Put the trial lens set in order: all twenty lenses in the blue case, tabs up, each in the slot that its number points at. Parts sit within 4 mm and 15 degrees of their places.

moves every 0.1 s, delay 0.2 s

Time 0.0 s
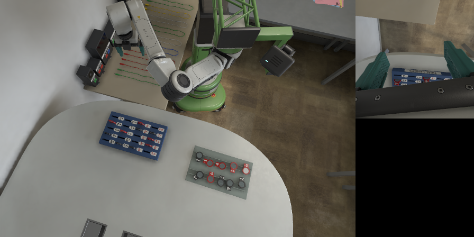C572 R440704400500600500600500502094e494665336

hold
B502503496
B506510486
B513519472
B519527459
B525534447
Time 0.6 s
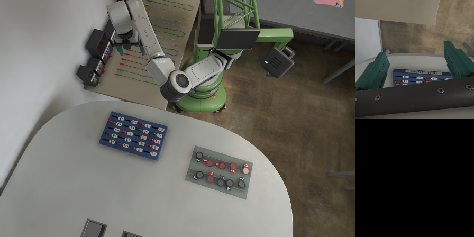C572 R441704401500600500600500500094e494665336

B529540438
B532545432
B534547429
B535547428
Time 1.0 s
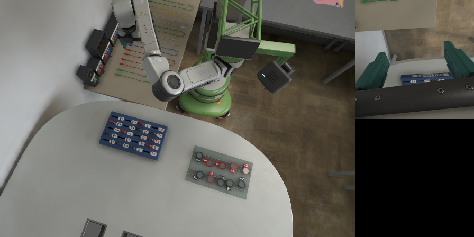C572 R445704409500600500598500482094e486665336

B534545431
B531541436
B526536444
B521530455
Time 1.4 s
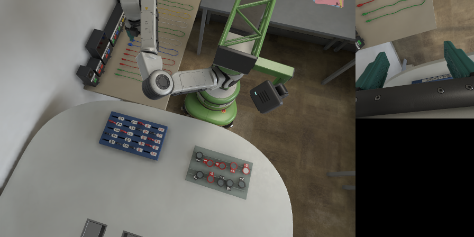C572 R452704418500600500592500461094e476665337

B515522467
B508513481
hold
hold
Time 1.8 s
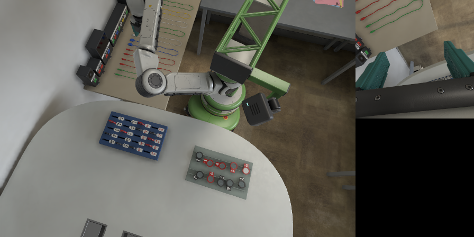C572 R456704422500600500586500450094e470665340

hold
hold
hold
R500497500e500497500
R500490500e500490500
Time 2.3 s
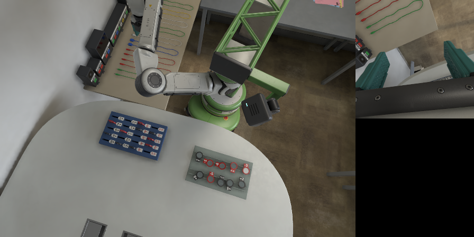C572 R457704422500600500586500449094e470665340

R500482500e500482500
R500476500e500477501
R500471500e501475501
R501474501e501476501
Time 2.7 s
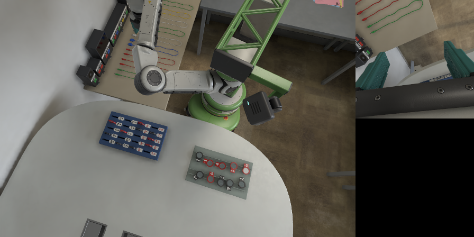C572 R456700422500600500586500450094e470661340

R501478501e500479500
R500480500e500479500
R500479500e500479500
R500479500e500479500
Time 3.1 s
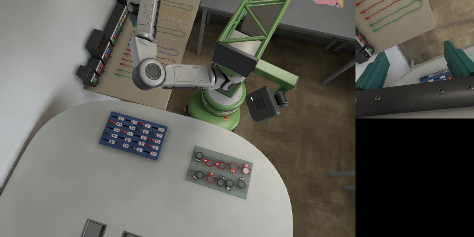C572 R457689422500600500586500450094e470651340

R500479500e500480500
R500483500e499482499
R500489500e499486499
hold
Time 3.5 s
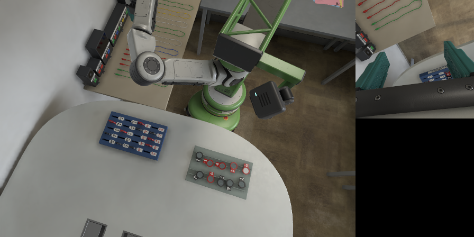C572 R456679422500600500586500450094e470642340

hold
hold
hold
hold
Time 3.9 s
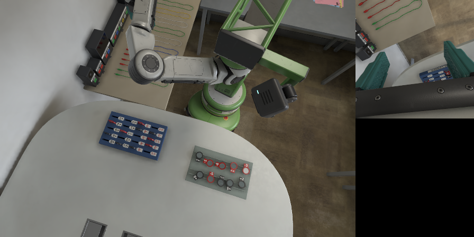C572 R456678422500600500586500450094e470639340

R500502506504499501500
R500506515509498503500
R501510528518497505500
R502511541527497507500
R504510551534495506500
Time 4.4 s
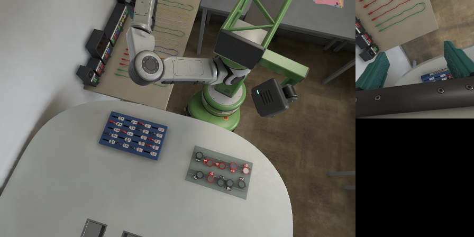C572 R456678424499600504587503450094e469641339

R506507558538494505500e488549488
R509503560539493503500e487555497
R512498558539492500500e488560505
R516493555537490495500
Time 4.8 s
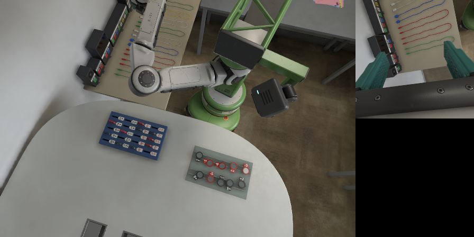C572 R457683442490590542588528462094e465655334

R519488553535488491500
R522484550532485487500e492571548
R524481546529482483500
R526478540525480479500
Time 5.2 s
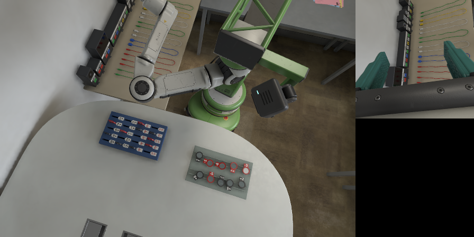C572 R464681468482553583593536497094e461680340

R527477534521479475500
R529475527518479471500
R530476520515480467500
R530475512511482465500
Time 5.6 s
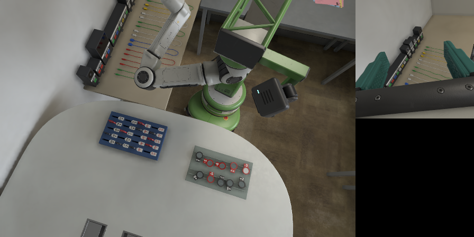C572 R475672485470529591595502531094e461702367

R530475506509485463500
R530475499507489462500e506474538
R529476493506494461500e498464515
R526475485505499460500e496474503
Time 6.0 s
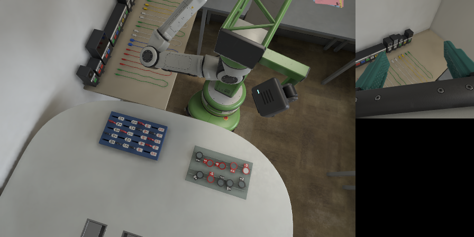C572 R487662490462532587572452550094e466701395

R525475479504504460500
R523476472504510461500
R520476465504514462500
R517476457505518464500
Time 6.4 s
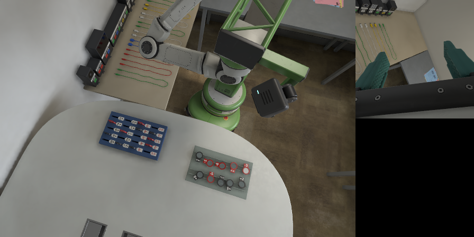C572 R497653486477543588537421548094e466691399

R515475451507522466500
R512474444510525469500e503535482
R509474439512527472500e506537484
R506475436514529476500e509537486
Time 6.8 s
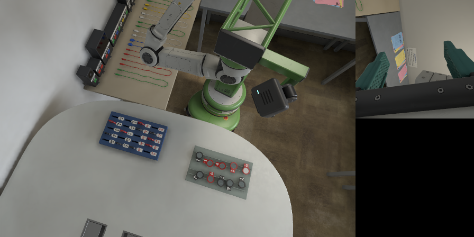C572 R506641467525536590495408538094e465700394

R502475433517530479500e511536489
R498477431520531482500e514533496
R495480430523531484500e516530504
R491483431525531487500e516524510
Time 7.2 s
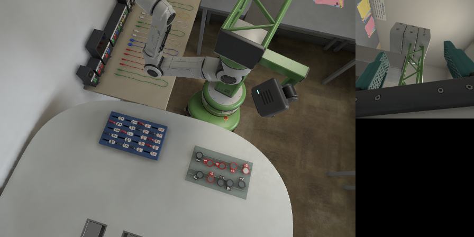C572 R508631441567503575474407527094e469714388

R487486433527530489500e516518516
R483490436529529490500e516513522
R481495439530529491500e516509526
R477500442531528491500e517505530
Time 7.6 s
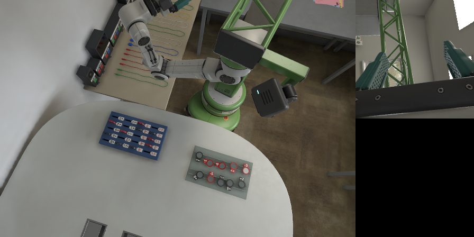C572 R505624412588469535464407509094e475725392

R474504446532527490500e518501533
R472510451533526489500e520500534
R470516456533525489500e521498535
R468522461532525488500e524497536
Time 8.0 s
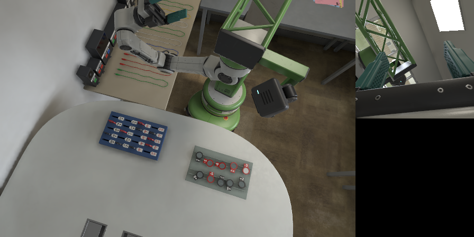C572 R497623389588454488453413489094e482727403

R466529466532525487500e526496537
R465537473532524485500e529497535
R464544479531524485500e531496534
R465552485531523485500e533496532
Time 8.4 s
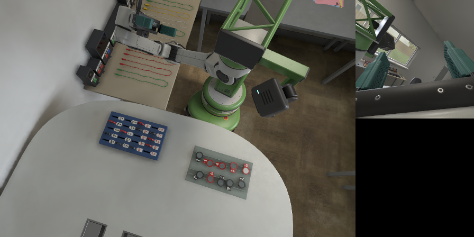C572 R483633369563460434430435472094e491726417

R466560491530523485500e534496530
R467567498530522485500e535496527
R470572504530521486500e534495524
R472576510529520487500e532494522
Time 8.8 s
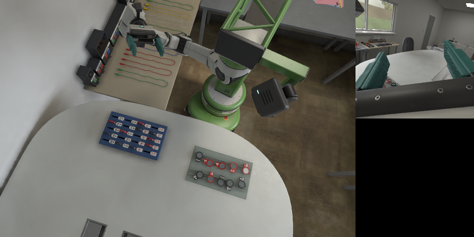C572 R470652362535482408412461475094e505725429

R475577514528519488500
R479572516526516489500
R484562515523513491500
R490544512516509494500
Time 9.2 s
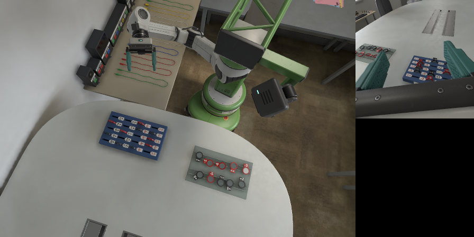C572 R456687365503523403401490494094e518724438

R494527509510506497500
R497513505505503498500
hold
hold
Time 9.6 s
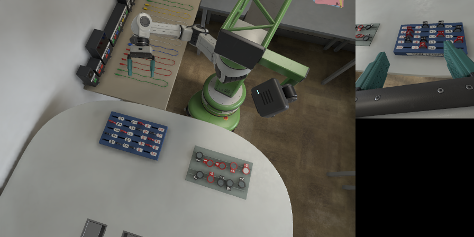C572 R451707370493545411400500507094e524723441

hold
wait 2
R500498500
hold
hold
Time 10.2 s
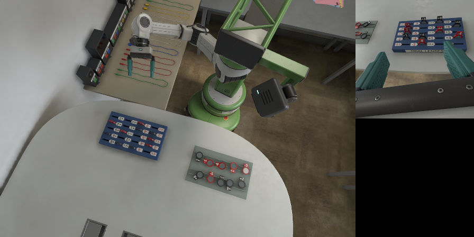C572 R451708371493547412400500508094e524723441

hold
R500503495501500500460
R499508489502501500460
R497515479504502500460e497500498
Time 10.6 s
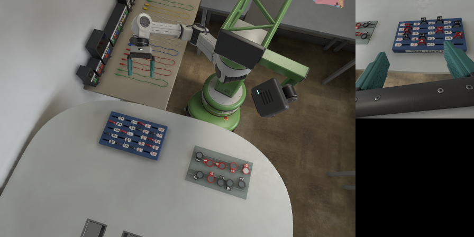C572 R451708371493547412400500508094e524722441

R495521470506504499500
R494525464507504499460
R493527461507504499460
R493527461507504499500
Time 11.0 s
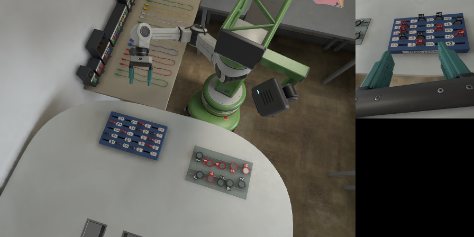C572 R450715361490553416401501512072e522723440

R493527461507505499500
R494527462507505499500
R494527462508504499500
R494527462508504499500
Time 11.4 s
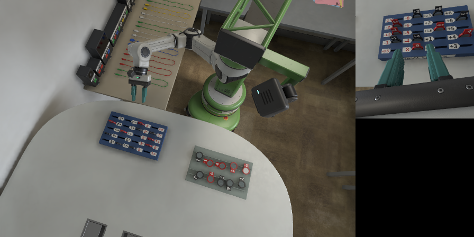C572 R447725346487560421401501517040e515723437

R494527462507504499500
R494527463507504499500
R494526465507504499500
R496522473505503499500
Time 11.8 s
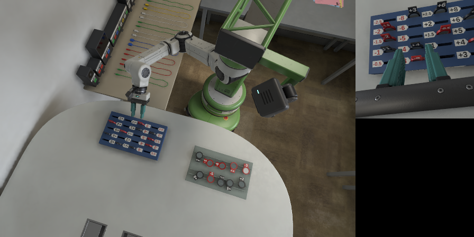C572 R444737330484569429403501523036e504722431

R497515483503502500500
R498508493
hold
R500500500
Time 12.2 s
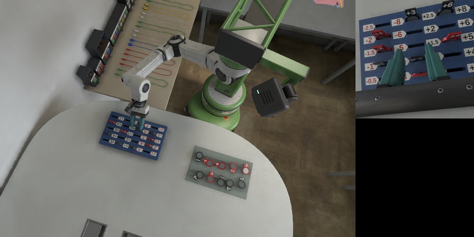C572 R442746318482574436404500527036e495722424

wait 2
R501506500
R501514500500501500500
R500518500
R500516500
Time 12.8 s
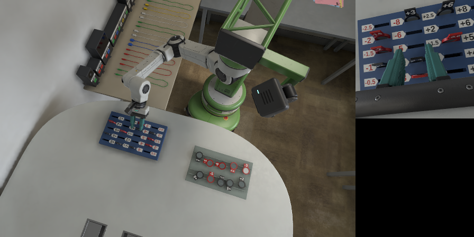C572 R442747318482574436404500527036e495722424

R500510501
hold
hold
R500499500500500500464
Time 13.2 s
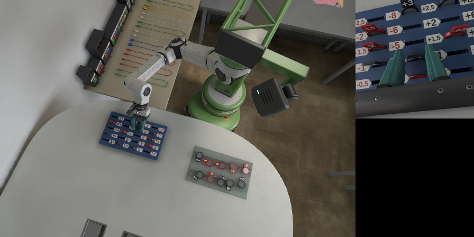C572 R442754318481574436404500528036e497726423

hold
hold
hold
hold
hold
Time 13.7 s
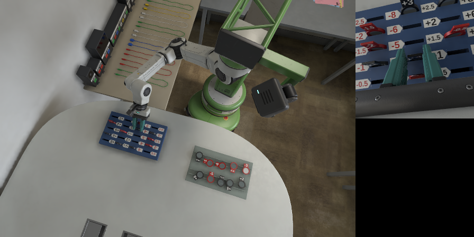C572 R442754318481574436404500528025e497726423

R500498500
R500492500
R500483500
R499470500
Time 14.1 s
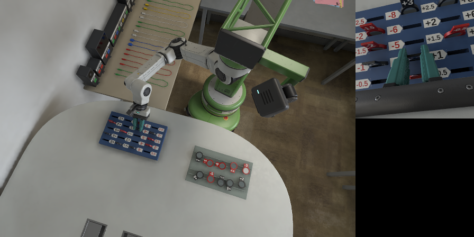C572 R442754318481574436404500528023e497725423

R496462500501500499500
R486468500504500498500
R473480499507500498500
R461492498510500498500
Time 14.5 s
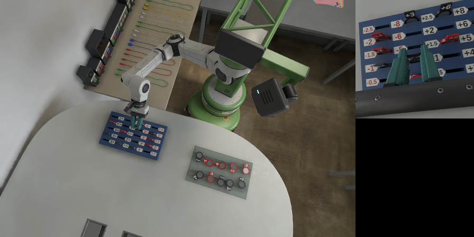C572 R441743318481575436404500528023e493719424

R453498499512500497500
R449501499513500497500
R449502499513500497500
R452502499513500497500
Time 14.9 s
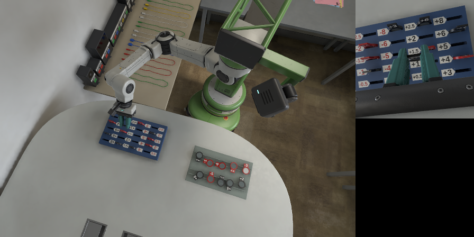C572 R429738317484582445404500528023e479706416

R456504500512500497500
R469513500509500498500
R482522501505500500500
R493525501
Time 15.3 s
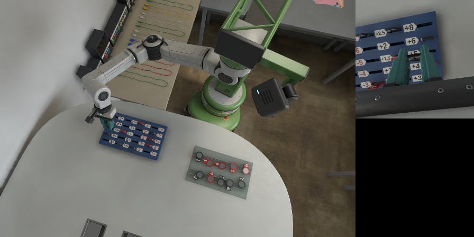C572 R406739317490592463404501527023e466694400

R498520501501500500500
R500512500
hold
hold
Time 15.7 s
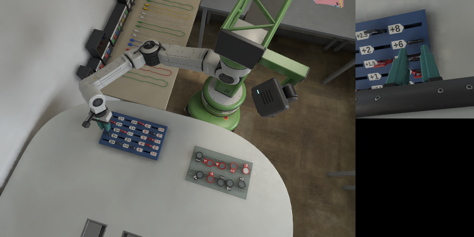C572 R401748317491594467404500527023e465696395

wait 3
R500500501
hold
R500500501
hold
hold
R500503500
R500506499
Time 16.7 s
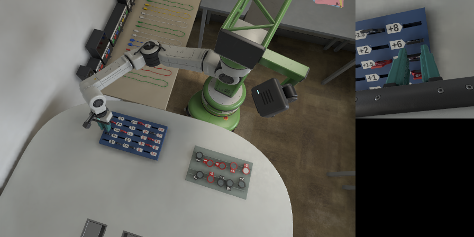C572 R401749318491594467404500527023e465697395

R500506499501501501500
R500504499500501501500
R500503499496500501500
R500504499492500502500
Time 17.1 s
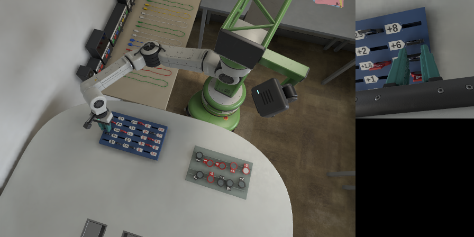C572 R401751317490594468404500528023e465698394

R501504503487500503500e515527519
R502505506483500505500
R503507508482500505500
R503506507485500504500
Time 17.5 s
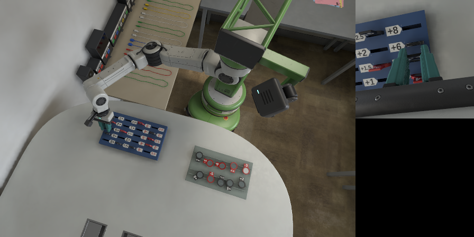C572 R401751317488591461404499528023e468703399

R502507505490500502500
R500505503494500501500
R500503502
hold
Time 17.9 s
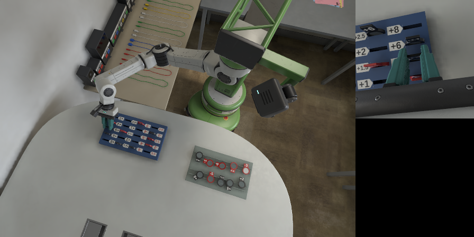C572 R402753320482578440404500528023e477716406

hold
R500501501501500500513
hold
hold
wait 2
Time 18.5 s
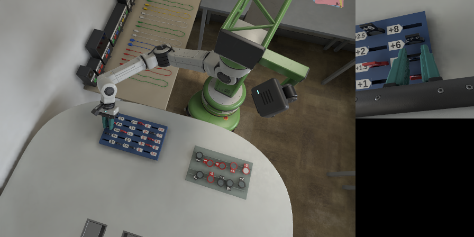C572 R402754320482576438404500528023e478717406

hold
R500494500
R500486500
R499480497
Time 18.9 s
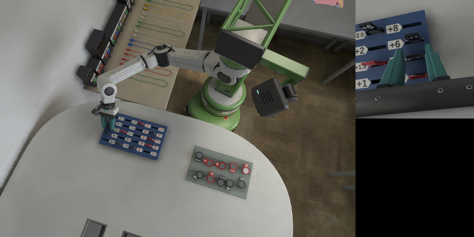C572 R402754320482577438404500528036e478717406

R498480490499500500500
R496486483498500501500
R495495480497500501500
R496501484
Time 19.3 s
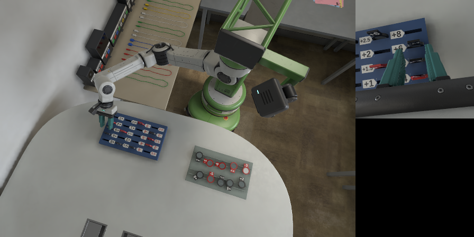C572 R401748319482576438404500528036e476714406

hold
hold
R500500500
hold
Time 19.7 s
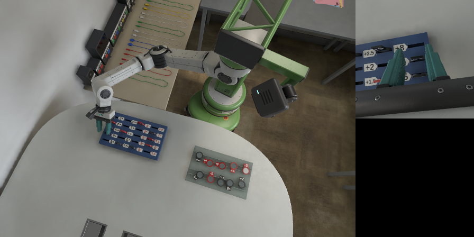C572 R400747312481575436404500528036e474714402

hold
hold
R500507500
R500514500499499500500
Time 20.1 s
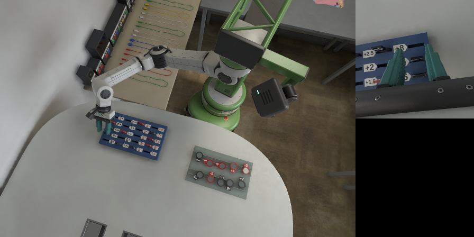C572 R399747312481575436404500528036e474714402

R500517500
R500516500
R500510500
hold
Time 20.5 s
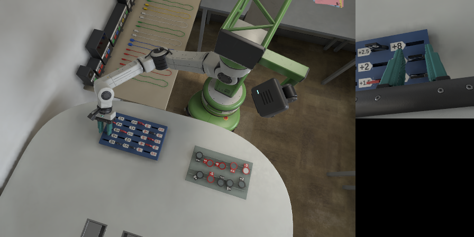C572 R399751312482574435404500527036e474716401

R500500500
R500500500500500500464
hold
hold
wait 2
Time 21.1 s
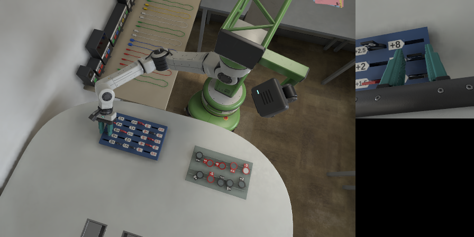C572 R399754312482574435404500527036e475718401

hold
R501498500
R501492500
R500484500
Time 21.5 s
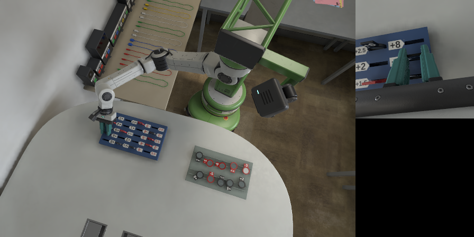C572 R399754312482574435404500527023e475718401

R500472500
R502464499501500500500
R510468496506500498500
R518477492511500497500
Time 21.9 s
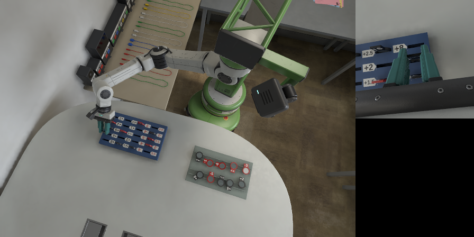C572 R399746312482574435404500527023e474714402

R524490489514500496500
R526498488516500496500
R527503488516500495500
R526506488516500495500
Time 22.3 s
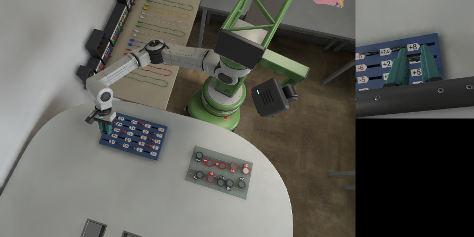C572 R407738309485584448404500528023e469703402

R520514492512500497500
R512521495507500498500
R506523498503500499500
R502519499
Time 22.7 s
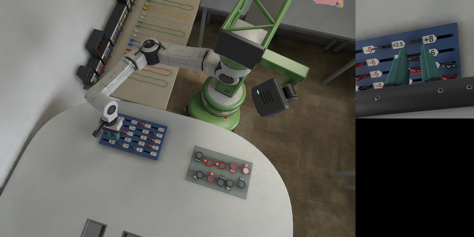C572 R416742304490593466404500528023e465695395

R500510500
hold
hold
hold
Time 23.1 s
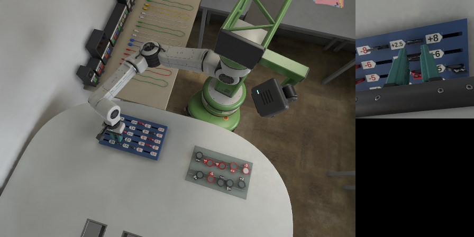C572 R417749304491594467404500528023e465698394

R500503500
R500506499501500500500
R500506499
R500504498500500500500
R500503499496500501500
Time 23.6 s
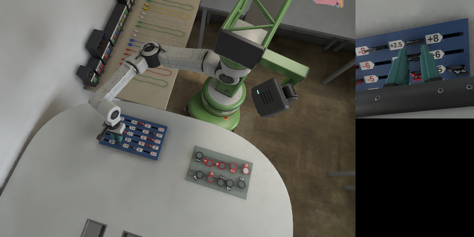C572 R417750304491594468404500528023e465698394

R500502500492500502500
R501502504487500503500
R502502506483500504500
R503504507482501505500
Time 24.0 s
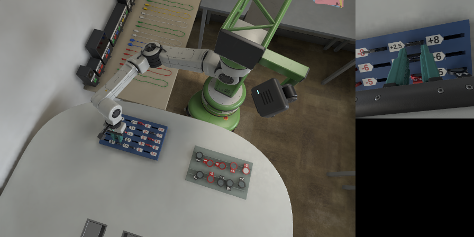C572 R417752304489591461404500528023e466701396

R503505507485501504500
R501506505490500502500
R500505503495500501500
hold
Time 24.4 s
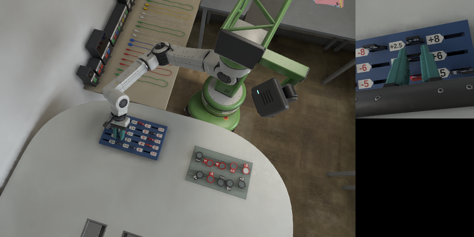C572 R418753306483578440404500528023e476714407

hold
hold
R501500501500500500513
hold
hold
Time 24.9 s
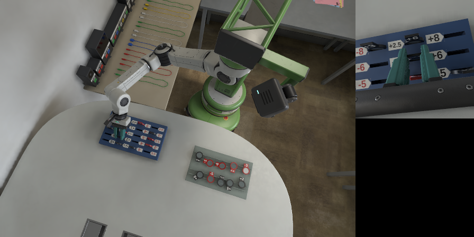C572 R418754307482577438404500528023e479717408

hold
hold
hold
R500497500
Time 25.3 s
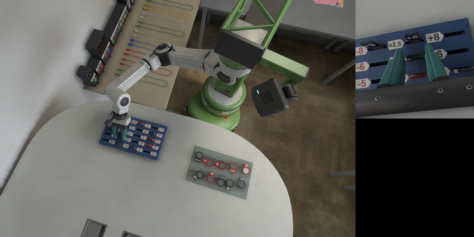C572 R418754307482576438404500528036e479718408

R500492500
R500484500
R501477502
R502480508499500500500
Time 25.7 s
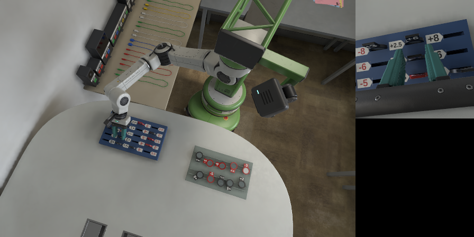C572 R418752307482577438404500528036e479717408

R504491516498500501500e511505513
R506500519
R505502517498500500500
R503501511
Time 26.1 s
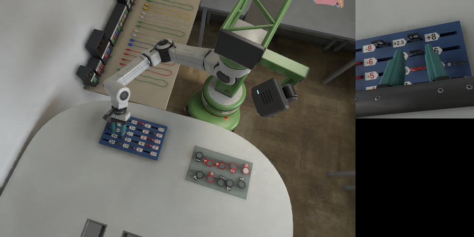C572 R419746311481575437404500528036e480715412

R501501505
hold
hold
hold
R500507500
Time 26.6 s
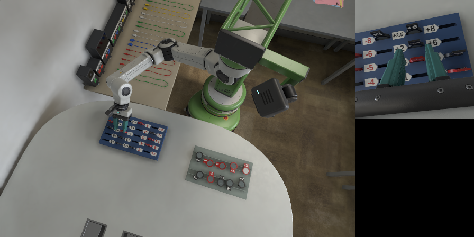C572 R420747315482575436404500528036e484717415

R500514500500499501500
R500518500
R500516501
R501510500
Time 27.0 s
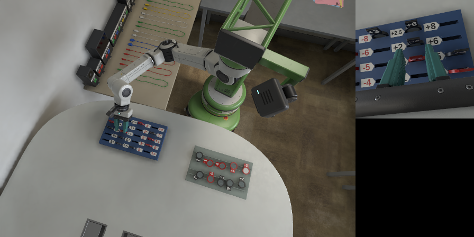C572 R420751315481574436404500527036e484719415

hold
R500500500
R500500500500500500464
hold
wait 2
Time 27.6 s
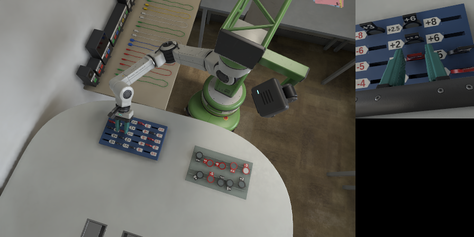C572 R420754315481574436404500527036e485721414

hold
hold
R500498500
R500491500
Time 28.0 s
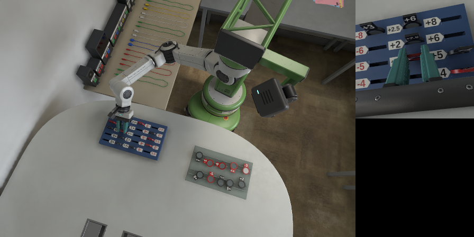C572 R421754315482574436404500527023e485721414

R500483500
R501471501
R504463501
R514467501504500499500
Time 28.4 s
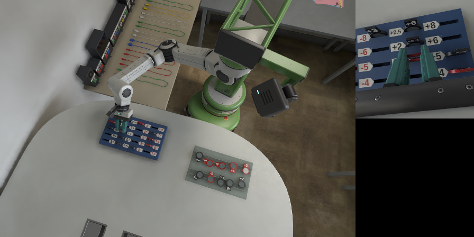C572 R420749315481574436404500527023e484719415

R528479501507500498500
R540491502510500497500
R548499504512500496500
R552502504514500495500
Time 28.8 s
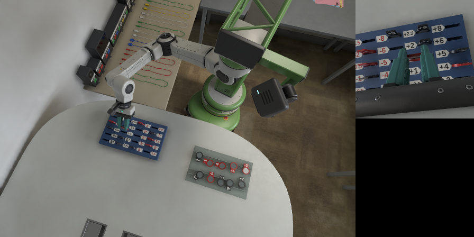C572 R428738315482579441404499528023e482710418

R552502504514500496500
R550502504513500496500e492482497
R546504504512500496500e491486493
R533513502509500497500
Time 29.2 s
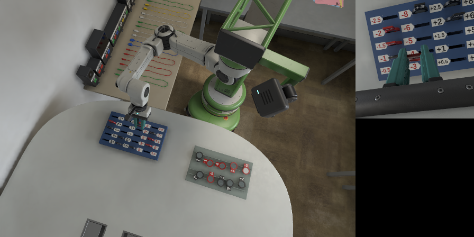C572 R450738317487589457404499528023e480701420

R518522501505499498500
R507523500
R503519500
R501511500
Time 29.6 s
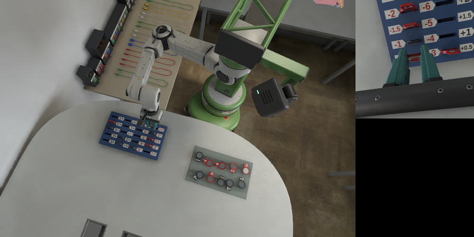C572 R461744318490594467404500528023e478698418

hold
hold
hold
R499503500501501500500
R499505499
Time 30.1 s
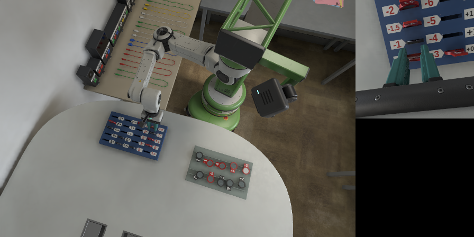C572 R462749318491594467404500527023e479701418

R499506498
R500504499499500500500
R500503499496500501500
R500502500492500502500
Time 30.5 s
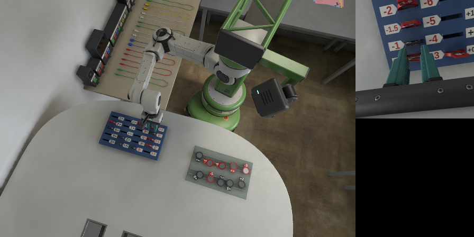C572 R462751317491594468404500528023e479702418

R501502503487500504500
R502502506483500505500
R502503507482500505500
R502505507485500504500
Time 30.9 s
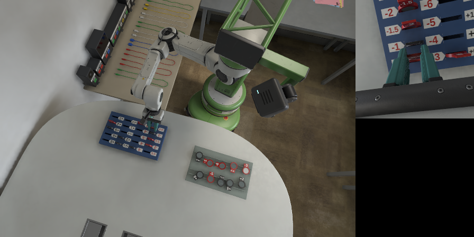C572 R462752318487588455404500528023e485707423

R502505505490500502500
R501505503495500501500
hold
hold
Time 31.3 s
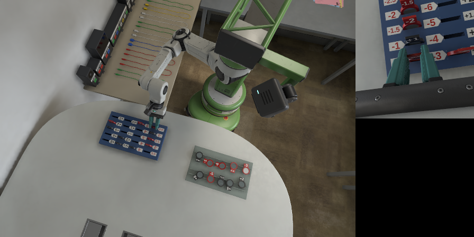C572 R463753320482577438404500528023e502719432

hold
R500500501500500500513
hold
hold
hold
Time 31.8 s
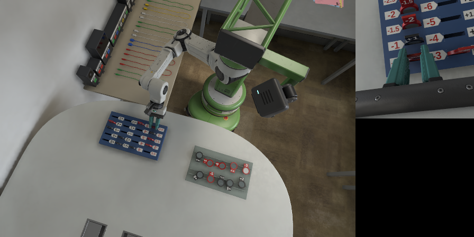C572 R462754320482576438404500528023e504720433

hold
hold
hold
hold
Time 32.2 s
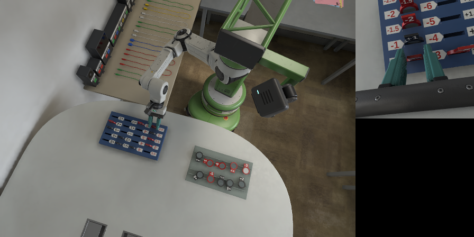C572 R462754320482576438404500528035e504720433

R500495500
R500488500
R500480497
R498476492e486492494
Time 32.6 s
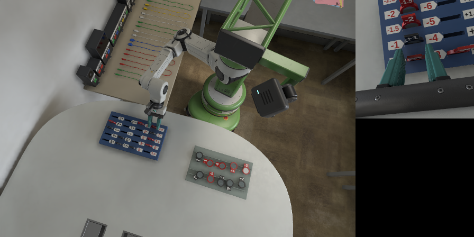C572 R462753320482576438404500528036e504720433

R495481481499500500500
R491492468498500501500
R490502464498499501500
R492505471
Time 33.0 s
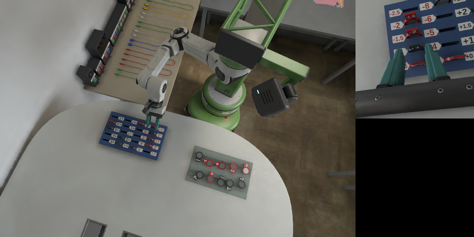C572 R461745317482576438404500528036e498717430

R495504482
hold
hold
hold
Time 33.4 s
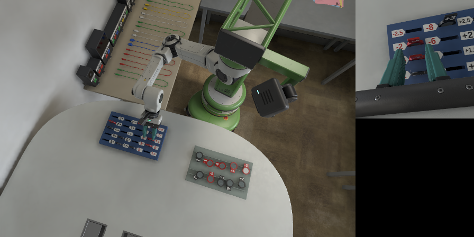C572 R458746305482575436404500527036e489718421

R501500500499500500500
hold
hold
R500507500
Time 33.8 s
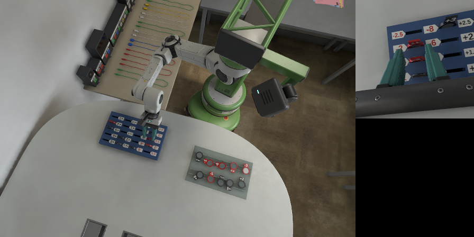C572 R458747304482574436404500527036e489718421

R500514500
R500518500500501501500
R500516500
R500510500
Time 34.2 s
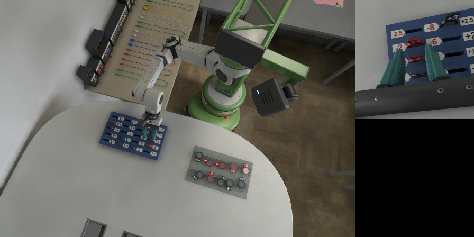C572 R458750304482574436404500527036e490720421

hold
hold
R500500500500500500464
hold
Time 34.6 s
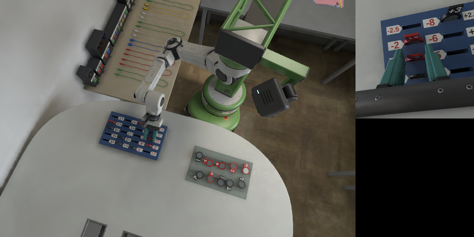C572 R458754304481574436404500528036e492723421

hold
hold
hold
hold
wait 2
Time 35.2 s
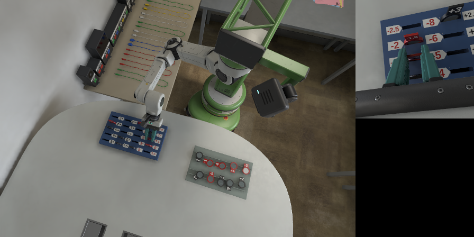C572 R458754304481574436404500528023e492723421

R501498500
R501492500
R500484500
R500472500501500500500
R499463498502500499500
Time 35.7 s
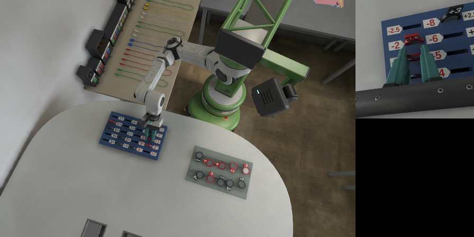C572 R458753304481574436404500528023e492722421

R497468490506500498500
R495478481510499497500
R493490474513500496500
R492498471515500496500
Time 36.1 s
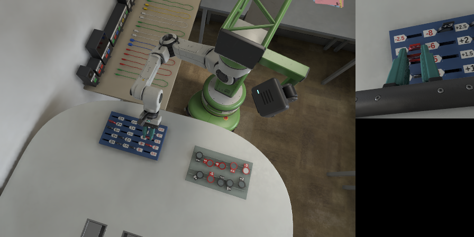C572 R457740303482577439404500528023e483712418

R492503470516500496500
R493506472516500496500
R495514480511500497500
R497521488506500498500
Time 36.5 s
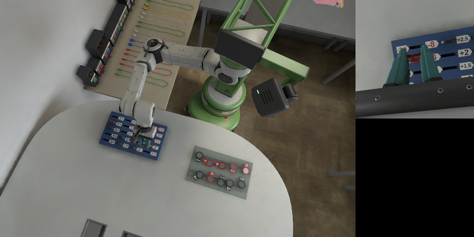C572 R454738291487589456404500528023e467699398

R498522495503500499500
R500519498
R500511500
hold
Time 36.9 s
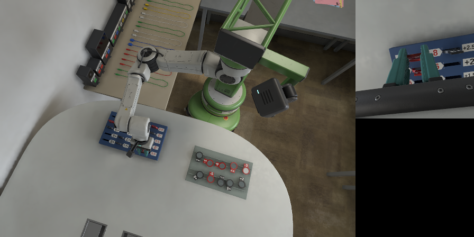C572 R452746285491594467404500528023e462698386

hold
R500502500
R500505500
R500506500500500501500
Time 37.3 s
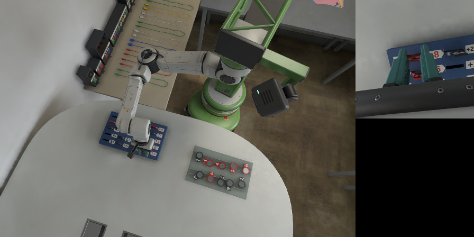C572 R452749285491594467404500528023e463699386

R500505499499500501500
R500503499496500501500
R500502500492500502500
R501502503487500503500
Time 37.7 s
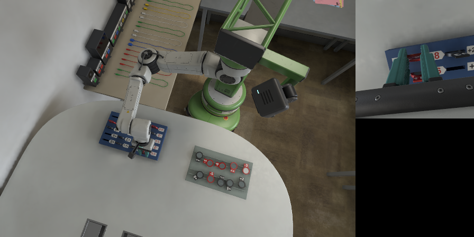C572 R452751285490594467404500528023e463700386

R502502507483500505500
R502503508482500505500
R502505507485500504500
R502505505490500502500e520523518
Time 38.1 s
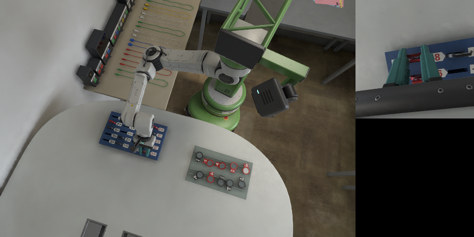C572 R452752286485586451404499528023e469708397

R501504503495500501500e512515509
hold
hold
hold
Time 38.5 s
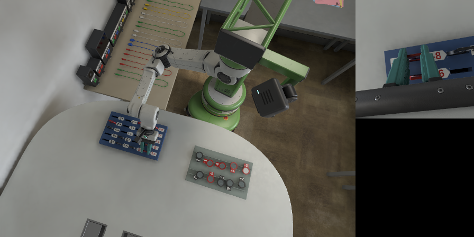C572 R453754288482576437404500528023e478718405

R501500501500500500513
hold
hold
hold
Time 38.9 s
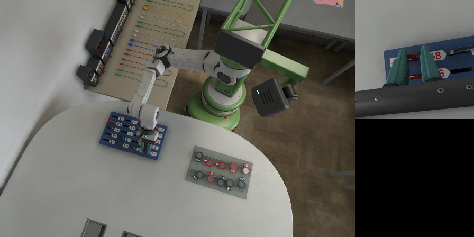C572 R453754288482575437404500528023e478719406

R500500501
hold
R500499500
R500494500
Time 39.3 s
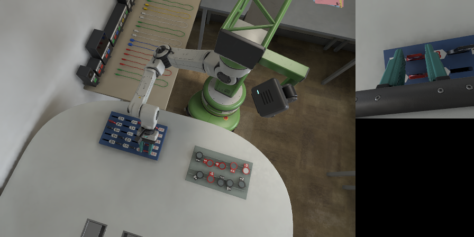C572 R453754288482576437404500528036e478719406

R500488500
R501481501
R502478504
R504485512499500500500
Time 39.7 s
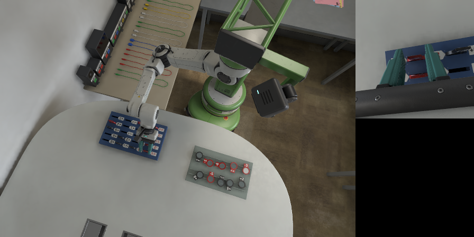C572 R453751288482576437404500528036e477717406

R505496519
R505501519498500500500
R504502514
R503501507
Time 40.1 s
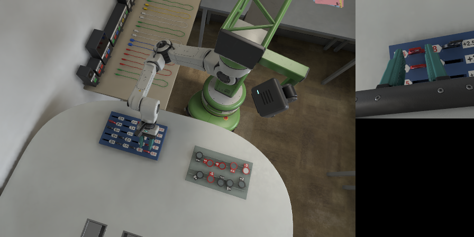C572 R455746294482575437404500528036e479715410

R501500503
hold
hold
hold
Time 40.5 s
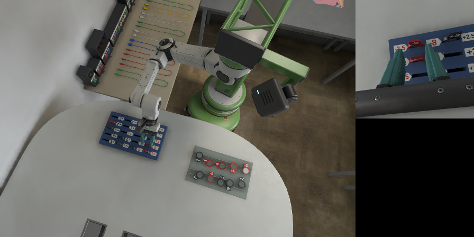C572 R456746296482574436404500528036e482716414

R500507500
R499515499
R499519499500500501500
R500517500
R501510500
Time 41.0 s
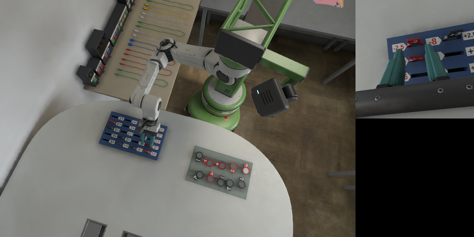C572 R455749296482574436404500528036e483717414

hold
hold
R500499500500500500464
hold
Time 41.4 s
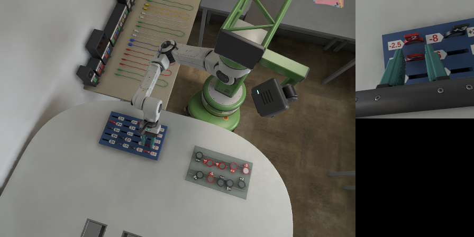C572 R456754296481574436404500528036e484720414

hold
hold
hold
hold
R500499500
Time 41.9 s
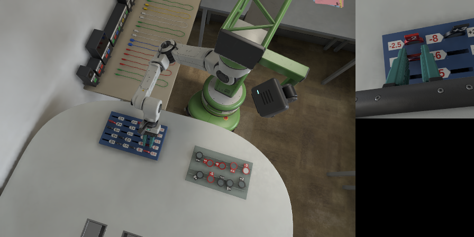C572 R455754296481574436404500528023e484720414

R500492500
R500483500
R500471501
R501463501502500499500
R501468503507500498500
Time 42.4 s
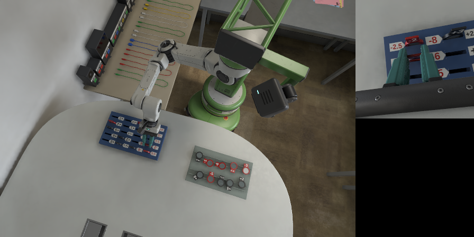C572 R455751296481574436404499528023e483718414

R502480505512500497500
R502493507515500495500
R502502508516500495500
R502514508516500495500
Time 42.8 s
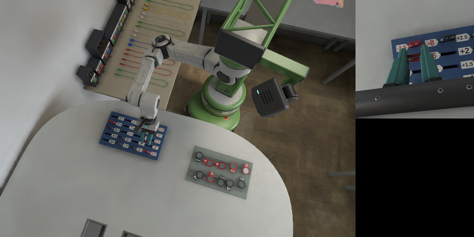C572 R456739297483580443404500528023e476706412

R502523508515500496500
R502524505511500497500
R501520503
R501511501502500500500
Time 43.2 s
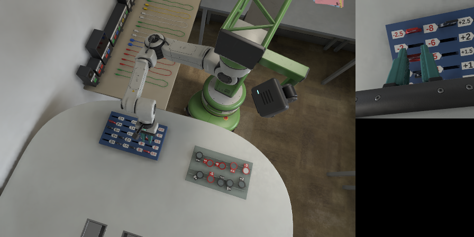C572 R457743301489592462404500528023e469698405

hold
hold
hold
R500503500
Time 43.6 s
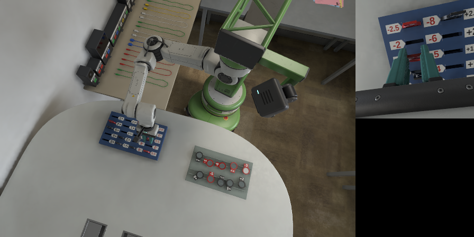C572 R457749301490594467404500528023e469698403

R499506499
R499506499
R500504499499500500500
R500503499496500501500
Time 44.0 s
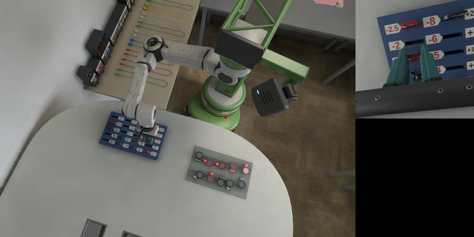C572 R457750301490594467404500528023e469699403

R500502500492500502500
R501503503487500503500
R502502506483500504500
R502504507482500505500
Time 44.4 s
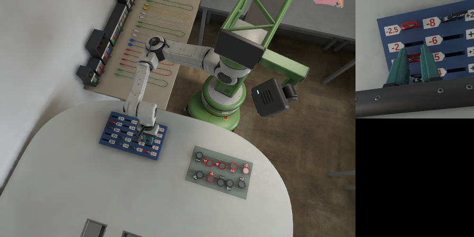C572 R457751301489592462404500528023e471702405

R502505507485500504500
R502506505490500502500e525523516
R501504503495500501500e515515508
R501503501
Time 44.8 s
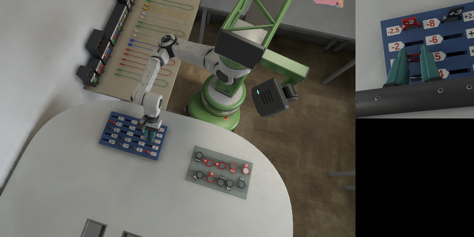C572 R457753303483579441404500528023e484714418

hold
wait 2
R500500501500500500513
hold
hold
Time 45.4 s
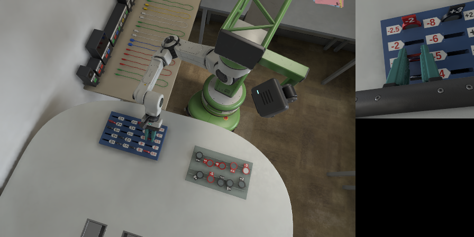C572 R458754304482576437404500528023e488718420

hold
hold
hold
R500496500
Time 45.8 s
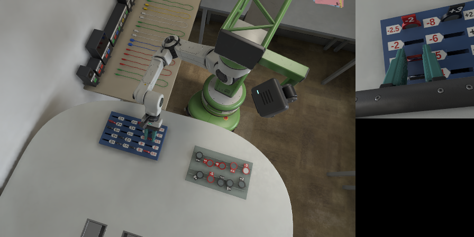C572 R458754304482576437404500528033e489719420

R500491500
R501484501
R501478502
R502480508
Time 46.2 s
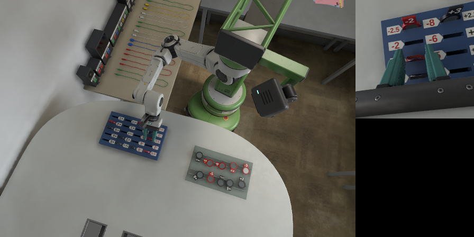C572 R458753304482576437404500528036e488718420

R505491516499500501500
R506500520498500501500
R505502517
R503502511499500500500
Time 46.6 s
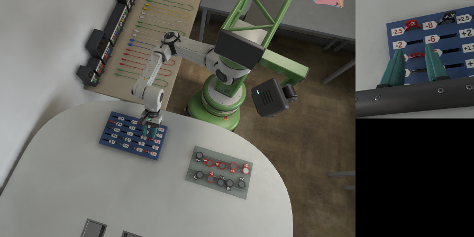C572 R459746308482576437404500528036e489714424

hold
hold
hold
hold
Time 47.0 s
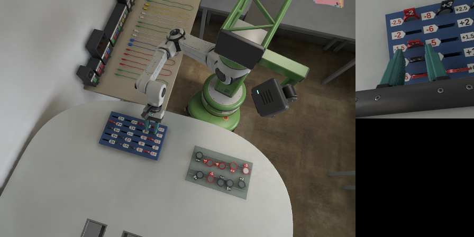C572 R460747312481574436404500528036e495715428

hold
R500507500
R500514500
R500518500
R500516500
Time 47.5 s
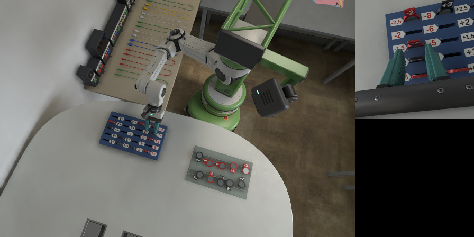C572 R460748312481574436404500528036e495716428

R500510500
R500504500
hold
R500500500500500500464
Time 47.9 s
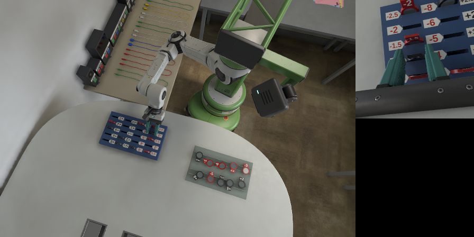C572 R460754312481574436404500528036e497719428

R500499500
hold
hold
hold
hold
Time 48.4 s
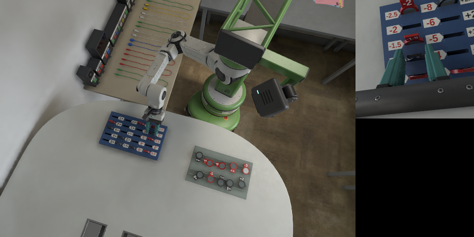C572 R460754312481574436404500528036e497719428

hold
hold
R500499500
R500492500
R500483500
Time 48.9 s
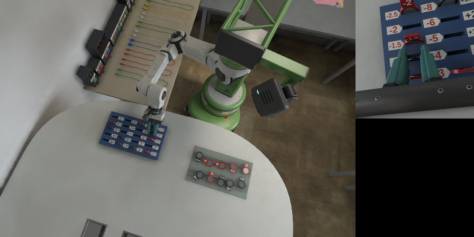C572 R460754312481574436404500528023e497719428

R500471501
R497463501501500500500
R487468502504499499500
R475479504507500498500
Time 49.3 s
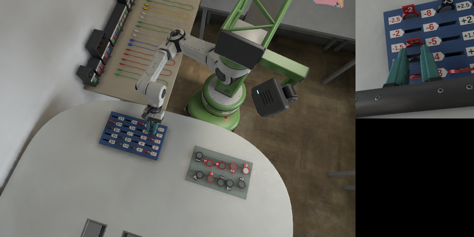C572 R460749312481574436404500528023e495715428

R463490507510500497500
R455498508512500497500
R451501509513500497500
R451502509513500496500
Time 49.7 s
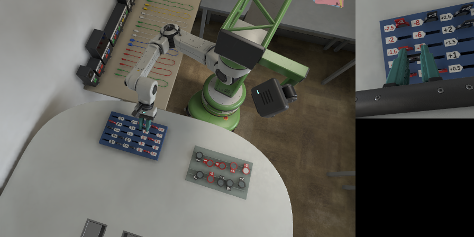C572 R451738314484581443404500528023e485703425

R454502509513500497500
R459505508512501498500
R471513506508501499500
R483522504505500499500
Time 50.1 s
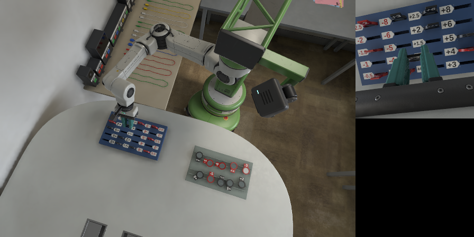C572 R430738318489591459404501527023e475693415

R493523502
R499519501
R501511500
hold
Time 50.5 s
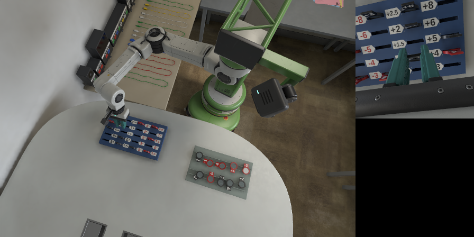C572 R422746320491594467404500527023e471693409

R500500500
hold
hold
R500503500501501500500
R500506499502501499500
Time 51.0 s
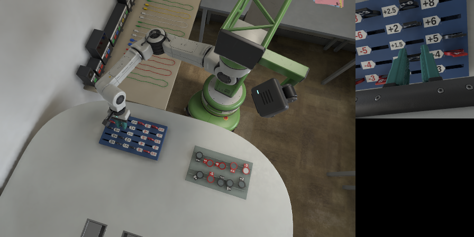C572 R422749320491594467404500527023e471694409

R500506499
R500504499500500500500
R500503499497500501500e505511504
R500502500492500502500
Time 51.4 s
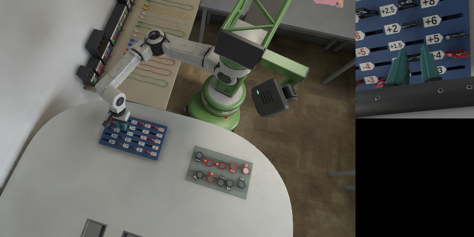C572 R422751320491595469404500528023e471695408

R501503503487500504500
R502504506483500505500
R503504508482500505500
R503506507485500503500
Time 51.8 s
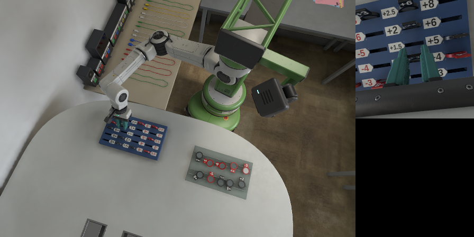C572 R422751320487589456404500528023e475701413

R502506505490500502500
R500504503495500502500
R500502502498500501500
hold
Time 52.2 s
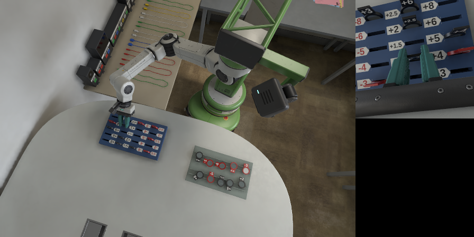C572 R423754323483578440404500528023e486714420

hold
hold
R500500500501500500513
hold
hold
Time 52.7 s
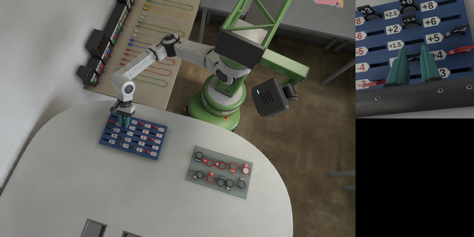C572 R423754323482577439404500528023e487716421

hold
hold
hold
R501496500
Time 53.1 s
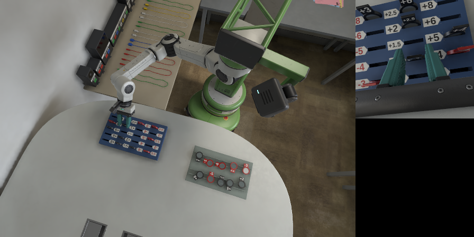C572 R423754323482577439404500528036e487715421

R501490500
R501482499
R501476496
R505479488499500500500
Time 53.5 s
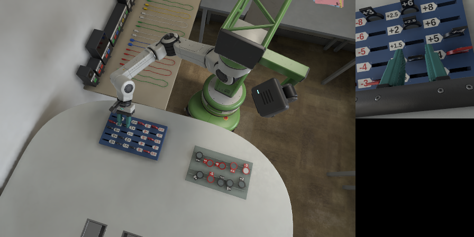C572 R423752323482577439404500528036e487714421

R510488477
R514496466498500500500
R516499460
R518501458498500501500
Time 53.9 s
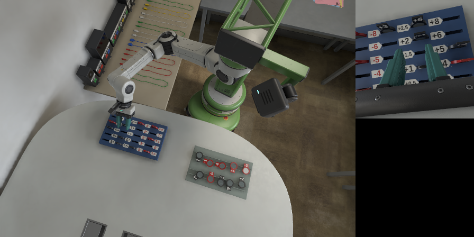C572 R425745316482577439404500528036e484710420

R518503459498500501500
R515505465
R510504475499499500500
R506502486
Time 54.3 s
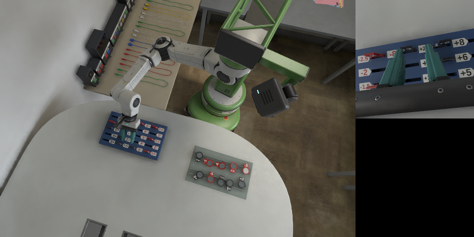C572 R432746299481575437404500528036e478711412

R503501495
hold
hold
hold
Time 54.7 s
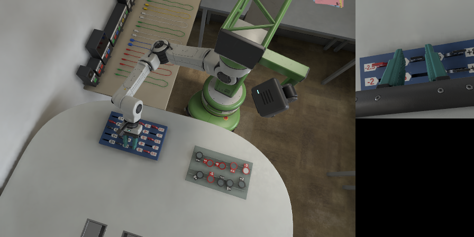C572 R435747293482575436404500527036e475711407

R500507500
R499514500500501500500
R499518500
R500516500
R500510500499500501500
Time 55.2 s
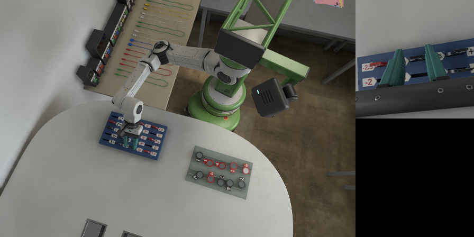C572 R434750293482575436404500528036e476713407

hold
hold
R500500500500500500464
hold
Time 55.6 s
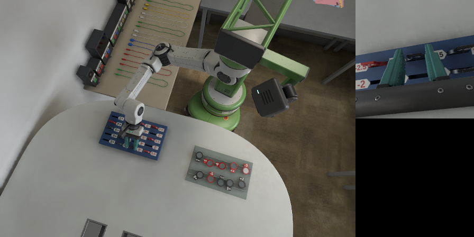C572 R434754293481574435404500528036e478716407

hold
hold
hold
hold
R500498500
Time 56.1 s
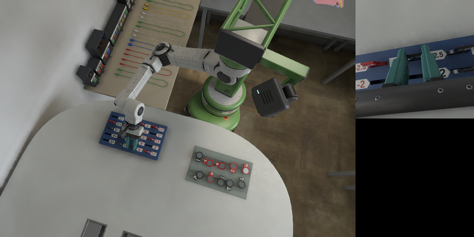C572 R434754293481574435404500528025e478716407

R500492500
R500483500
R500471501
R499464503501500500500
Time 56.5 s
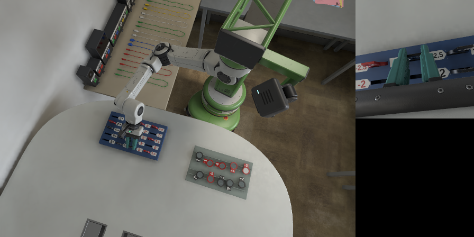C572 R434753293481574435404500528023e477715407

R493467510503500499500
R486478519506500498500
R478489530508500497500
R473497537510500497500
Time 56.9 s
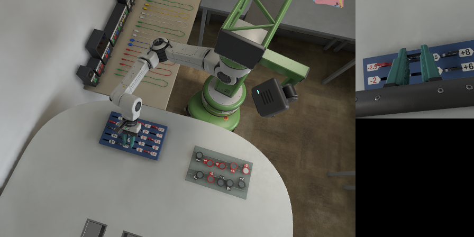C572 R433740295481575437404500528023e474707408

R470501541511500497500
R470502542511500497500
R470502542511500497500
R470502541511500497500
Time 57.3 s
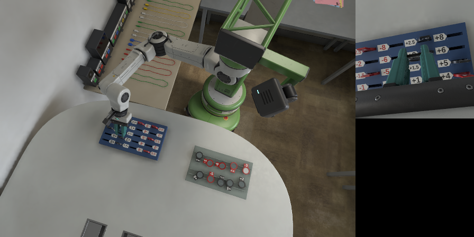C572 R423738310485584447404500528023e473699411

R472502538511500497500
R476504534509500498500
R483513524507500499500
R490522513
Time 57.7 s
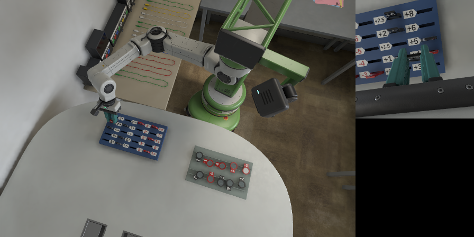C572 R410739327489591461404501528023e472692411

R496523505502500500500e501515497
R499519502e501513498
R500510500
hold
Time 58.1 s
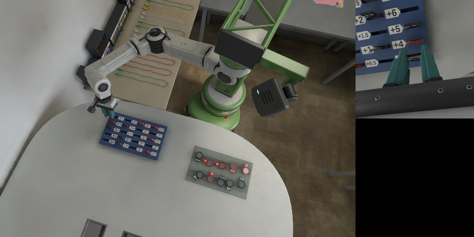C572 R405746334491594467404500528023e471694410

R501500499
hold
hold
R500503500
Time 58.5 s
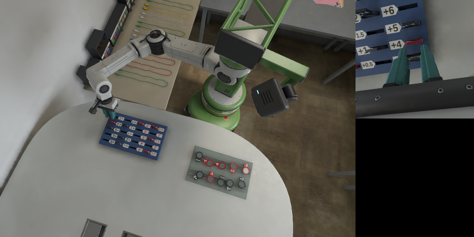C572 R405749334490594467404500528023e471695409

R501506499499500500500
R501506499
R500504499499500500500
R500503499496500501500
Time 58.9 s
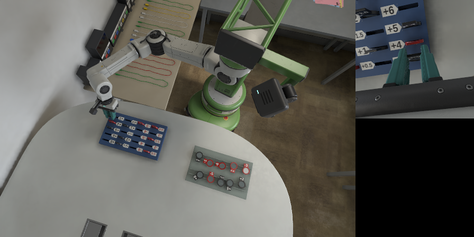C572 R406750334490594467404500528023e472696409

R500502499492500502500
R501501503487500504500
R502502506483500505500
R502504507482500505500
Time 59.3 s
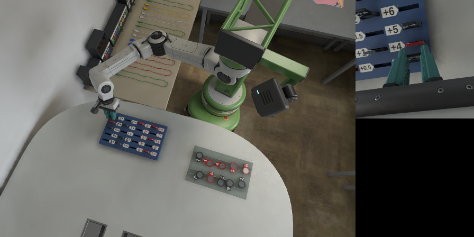C572 R406752334489592462404500528023e473699411

R502505507484500504500
R501505505490500502500
R501504503495500501500
R501503501
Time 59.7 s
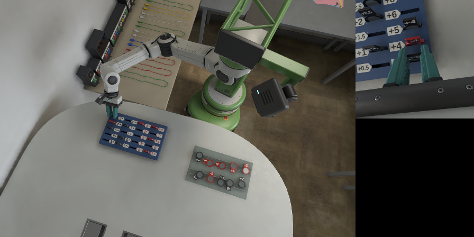C572 R406753336483580443404500528023e484713418

hold
hold
R500500501500499500513
hold
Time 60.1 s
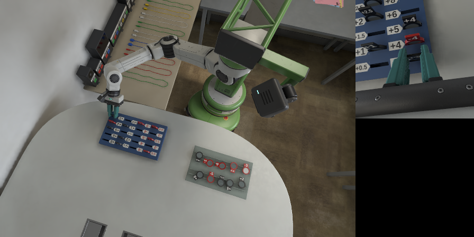C572 R407754336482575437404500528023e486716419

hold
hold
hold
hold
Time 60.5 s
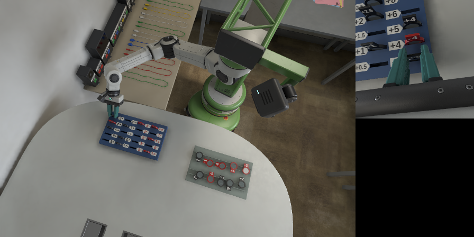C572 R406754336482575436404500527023e486716419

R500498500
R501491499
R500482498
R498479493
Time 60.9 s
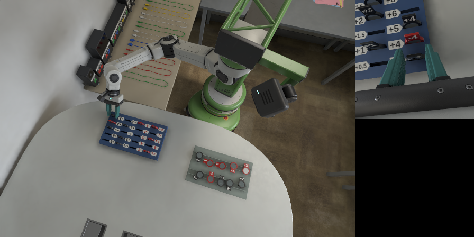C572 R406754337482575437404500527036e486716419

R496482487
R496491482499500500500
R495499482
R497503487499501501500
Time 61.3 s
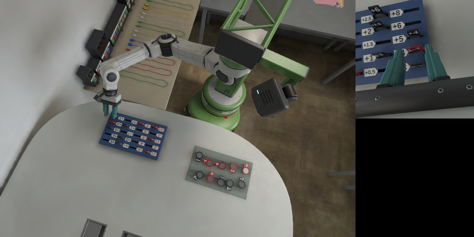C572 R405746333482575437404500527036e483712418

hold
R500500500499500500500
hold
hold
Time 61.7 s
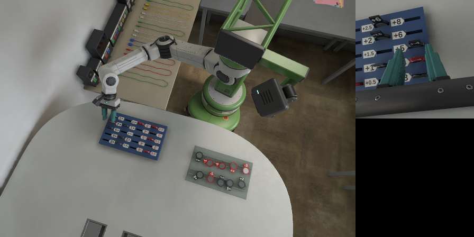C572 R404747328481574436404500528036e481712415

hold
R500506500
R500514500
R500518500
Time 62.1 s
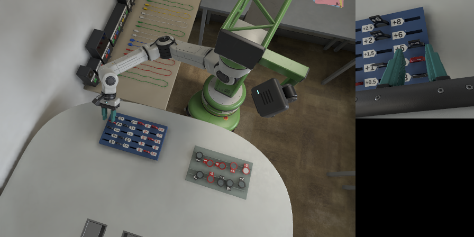C572 R404747329482574435404500528036e481712415

R500516500501500501500
R500509500
hold
hold
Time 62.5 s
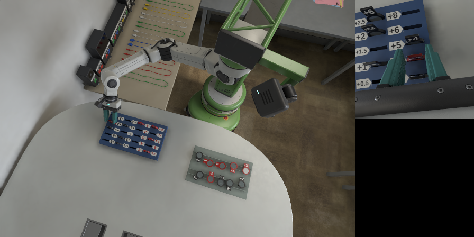C572 R404754328481575436404499528036e482716414

R500500500500500500464
hold
hold
hold
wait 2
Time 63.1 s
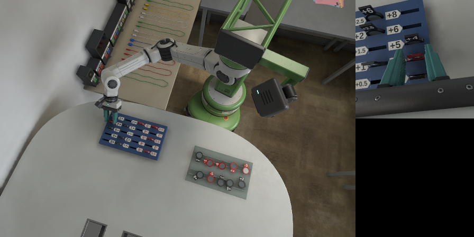C572 R404754328481575436404499528035e482716414

hold
hold
R501495500
R501488500
R500477500
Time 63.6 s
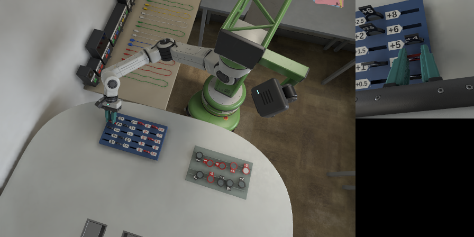C572 R404754328481575436404499528023e482716414

R501465500
R508464497502500499500
R518473494505500498500
R530485489508500497500
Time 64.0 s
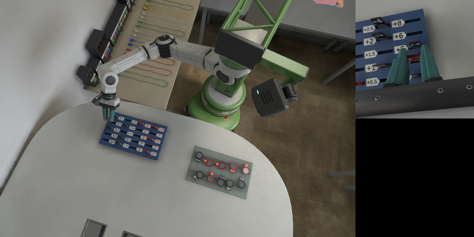C572 R405743328481575436404499528023e481711416

R540495485511500496500
R546500483513500496500
R548502483514499496500
R546502484514499496500
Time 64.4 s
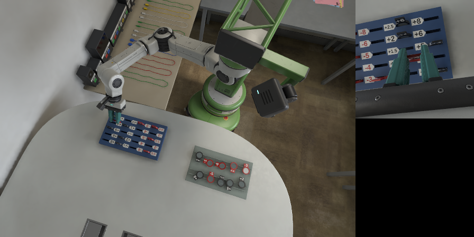C572 R418738323484583447404500528023e479701418

R543503485513500496500e487482486
R535508488510500497500e490491487
R522518492506500498500
R510523496
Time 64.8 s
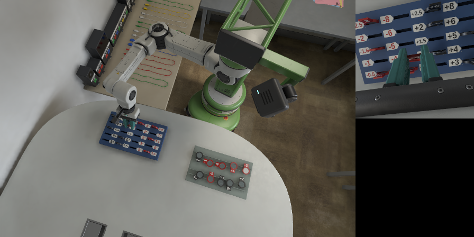C572 R435739317489592462404500528023e474692415

R504522499501500499500
R501515500
hold
hold
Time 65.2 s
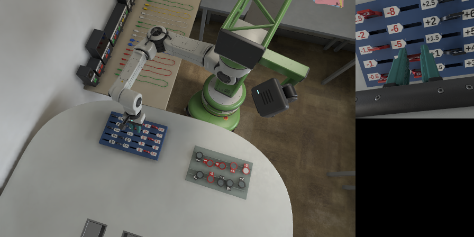C572 R441748315491594467404500528023e473694412

hold
R500503499
R499506498
R499506498
R499504499
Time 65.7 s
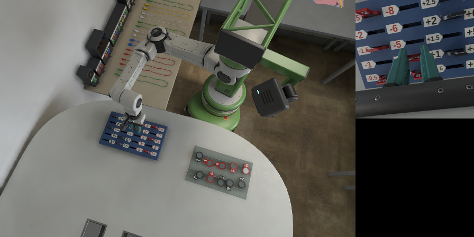C572 R441749315491594467404500528023e473695412

R500503499497500501500
R500502500492500502500
R501501504487500504500
R502502506483500505500
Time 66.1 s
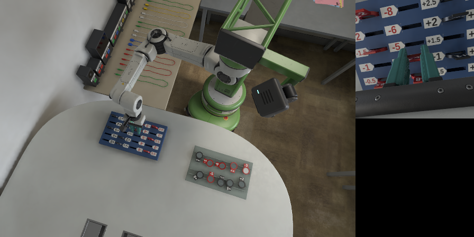C572 R440751314490594466404500528023e473697412

R502503507482500505500
R502505507485500504500
R502505505490500503500
R501505503495500501500
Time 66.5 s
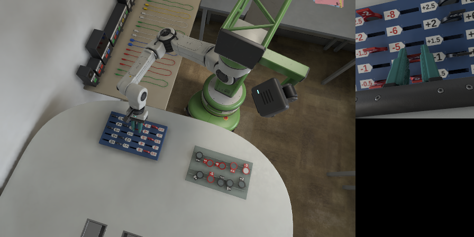C572 R441752316484583446404500528023e485708422

hold
R500501501500500500500
hold
hold
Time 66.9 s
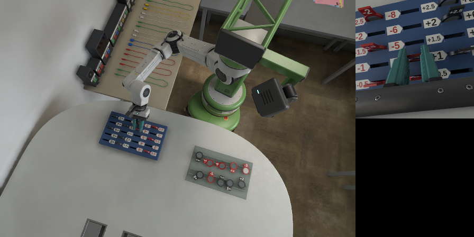C572 R441754317482576438404500528023e492715426

R500500501501500500513
hold
hold
hold
hold
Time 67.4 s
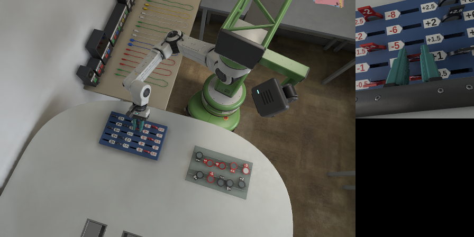C572 R441754317482576438404500528026e492715426

hold
R500496499
R500491500
R501485501
R501478502499500500500
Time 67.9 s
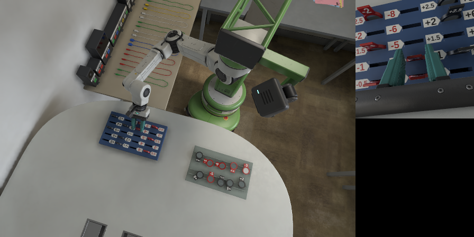C572 R441754317482577438404500528036e492715426

R503480507
R505491516498500500500
R505499520
R505502517498500500500
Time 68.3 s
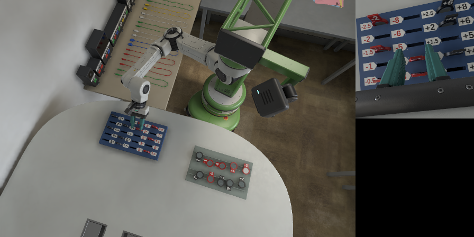C572 R442746319482576438404500528036e491711428

R503502511
hold
hold
hold
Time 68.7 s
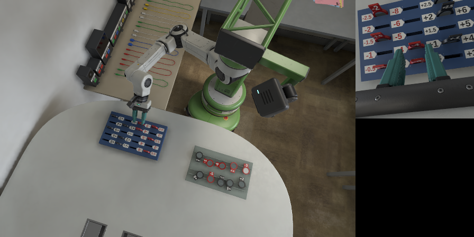C572 R444746326482574436404500528036e499713432

hold
R500507501
R501514501500500501500
R501518500
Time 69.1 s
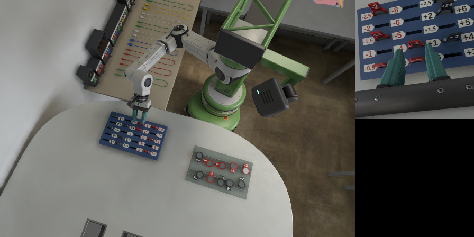C572 R444746326482575436404500528036e499713433

R500516500
R500511500
hold
hold
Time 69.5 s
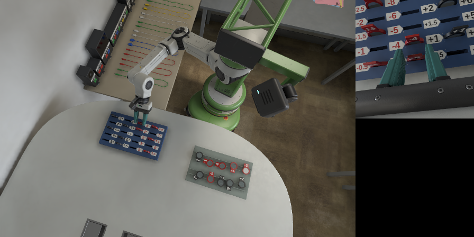C572 R444754326481574436404500528036e501717432

R500499501500500500464
hold
R500500500
hold
hold
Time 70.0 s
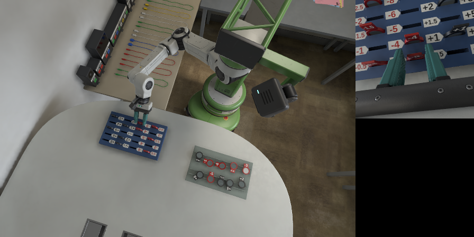C572 R444754326481574436404500528036e501717432

hold
hold
hold
R500498500
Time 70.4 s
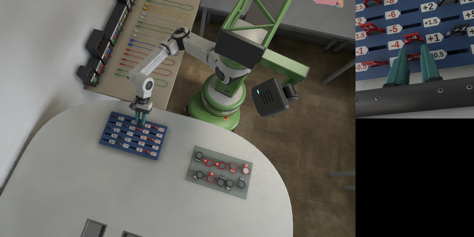C572 R444754326481574436404500528023e501717432

R500492500
R500483500
R500471500
R500463497e487481499
R497467487503500499500e475476491
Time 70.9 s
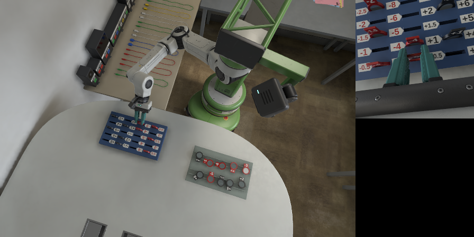C572 R444751326481574436404500528023e500715432

R494478476507500498500
R490490465510500497500
R488499458512500496500
R488502454514500496500
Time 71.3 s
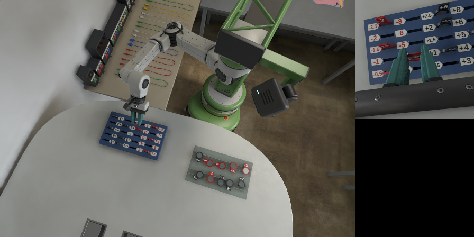C572 R442738319483579441404500528023e490705429

R488502455514500497500
R488502457513500497500
R489504461511500497500
R493512473508500498500
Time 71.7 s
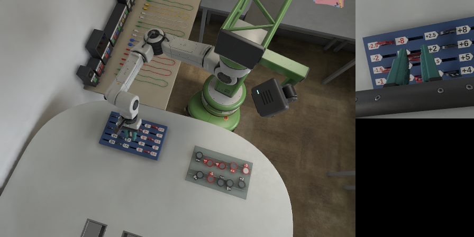C572 R437739301488590458404500528023e470692407

R496521486504500500500
R498523495502500500500
R500519498
R501511500
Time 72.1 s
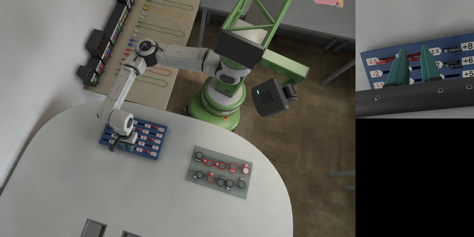C572 R434745291491594467404500528023e462689390

hold
hold
hold
R499502500
R499505499499501500500
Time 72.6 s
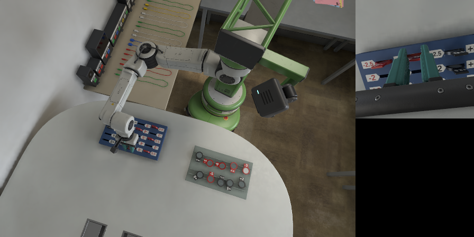C572 R434749290491594467404500527023e462692389

R499505499
R500504499499500501500
R500503499496500501500
R500502500492500502500
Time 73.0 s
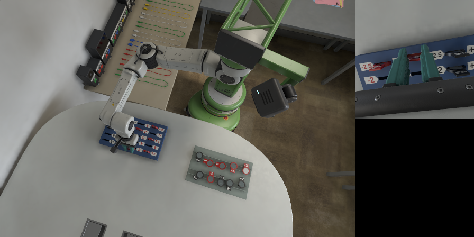C572 R433751290490594467404500528023e462693389

R500501503487500504500
R502502506483500505500
R503503507482500505500
R502504507485500504500
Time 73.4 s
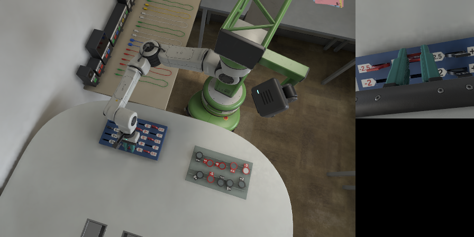C572 R433751291487590457404500528023e465697395

R502505505490500502500
R501505503495500501500
hold
R500501501500500500500
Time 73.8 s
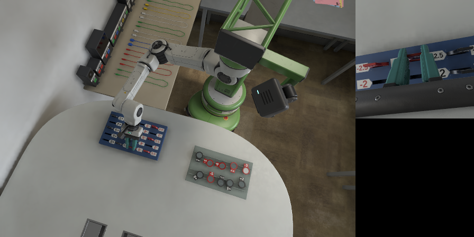C572 R434753293482576438404500528023e474710406

hold
hold
hold
R500500501501500500513
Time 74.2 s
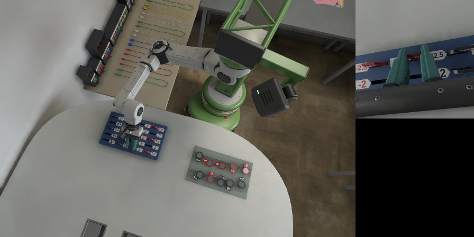C572 R434754293482575437404500528023e475711407

hold
hold
hold
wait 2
R501496500
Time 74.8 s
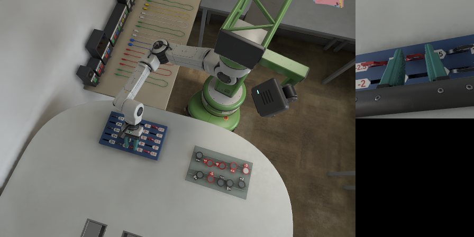C572 R434754293482576437404500528036e475711407

R501488500
R502477499500500499500
R506465498501500498500
R517461497503500494495
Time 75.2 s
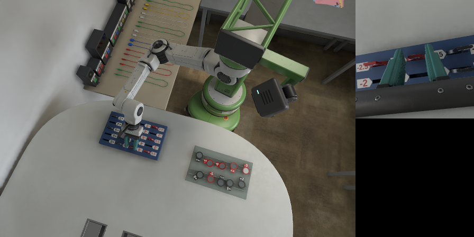C572 R434752293482576438404500528036e475709407

R531466495505500488500
R545473492508501483500
R556479490512502480500
R562483490515504479500
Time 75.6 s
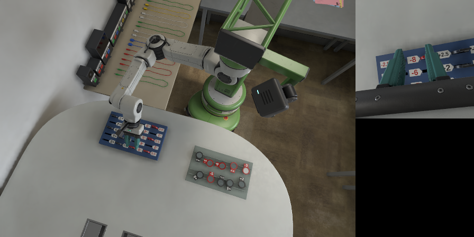C572 R441738292489580441404508529036e470699406

R563487490518507479500
R563490491520510481500e484477459
R563494491521512482500e486478452
R562497491522515483500e488481449
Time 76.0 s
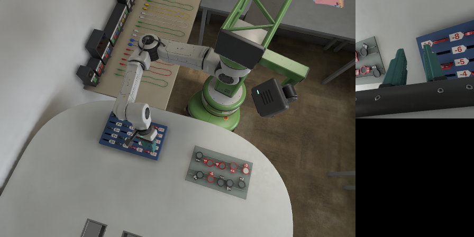C572 R466730288511590458412529538031e463687394

R562500491524518484500
R563503491524521485500
R563507490525524485500
R562511490525528485500
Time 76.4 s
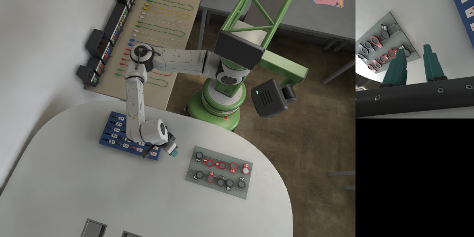C572 R492729284528595483431532565031e458679374

R562514489525531486500
R563518489525534486500
R563521487525537486500
R557525487523537486500e507531477
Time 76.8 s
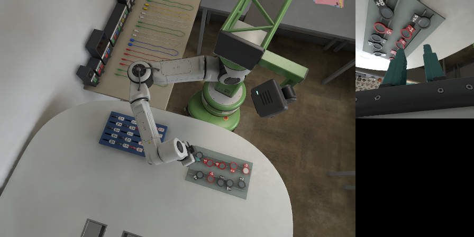C572 R518733279545589503468513594031e458679353

R548528488519534488500
R534528491513526492500
R520525495507516495500
R508518497502508498500
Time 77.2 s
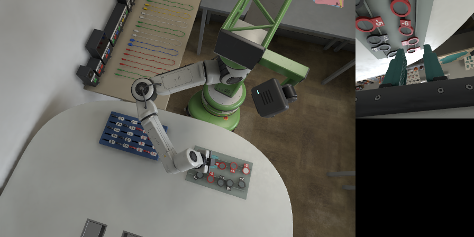C572 R542743273563577502518482597031e461690342

R502509499
hold
hold
hold
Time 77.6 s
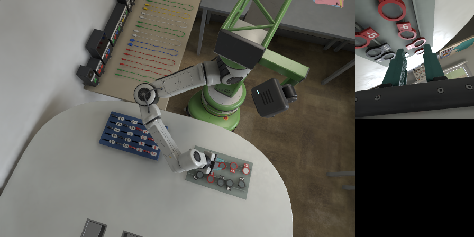C572 R548751272567575498532475591031e462695341

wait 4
R499505500
R500512500
R500521500500499500500
R500526500500498500500
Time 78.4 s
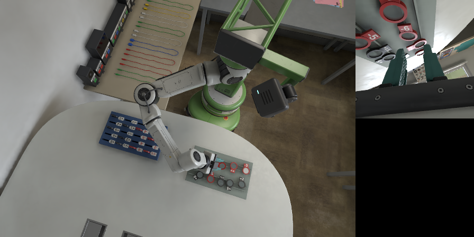C572 R547752272566575497532475592031e462696341

R500523500
R501516500500499500469
R500508500
hold
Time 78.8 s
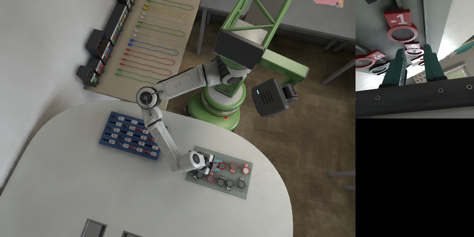C572 R547762272567575499530475592031e463701340

hold
hold
R500500500
hold
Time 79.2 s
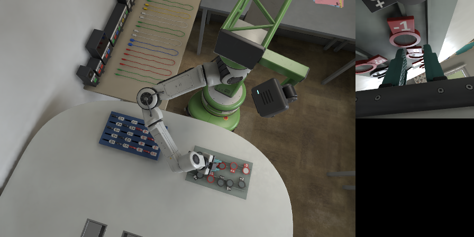C572 R547763272567575499529475592031e464702340

hold
R500499501
R500492500
R499483500
R495470502499498502500e495480501
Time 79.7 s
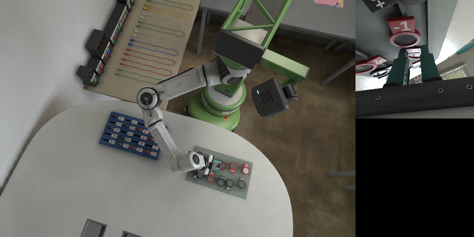C572 R547763272567575499529475592022e464702340

R487461504497495506500e493470503
R471463509495488511500
R455471514493482517500
R440483517491476521500
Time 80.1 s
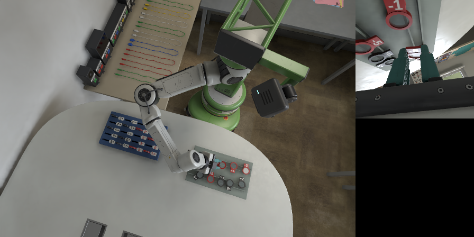C572 R545752273564577499528478594022e462694341

R431491519489472524500
R426496519489470524500
R426496519489469523500
R426495519489469522500
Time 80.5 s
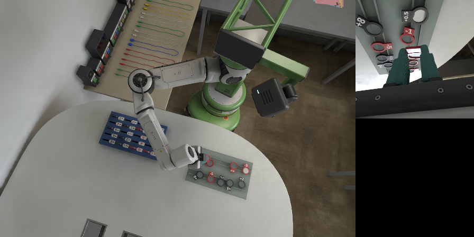C572 R522744279538592505500495600022e459676348

R426495519488469520500
R427494518488469519500
R429494516488470517500
R430494516487470516500
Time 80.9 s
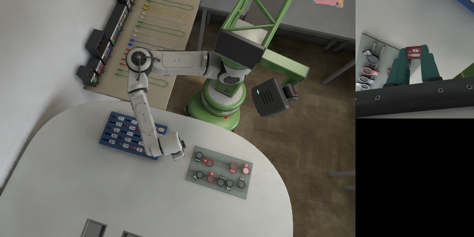C572 R491742288507600499456504590022e459664364

R430493516486470514500
R432492515486470513500
R437494514486472512500
R448498511487477509500
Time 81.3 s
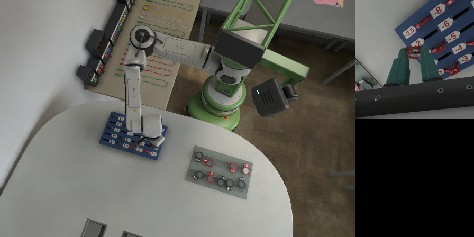C572 R465740294489598482425504566022e462664387

R461504509490483506500
R478515505494490504500
R490524502497495502500
R498525500
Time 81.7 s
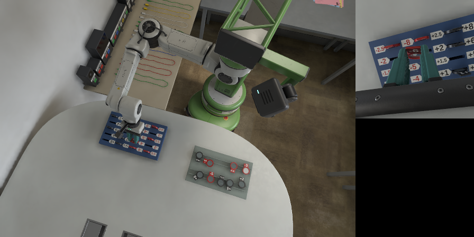C572 R439738300487590458405501532022e467675404

R500520500
R501511500
hold
hold
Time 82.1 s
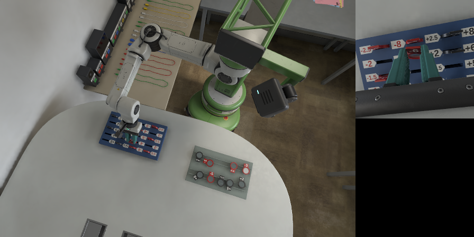C572 R436747301487588455404500528022e468683405

hold
hold
R500503500498495499500
R500505500497492497500
R500506499498494498500
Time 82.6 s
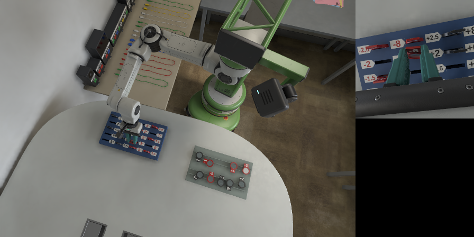C572 R436749301487588455404500527022e467684405

R500504499499498499500
R500503499496499501500
R500503500492500502500
R501503503487500504500
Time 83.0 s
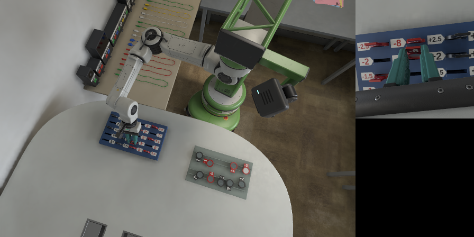C572 R436751300493587452402503520022e468688406

R502503506483500505500
R502505508482500504500
R502507507485500504500
R502507504490500503500
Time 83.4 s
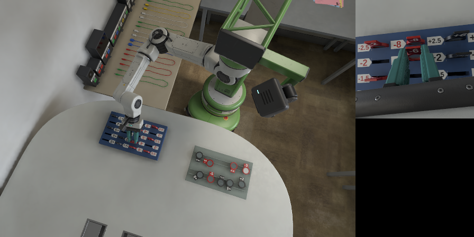C572 R437752302488574434402501520023e475699414

R501506502495500502500
hold
R500501501
hold
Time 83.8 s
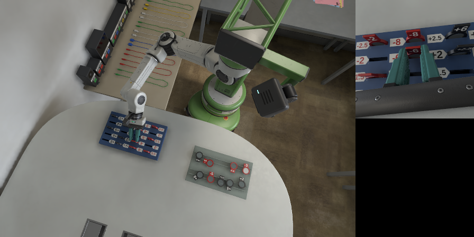C572 R437755303485565426402500520023e484711420

hold
R501500500500500500513
hold
hold
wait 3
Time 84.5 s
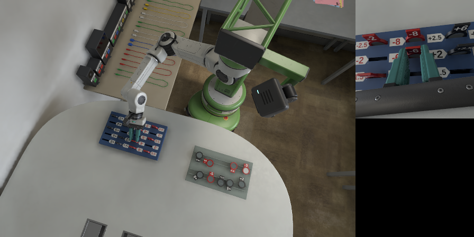C572 R437755303485565425402500520023e485712420

hold
hold
R500496500
R500489501
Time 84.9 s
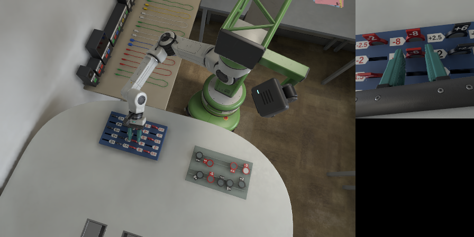C572 R437755303485565425402500520036e485712420

R501480500
R502473498
R509476491502501499500
R518487482504503499500e483476489
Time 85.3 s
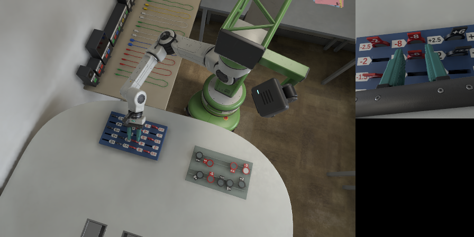C572 R437751303485565426402500520036e484709421

R526497474506504499500e479476482
R531503471507504498500
R528504474506504498500
R521505481505504499500
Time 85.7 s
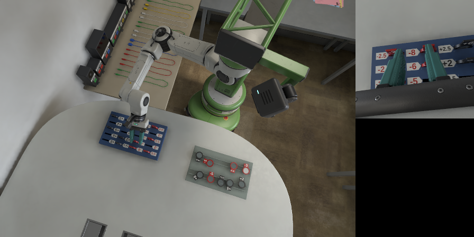C572 R444745296483569430403500523036e477699417

R512503489
hold
hold
R500500500
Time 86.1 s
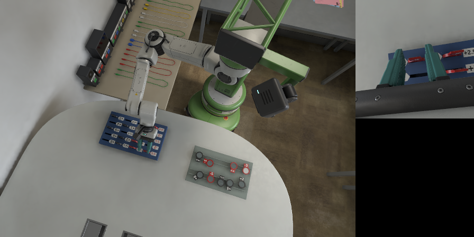C572 R453746288481574435404500528036e470695408

hold
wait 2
R500507501
R501514501499500500500
R501518501498500500500
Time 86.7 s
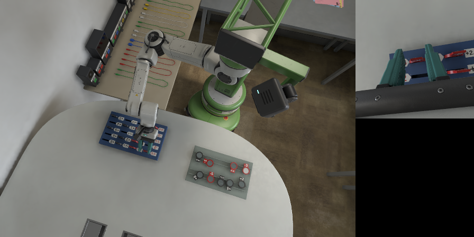C572 R453747288481574435404500528036e470695408

R501516501498500500500
R500510500
R500503500
hold
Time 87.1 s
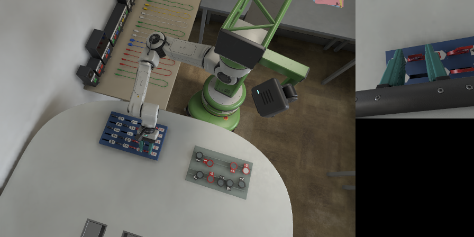C572 R453752288481573434404500528036e472700409

R500500500500500500464
hold
hold
hold
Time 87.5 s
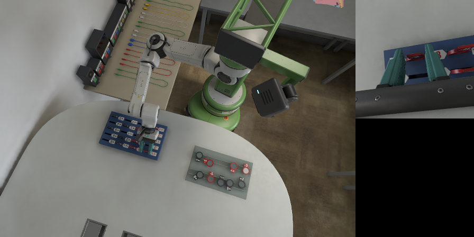C572 R453754288481573434404500528036e472701409

hold
hold
R501498500
R500491500
R500482500
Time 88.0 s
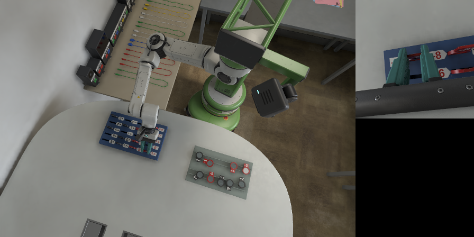C572 R453754288481573434404500528023e472701408

R500470501
R501462501502500499500
R501468503507500498500
R502481505513500497500
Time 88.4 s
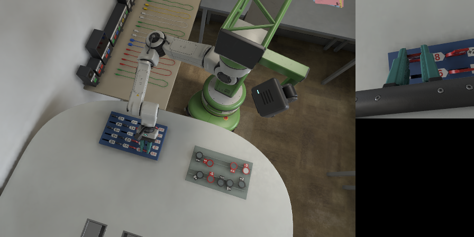C572 R453749288481573434404500528023e471696409

R502494507516500496500
R502502508517500495500
R502513508517500495500
R502522507517500496500
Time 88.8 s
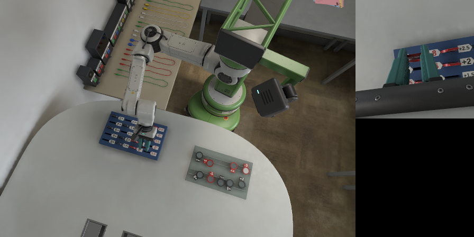C572 R454738290484583446404500528023e467683404

R502524505512500497500
R501521503
R500512502502500500500
R500504500
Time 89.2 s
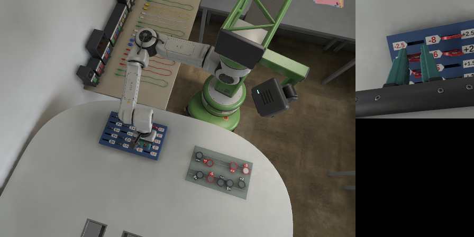C572 R455746293490593466404500528023e463678395

R500500499500500500500
hold
hold
R500502500498500500500
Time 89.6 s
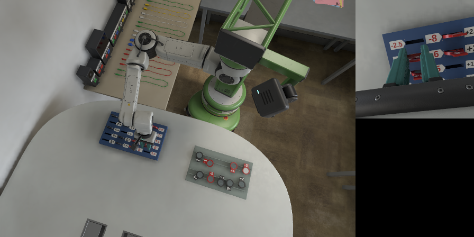C572 R455749293490594467404500528023e463680394

R500505499
R500506499498499500500
R500505499
R500503499496500501500
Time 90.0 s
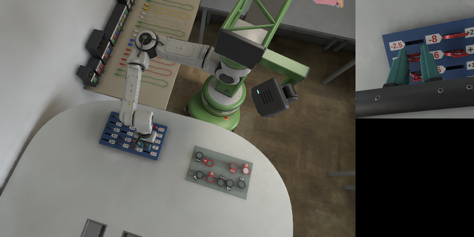C572 R455750293490593466404500528023e463681394

R500502500492501502500
R501502503487500504500
R502502506483500505500
R502503507482500505500
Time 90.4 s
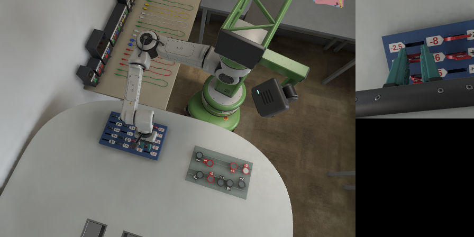C572 R455751293489591460404501528023e464684397

R502505507485500504500
R501505505490500502500
R501505503495500501500
hold
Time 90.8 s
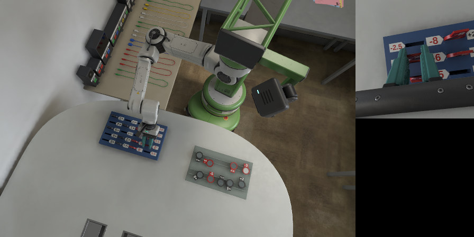C572 R455753295483577439404500527023e473695412

R501501501
hold
hold
R500500501500500500513
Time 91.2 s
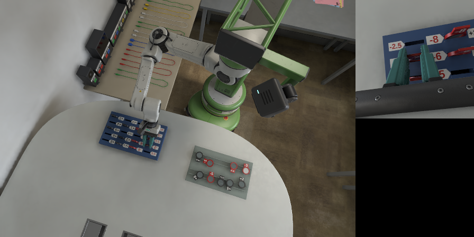C572 R455754296482574435404500527023e476698415

hold
hold
hold
hold
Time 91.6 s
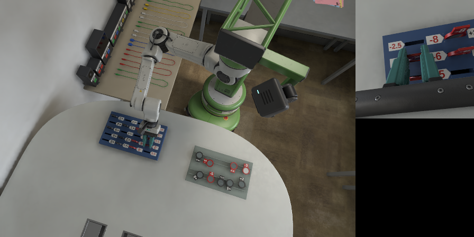C572 R455754296482574435404500527024e476699415

hold
R500495500
R500488500
R502479498501500500500
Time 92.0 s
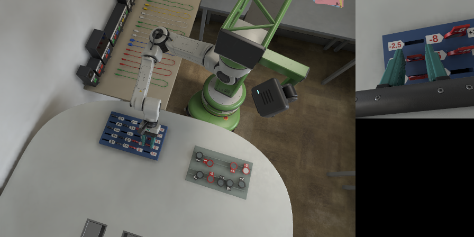C572 R455754296482574435404500527036e476698415

R504469495503499500500
R510470487507496501500
R518481477512492502500
R529494467518489502500
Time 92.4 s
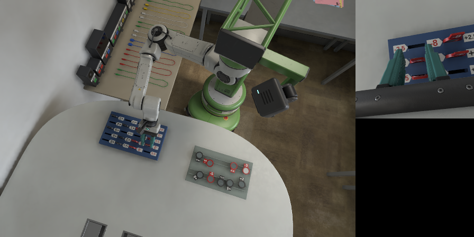C572 R456746295482575437404500527036e474693414

R538501461523488502500
R545505460525488500500
R549506463525489498500
R552506468524491496500
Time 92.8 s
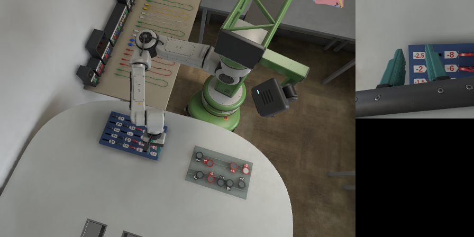C572 R467742282488588455401493512036e461678390

R555505472524493495500
R559504477524496494500
R562503481524499493500
R564503486524502493500
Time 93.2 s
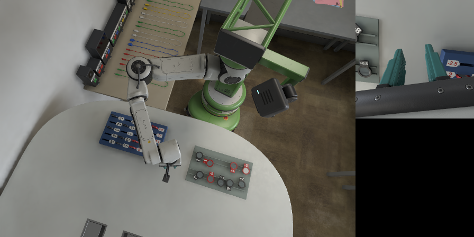C572 R488744268497599487400497496036e459671351

R567503490524504493500
R570502495524506495500
R573502499524509496500
R575501503525511498500
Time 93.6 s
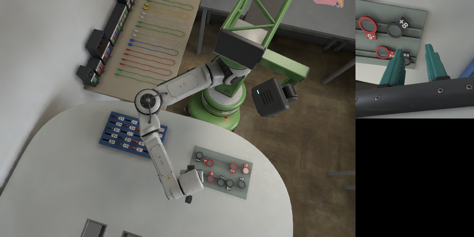C572 R515745261508597522400508499036e469674319

R576501507526513500500
R571503510523512502500
R559507511519511503500
R542511509514508502500
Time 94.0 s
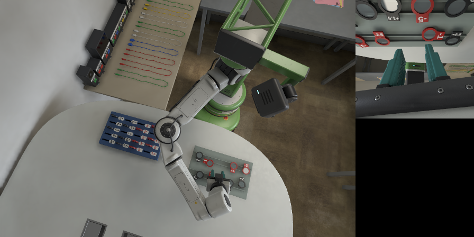C572 R546746262517582554402509518036e487682295

R523515505508505501500
R510513502503502500500
R503507501
hold
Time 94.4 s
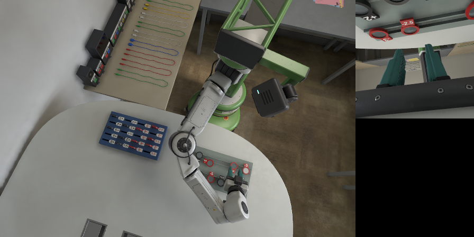C572 R565750265522570568405500530036e500691287

hold
hold
R500505500
R499512500
R499520500500499501500
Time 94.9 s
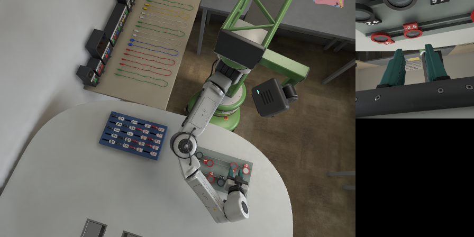C572 R566752265522569568405500531036e500692286

R500524499499499501500
R501522499
R500516500499500500464
R500508500
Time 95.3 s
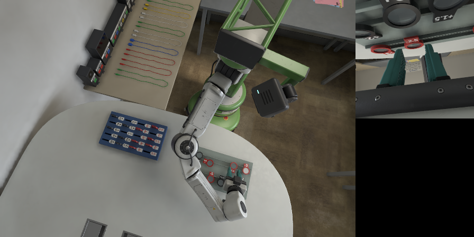C572 R566760265521570568405500530036e502696286

hold
R500500500
hold
hold
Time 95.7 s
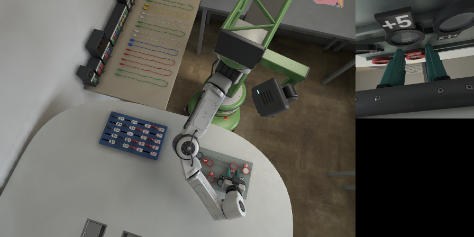C572 R566764265521570568405500530036e503698286

hold
hold
R500498500
R500492500
R499482500500500501500
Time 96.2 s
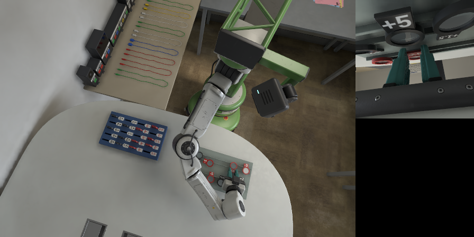C572 R566764265521570568405500530023e503698286

R494469501499501502500
R486459503497503504500
R469462507493507508500
R454470509490510512500
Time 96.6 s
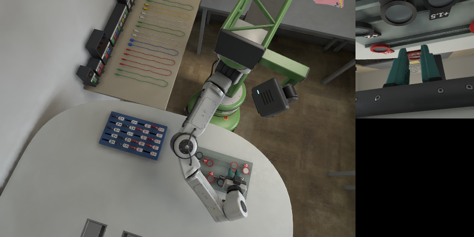C572 R564755265520572567405498531023e501694286

R440482511487512514500
R432491512484512514500
R429495513482511512500
R429495513481509509500
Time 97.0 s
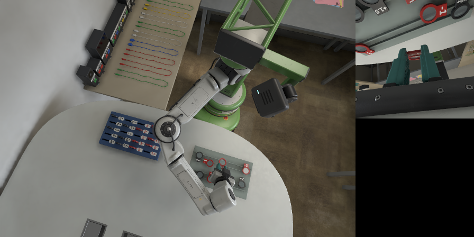C572 R543744269515585551412488546023e484678298

R429494513480505508500
R428494513480502507500
R429493512480499506500
R429493512479496505500
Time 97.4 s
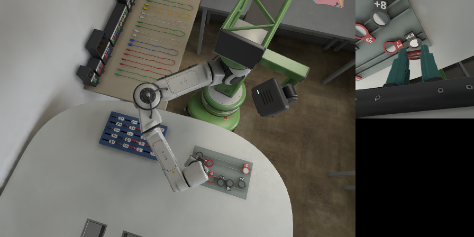C572 R513742275507597523419492558023e467665324

R429493512479493506500e487500578
R429492512480490507500
R430492512481486508500
R432492512481484508500
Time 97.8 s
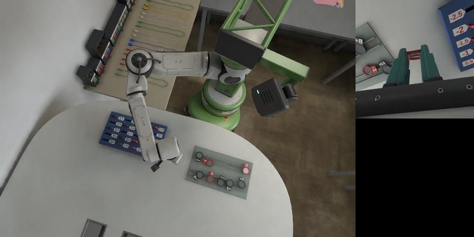C572 R487740280500600497416501555023e459661356

R443496510484485508500
R457502507488488508500
R475515504493492506500
R488525502497496503500
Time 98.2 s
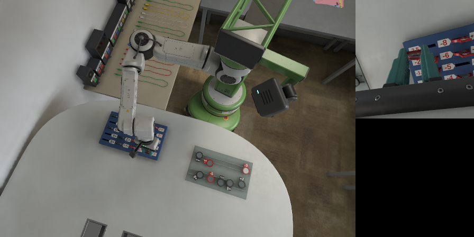C572 R457737285491595469406502533023e460667383

R496526501
R500520500
R501511500
hold
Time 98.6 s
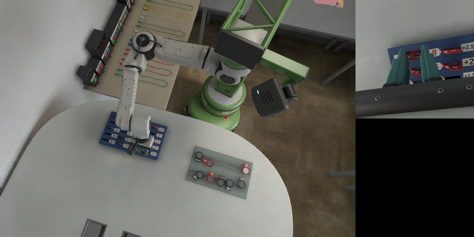C572 R452746286489593464404500528023e461675388

hold
R501500500
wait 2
R501503500499499500500
R501505500
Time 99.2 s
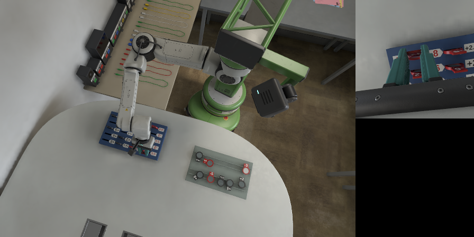C572 R452748286489593464404500528023e461676388

R501506500
R500504499499500500500
R500503499496500501500
R500502500492500502500
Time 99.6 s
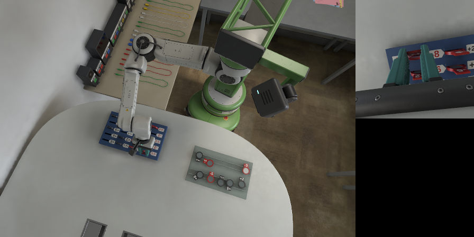C572 R453750286490592463404500527023e461678388

R501503504487500503500
R502503507483500505500
R502504508482500505500
R502506507485500504500
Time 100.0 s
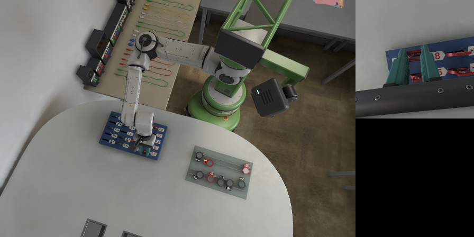C572 R453751286486585450404500527023e463682394

R502506505490500502500
R502505503495500501500
hold
R500501501500500500500
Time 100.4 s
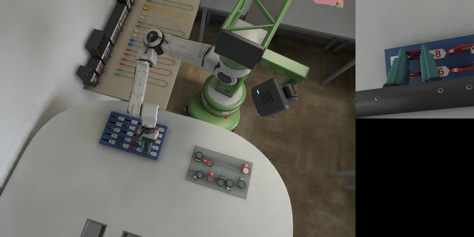C572 R454753289482573435404500527023e470693407

hold
hold
R500499501500500500513
hold
hold
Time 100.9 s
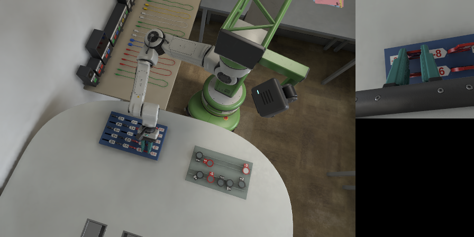C572 R454754289482573434404500527023e471694408

hold
hold
R500500500
R500499499
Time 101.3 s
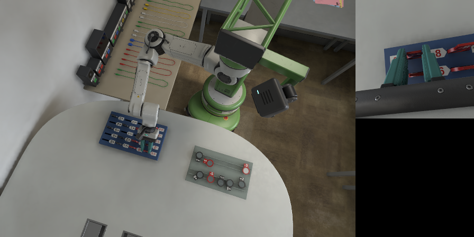C572 R454754289482572434404500527032e471694409

R500493500
R501485500
R502475499502500499500
R505469496504500497500
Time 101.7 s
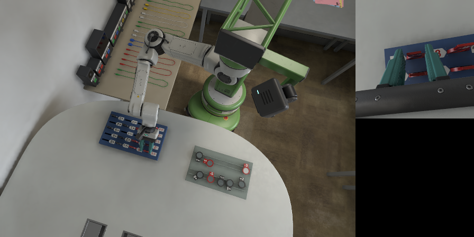C572 R454753289482573434404500527036e471694409

R513474489509499493500
R522486483515499489500
R531498477522500485500
R538504475528502483500
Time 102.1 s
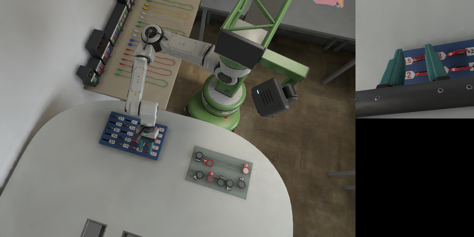C572 R456742287486578439404503527036e467684405

R543507475531505482500
R545506476531507482500
R547504478532510483500
R548503479532512483500
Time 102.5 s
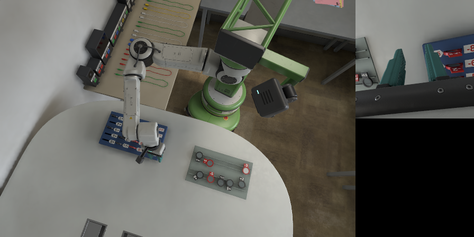C572 R471743277506596471407515534036e458674375

R551502481532515483500
R552501482531517483500
R554500482531520482500
R554501483530521482500
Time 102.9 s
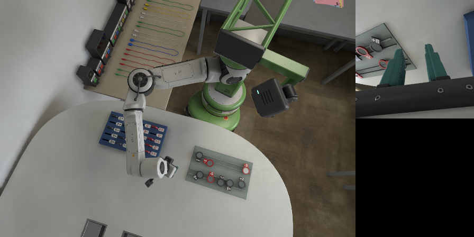C572 R488744269527596508418518554036e461674341

R548505486525520484500
R539509489519518486500
R525513494512512491500
R514514496506507495500
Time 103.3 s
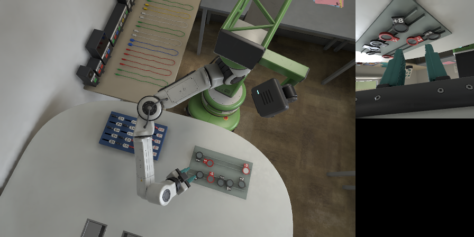C572 R513745260559572536444505582036e469686320

R506509498502503498500
hold
hold
hold
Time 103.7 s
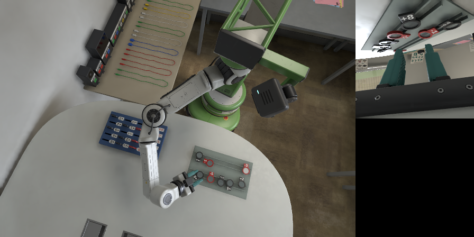C572 R520750258570562536455500589036e471695318

R499505500
R500512500500499500500
R500521500500498500500
R500525500
R500522500499498500500
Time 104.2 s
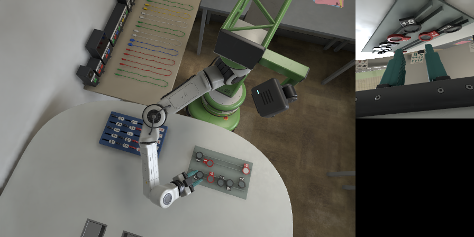C572 R520753258570562536454500589036e472696317

R500516500499499500464
R500509501
hold
hold
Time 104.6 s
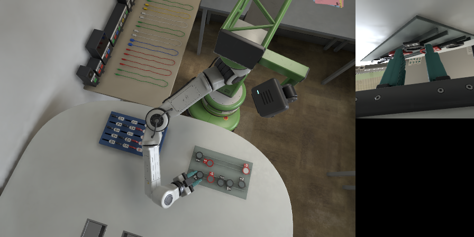C572 R520762258569562537452501588036e474701315

hold
hold
R500498500
R500492500
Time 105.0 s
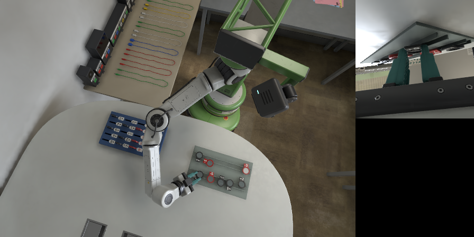C572 R520762258569562537452501588023e474701316

R499482500500499500500
R495469502499498501500
R487460505497498502500
R471463512494496505500
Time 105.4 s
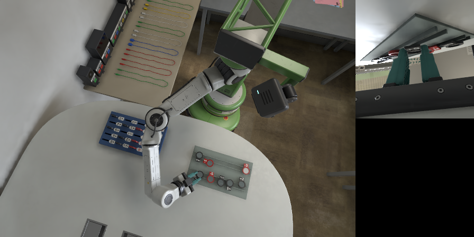C572 R520759258569562538452501588023e474699316

R456472518491493507500
R443483523488491509500
R435492525485489511500
R431497527485489512500
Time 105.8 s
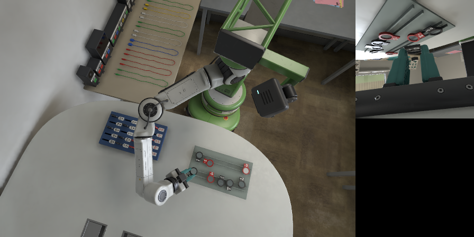C572 R508745263562569536446504584023e467687323

R431498526485489513500
R431498526485489513500
R431497526485489512500
R431496525485489512500
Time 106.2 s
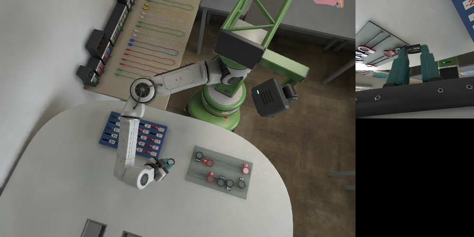C572 R484743273547584529435511575023e461677339

R431496525485489513500
R431496525484489513500
R431496525484489512500
R431495524485489512500
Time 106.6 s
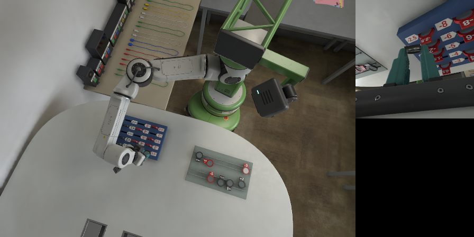C572 R455741283527595515421513561023e458671356

R432495524485489513500
R433495524485489513500
R436496523485489512500
R447499518488491510500
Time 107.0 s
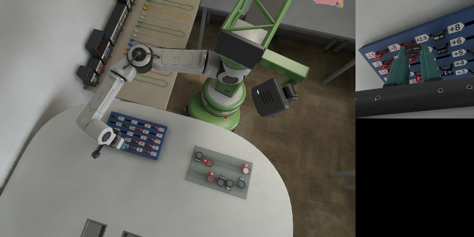C572 R423739295506600493410508542023e458671372

R460505514491494507500
R476516507494496504500
R489526503497498502500
R497526500
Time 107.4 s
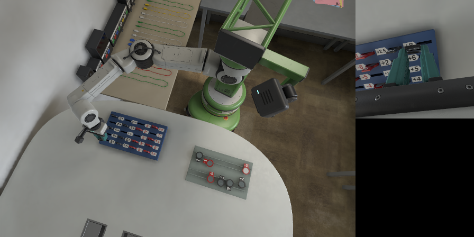C572 R400739304494597476404501529023e459677379

R500520500
R501511500
hold
hold
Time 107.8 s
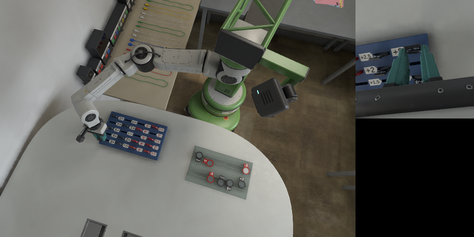C572 R397749305493596474404500528023e459684379

hold
hold
hold
R501499501
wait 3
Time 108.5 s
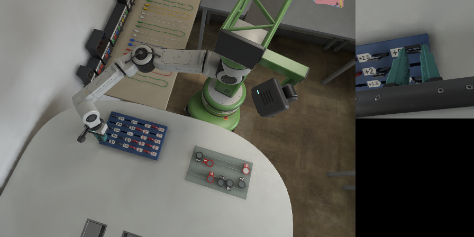C572 R397750305493596474404500528023e459684379

R500503499
R500506498499500501500
R500507498
R500505499
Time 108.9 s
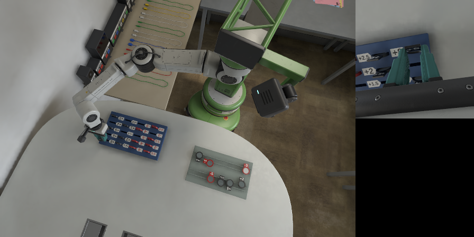C572 R397751305493596474404500528023e459684379

R500504498496500501500
R501503499492500502500
R501503503487500503500
R502504505483500505500
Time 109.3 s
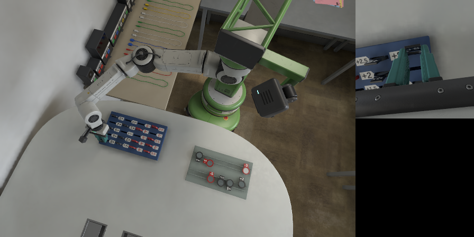C572 R397753304491595470404500528023e459686380

R502505506482500505500
R502507506485500504500
R501506504490500503500
R501505502494500502500
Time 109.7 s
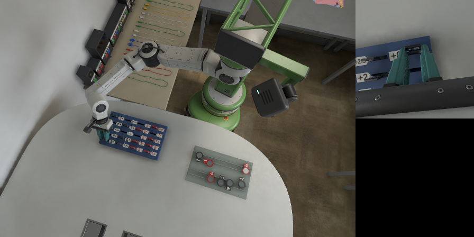C572 R398755306485585449404500528023e464696393

R500503501
hold
hold
hold
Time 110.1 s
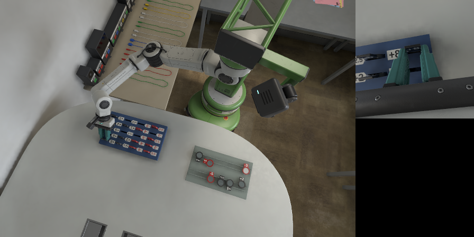C572 R398757307483580442404499528023e467702398

R501500500500500500513
hold
hold
hold
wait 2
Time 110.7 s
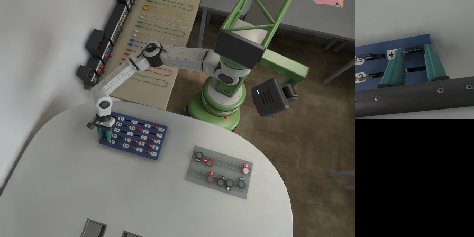C572 R398757307483580442404499528036e467702398

R500496500
R500489500
R501480500
R502472500
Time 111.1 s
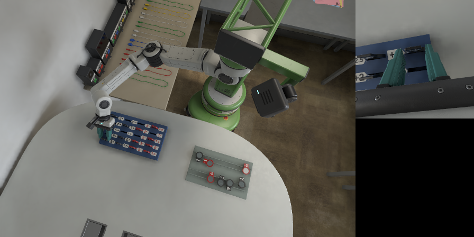C572 R398756307483580442404499528036e467702398

R507473497499500500500
R518483492497500500500
R528494488496500501500
R536501485495500501500
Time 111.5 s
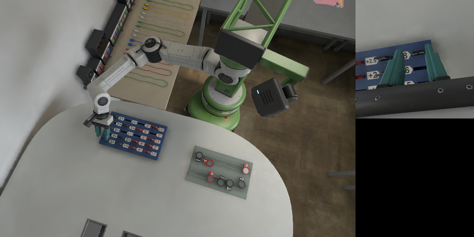C572 R400746306483579442404500528036e467697400

R534504485495500501500
R525504489
R514503494498500500500
R506501497
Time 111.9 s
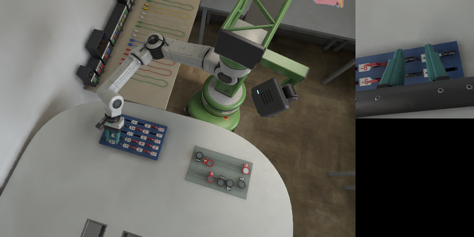C572 R413746300481575437404500528036e470698405

hold
hold
hold
R500507500500499500500
R501514500
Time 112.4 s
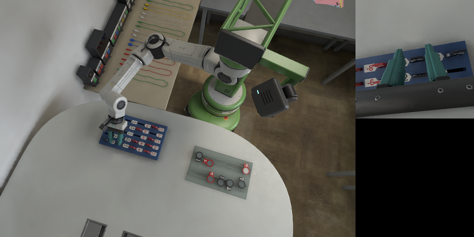C572 R416747299481574436404500528036e471699406

R501518500
R500516500
R500511500
R500504500
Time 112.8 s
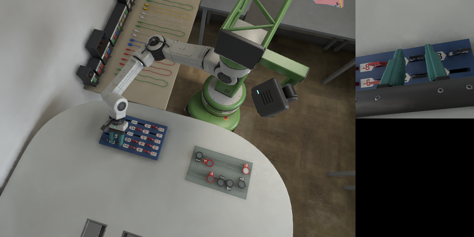C572 R416750299482574436404500527036e471702406

hold
R500499501500500500464
hold
hold
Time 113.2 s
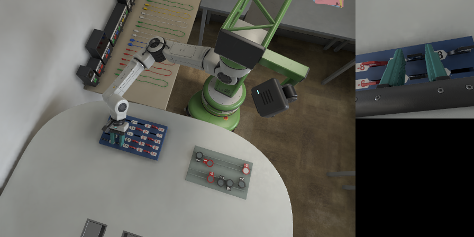C572 R416754299482574436404500527036e471703405

hold
hold
hold
R500499500
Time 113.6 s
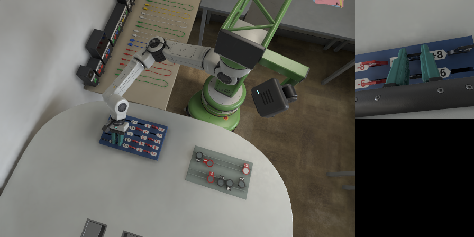C572 R416754299482574436404500527023e471703406

R500493500
R500484500
R500472500
R498464501501500500500
R491467505506500499500
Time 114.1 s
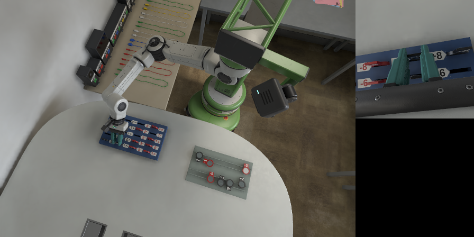C572 R416751299482574436404500527023e471702406

R484477510511500497500
R477489513514500496500
R474498515515500496500
R474503516516500496500
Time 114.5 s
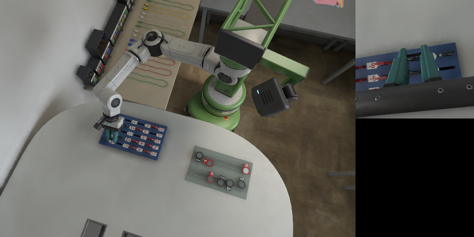C572 R412739301483580442404500527023e468690404

R475506515516500496500
R482514511512500497500
R489522507507501498500
R495523504
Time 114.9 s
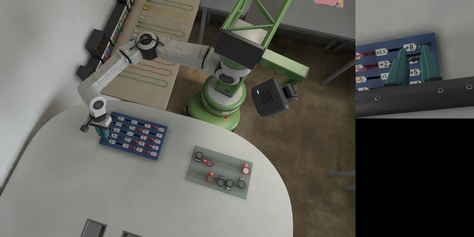C572 R402739307489591461404500527023e462682392

R498518501501500500500
R500510500
hold
hold
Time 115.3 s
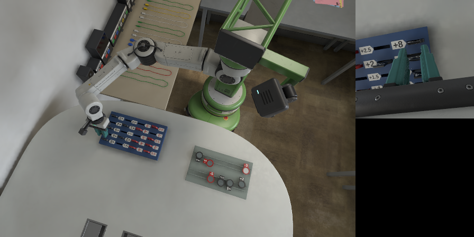C572 R399748309491594467404501528023e461685388

hold
R500503500
R500506501501500500500
R500506500
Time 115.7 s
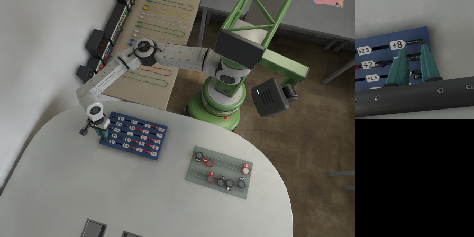C572 R399749309491594467404500528023e461685388

R500504499500500501500
R500503499496500501500
R500502500492500502500
R501503504487500504500
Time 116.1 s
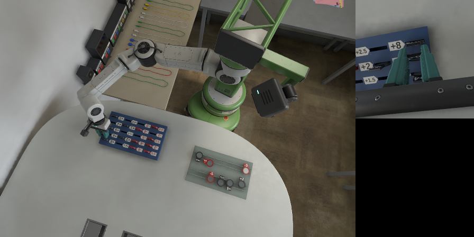C572 R398751309490594467404500528023e461686387

R502504506483500505500
R502504508482500505500
R502505507485500504500
R502506505490500502500
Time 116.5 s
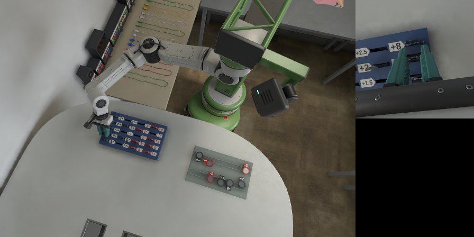C572 R399752311485585449404500528023e465694397

R501504503495500501500
hold
R500500501500500500500
hold
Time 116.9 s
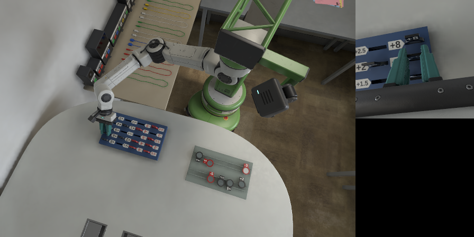C572 R399754312482577438404500528023e471704404

hold
R501500501500501500513
hold
hold
hold
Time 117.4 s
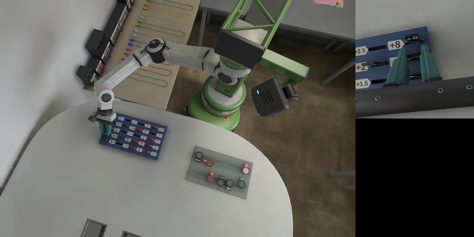C572 R399754312482576438404500528023e471704404

hold
hold
R500497500
R500492500
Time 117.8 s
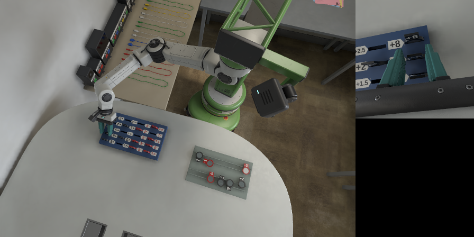C572 R399754312482576438404500529036e471704405

R500484501
R500477502
R502480508499499500500
R505491516498499501500
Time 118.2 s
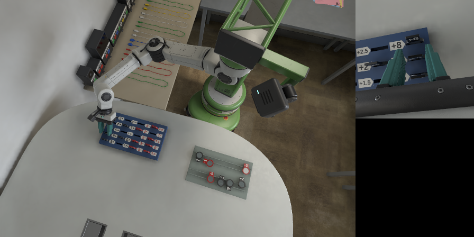C572 R399751312482576438404500528036e471702405

R506499519498500501500
R505502516498500500500
R503502510
R501501505
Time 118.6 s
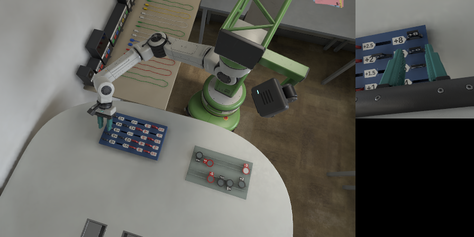C572 R401746318481575437404500528036e473701410

hold
hold
hold
hold
R501507500499500500500
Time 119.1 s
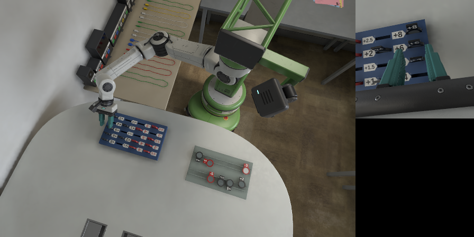C572 R402747321482574436404500528036e475702412

R501514500498500501500
R500518500498500501500
R500516500498500501500
R500510500
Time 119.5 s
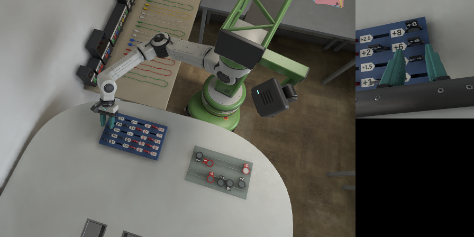C572 R402751321481573434404500528036e476705412

hold
hold
R500499499500500500464
hold
hold
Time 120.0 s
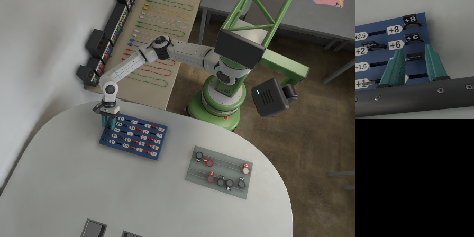C572 R402754321481572433404500528036e477708412

hold
hold
hold
R500498501
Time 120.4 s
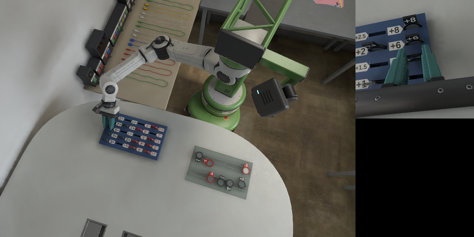C572 R402754320481572433404500528024e477708412

R500491501
R500482500
R501469500501500500500
R501462501502500499500
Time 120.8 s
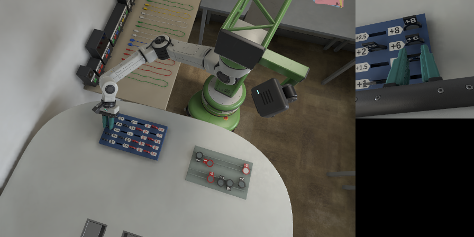C572 R402754320481572433404500528023e477708412

R501468504507500498500
R502482505513500496500
R502494506517500495500
R502502508518500495500
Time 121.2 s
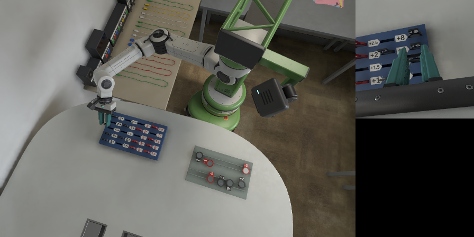C572 R402741321481574435404500528023e474697413

R502513508517500495500
R503522508516500496500
R502525505511500497500
R501520503506500498500
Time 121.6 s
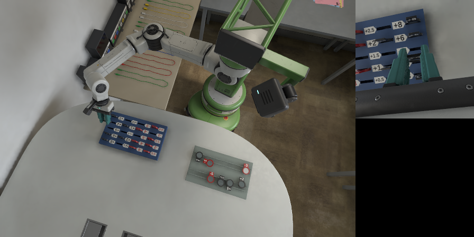C572 R403740324488589457404500528023e469685407

R500512501
R500504501
hold
hold
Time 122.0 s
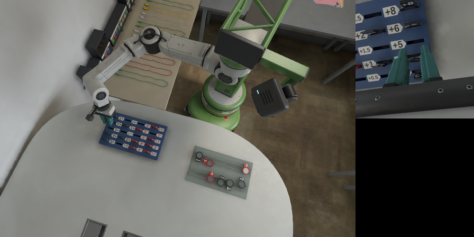C572 R403748326491594467404501528023e467685403

R500503499500500501500
R499506498499500501500
R499506498499500501500
R500504499
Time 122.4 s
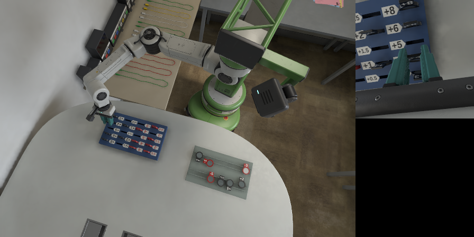C572 R403750325490594467404500528023e467685403

R500502499496500501500
R500502500492500502500
R501503504487500504500
R503502506483500505500
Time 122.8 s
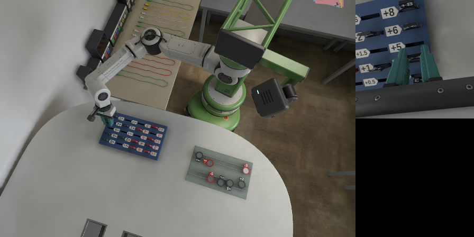C572 R403751325489593465404500528023e467687404

R503504507482500504500
R502505507485500504500
R501506505490500503500
R501504503495500502500
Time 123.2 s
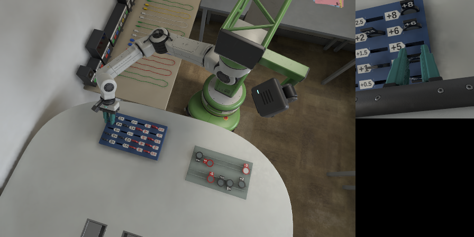C572 R404752327483580442404500528023e475699414

R500502501498500500500
hold
hold
hold
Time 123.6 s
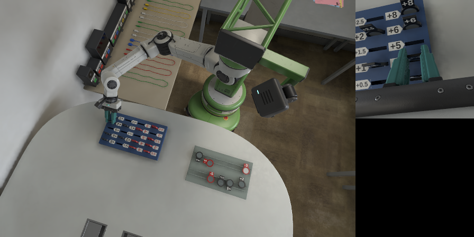C572 R404754328481575437404500528023e479706417

R501500501500500500513
hold
hold
R500500501501500500500
hold
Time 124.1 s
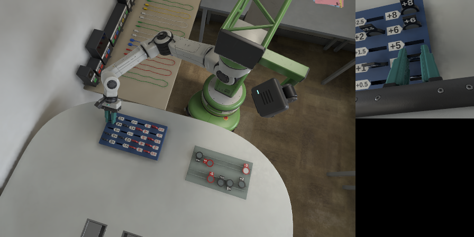C572 R404754328481575436404500528023e480706417

hold
hold
hold
R500495500
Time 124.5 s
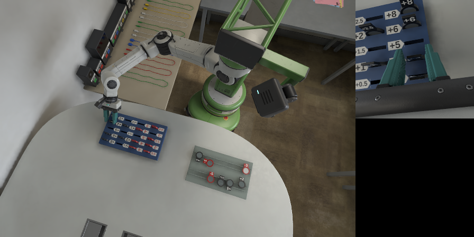C572 R404754328481575437404500528036e479706417

R500488500
R502481498
R504476494
R510479485
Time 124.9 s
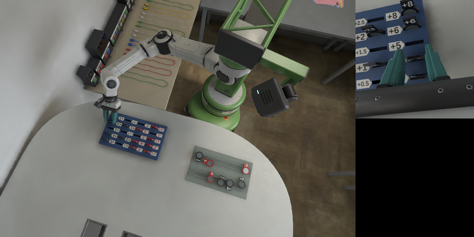C572 R404752328481575437404500528036e479704417

R518489474499500500500
R524499465
R526503462499500500500
R524504466
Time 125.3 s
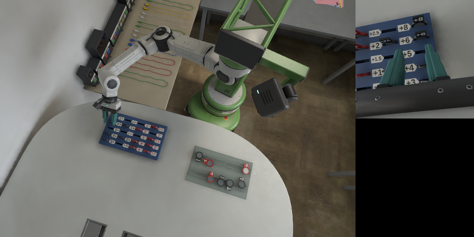C572 R408744322481575437404500528036e478700417

R518505475
R510503486499500500500
R504501494
hold
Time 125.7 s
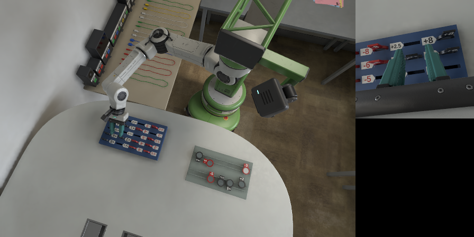C572 R417746309481575436404500528036e475699414

hold
hold
R500507501
R500514501499500500500
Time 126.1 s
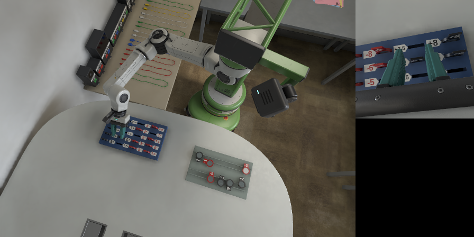C572 R418747307481574436404500528036e475699413

R500518500498499500500
R500517500
R500511500499500500500
hold
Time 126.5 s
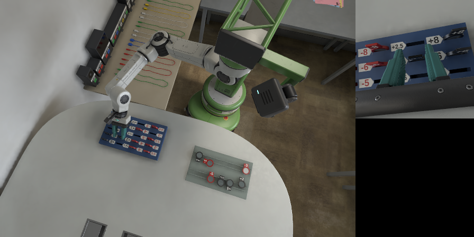C572 R418752307482573434404500527036e476703413

hold
R500499500500500501464
hold
R500500500500500500500
hold
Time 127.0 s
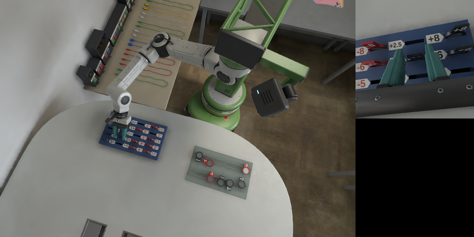C572 R418754307481573434404500527036e477705413

hold
hold
R500498500
R500493500
R500485500
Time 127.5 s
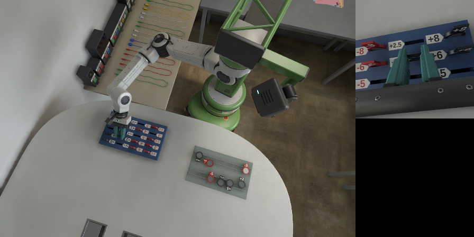C572 R418754307481573434404500527023e477705413

R500473500
R500464499501500500500
R499467495505500498500
R498477490509500497500
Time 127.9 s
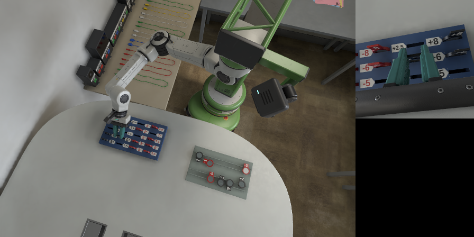C572 R418748307481573434404500527023e476702414

R496489486513500496500
R496498485516500496500
R496503485517500496500
R496506485516500496500
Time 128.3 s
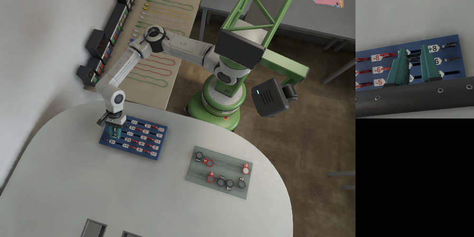C572 R417738303484580443404501527023e469688407

R496514487513500497500
R497522490510500498500
R499523495506501499500
R500517498
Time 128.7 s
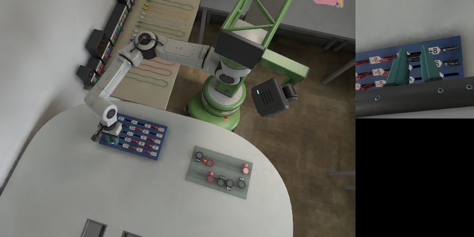C572 R415740298489591460404501527023e462679391

R500510500500500500500
hold
hold
hold
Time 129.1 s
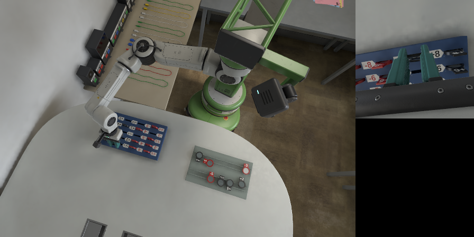C572 R415748296490594467404500528023e460682386

R500502500499500500500
R500504500498500500500
R500505500
R500504499499500501500
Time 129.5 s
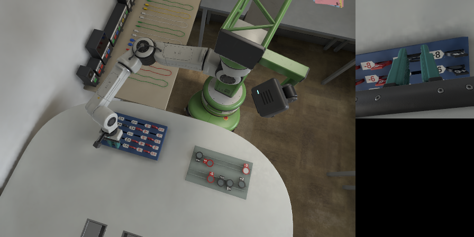C572 R415750296491594466404500528023e460682386

R500503499496500502500
R500502500492500502500
R501501504487500503500
R503501506483500504500
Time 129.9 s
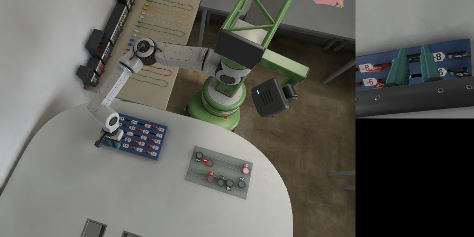C572 R415751295489592462404500528023e461684388

R503503507482500505500
R502504507484500505500
R501505505490500503500
R500505503495500501500
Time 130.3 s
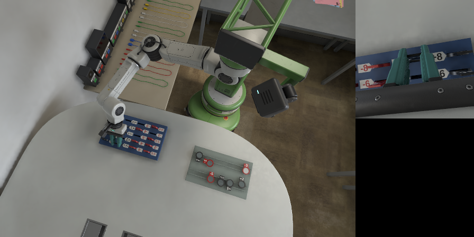C572 R416752298483580442404500528023e467695400

hold
hold
R500500501500500500500
hold
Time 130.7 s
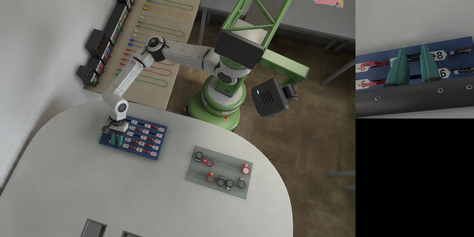C572 R416754298482575436404500528023e471702405

hold
R501500500501500500513
hold
hold
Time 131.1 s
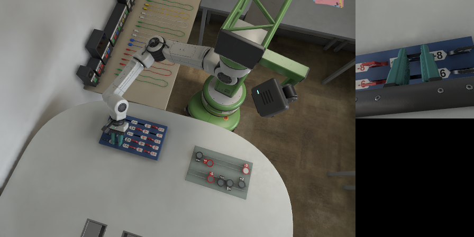C572 R416754299482574436404500528023e471702405

R500499501500500500500
hold
hold
R500496500
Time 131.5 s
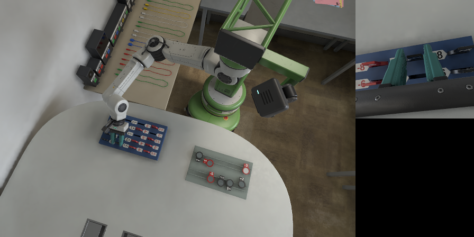C572 R416754299482575436404500528035e471702405

R500488500
R502477498500499501500
R504467496501497503500
R509469489502493507500
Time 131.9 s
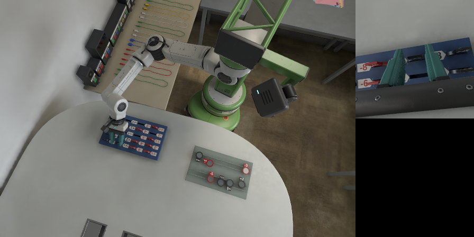C572 R416751299482575436404500528036e471701406

R517479479503486513500
R525491471504479519500
R532498466506474524500
R538502465507472526500
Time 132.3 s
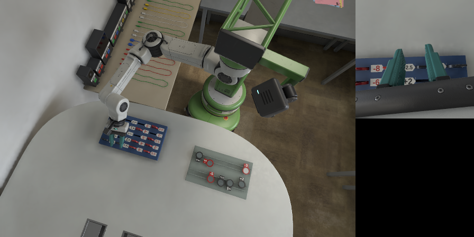C572 R419741294481575436402489517036e468693405

R542503465507471527500
R544503468507470527500
R545502471507470527500
R547502474506471527500
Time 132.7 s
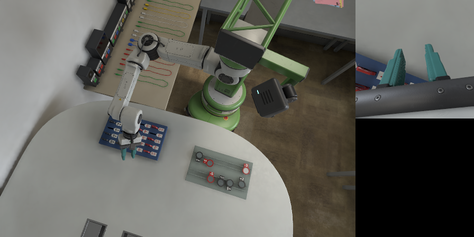C572 R437741278479573435418451472036e464688397

R549502476506471527500
R552503479507471527500
R554502482507470527500
R556502485507470527500
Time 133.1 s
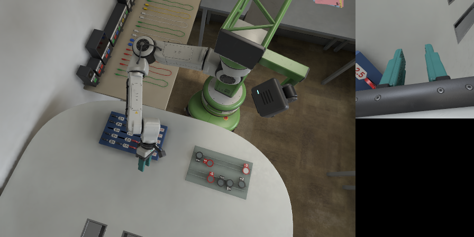C572 R454742268478571433455432442036e461681387

R557503488507471527500
R559503490507471527500
R562502492507471527500
R564502495507471528500
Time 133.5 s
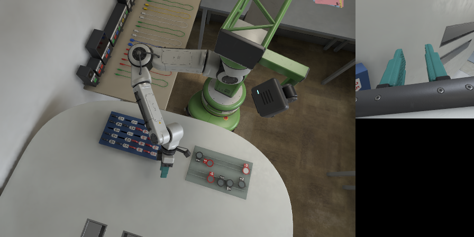C572 R480743260480570431520434427036e458674373

R566503498507471528500
R567503501507471527500
R569503504507471527500
R566505505506473525500
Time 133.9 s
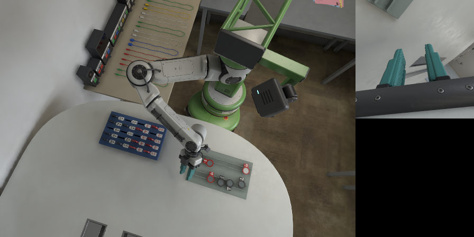C572 R507745258481569430571461442036e459668349

R558509506506477521500
R543513506504483516500
R526516505503490510500
R512514502501495504500
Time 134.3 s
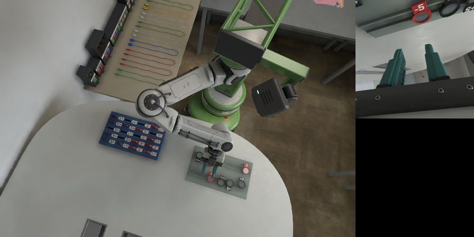C572 R533747260484569430596493471036e470665318

R504507501
R501502500500500500500
R500500500
hold
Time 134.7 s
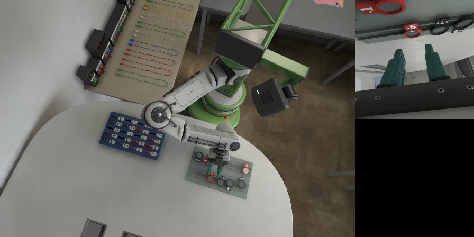C572 R538752261484569429598500478036e476669309

hold
hold
hold
R499500500
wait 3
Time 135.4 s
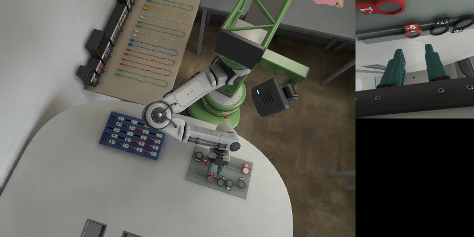C572 R538752261484569430597500478036e476669309

R501505500
R501512500501500500500
R500520500
R500525500
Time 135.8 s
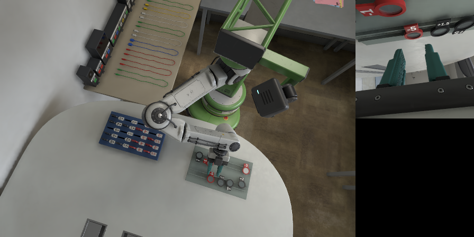C572 R538753260484569430597500478036e476670309

R500522500501500500500
R501516500501500500464
R501508500
hold
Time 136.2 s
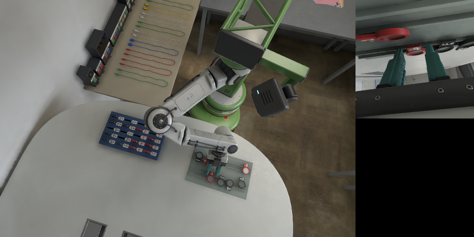C572 R538762260484570431597500477036e477677307

hold
hold
hold
hold
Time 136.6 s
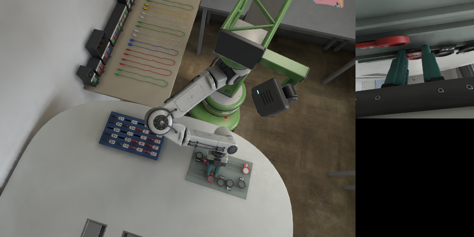C572 R538764260484570431597500478024e477679307

hold
R500498501
R500492500
R499483500500500499500
R495470499500502498500
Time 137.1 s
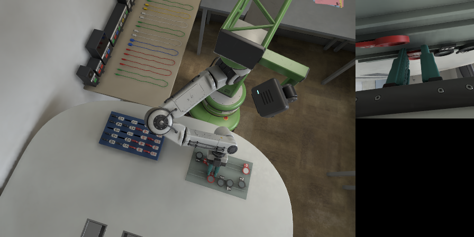C572 R538764260484570431597500478023e477678307

R488460499500505495500
R475462498501510490500
R460470497501516484500
R449482497501522480500
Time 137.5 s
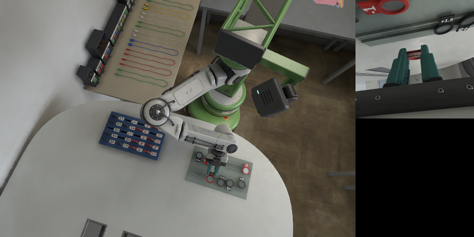C572 R535751260484571432596495473023e474668311

R444491499502526478500
R443495501502528478500
R443495504502529478500
R445496508502531479500
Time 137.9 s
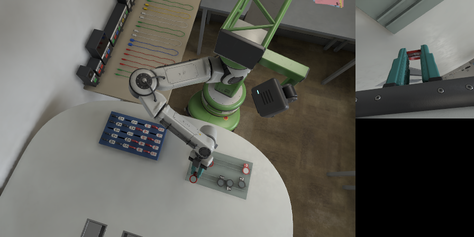C572 R513744259484578439577471443023e464660335

R447496510502532480500
R450496513502533481500
R452496516503534481500
R454496519502535481500
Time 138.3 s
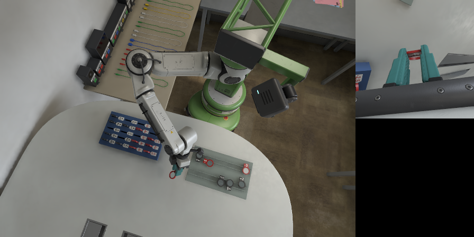C572 R490742263483584449532455416023e460661356

R455496520501536482500
R457496524501537483500
R460496526501538483500
R462495529499539483500
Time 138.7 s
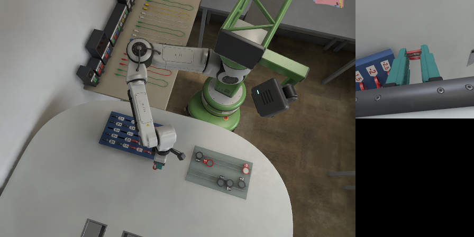C572 R471740271484590459474456414023e459664370

R464495531498540483500
R465495534497541483500
R467496536496541483500
R469495538495541483500
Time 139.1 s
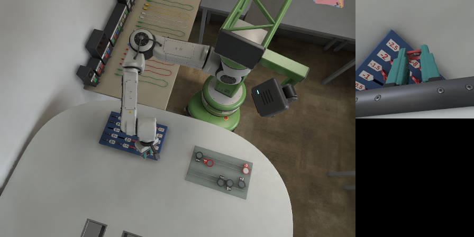C572 R455738284486593467422469446023e460666383

R472495539494541484500
R477499536493537486500
R482505530494530488500
R489516519496519492500
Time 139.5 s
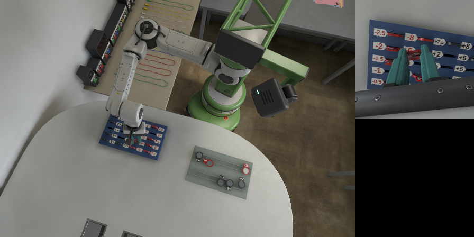C572 R443737300489594467401489503023e465668398

R494525510498510496500
R498525504499504499500
R499520502
R501511500500500500500
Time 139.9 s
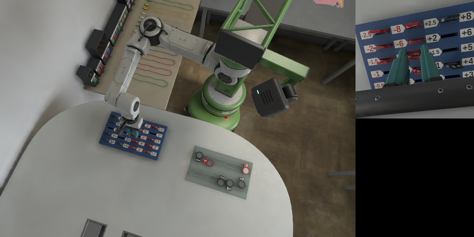C572 R439744307490593464404500528023e468674406

hold
hold
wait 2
R500503500499500500500
R499506500498500501500
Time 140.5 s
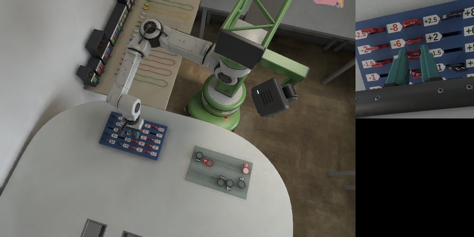C572 R439748308490593464404500528023e468677406

R499506500
R500504499
R500503499496500501500
R500502500492500502500
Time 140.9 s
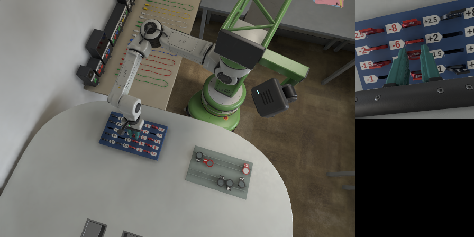C572 R438750307489592463404500528023e468679407

R501502504487500504500
R502502506483499505500
R502504508482500505500
R502505507485500504500
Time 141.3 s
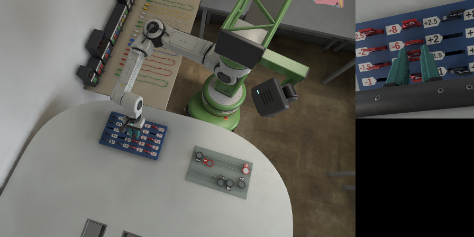C572 R439751308486587453404500528023e472684412

R502505505490500502500
R501505503495500501500
hold
R500501501500500500500
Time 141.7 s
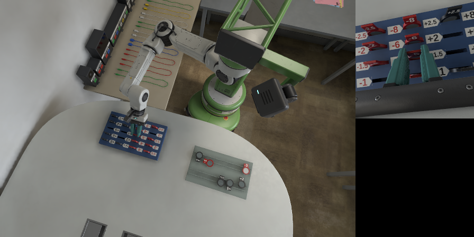C572 R439753310481575436404500528023e482697424

hold
hold
R500500501500500500513
hold
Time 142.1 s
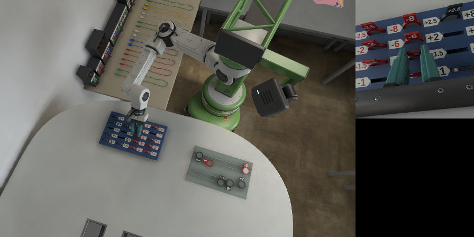C572 R439754310481572434404500528023e483699424

hold
R500500500501500500500
hold
hold
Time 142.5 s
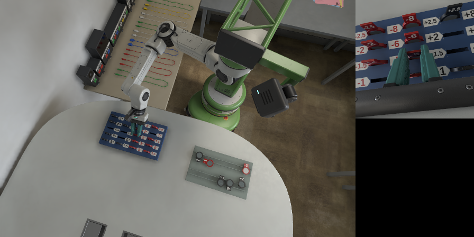C572 R439754311481572433404500528025e484700425

R501498500
R501492500
R500483500
R502472495500498502500
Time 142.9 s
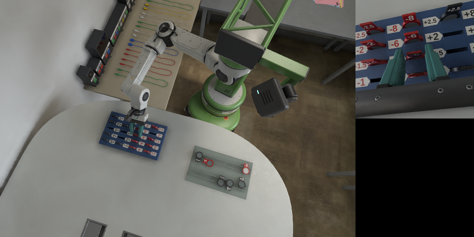C572 R439754311481573434404500528036e483699424

R505466487501496505500
R511473470503491511500
R516486454504485517500
R524496442505480522500
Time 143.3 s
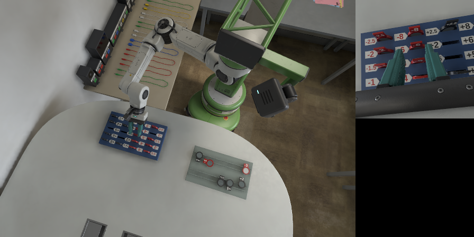C572 R440745309481572434404498526036e481692424

R530500437506477526500
R535502437507476528500
R537502440507476529500
R540501446506476529500
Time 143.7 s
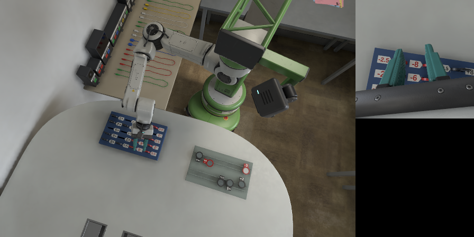C572 R449740286476571434406467498036e468684406

R542502451506475528500
R545502457507475528500
R548502461507476529500
R551502466506476529500e499487436
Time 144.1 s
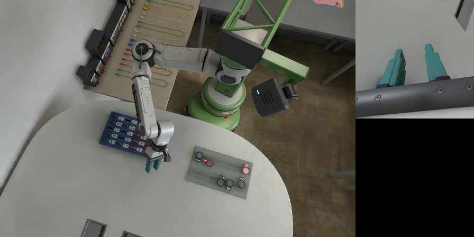C572 R463741265472567431429437467036e459682380

R553502471507476528500
R556501477507476528500
R559502481507476528500
R562502487507475528500
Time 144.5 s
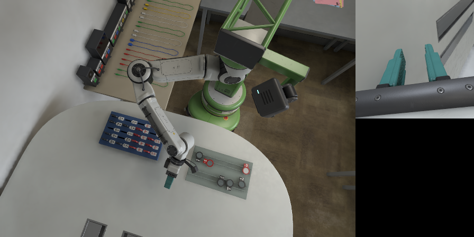C572 R484742248470562428476422442036e458676353

R564502491507475528500e528483433
R566502496506476528500e535483432
R569502501506476528500
R573503507507476528500
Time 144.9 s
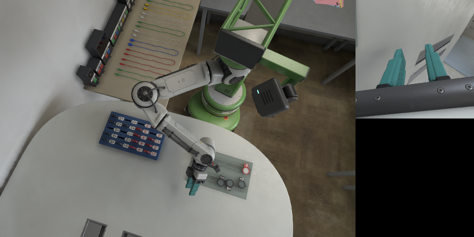C572 R509743241472558424530430435036e466670326

R575503512507476528500
R578503517507476528500
R578503520507477527500
R570507521506480524500
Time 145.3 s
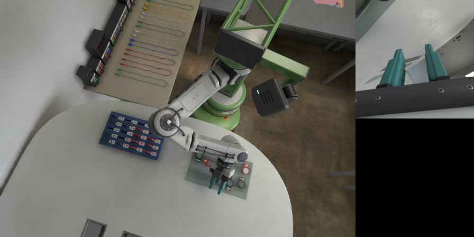C572 R538744241477555420575458449036e486666297

R557511519505484519500
R536516514503489512500
R518516507501494506500
R507511503
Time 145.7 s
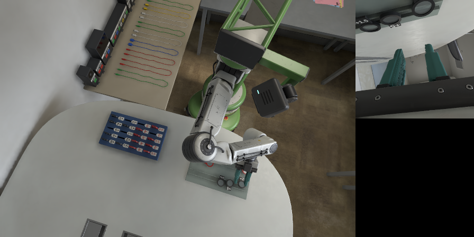C572 R571747250482555419597498477036e517667278

hold
hold
hold
R500505500
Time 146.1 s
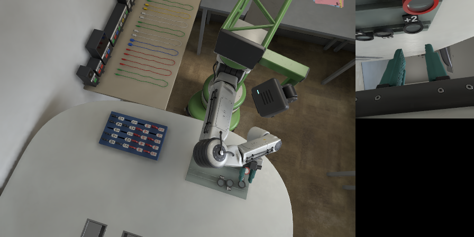C572 R576752252483555418598503482036e523670275

R500512500501501499500
R500520499
R501525499501502499500
R501522500
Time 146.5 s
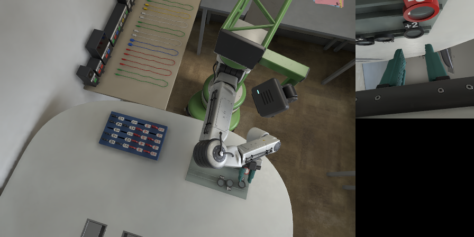C572 R576755252483556419598502481036e524672275

R501515500501501500464
R500508500
hold
hold
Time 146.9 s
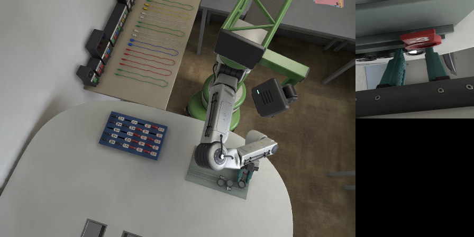C572 R576764252482557420598502480036e525679274

hold
hold
R500498500
R500492500
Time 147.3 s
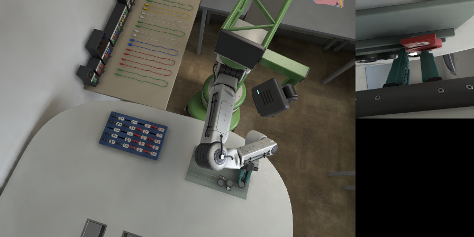C572 R576764251482557420598502480023e525680274

R499483500
R494470498500501499500
R486461493499503498500
R467462486499507496500e462466517
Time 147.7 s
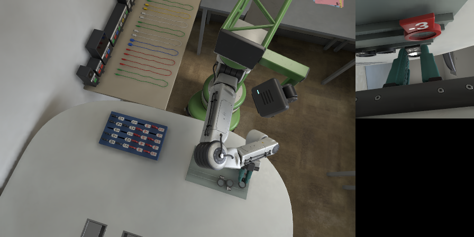C572 R576761251482557420598502480023e525677274

R449470479499511494500e449469526
R433482475498515491500e441477534
R425491474497517489500e440486540
R422495477497518488500e442491544
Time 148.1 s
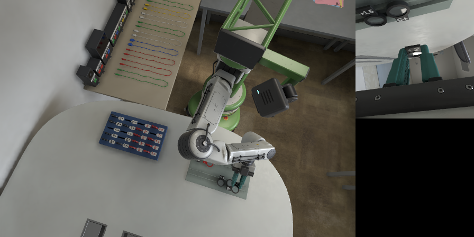C572 R560745245476558422595495468023e510663281

R424496481498519487500
R427497486498520486500
R428497490497521485500
R430497494497521484500
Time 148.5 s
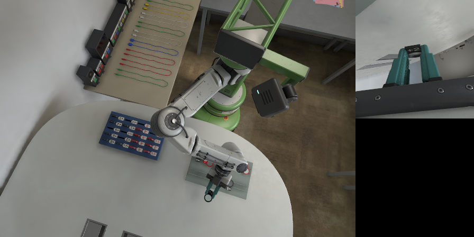C572 R528743236466560427580477444023e487658299

R433497498497521483500
R436497503496522482500
R438497507496523482500
R440497512496523481500
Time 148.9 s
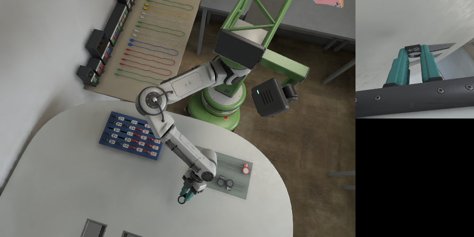C572 R502742234460565435556461427023e472659318

R442498516495524481500
R444498520494525480500
R447498524494526479500
R449497529494526479500
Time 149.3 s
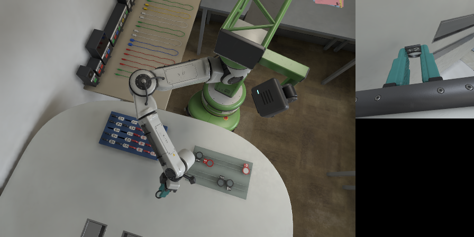C572 R473741240459573446509444418023e463662336

R451497532494527478500
R453497536494528478500
R455498541493529477500
R458498545493530477500
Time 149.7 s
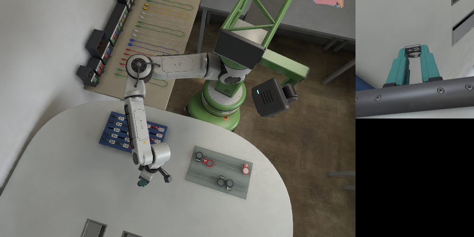C572 R452740253464581454460442429023e459666355

R460497549492531477500
R462497553493532477500
R464497557493533476500
R467498560493534476500
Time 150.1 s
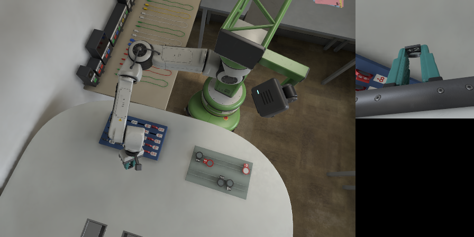C572 R435739272473587459418457463023e458672375

R470498560493533477500
R476501553494528480500
R483506541496521485500
R490517525498513491500
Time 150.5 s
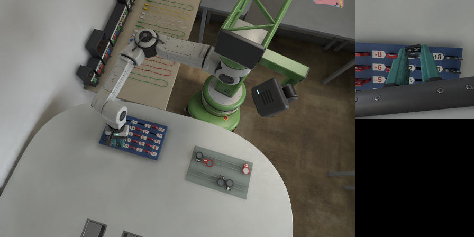C572 R421738297484590460401488511023e463678395

R496526512500506496500
R499526504500502499500
R500520500
R500510500500500500500
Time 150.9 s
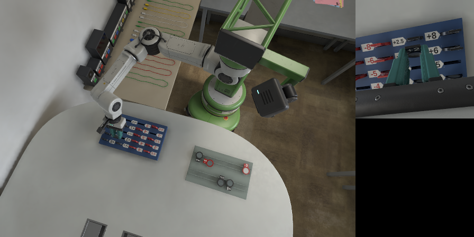C572 R418746307488591460404500528023e466684402

hold
R500500500
hold
hold
hold
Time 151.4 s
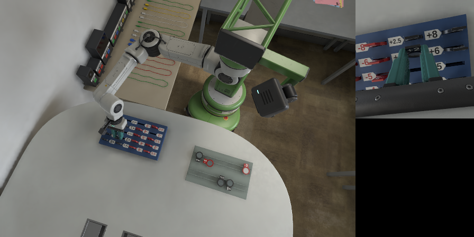C572 R418750307488591459404500528023e466687401

R501502500
R501505500499500500500
R501506499
R500504499499500500500
R500503499496500501500
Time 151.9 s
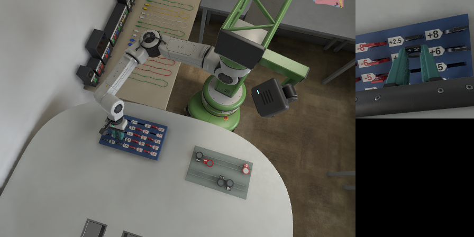C572 R418752307488590459404500528023e466688402

R500503500492500502500
R501503503487500504500
R502503505483500505500
R502504506482500505500
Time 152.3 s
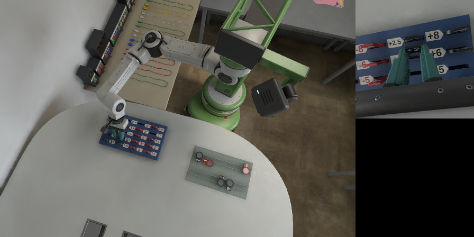C572 R418753307486587452404500528023e468692404

R501505506484500504500
R501506504490500503500
R501506502494500502500
hold
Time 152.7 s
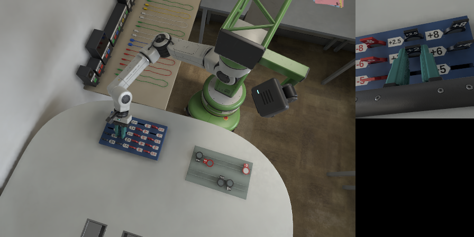C572 R419755309481572433404500528023e478707414

hold
hold
R500500500500500500513
hold
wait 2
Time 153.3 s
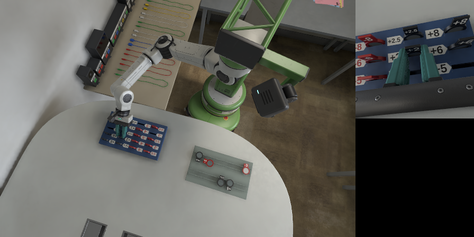C572 R419756309480569430404500528023e481712415

hold
hold
R500498500
R500492500
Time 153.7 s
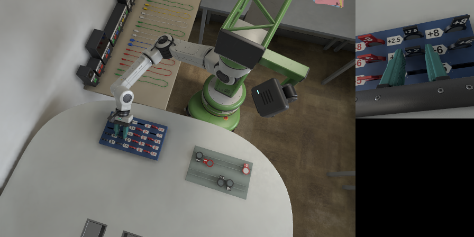C572 R419756309480569430404500528036e481712415

R500483500
R501470498501499501500
R504462494502497502500
R510467482504492507500
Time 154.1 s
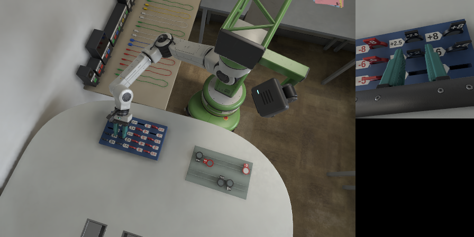C572 R419752309480569431404500528036e480710416

R516480469507486513500
R525493455510479520500
R533500448512473524500
R539503446512470525500
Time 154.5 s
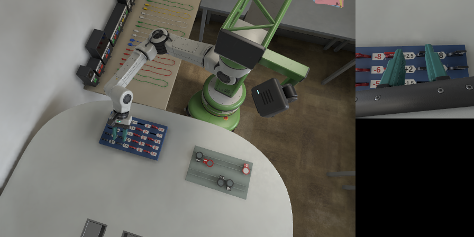C572 R423740299480572433402485513036e475699413

R541503449511469526500
R545503454510469526500
R548503459510469525500
R551503463509468525500
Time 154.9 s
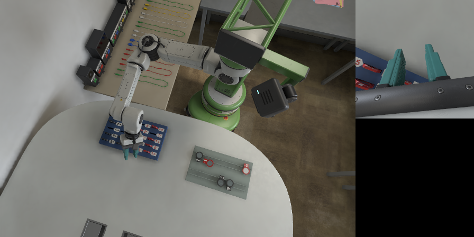C572 R437741280481576437415456472036e465689397

R553503467508468525500
R557503471507468525500
R560502475507468525500
R563503480506468525500
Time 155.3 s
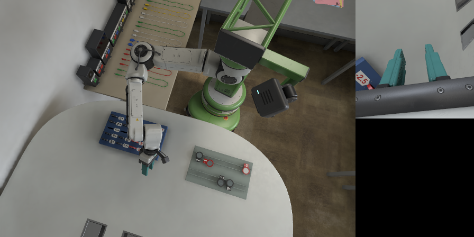C572 R461743262481577439465437431036e459680380

R565502483505468526500
R568502488505468526500
R571502492504469527500
R575502497503469527500
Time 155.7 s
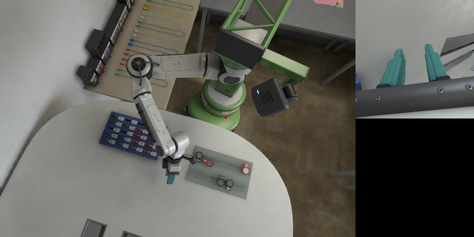C572 R488744253482575437524441423036e458673360

R578502501503469528500
R580502505503470528500
R580503508502471528500
R572506510501475525500
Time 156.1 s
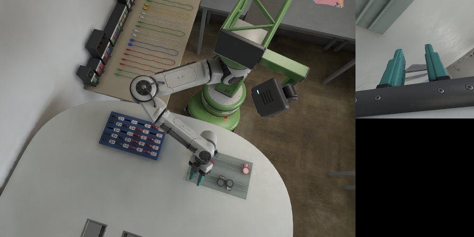C572 R515745252482572433570461440036e463667333

R560510510500480521500
R539514508500488514500
R521516505501494507500
R507511502
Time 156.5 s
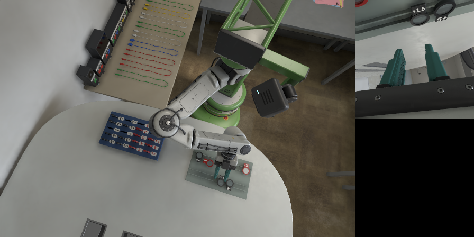C572 R547748255482566427596496473036e483668300

hold
R500500500500500500500
hold
hold
R500505500500501500495
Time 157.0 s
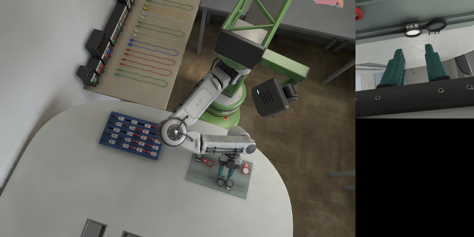C572 R551752256482566427597500476036e489672294

R501512500500502500500
R501520500501503500500
R501525501501504500500
R501523501501503500500
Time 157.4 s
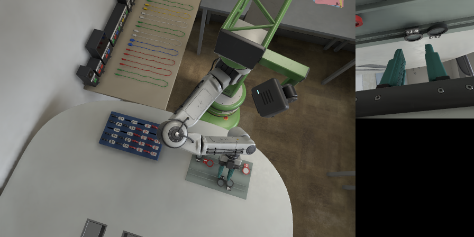C572 R551756256481566427597500474036e490674293

R502516501501502500469
R500508500
hold
hold
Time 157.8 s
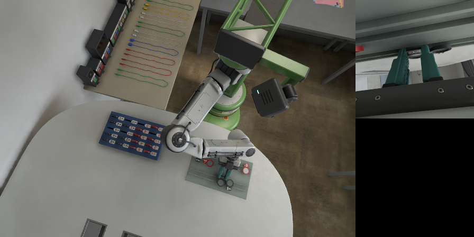C572 R551764256477567429595501470023e493682291

R500500500
R500494500
R499484500500501499500
R493469498500502497500e486478511
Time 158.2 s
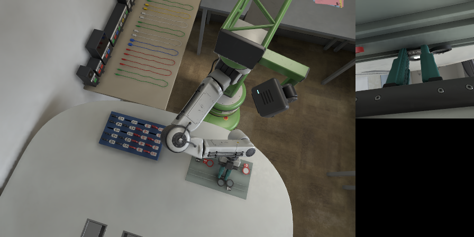C572 R551764256477567429595501470023e493683291

R483459496500505495500e475468522
R464461493500510489500e461466541
R446470490500516484500e448472561
R431482490500521479500
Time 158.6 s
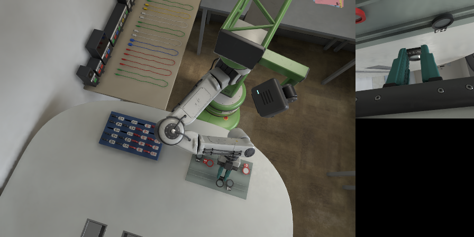C572 R546751255478568430594495465023e487674295

R424491492501525477500
R422495496501527477500
R424496500501529477500
R427496505501531478500
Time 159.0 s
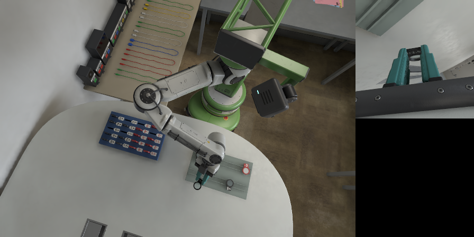C572 R521744252478575437576473441023e467666324

R430496508502531479500
R433496513502532480500
R435495517501534480500
R438496522501535481500
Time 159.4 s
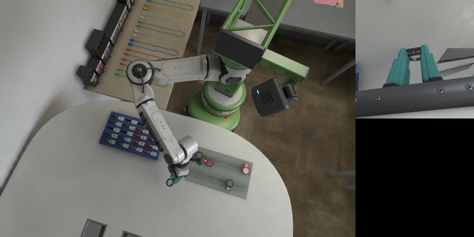C572 R487742254478584450526455414023e459668349

R441496526501535482500
R444495531500536482500e500510533
R447495535499538482500e501510535
R449495539498539483500e502510533
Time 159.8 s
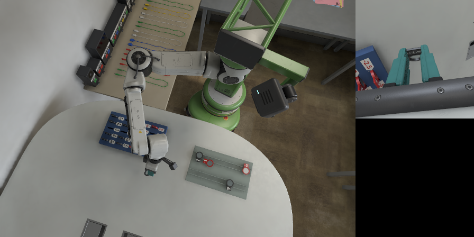C572 R461740264480590461468457416023e458671365

R452495542498539483500e504507534
R455496547496540483500
R458495551495540483500
R461493554494541483500
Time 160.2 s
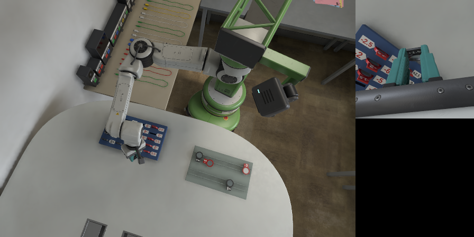C572 R440739281485594469418470451023e459675379

R464496555493540483500
R471499549492534486500
R479504539493526490500
R488515524496516494500
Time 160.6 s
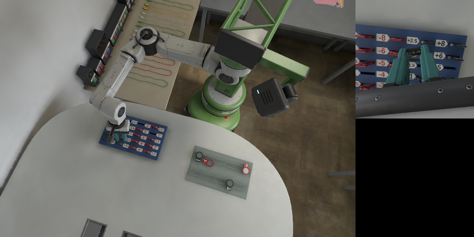C572 R426736301489594468401489501023e464678397

R494525511499507497500
R498527503500502499500
R500520500
R501511500
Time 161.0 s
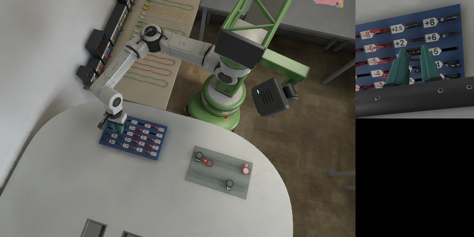C572 R420742313490593464404500527023e468684405

hold
hold
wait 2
R500501500496500501500
R500502501492500502500
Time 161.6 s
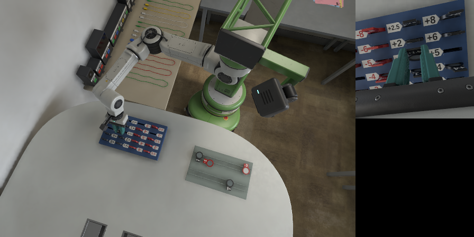C572 R420748313490593464404500528023e468687405

R501503502490500503500
R501502501491500503500
R501503500494500502500
R500503499
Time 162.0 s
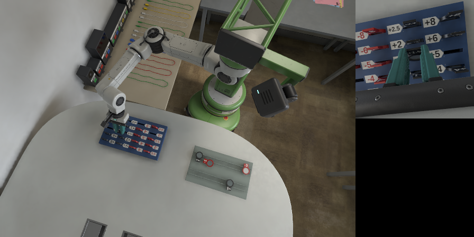C572 R420749313487589456404500528023e471692409

R500503499496500501500
R500503500493500502500
R501502504489500503500
R502502507488500503500
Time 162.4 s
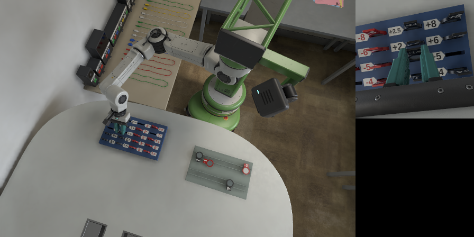C572 R420750313486586451404500528023e473696412

R502503509491500502500
R502505508495500501500
R502506505
R501505503501500500500
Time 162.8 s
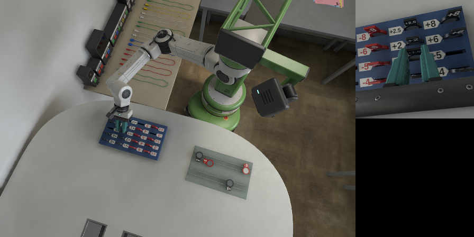C572 R421751316482576438404500528023e480705418

R501503501
hold
hold
hold
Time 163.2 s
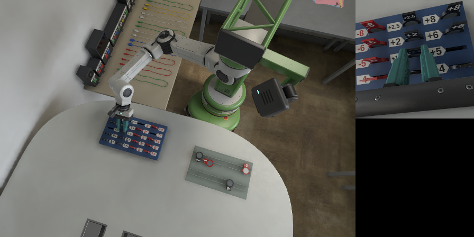C572 R421753317482576437404500528023e482707419

hold
R500500501
R501500501
hold
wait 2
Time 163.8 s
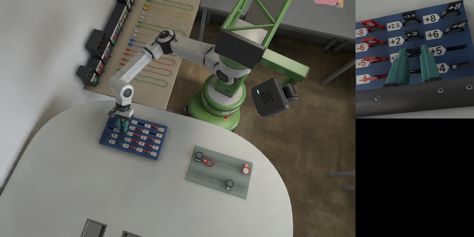C572 R421753317482576437404500528023e482707419

R500500501500500500513
hold
hold
hold
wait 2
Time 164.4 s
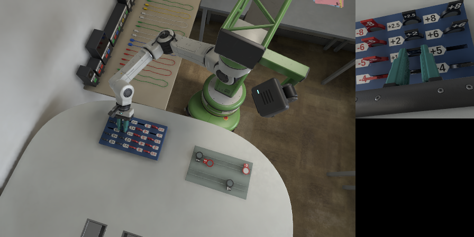C572 R421753317482576437404500528023e482707419

R500495499
R500488499
R504478499501501498500
R509469498501503495500
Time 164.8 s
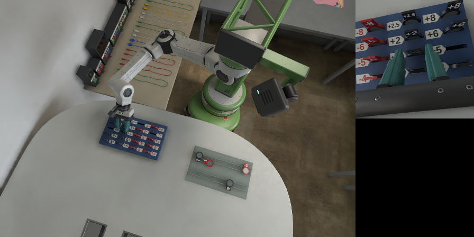C572 R421753317482576437404500528036e482707420

R521471493503508489495
R537484487506513481500
R552496482509518474500
R562503479512521469500
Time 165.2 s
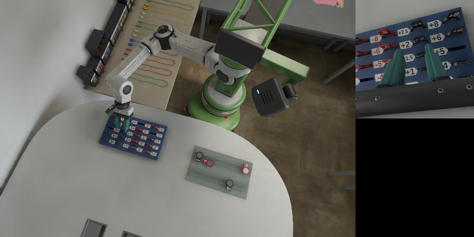C572 R424743316483577439405504531036e480698420

R568505477514523467500
R570505477515523466500
R571504477516522467500
R571504476517521468500
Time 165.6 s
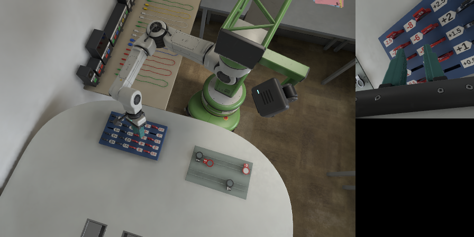C572 R450742307504589455429535561031e472687412

R570504476519521469500
R570502476520522470500
R570501476520522471500
R569501476521522472500e492518460
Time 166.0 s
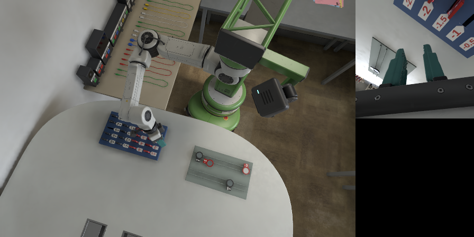C572 R479744297535589471471540587031e464684396

R568501475522522474500e494519460
R567501474522523476500e497521461
R561503477520522479500e499518468
R550507481517519483500e501517474
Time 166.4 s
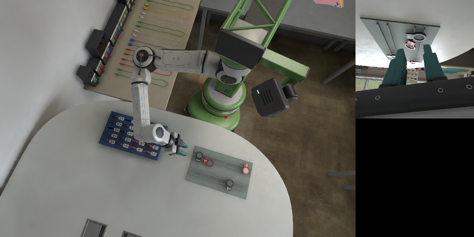C572 R505745287559578480508519598031e460690379

R534512486512513489500e502517483
R518516492506507494500
R507514497502503497500
R502507499
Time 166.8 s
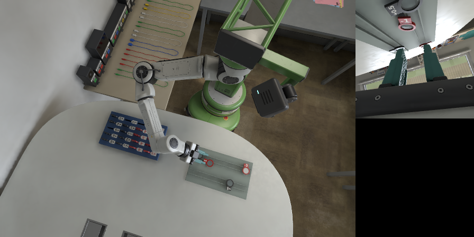C572 R530748278574565480538484591031e460697367

hold
hold
hold
hold
hold
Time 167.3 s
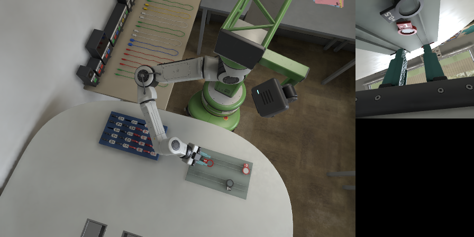C572 R531751277575563480540481590031e460701366

R499499500
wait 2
R500500500
hold
R500501500500500500505
R501505500
R501512500499500501500
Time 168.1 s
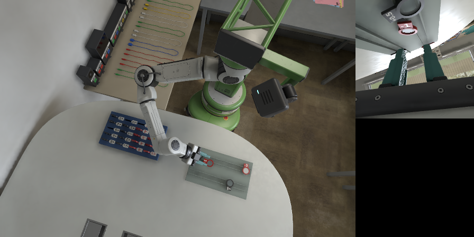C572 R531751277575563480540481590031e460701366

R501520500498501501500
R501525500498501501500
R502522499498500501500
R501516499499500501469
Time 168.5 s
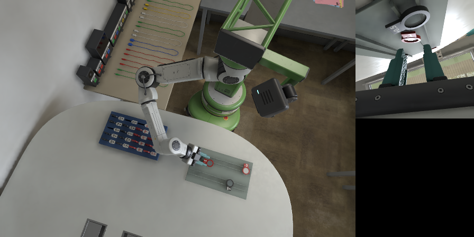C572 R531758277574563478541483590031e461703366

R501508500
hold
R500500500
hold
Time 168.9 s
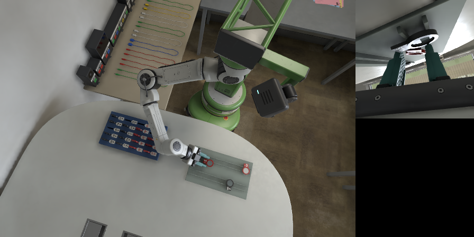C572 R532763276574564477541485590036e462707366

hold
R500499500
R500492500
R499482501499499501500
R496469503498498503500
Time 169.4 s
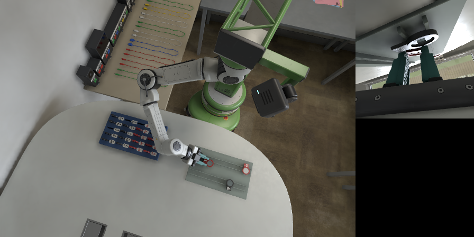C572 R532763276574564477541485590023e462707366

R490460505498497507500
R478462511496492514500e491454506
R467471517494487521500
R457483522492482526500
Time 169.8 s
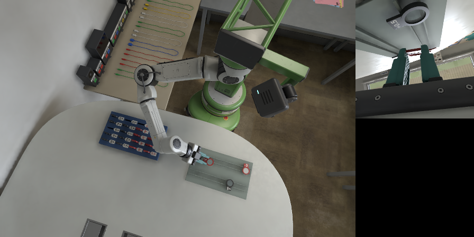C572 R530752277571567477540489591023e460697367

R451491525493477528500
R449495526494474528500
R448494526495471528500
R448494526495469527500
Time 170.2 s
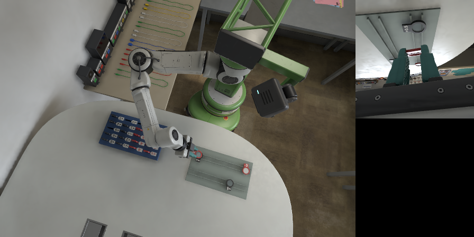C572 R513744286548586485516508598023e458676372

R448493526495467525500
R448493525495464522500
R449492524494462520500
R450492523493460519500
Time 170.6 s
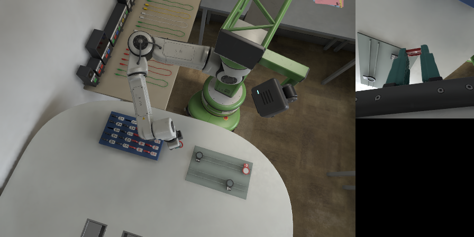C572 R491741297517598492468513594023e460661379

R452492522492459517500
R459496518491462513500
R467502514491468510500
R479513509494478506500
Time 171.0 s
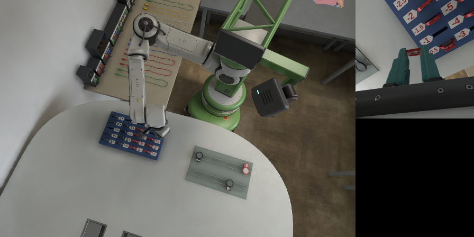C572 R470738307495599485420505560023e466658395

R489524505497488503500
R496526502499495501500
R499520501
R500511500
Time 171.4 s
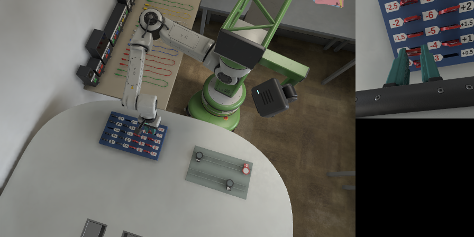C572 R460743311493596474404501529023e469666407

hold
hold
hold
hold
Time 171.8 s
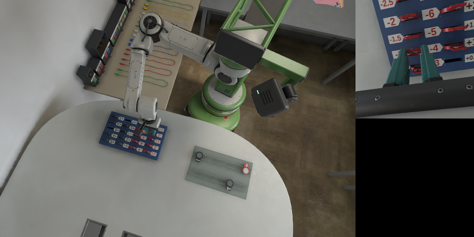C572 R460749312493596474404500528023e469670407

R500502499
R500505498500500501500
R500505497
R500504498
R500503499496500501500
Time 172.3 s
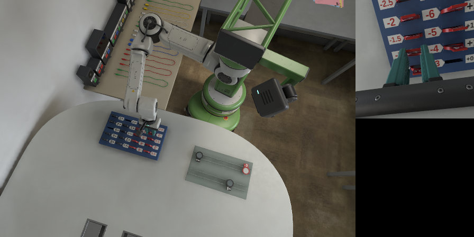C572 R460750311492596474404500528023e468670406

R500503500492500502500
R501502504487500503500
R502503506483500504500
R502504508482500505500
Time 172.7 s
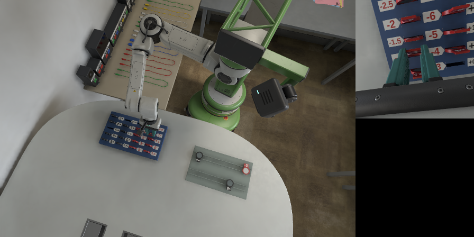C572 R460751311491595471404500528023e469672408

R503505507484500505500
R502505504490500503500
R501504502495500501500
R500503501
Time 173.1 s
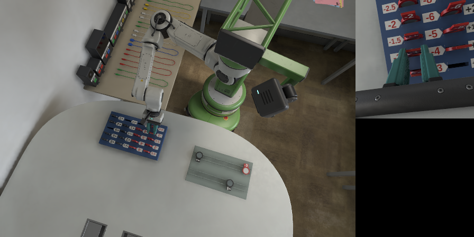C572 R461753314484583447404500528023e480683424

hold
hold
hold
hold
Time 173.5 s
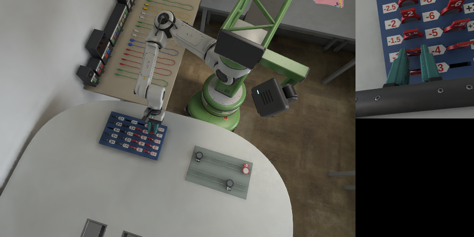C572 R461754314483581443404500528023e483686427

hold
R501500501
hold
hold
R501500501500500500513
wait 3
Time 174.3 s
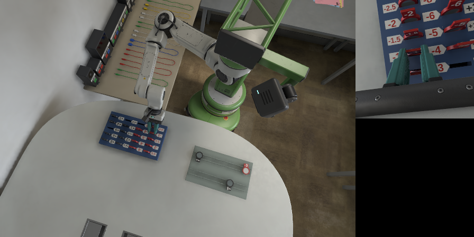C572 R461754314483580443404500528023e483687427

hold
hold
R500495500
R500488500
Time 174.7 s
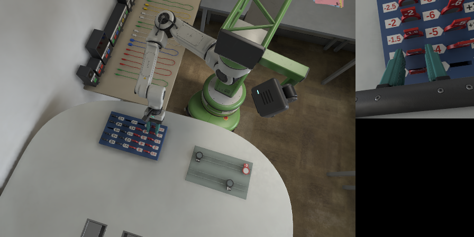C572 R461754314483580443404500528036e483687427

R501478497500498501500
R503468492501495503500
R509468479501488508500
R516479463502479514500
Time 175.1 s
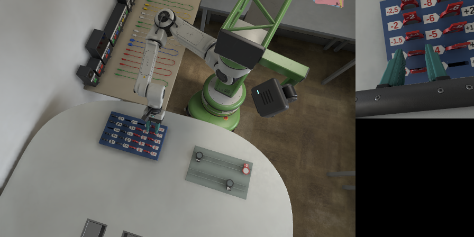C572 R461749314483580443404499527036e483683427

R524492450503471520500
R531499443503466524500
R536501442502463526500
R539501445501462527500
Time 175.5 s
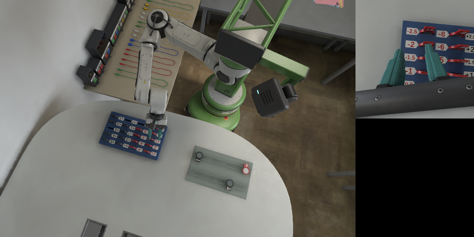C572 R467740300485579441402480499036e473676415

R542502450501463528500
R544502456500464528500
R546501461500465528500
R549501467500466527500
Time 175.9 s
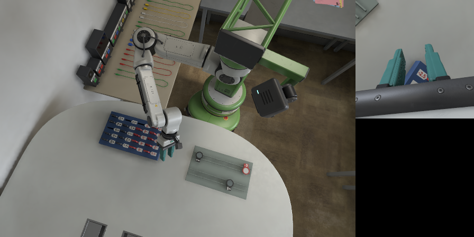C572 R483741277488576436431447451036e461673388

R551502472500468527500e500487434
R553502477500469527500
R556501483500469527500
R558501488499470527500
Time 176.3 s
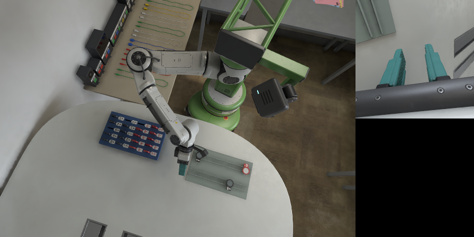C572 R503742262491572431488430429036e458668361

R561502494499471528500
R563503499500472528500e536488421
R565502504501473527500
R567502509501474527500
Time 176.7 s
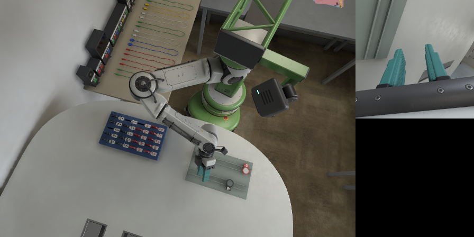C572 R527743256494568427546437437036e464664331

R569503515502475527500
R570503519503477527500
R567504522503479525500
R560508523503482521500
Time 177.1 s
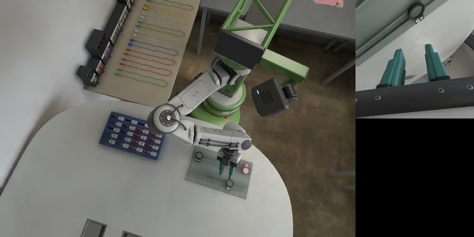C572 R555744259495568427586465462036e487661298

R547513520502487516500
R529516513502492510500
R514515507501496505500
R504508503
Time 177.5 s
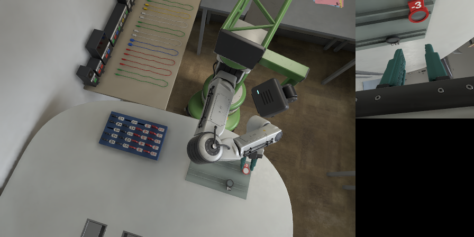C572 R580748267493569428599496486036e521664276

hold
hold
hold
hold
R500500499
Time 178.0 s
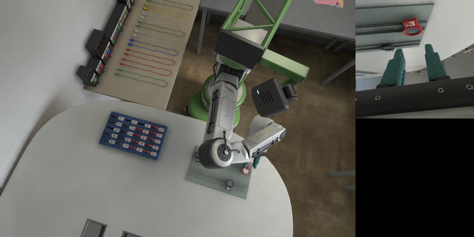C572 R583752269492569428599500490036e527668274

hold
R500499499
hold
hold
hold
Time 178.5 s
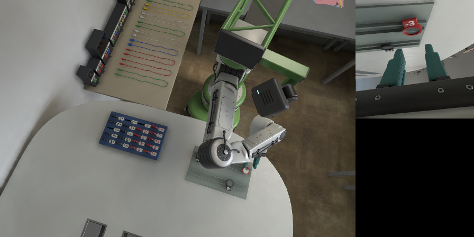C572 R583751269492569428599500490036e527668274

R500506501
R500512501
R500520500501500500500
R500525500
R500523501
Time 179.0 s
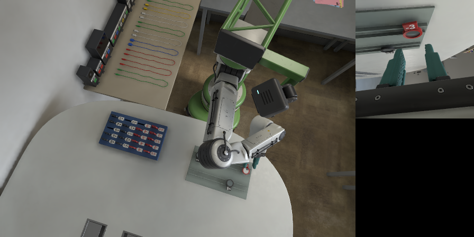C572 R583754269492569428599500490036e527670274

R500516501500500500464
R499508501
hold
R500500500
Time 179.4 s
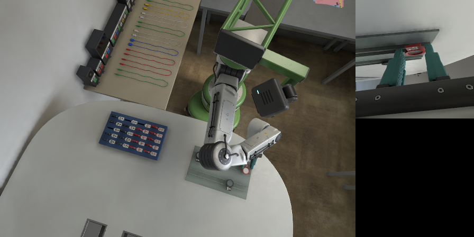C572 R583762269492570429599500490036e529677273

hold
hold
hold
hold
hold
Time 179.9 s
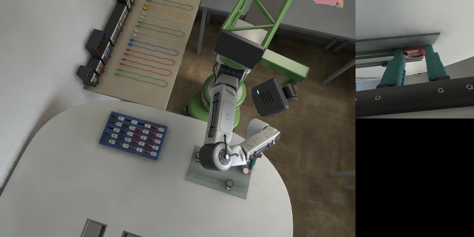C572 R583764269492570429599500490036e529677273

hold
R500499500
R500492500
R499484500
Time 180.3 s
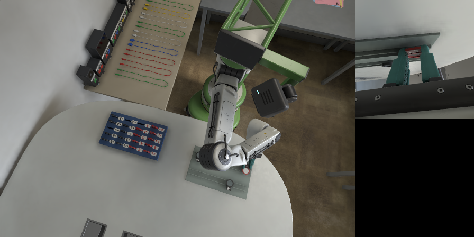C572 R583764269492570429599500490023e529677273

R494471497500502499500
R485461493500504498500
R468461485499508496500
R451469479499512494500
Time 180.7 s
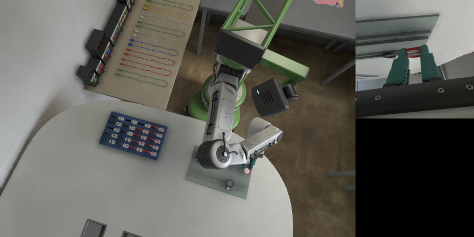C572 R582755268492570429599499488023e527672274

R435481474498516492500
R427491473498520490500
R425496476498522488500
R426496481498523487500
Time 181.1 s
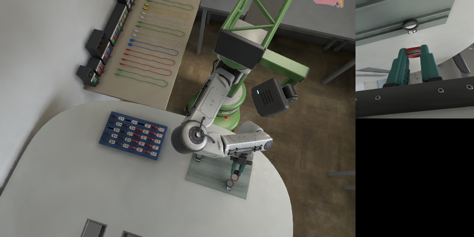C572 R559744259485570430594490469023e505656286

R428496487497524486500
R431497491497525485500
R434497497498525485500
R437497502498526484500
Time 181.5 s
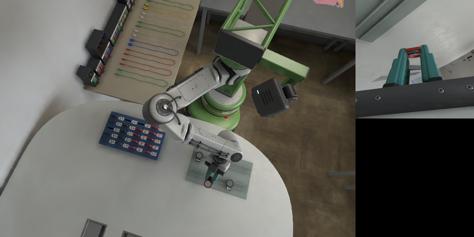C572 R532743252476571434578474443023e480653308

R440497507497527483500
R441497512497528482500
R444496517496528481500
R447497521496529480500
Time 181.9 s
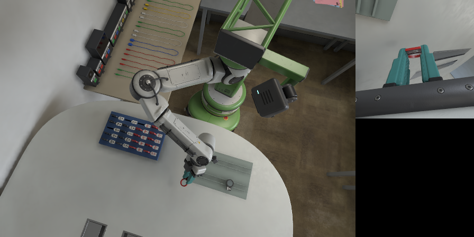C572 R502741254469576443538455419023e467654331

R450498526496531480500
R452498531496532480500
R455497537495533479500
R457497542495534478500
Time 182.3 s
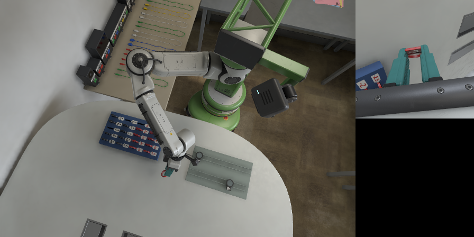C572 R483740262469581451493446416023e460658354

R459497547495535478500
R462498551495536477500
R465497555494537477500
R467497560494538477500
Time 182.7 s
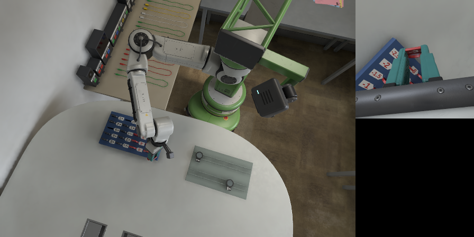C572 R462739282474588460433454442023e460662380

R470497565495539477500
R473498566495538477500
R479501558495533481500
R485507546497526485500
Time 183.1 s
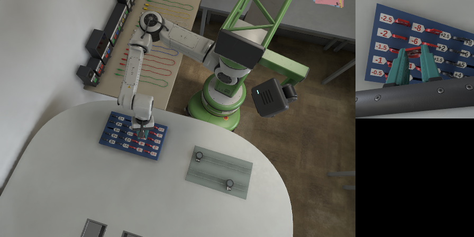C572 R449738308484592464402480494023e469668407

R492518528499516491500
R496526514500508496500
R499526505500503499500
R500519501
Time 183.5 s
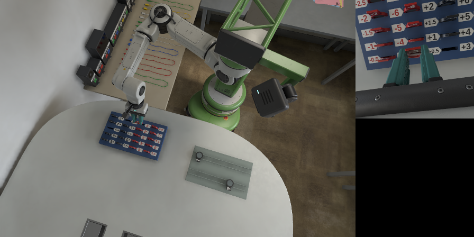C572 R444741324489593464403499525023e478673422

R500510500
hold
R500500500
hold
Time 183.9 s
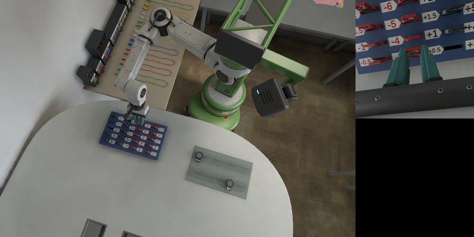C572 R444750326489593464404500528023e478678422

hold
R500503499
R500506498499499499500
R500507498
R500505499499500500500
R500503499496500502500
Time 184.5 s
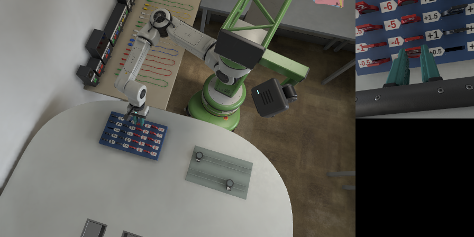C572 R444751325490593464404500527023e478679422

R500502499492500502500
R501502502487500504500
R501503504483500505500
R502505506482500505500
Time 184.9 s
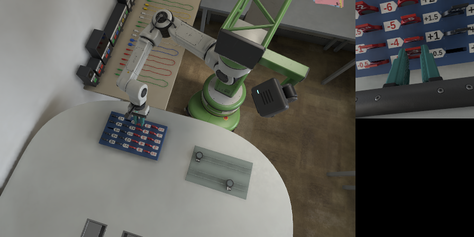C572 R444753325488589457404501527023e480683424

R502506506484500504500
R501506504490500502500
R500505503495500501500
R500503501
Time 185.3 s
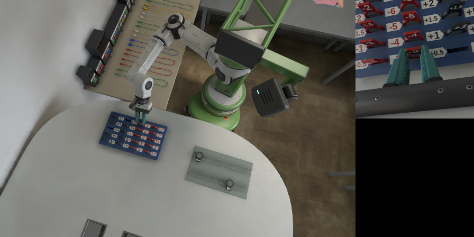C572 R444755327482575436404500527023e494698435

hold
R500500501500500500500
hold
hold
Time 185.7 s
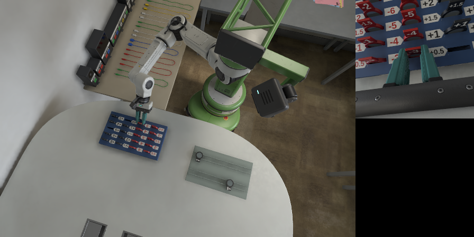C572 R444756327482573434404500527023e497702436

R500500500501500500513
hold
hold
hold
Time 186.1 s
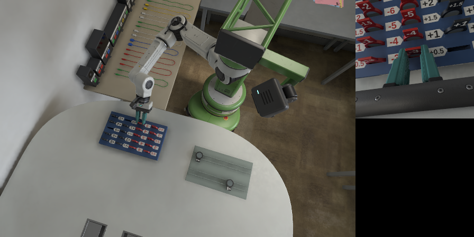C572 R444756327482573434404501527023e497703436

hold
hold
R501496500
R501489500
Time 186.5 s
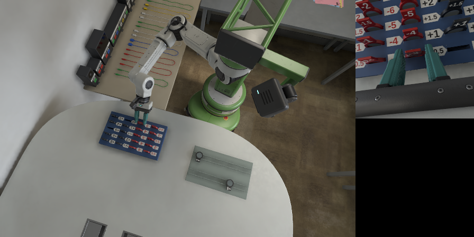C572 R444756327482573435404500527036e497702436

R500478499
R500467497501500500500
R503466489505500499500
R506476478510501497500
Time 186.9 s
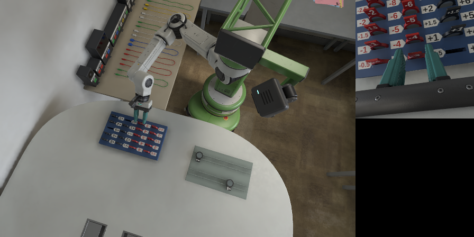C572 R444750327482573435404500527036e497699436

R511489464516501494500
R518499454522501493500
R524505450526501492500
R530507452528501492500
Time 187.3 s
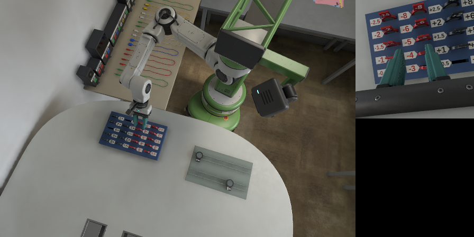C572 R448741316486585449404501528036e483682428

R536505456528501491500
R542504461528501491500
R548504466528501492500
R553504471528500492500
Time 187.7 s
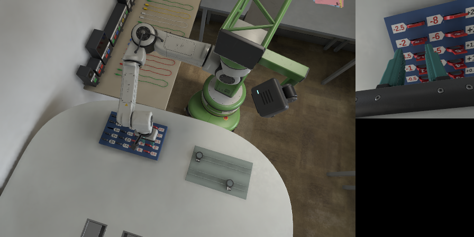C572 R458744299496598481405502530036e462665390

R559503476528501491500
R563502480528501491500
R568501485528501491500
R573501490528500491500
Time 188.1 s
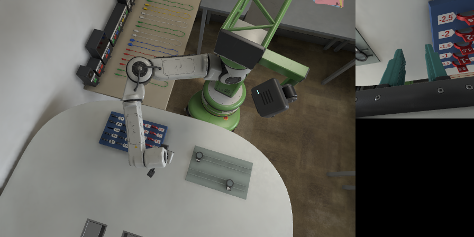C572 R483745285511596527406501533036e460664351

R570502495525500492500
R560507498520501494500
R543512500514501496500
R525515501508500497500
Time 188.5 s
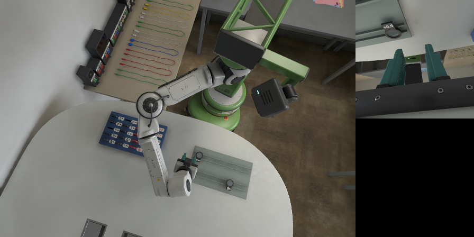C572 R512746281522577560406500533036e468673320

R511513501
R503506500501500499500
hold
R500500500
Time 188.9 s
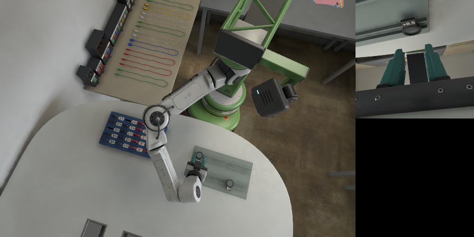C572 R522752281524569568406500534036e474681311

hold
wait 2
R500505500
R500511500499499501500
R500520500499498501500
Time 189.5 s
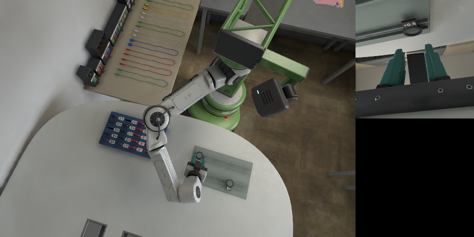C572 R522752281525569568406500534036e474681311

R501524501499497500500
R501522501500497500500
R500515500500498500464
R500508500
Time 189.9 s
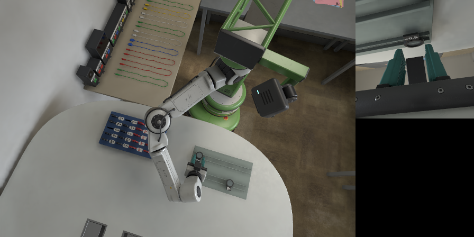C572 R522758281523570568405500532036e475685309

hold
hold
hold
hold
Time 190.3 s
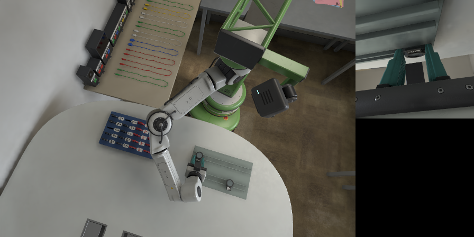C572 R522764281521570568405500530035e476688308

hold
hold
R500498500
R500492500
R499483501
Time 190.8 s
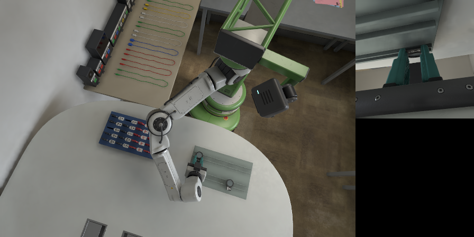C572 R522763281521570568405500530023e476688308

R495470503498500501500
R489461506496500501500
R475462513492500502500
R461471521488500504500
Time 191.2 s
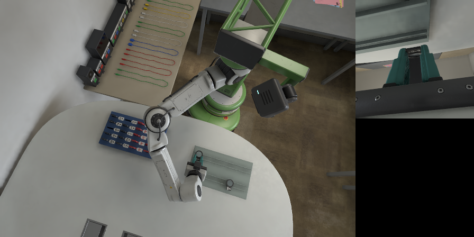C572 R520754281520572567404500530023e475683310

R449482527483500505500
R442491530481499505500
R439496532480499506500
R438497531480500506500
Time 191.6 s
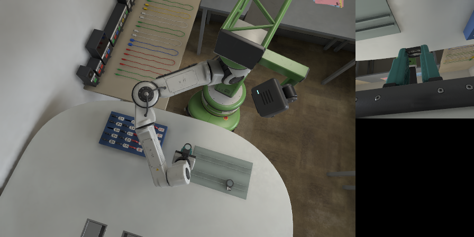C572 R503744291516585551404500530023e465668329

R438496531480500506500
R438495531479500506500
R438494531479499506500
R438494531479499506500
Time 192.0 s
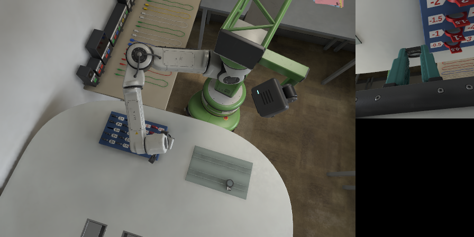C572 R477743304508597524404500529023e459660363

R438494531480500506500
R438494531480500506500
R439494531480500506500
R441494530480500506500
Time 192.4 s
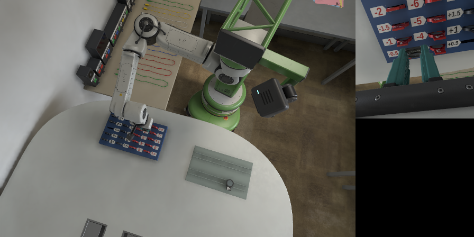C572 R451740317499600494404501528023e465660396

R451498525483500505500
R464504518488500504500
R479515510493500503500
R491524504
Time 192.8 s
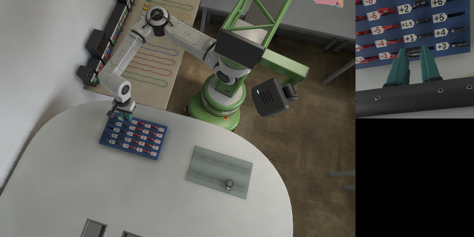C572 R429739329492595468404501528023e475672417

R497526501499500501500
R500520500
R501511500
hold
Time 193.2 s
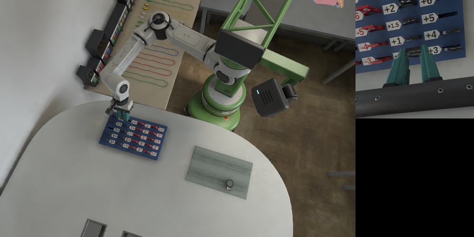C572 R425747331489593464404500528023e476680420

hold
hold
R501503499500500499500
R501507499499500499500
R501507499
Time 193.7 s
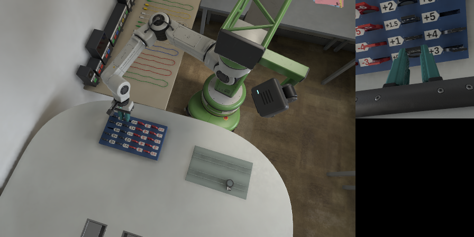C572 R425750331489593464404500528023e476682420

R500505499
R500503499497500501500
R500502499492500502500
R501502503486500504500
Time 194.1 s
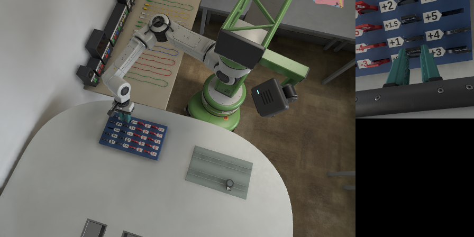C572 R425752330490592463404501528023e476684419

R502503505483500505500
R502505506482500505500
R502506506485500504500
R501506504490500503500
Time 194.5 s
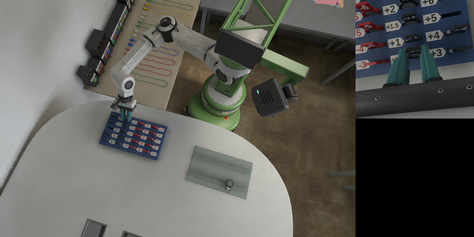C572 R425753332485582445404500528023e484694427

R500505502495500502500
R500503501
hold
hold
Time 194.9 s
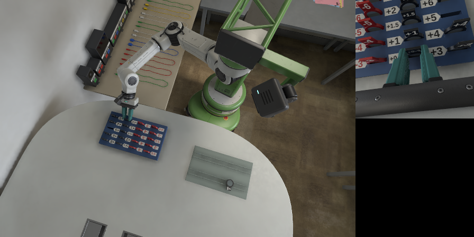C572 R426755333481574435404500528023e493706431

hold
hold
R500500501
R501500502
hold
R501500502500500499500
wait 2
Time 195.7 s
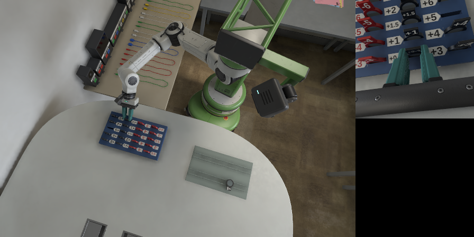C572 R426756333481573435404500528023e494707431

R500500502501500500513
hold
hold
hold
hold
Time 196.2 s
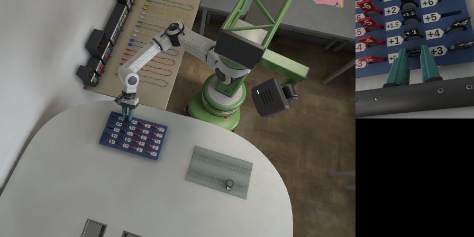C572 R426756333481573434404500528023e494708431

hold
R501499499
R501492499
R501484500
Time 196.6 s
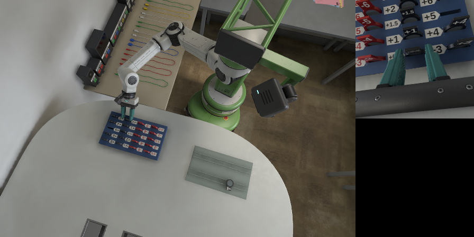C572 R426756334481573435404500528036e494707431

R502472499501500500500
R505464496502500499500
R514469487505500498500
R524481479508500497500
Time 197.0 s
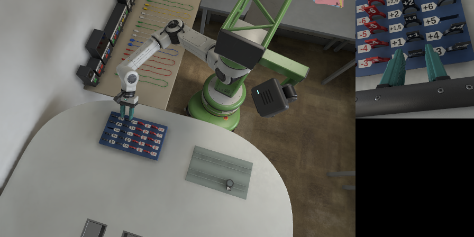C572 R426752333482574435404500528036e493703432

R536493469512500496500e475460483
R546501462516500495500e467457471
R551505459518501495500
R553506459518501495500
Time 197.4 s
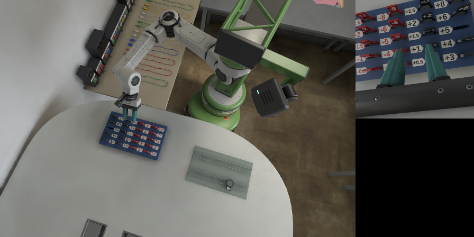C572 R433741327484580442404501528036e485687429

R554505460518501494500
R554504461518501494500
R555503461518501494500
R556503461518501494500
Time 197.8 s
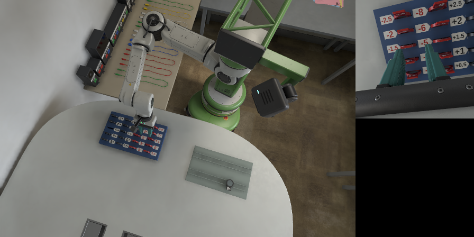C572 R457743307491594467404501529036e469671407

R556503462518501494500
R556503462518500494500
R557502463518500494500
R558502463518501494500
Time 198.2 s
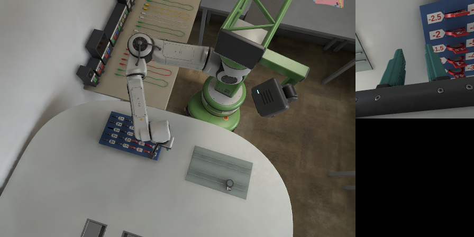C572 R477744293498599489405502531036e459664372

R559502464518501495500
R559502465518500495500
R559501466518500494500
R559501466518501494500
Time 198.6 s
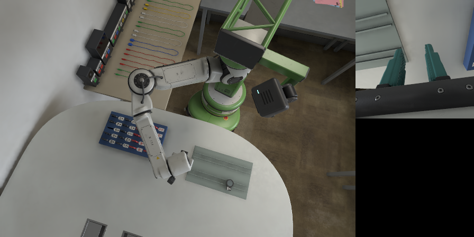C572 R501745277507599516405501532036e463667335

R560501466517501494500
R561501467517500494500
R560500468517500494500
R558501469516500495500
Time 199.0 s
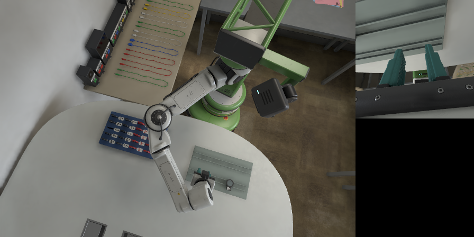C572 R529746260516588544406501533036e479675304

R550505474514501496500
R538510481511501497500
R522514489506500498500
R511515495502500499500
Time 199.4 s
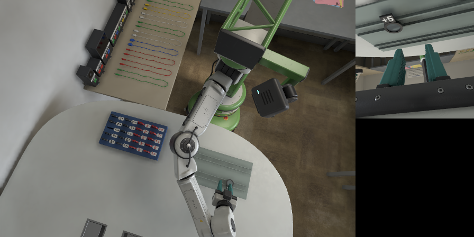C572 R552747247523574563406500534036e504686283

R504510498
R500504499500500500500
hold
hold
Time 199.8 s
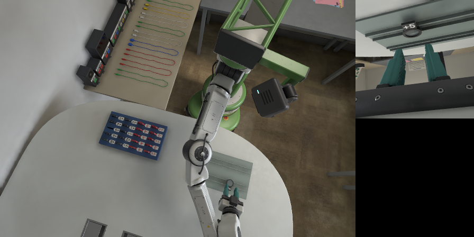C572 R559752244524569568406500534036e514692279

hold
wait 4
R500505499
R500511499500499500500
R501520500500497500500
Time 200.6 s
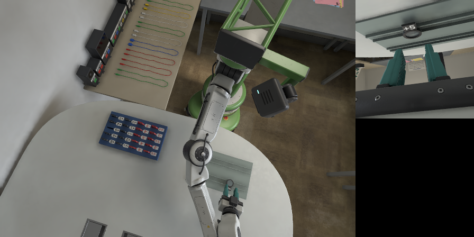C572 R559753244524569568406500534036e514692279

R501525500499496500500
R501523500
R501515499500498500464
R500508500
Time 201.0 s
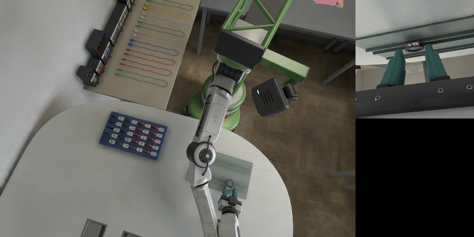C572 R559761244522570568405500530036e518696278

hold
hold
hold
hold
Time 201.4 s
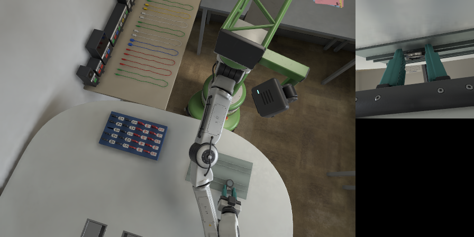C572 R559764243521570569404500529034e521699278

hold
hold
R500498500
R500492500
R499482500
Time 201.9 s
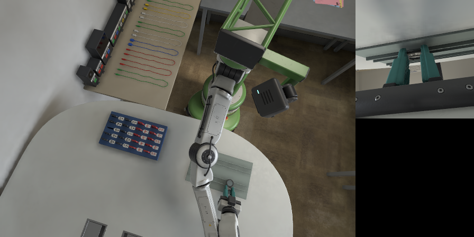C572 R559764243521570569404500529023e520698278

R494469503498500500500
R487460507497500501500
R472462513495500502500
R458471520492500502500
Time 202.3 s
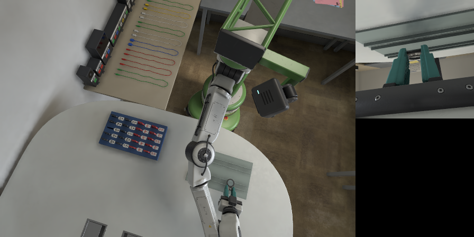C572 R558757244520570568404500529023e517694278

R445483526489500503500
R438492529488500503500
R435496530487500503500
R434496530487500504500
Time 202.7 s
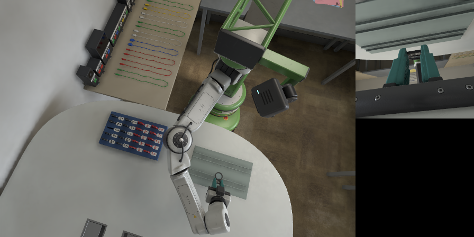C572 R542745252518579559404500529023e495681289

R435496531487500504500
R435497530487500504500
R435497530487500504500
R435496530487500504500
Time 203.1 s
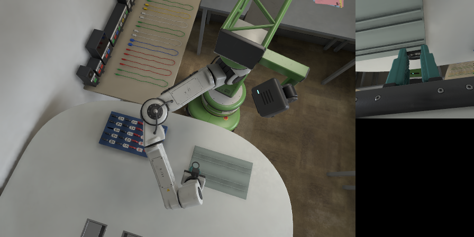C572 R511744266513591540404500529023e473672312

R435495530487500504500
R435495530487500504500
R436496530487499504500
R435496529487499504500
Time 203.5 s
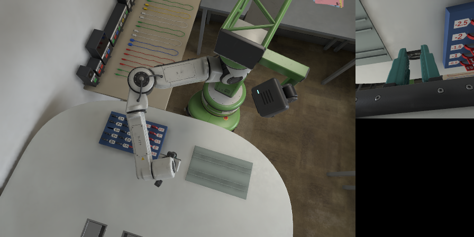C572 R484742279507597522404500529023e461665340

R435495530487500504500
R435495530487500504500
R435495530486500504500
R435495529486500504500
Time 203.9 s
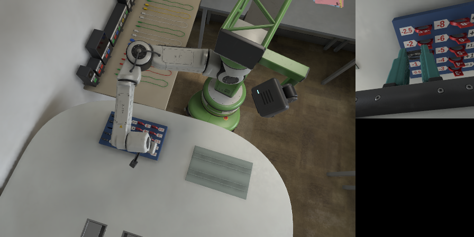C572 R457740292501600503404500528023e459664368

R435495529487500504500
R436495529487500504500
R436494529487500504500
R438495529487500504500
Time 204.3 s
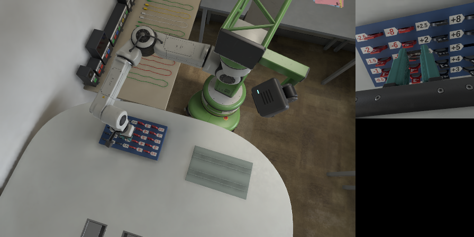C572 R429738305496599484404500528023e461668388

R448498524489500504500
R460504519491500503500
R476515510495500502500
R489525504498500501500
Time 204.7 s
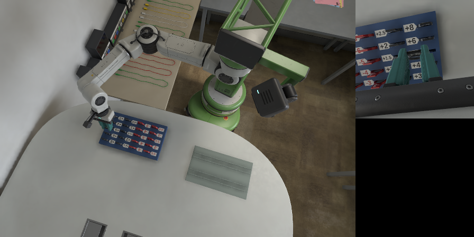C572 R408737315491595469404501528023e464677398

R498526500
R500521500
R500511500
R501504500
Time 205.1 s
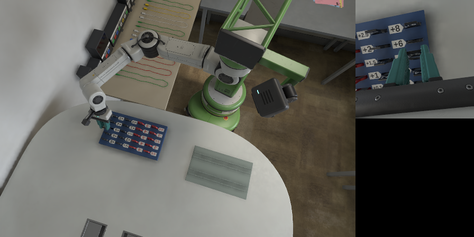C572 R401746318490593464404500528023e464684398

hold
hold
hold
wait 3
R501500500
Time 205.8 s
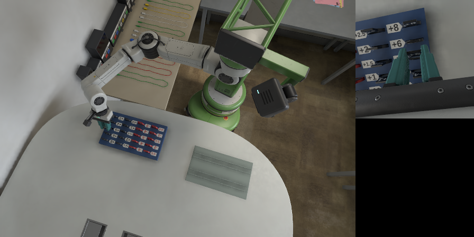C572 R401748318490593464404500528023e465686398

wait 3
R500502501499500500500
R500505501
R500506500
R500505499499500501500
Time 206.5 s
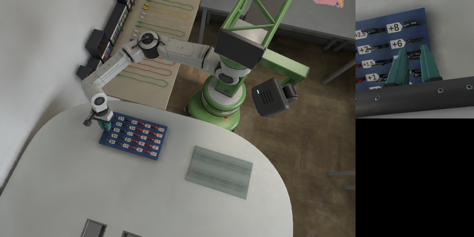C572 R401749318490593464404500528023e465686398

R500503499496500501500
R500502500492500502500
R501503503487500504500
R502503507483500505500
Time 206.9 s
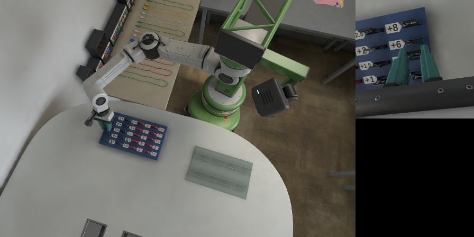C572 R401751318489592462404500528023e465689399

R503503508482500505500
R502505507485500504500
R501505505490500503500
R501505503494500501500
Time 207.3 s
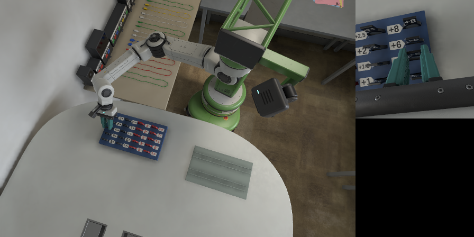C572 R402752320484582445404500528023e473700409

hold
R500501501500500500500
hold
hold
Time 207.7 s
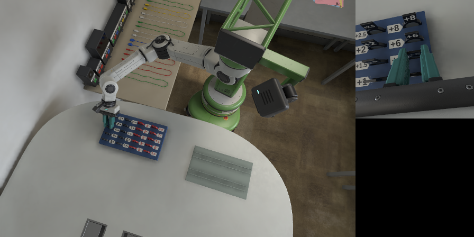C572 R402754321481573434404500528023e477708412

R500500501500500500513
hold
hold
R501499500501500500500
hold
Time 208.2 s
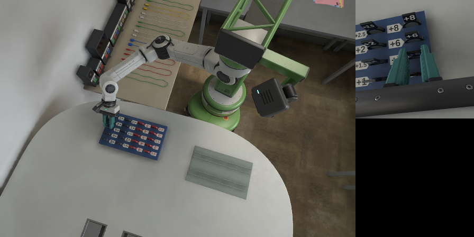C572 R402754322481573434404500528023e477708412

R500499500
R500496500
R500488500
R501475500500500500540
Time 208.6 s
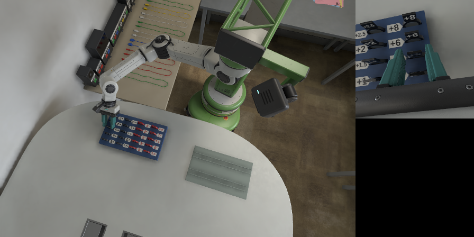C572 R402754322481573435404500528036e477708412

R503462501499500500540
R512458505498501501540
R524463511496503502540
R535471515494504502540
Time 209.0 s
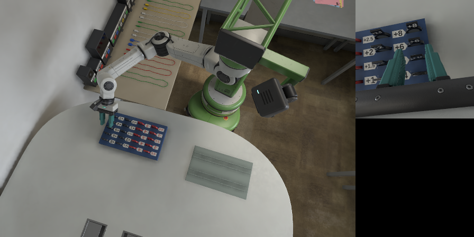C572 R403744322481573434404500528036e476703414

R542478518492504502540
R545482519492505503538
R546483520492505503500
R547483520492505503500
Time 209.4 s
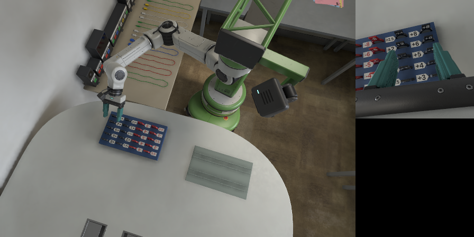C572 R416731327475567430406499533065e487700428

R546484520491505503500
R546484519491504503500
R545483519492504502500
R539485517493504502500
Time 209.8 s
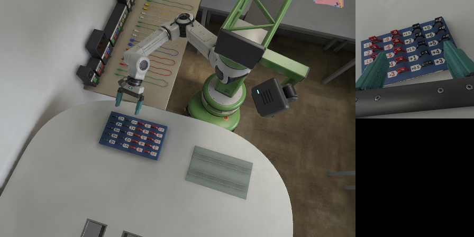C572 R435724336466557425409499541094e508703442

R528490512495503502500
R516495506497501501500
R506498502
hold
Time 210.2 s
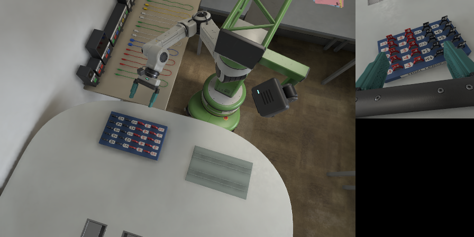C572 R451718342459548422411499546094e528708449

R500500500
hold
hold
hold
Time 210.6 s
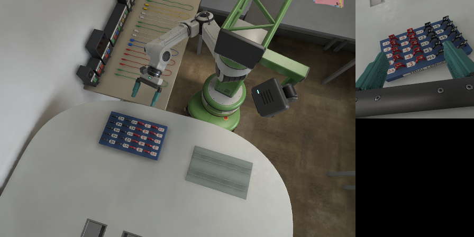C572 R453718343459547422411500546094e530709449

hold
hold
hold
hold
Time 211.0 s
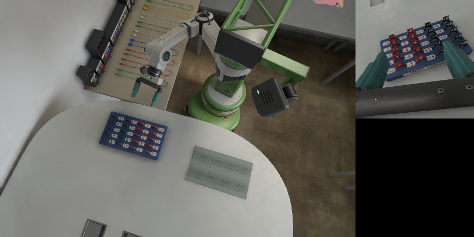C572 R453718343459547422411500546094e530709449

hold
hold
hold
hold
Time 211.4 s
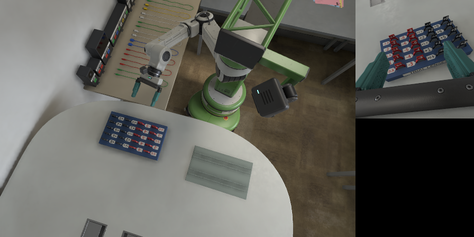C572 R453718343459547422411500546094e530709449

done
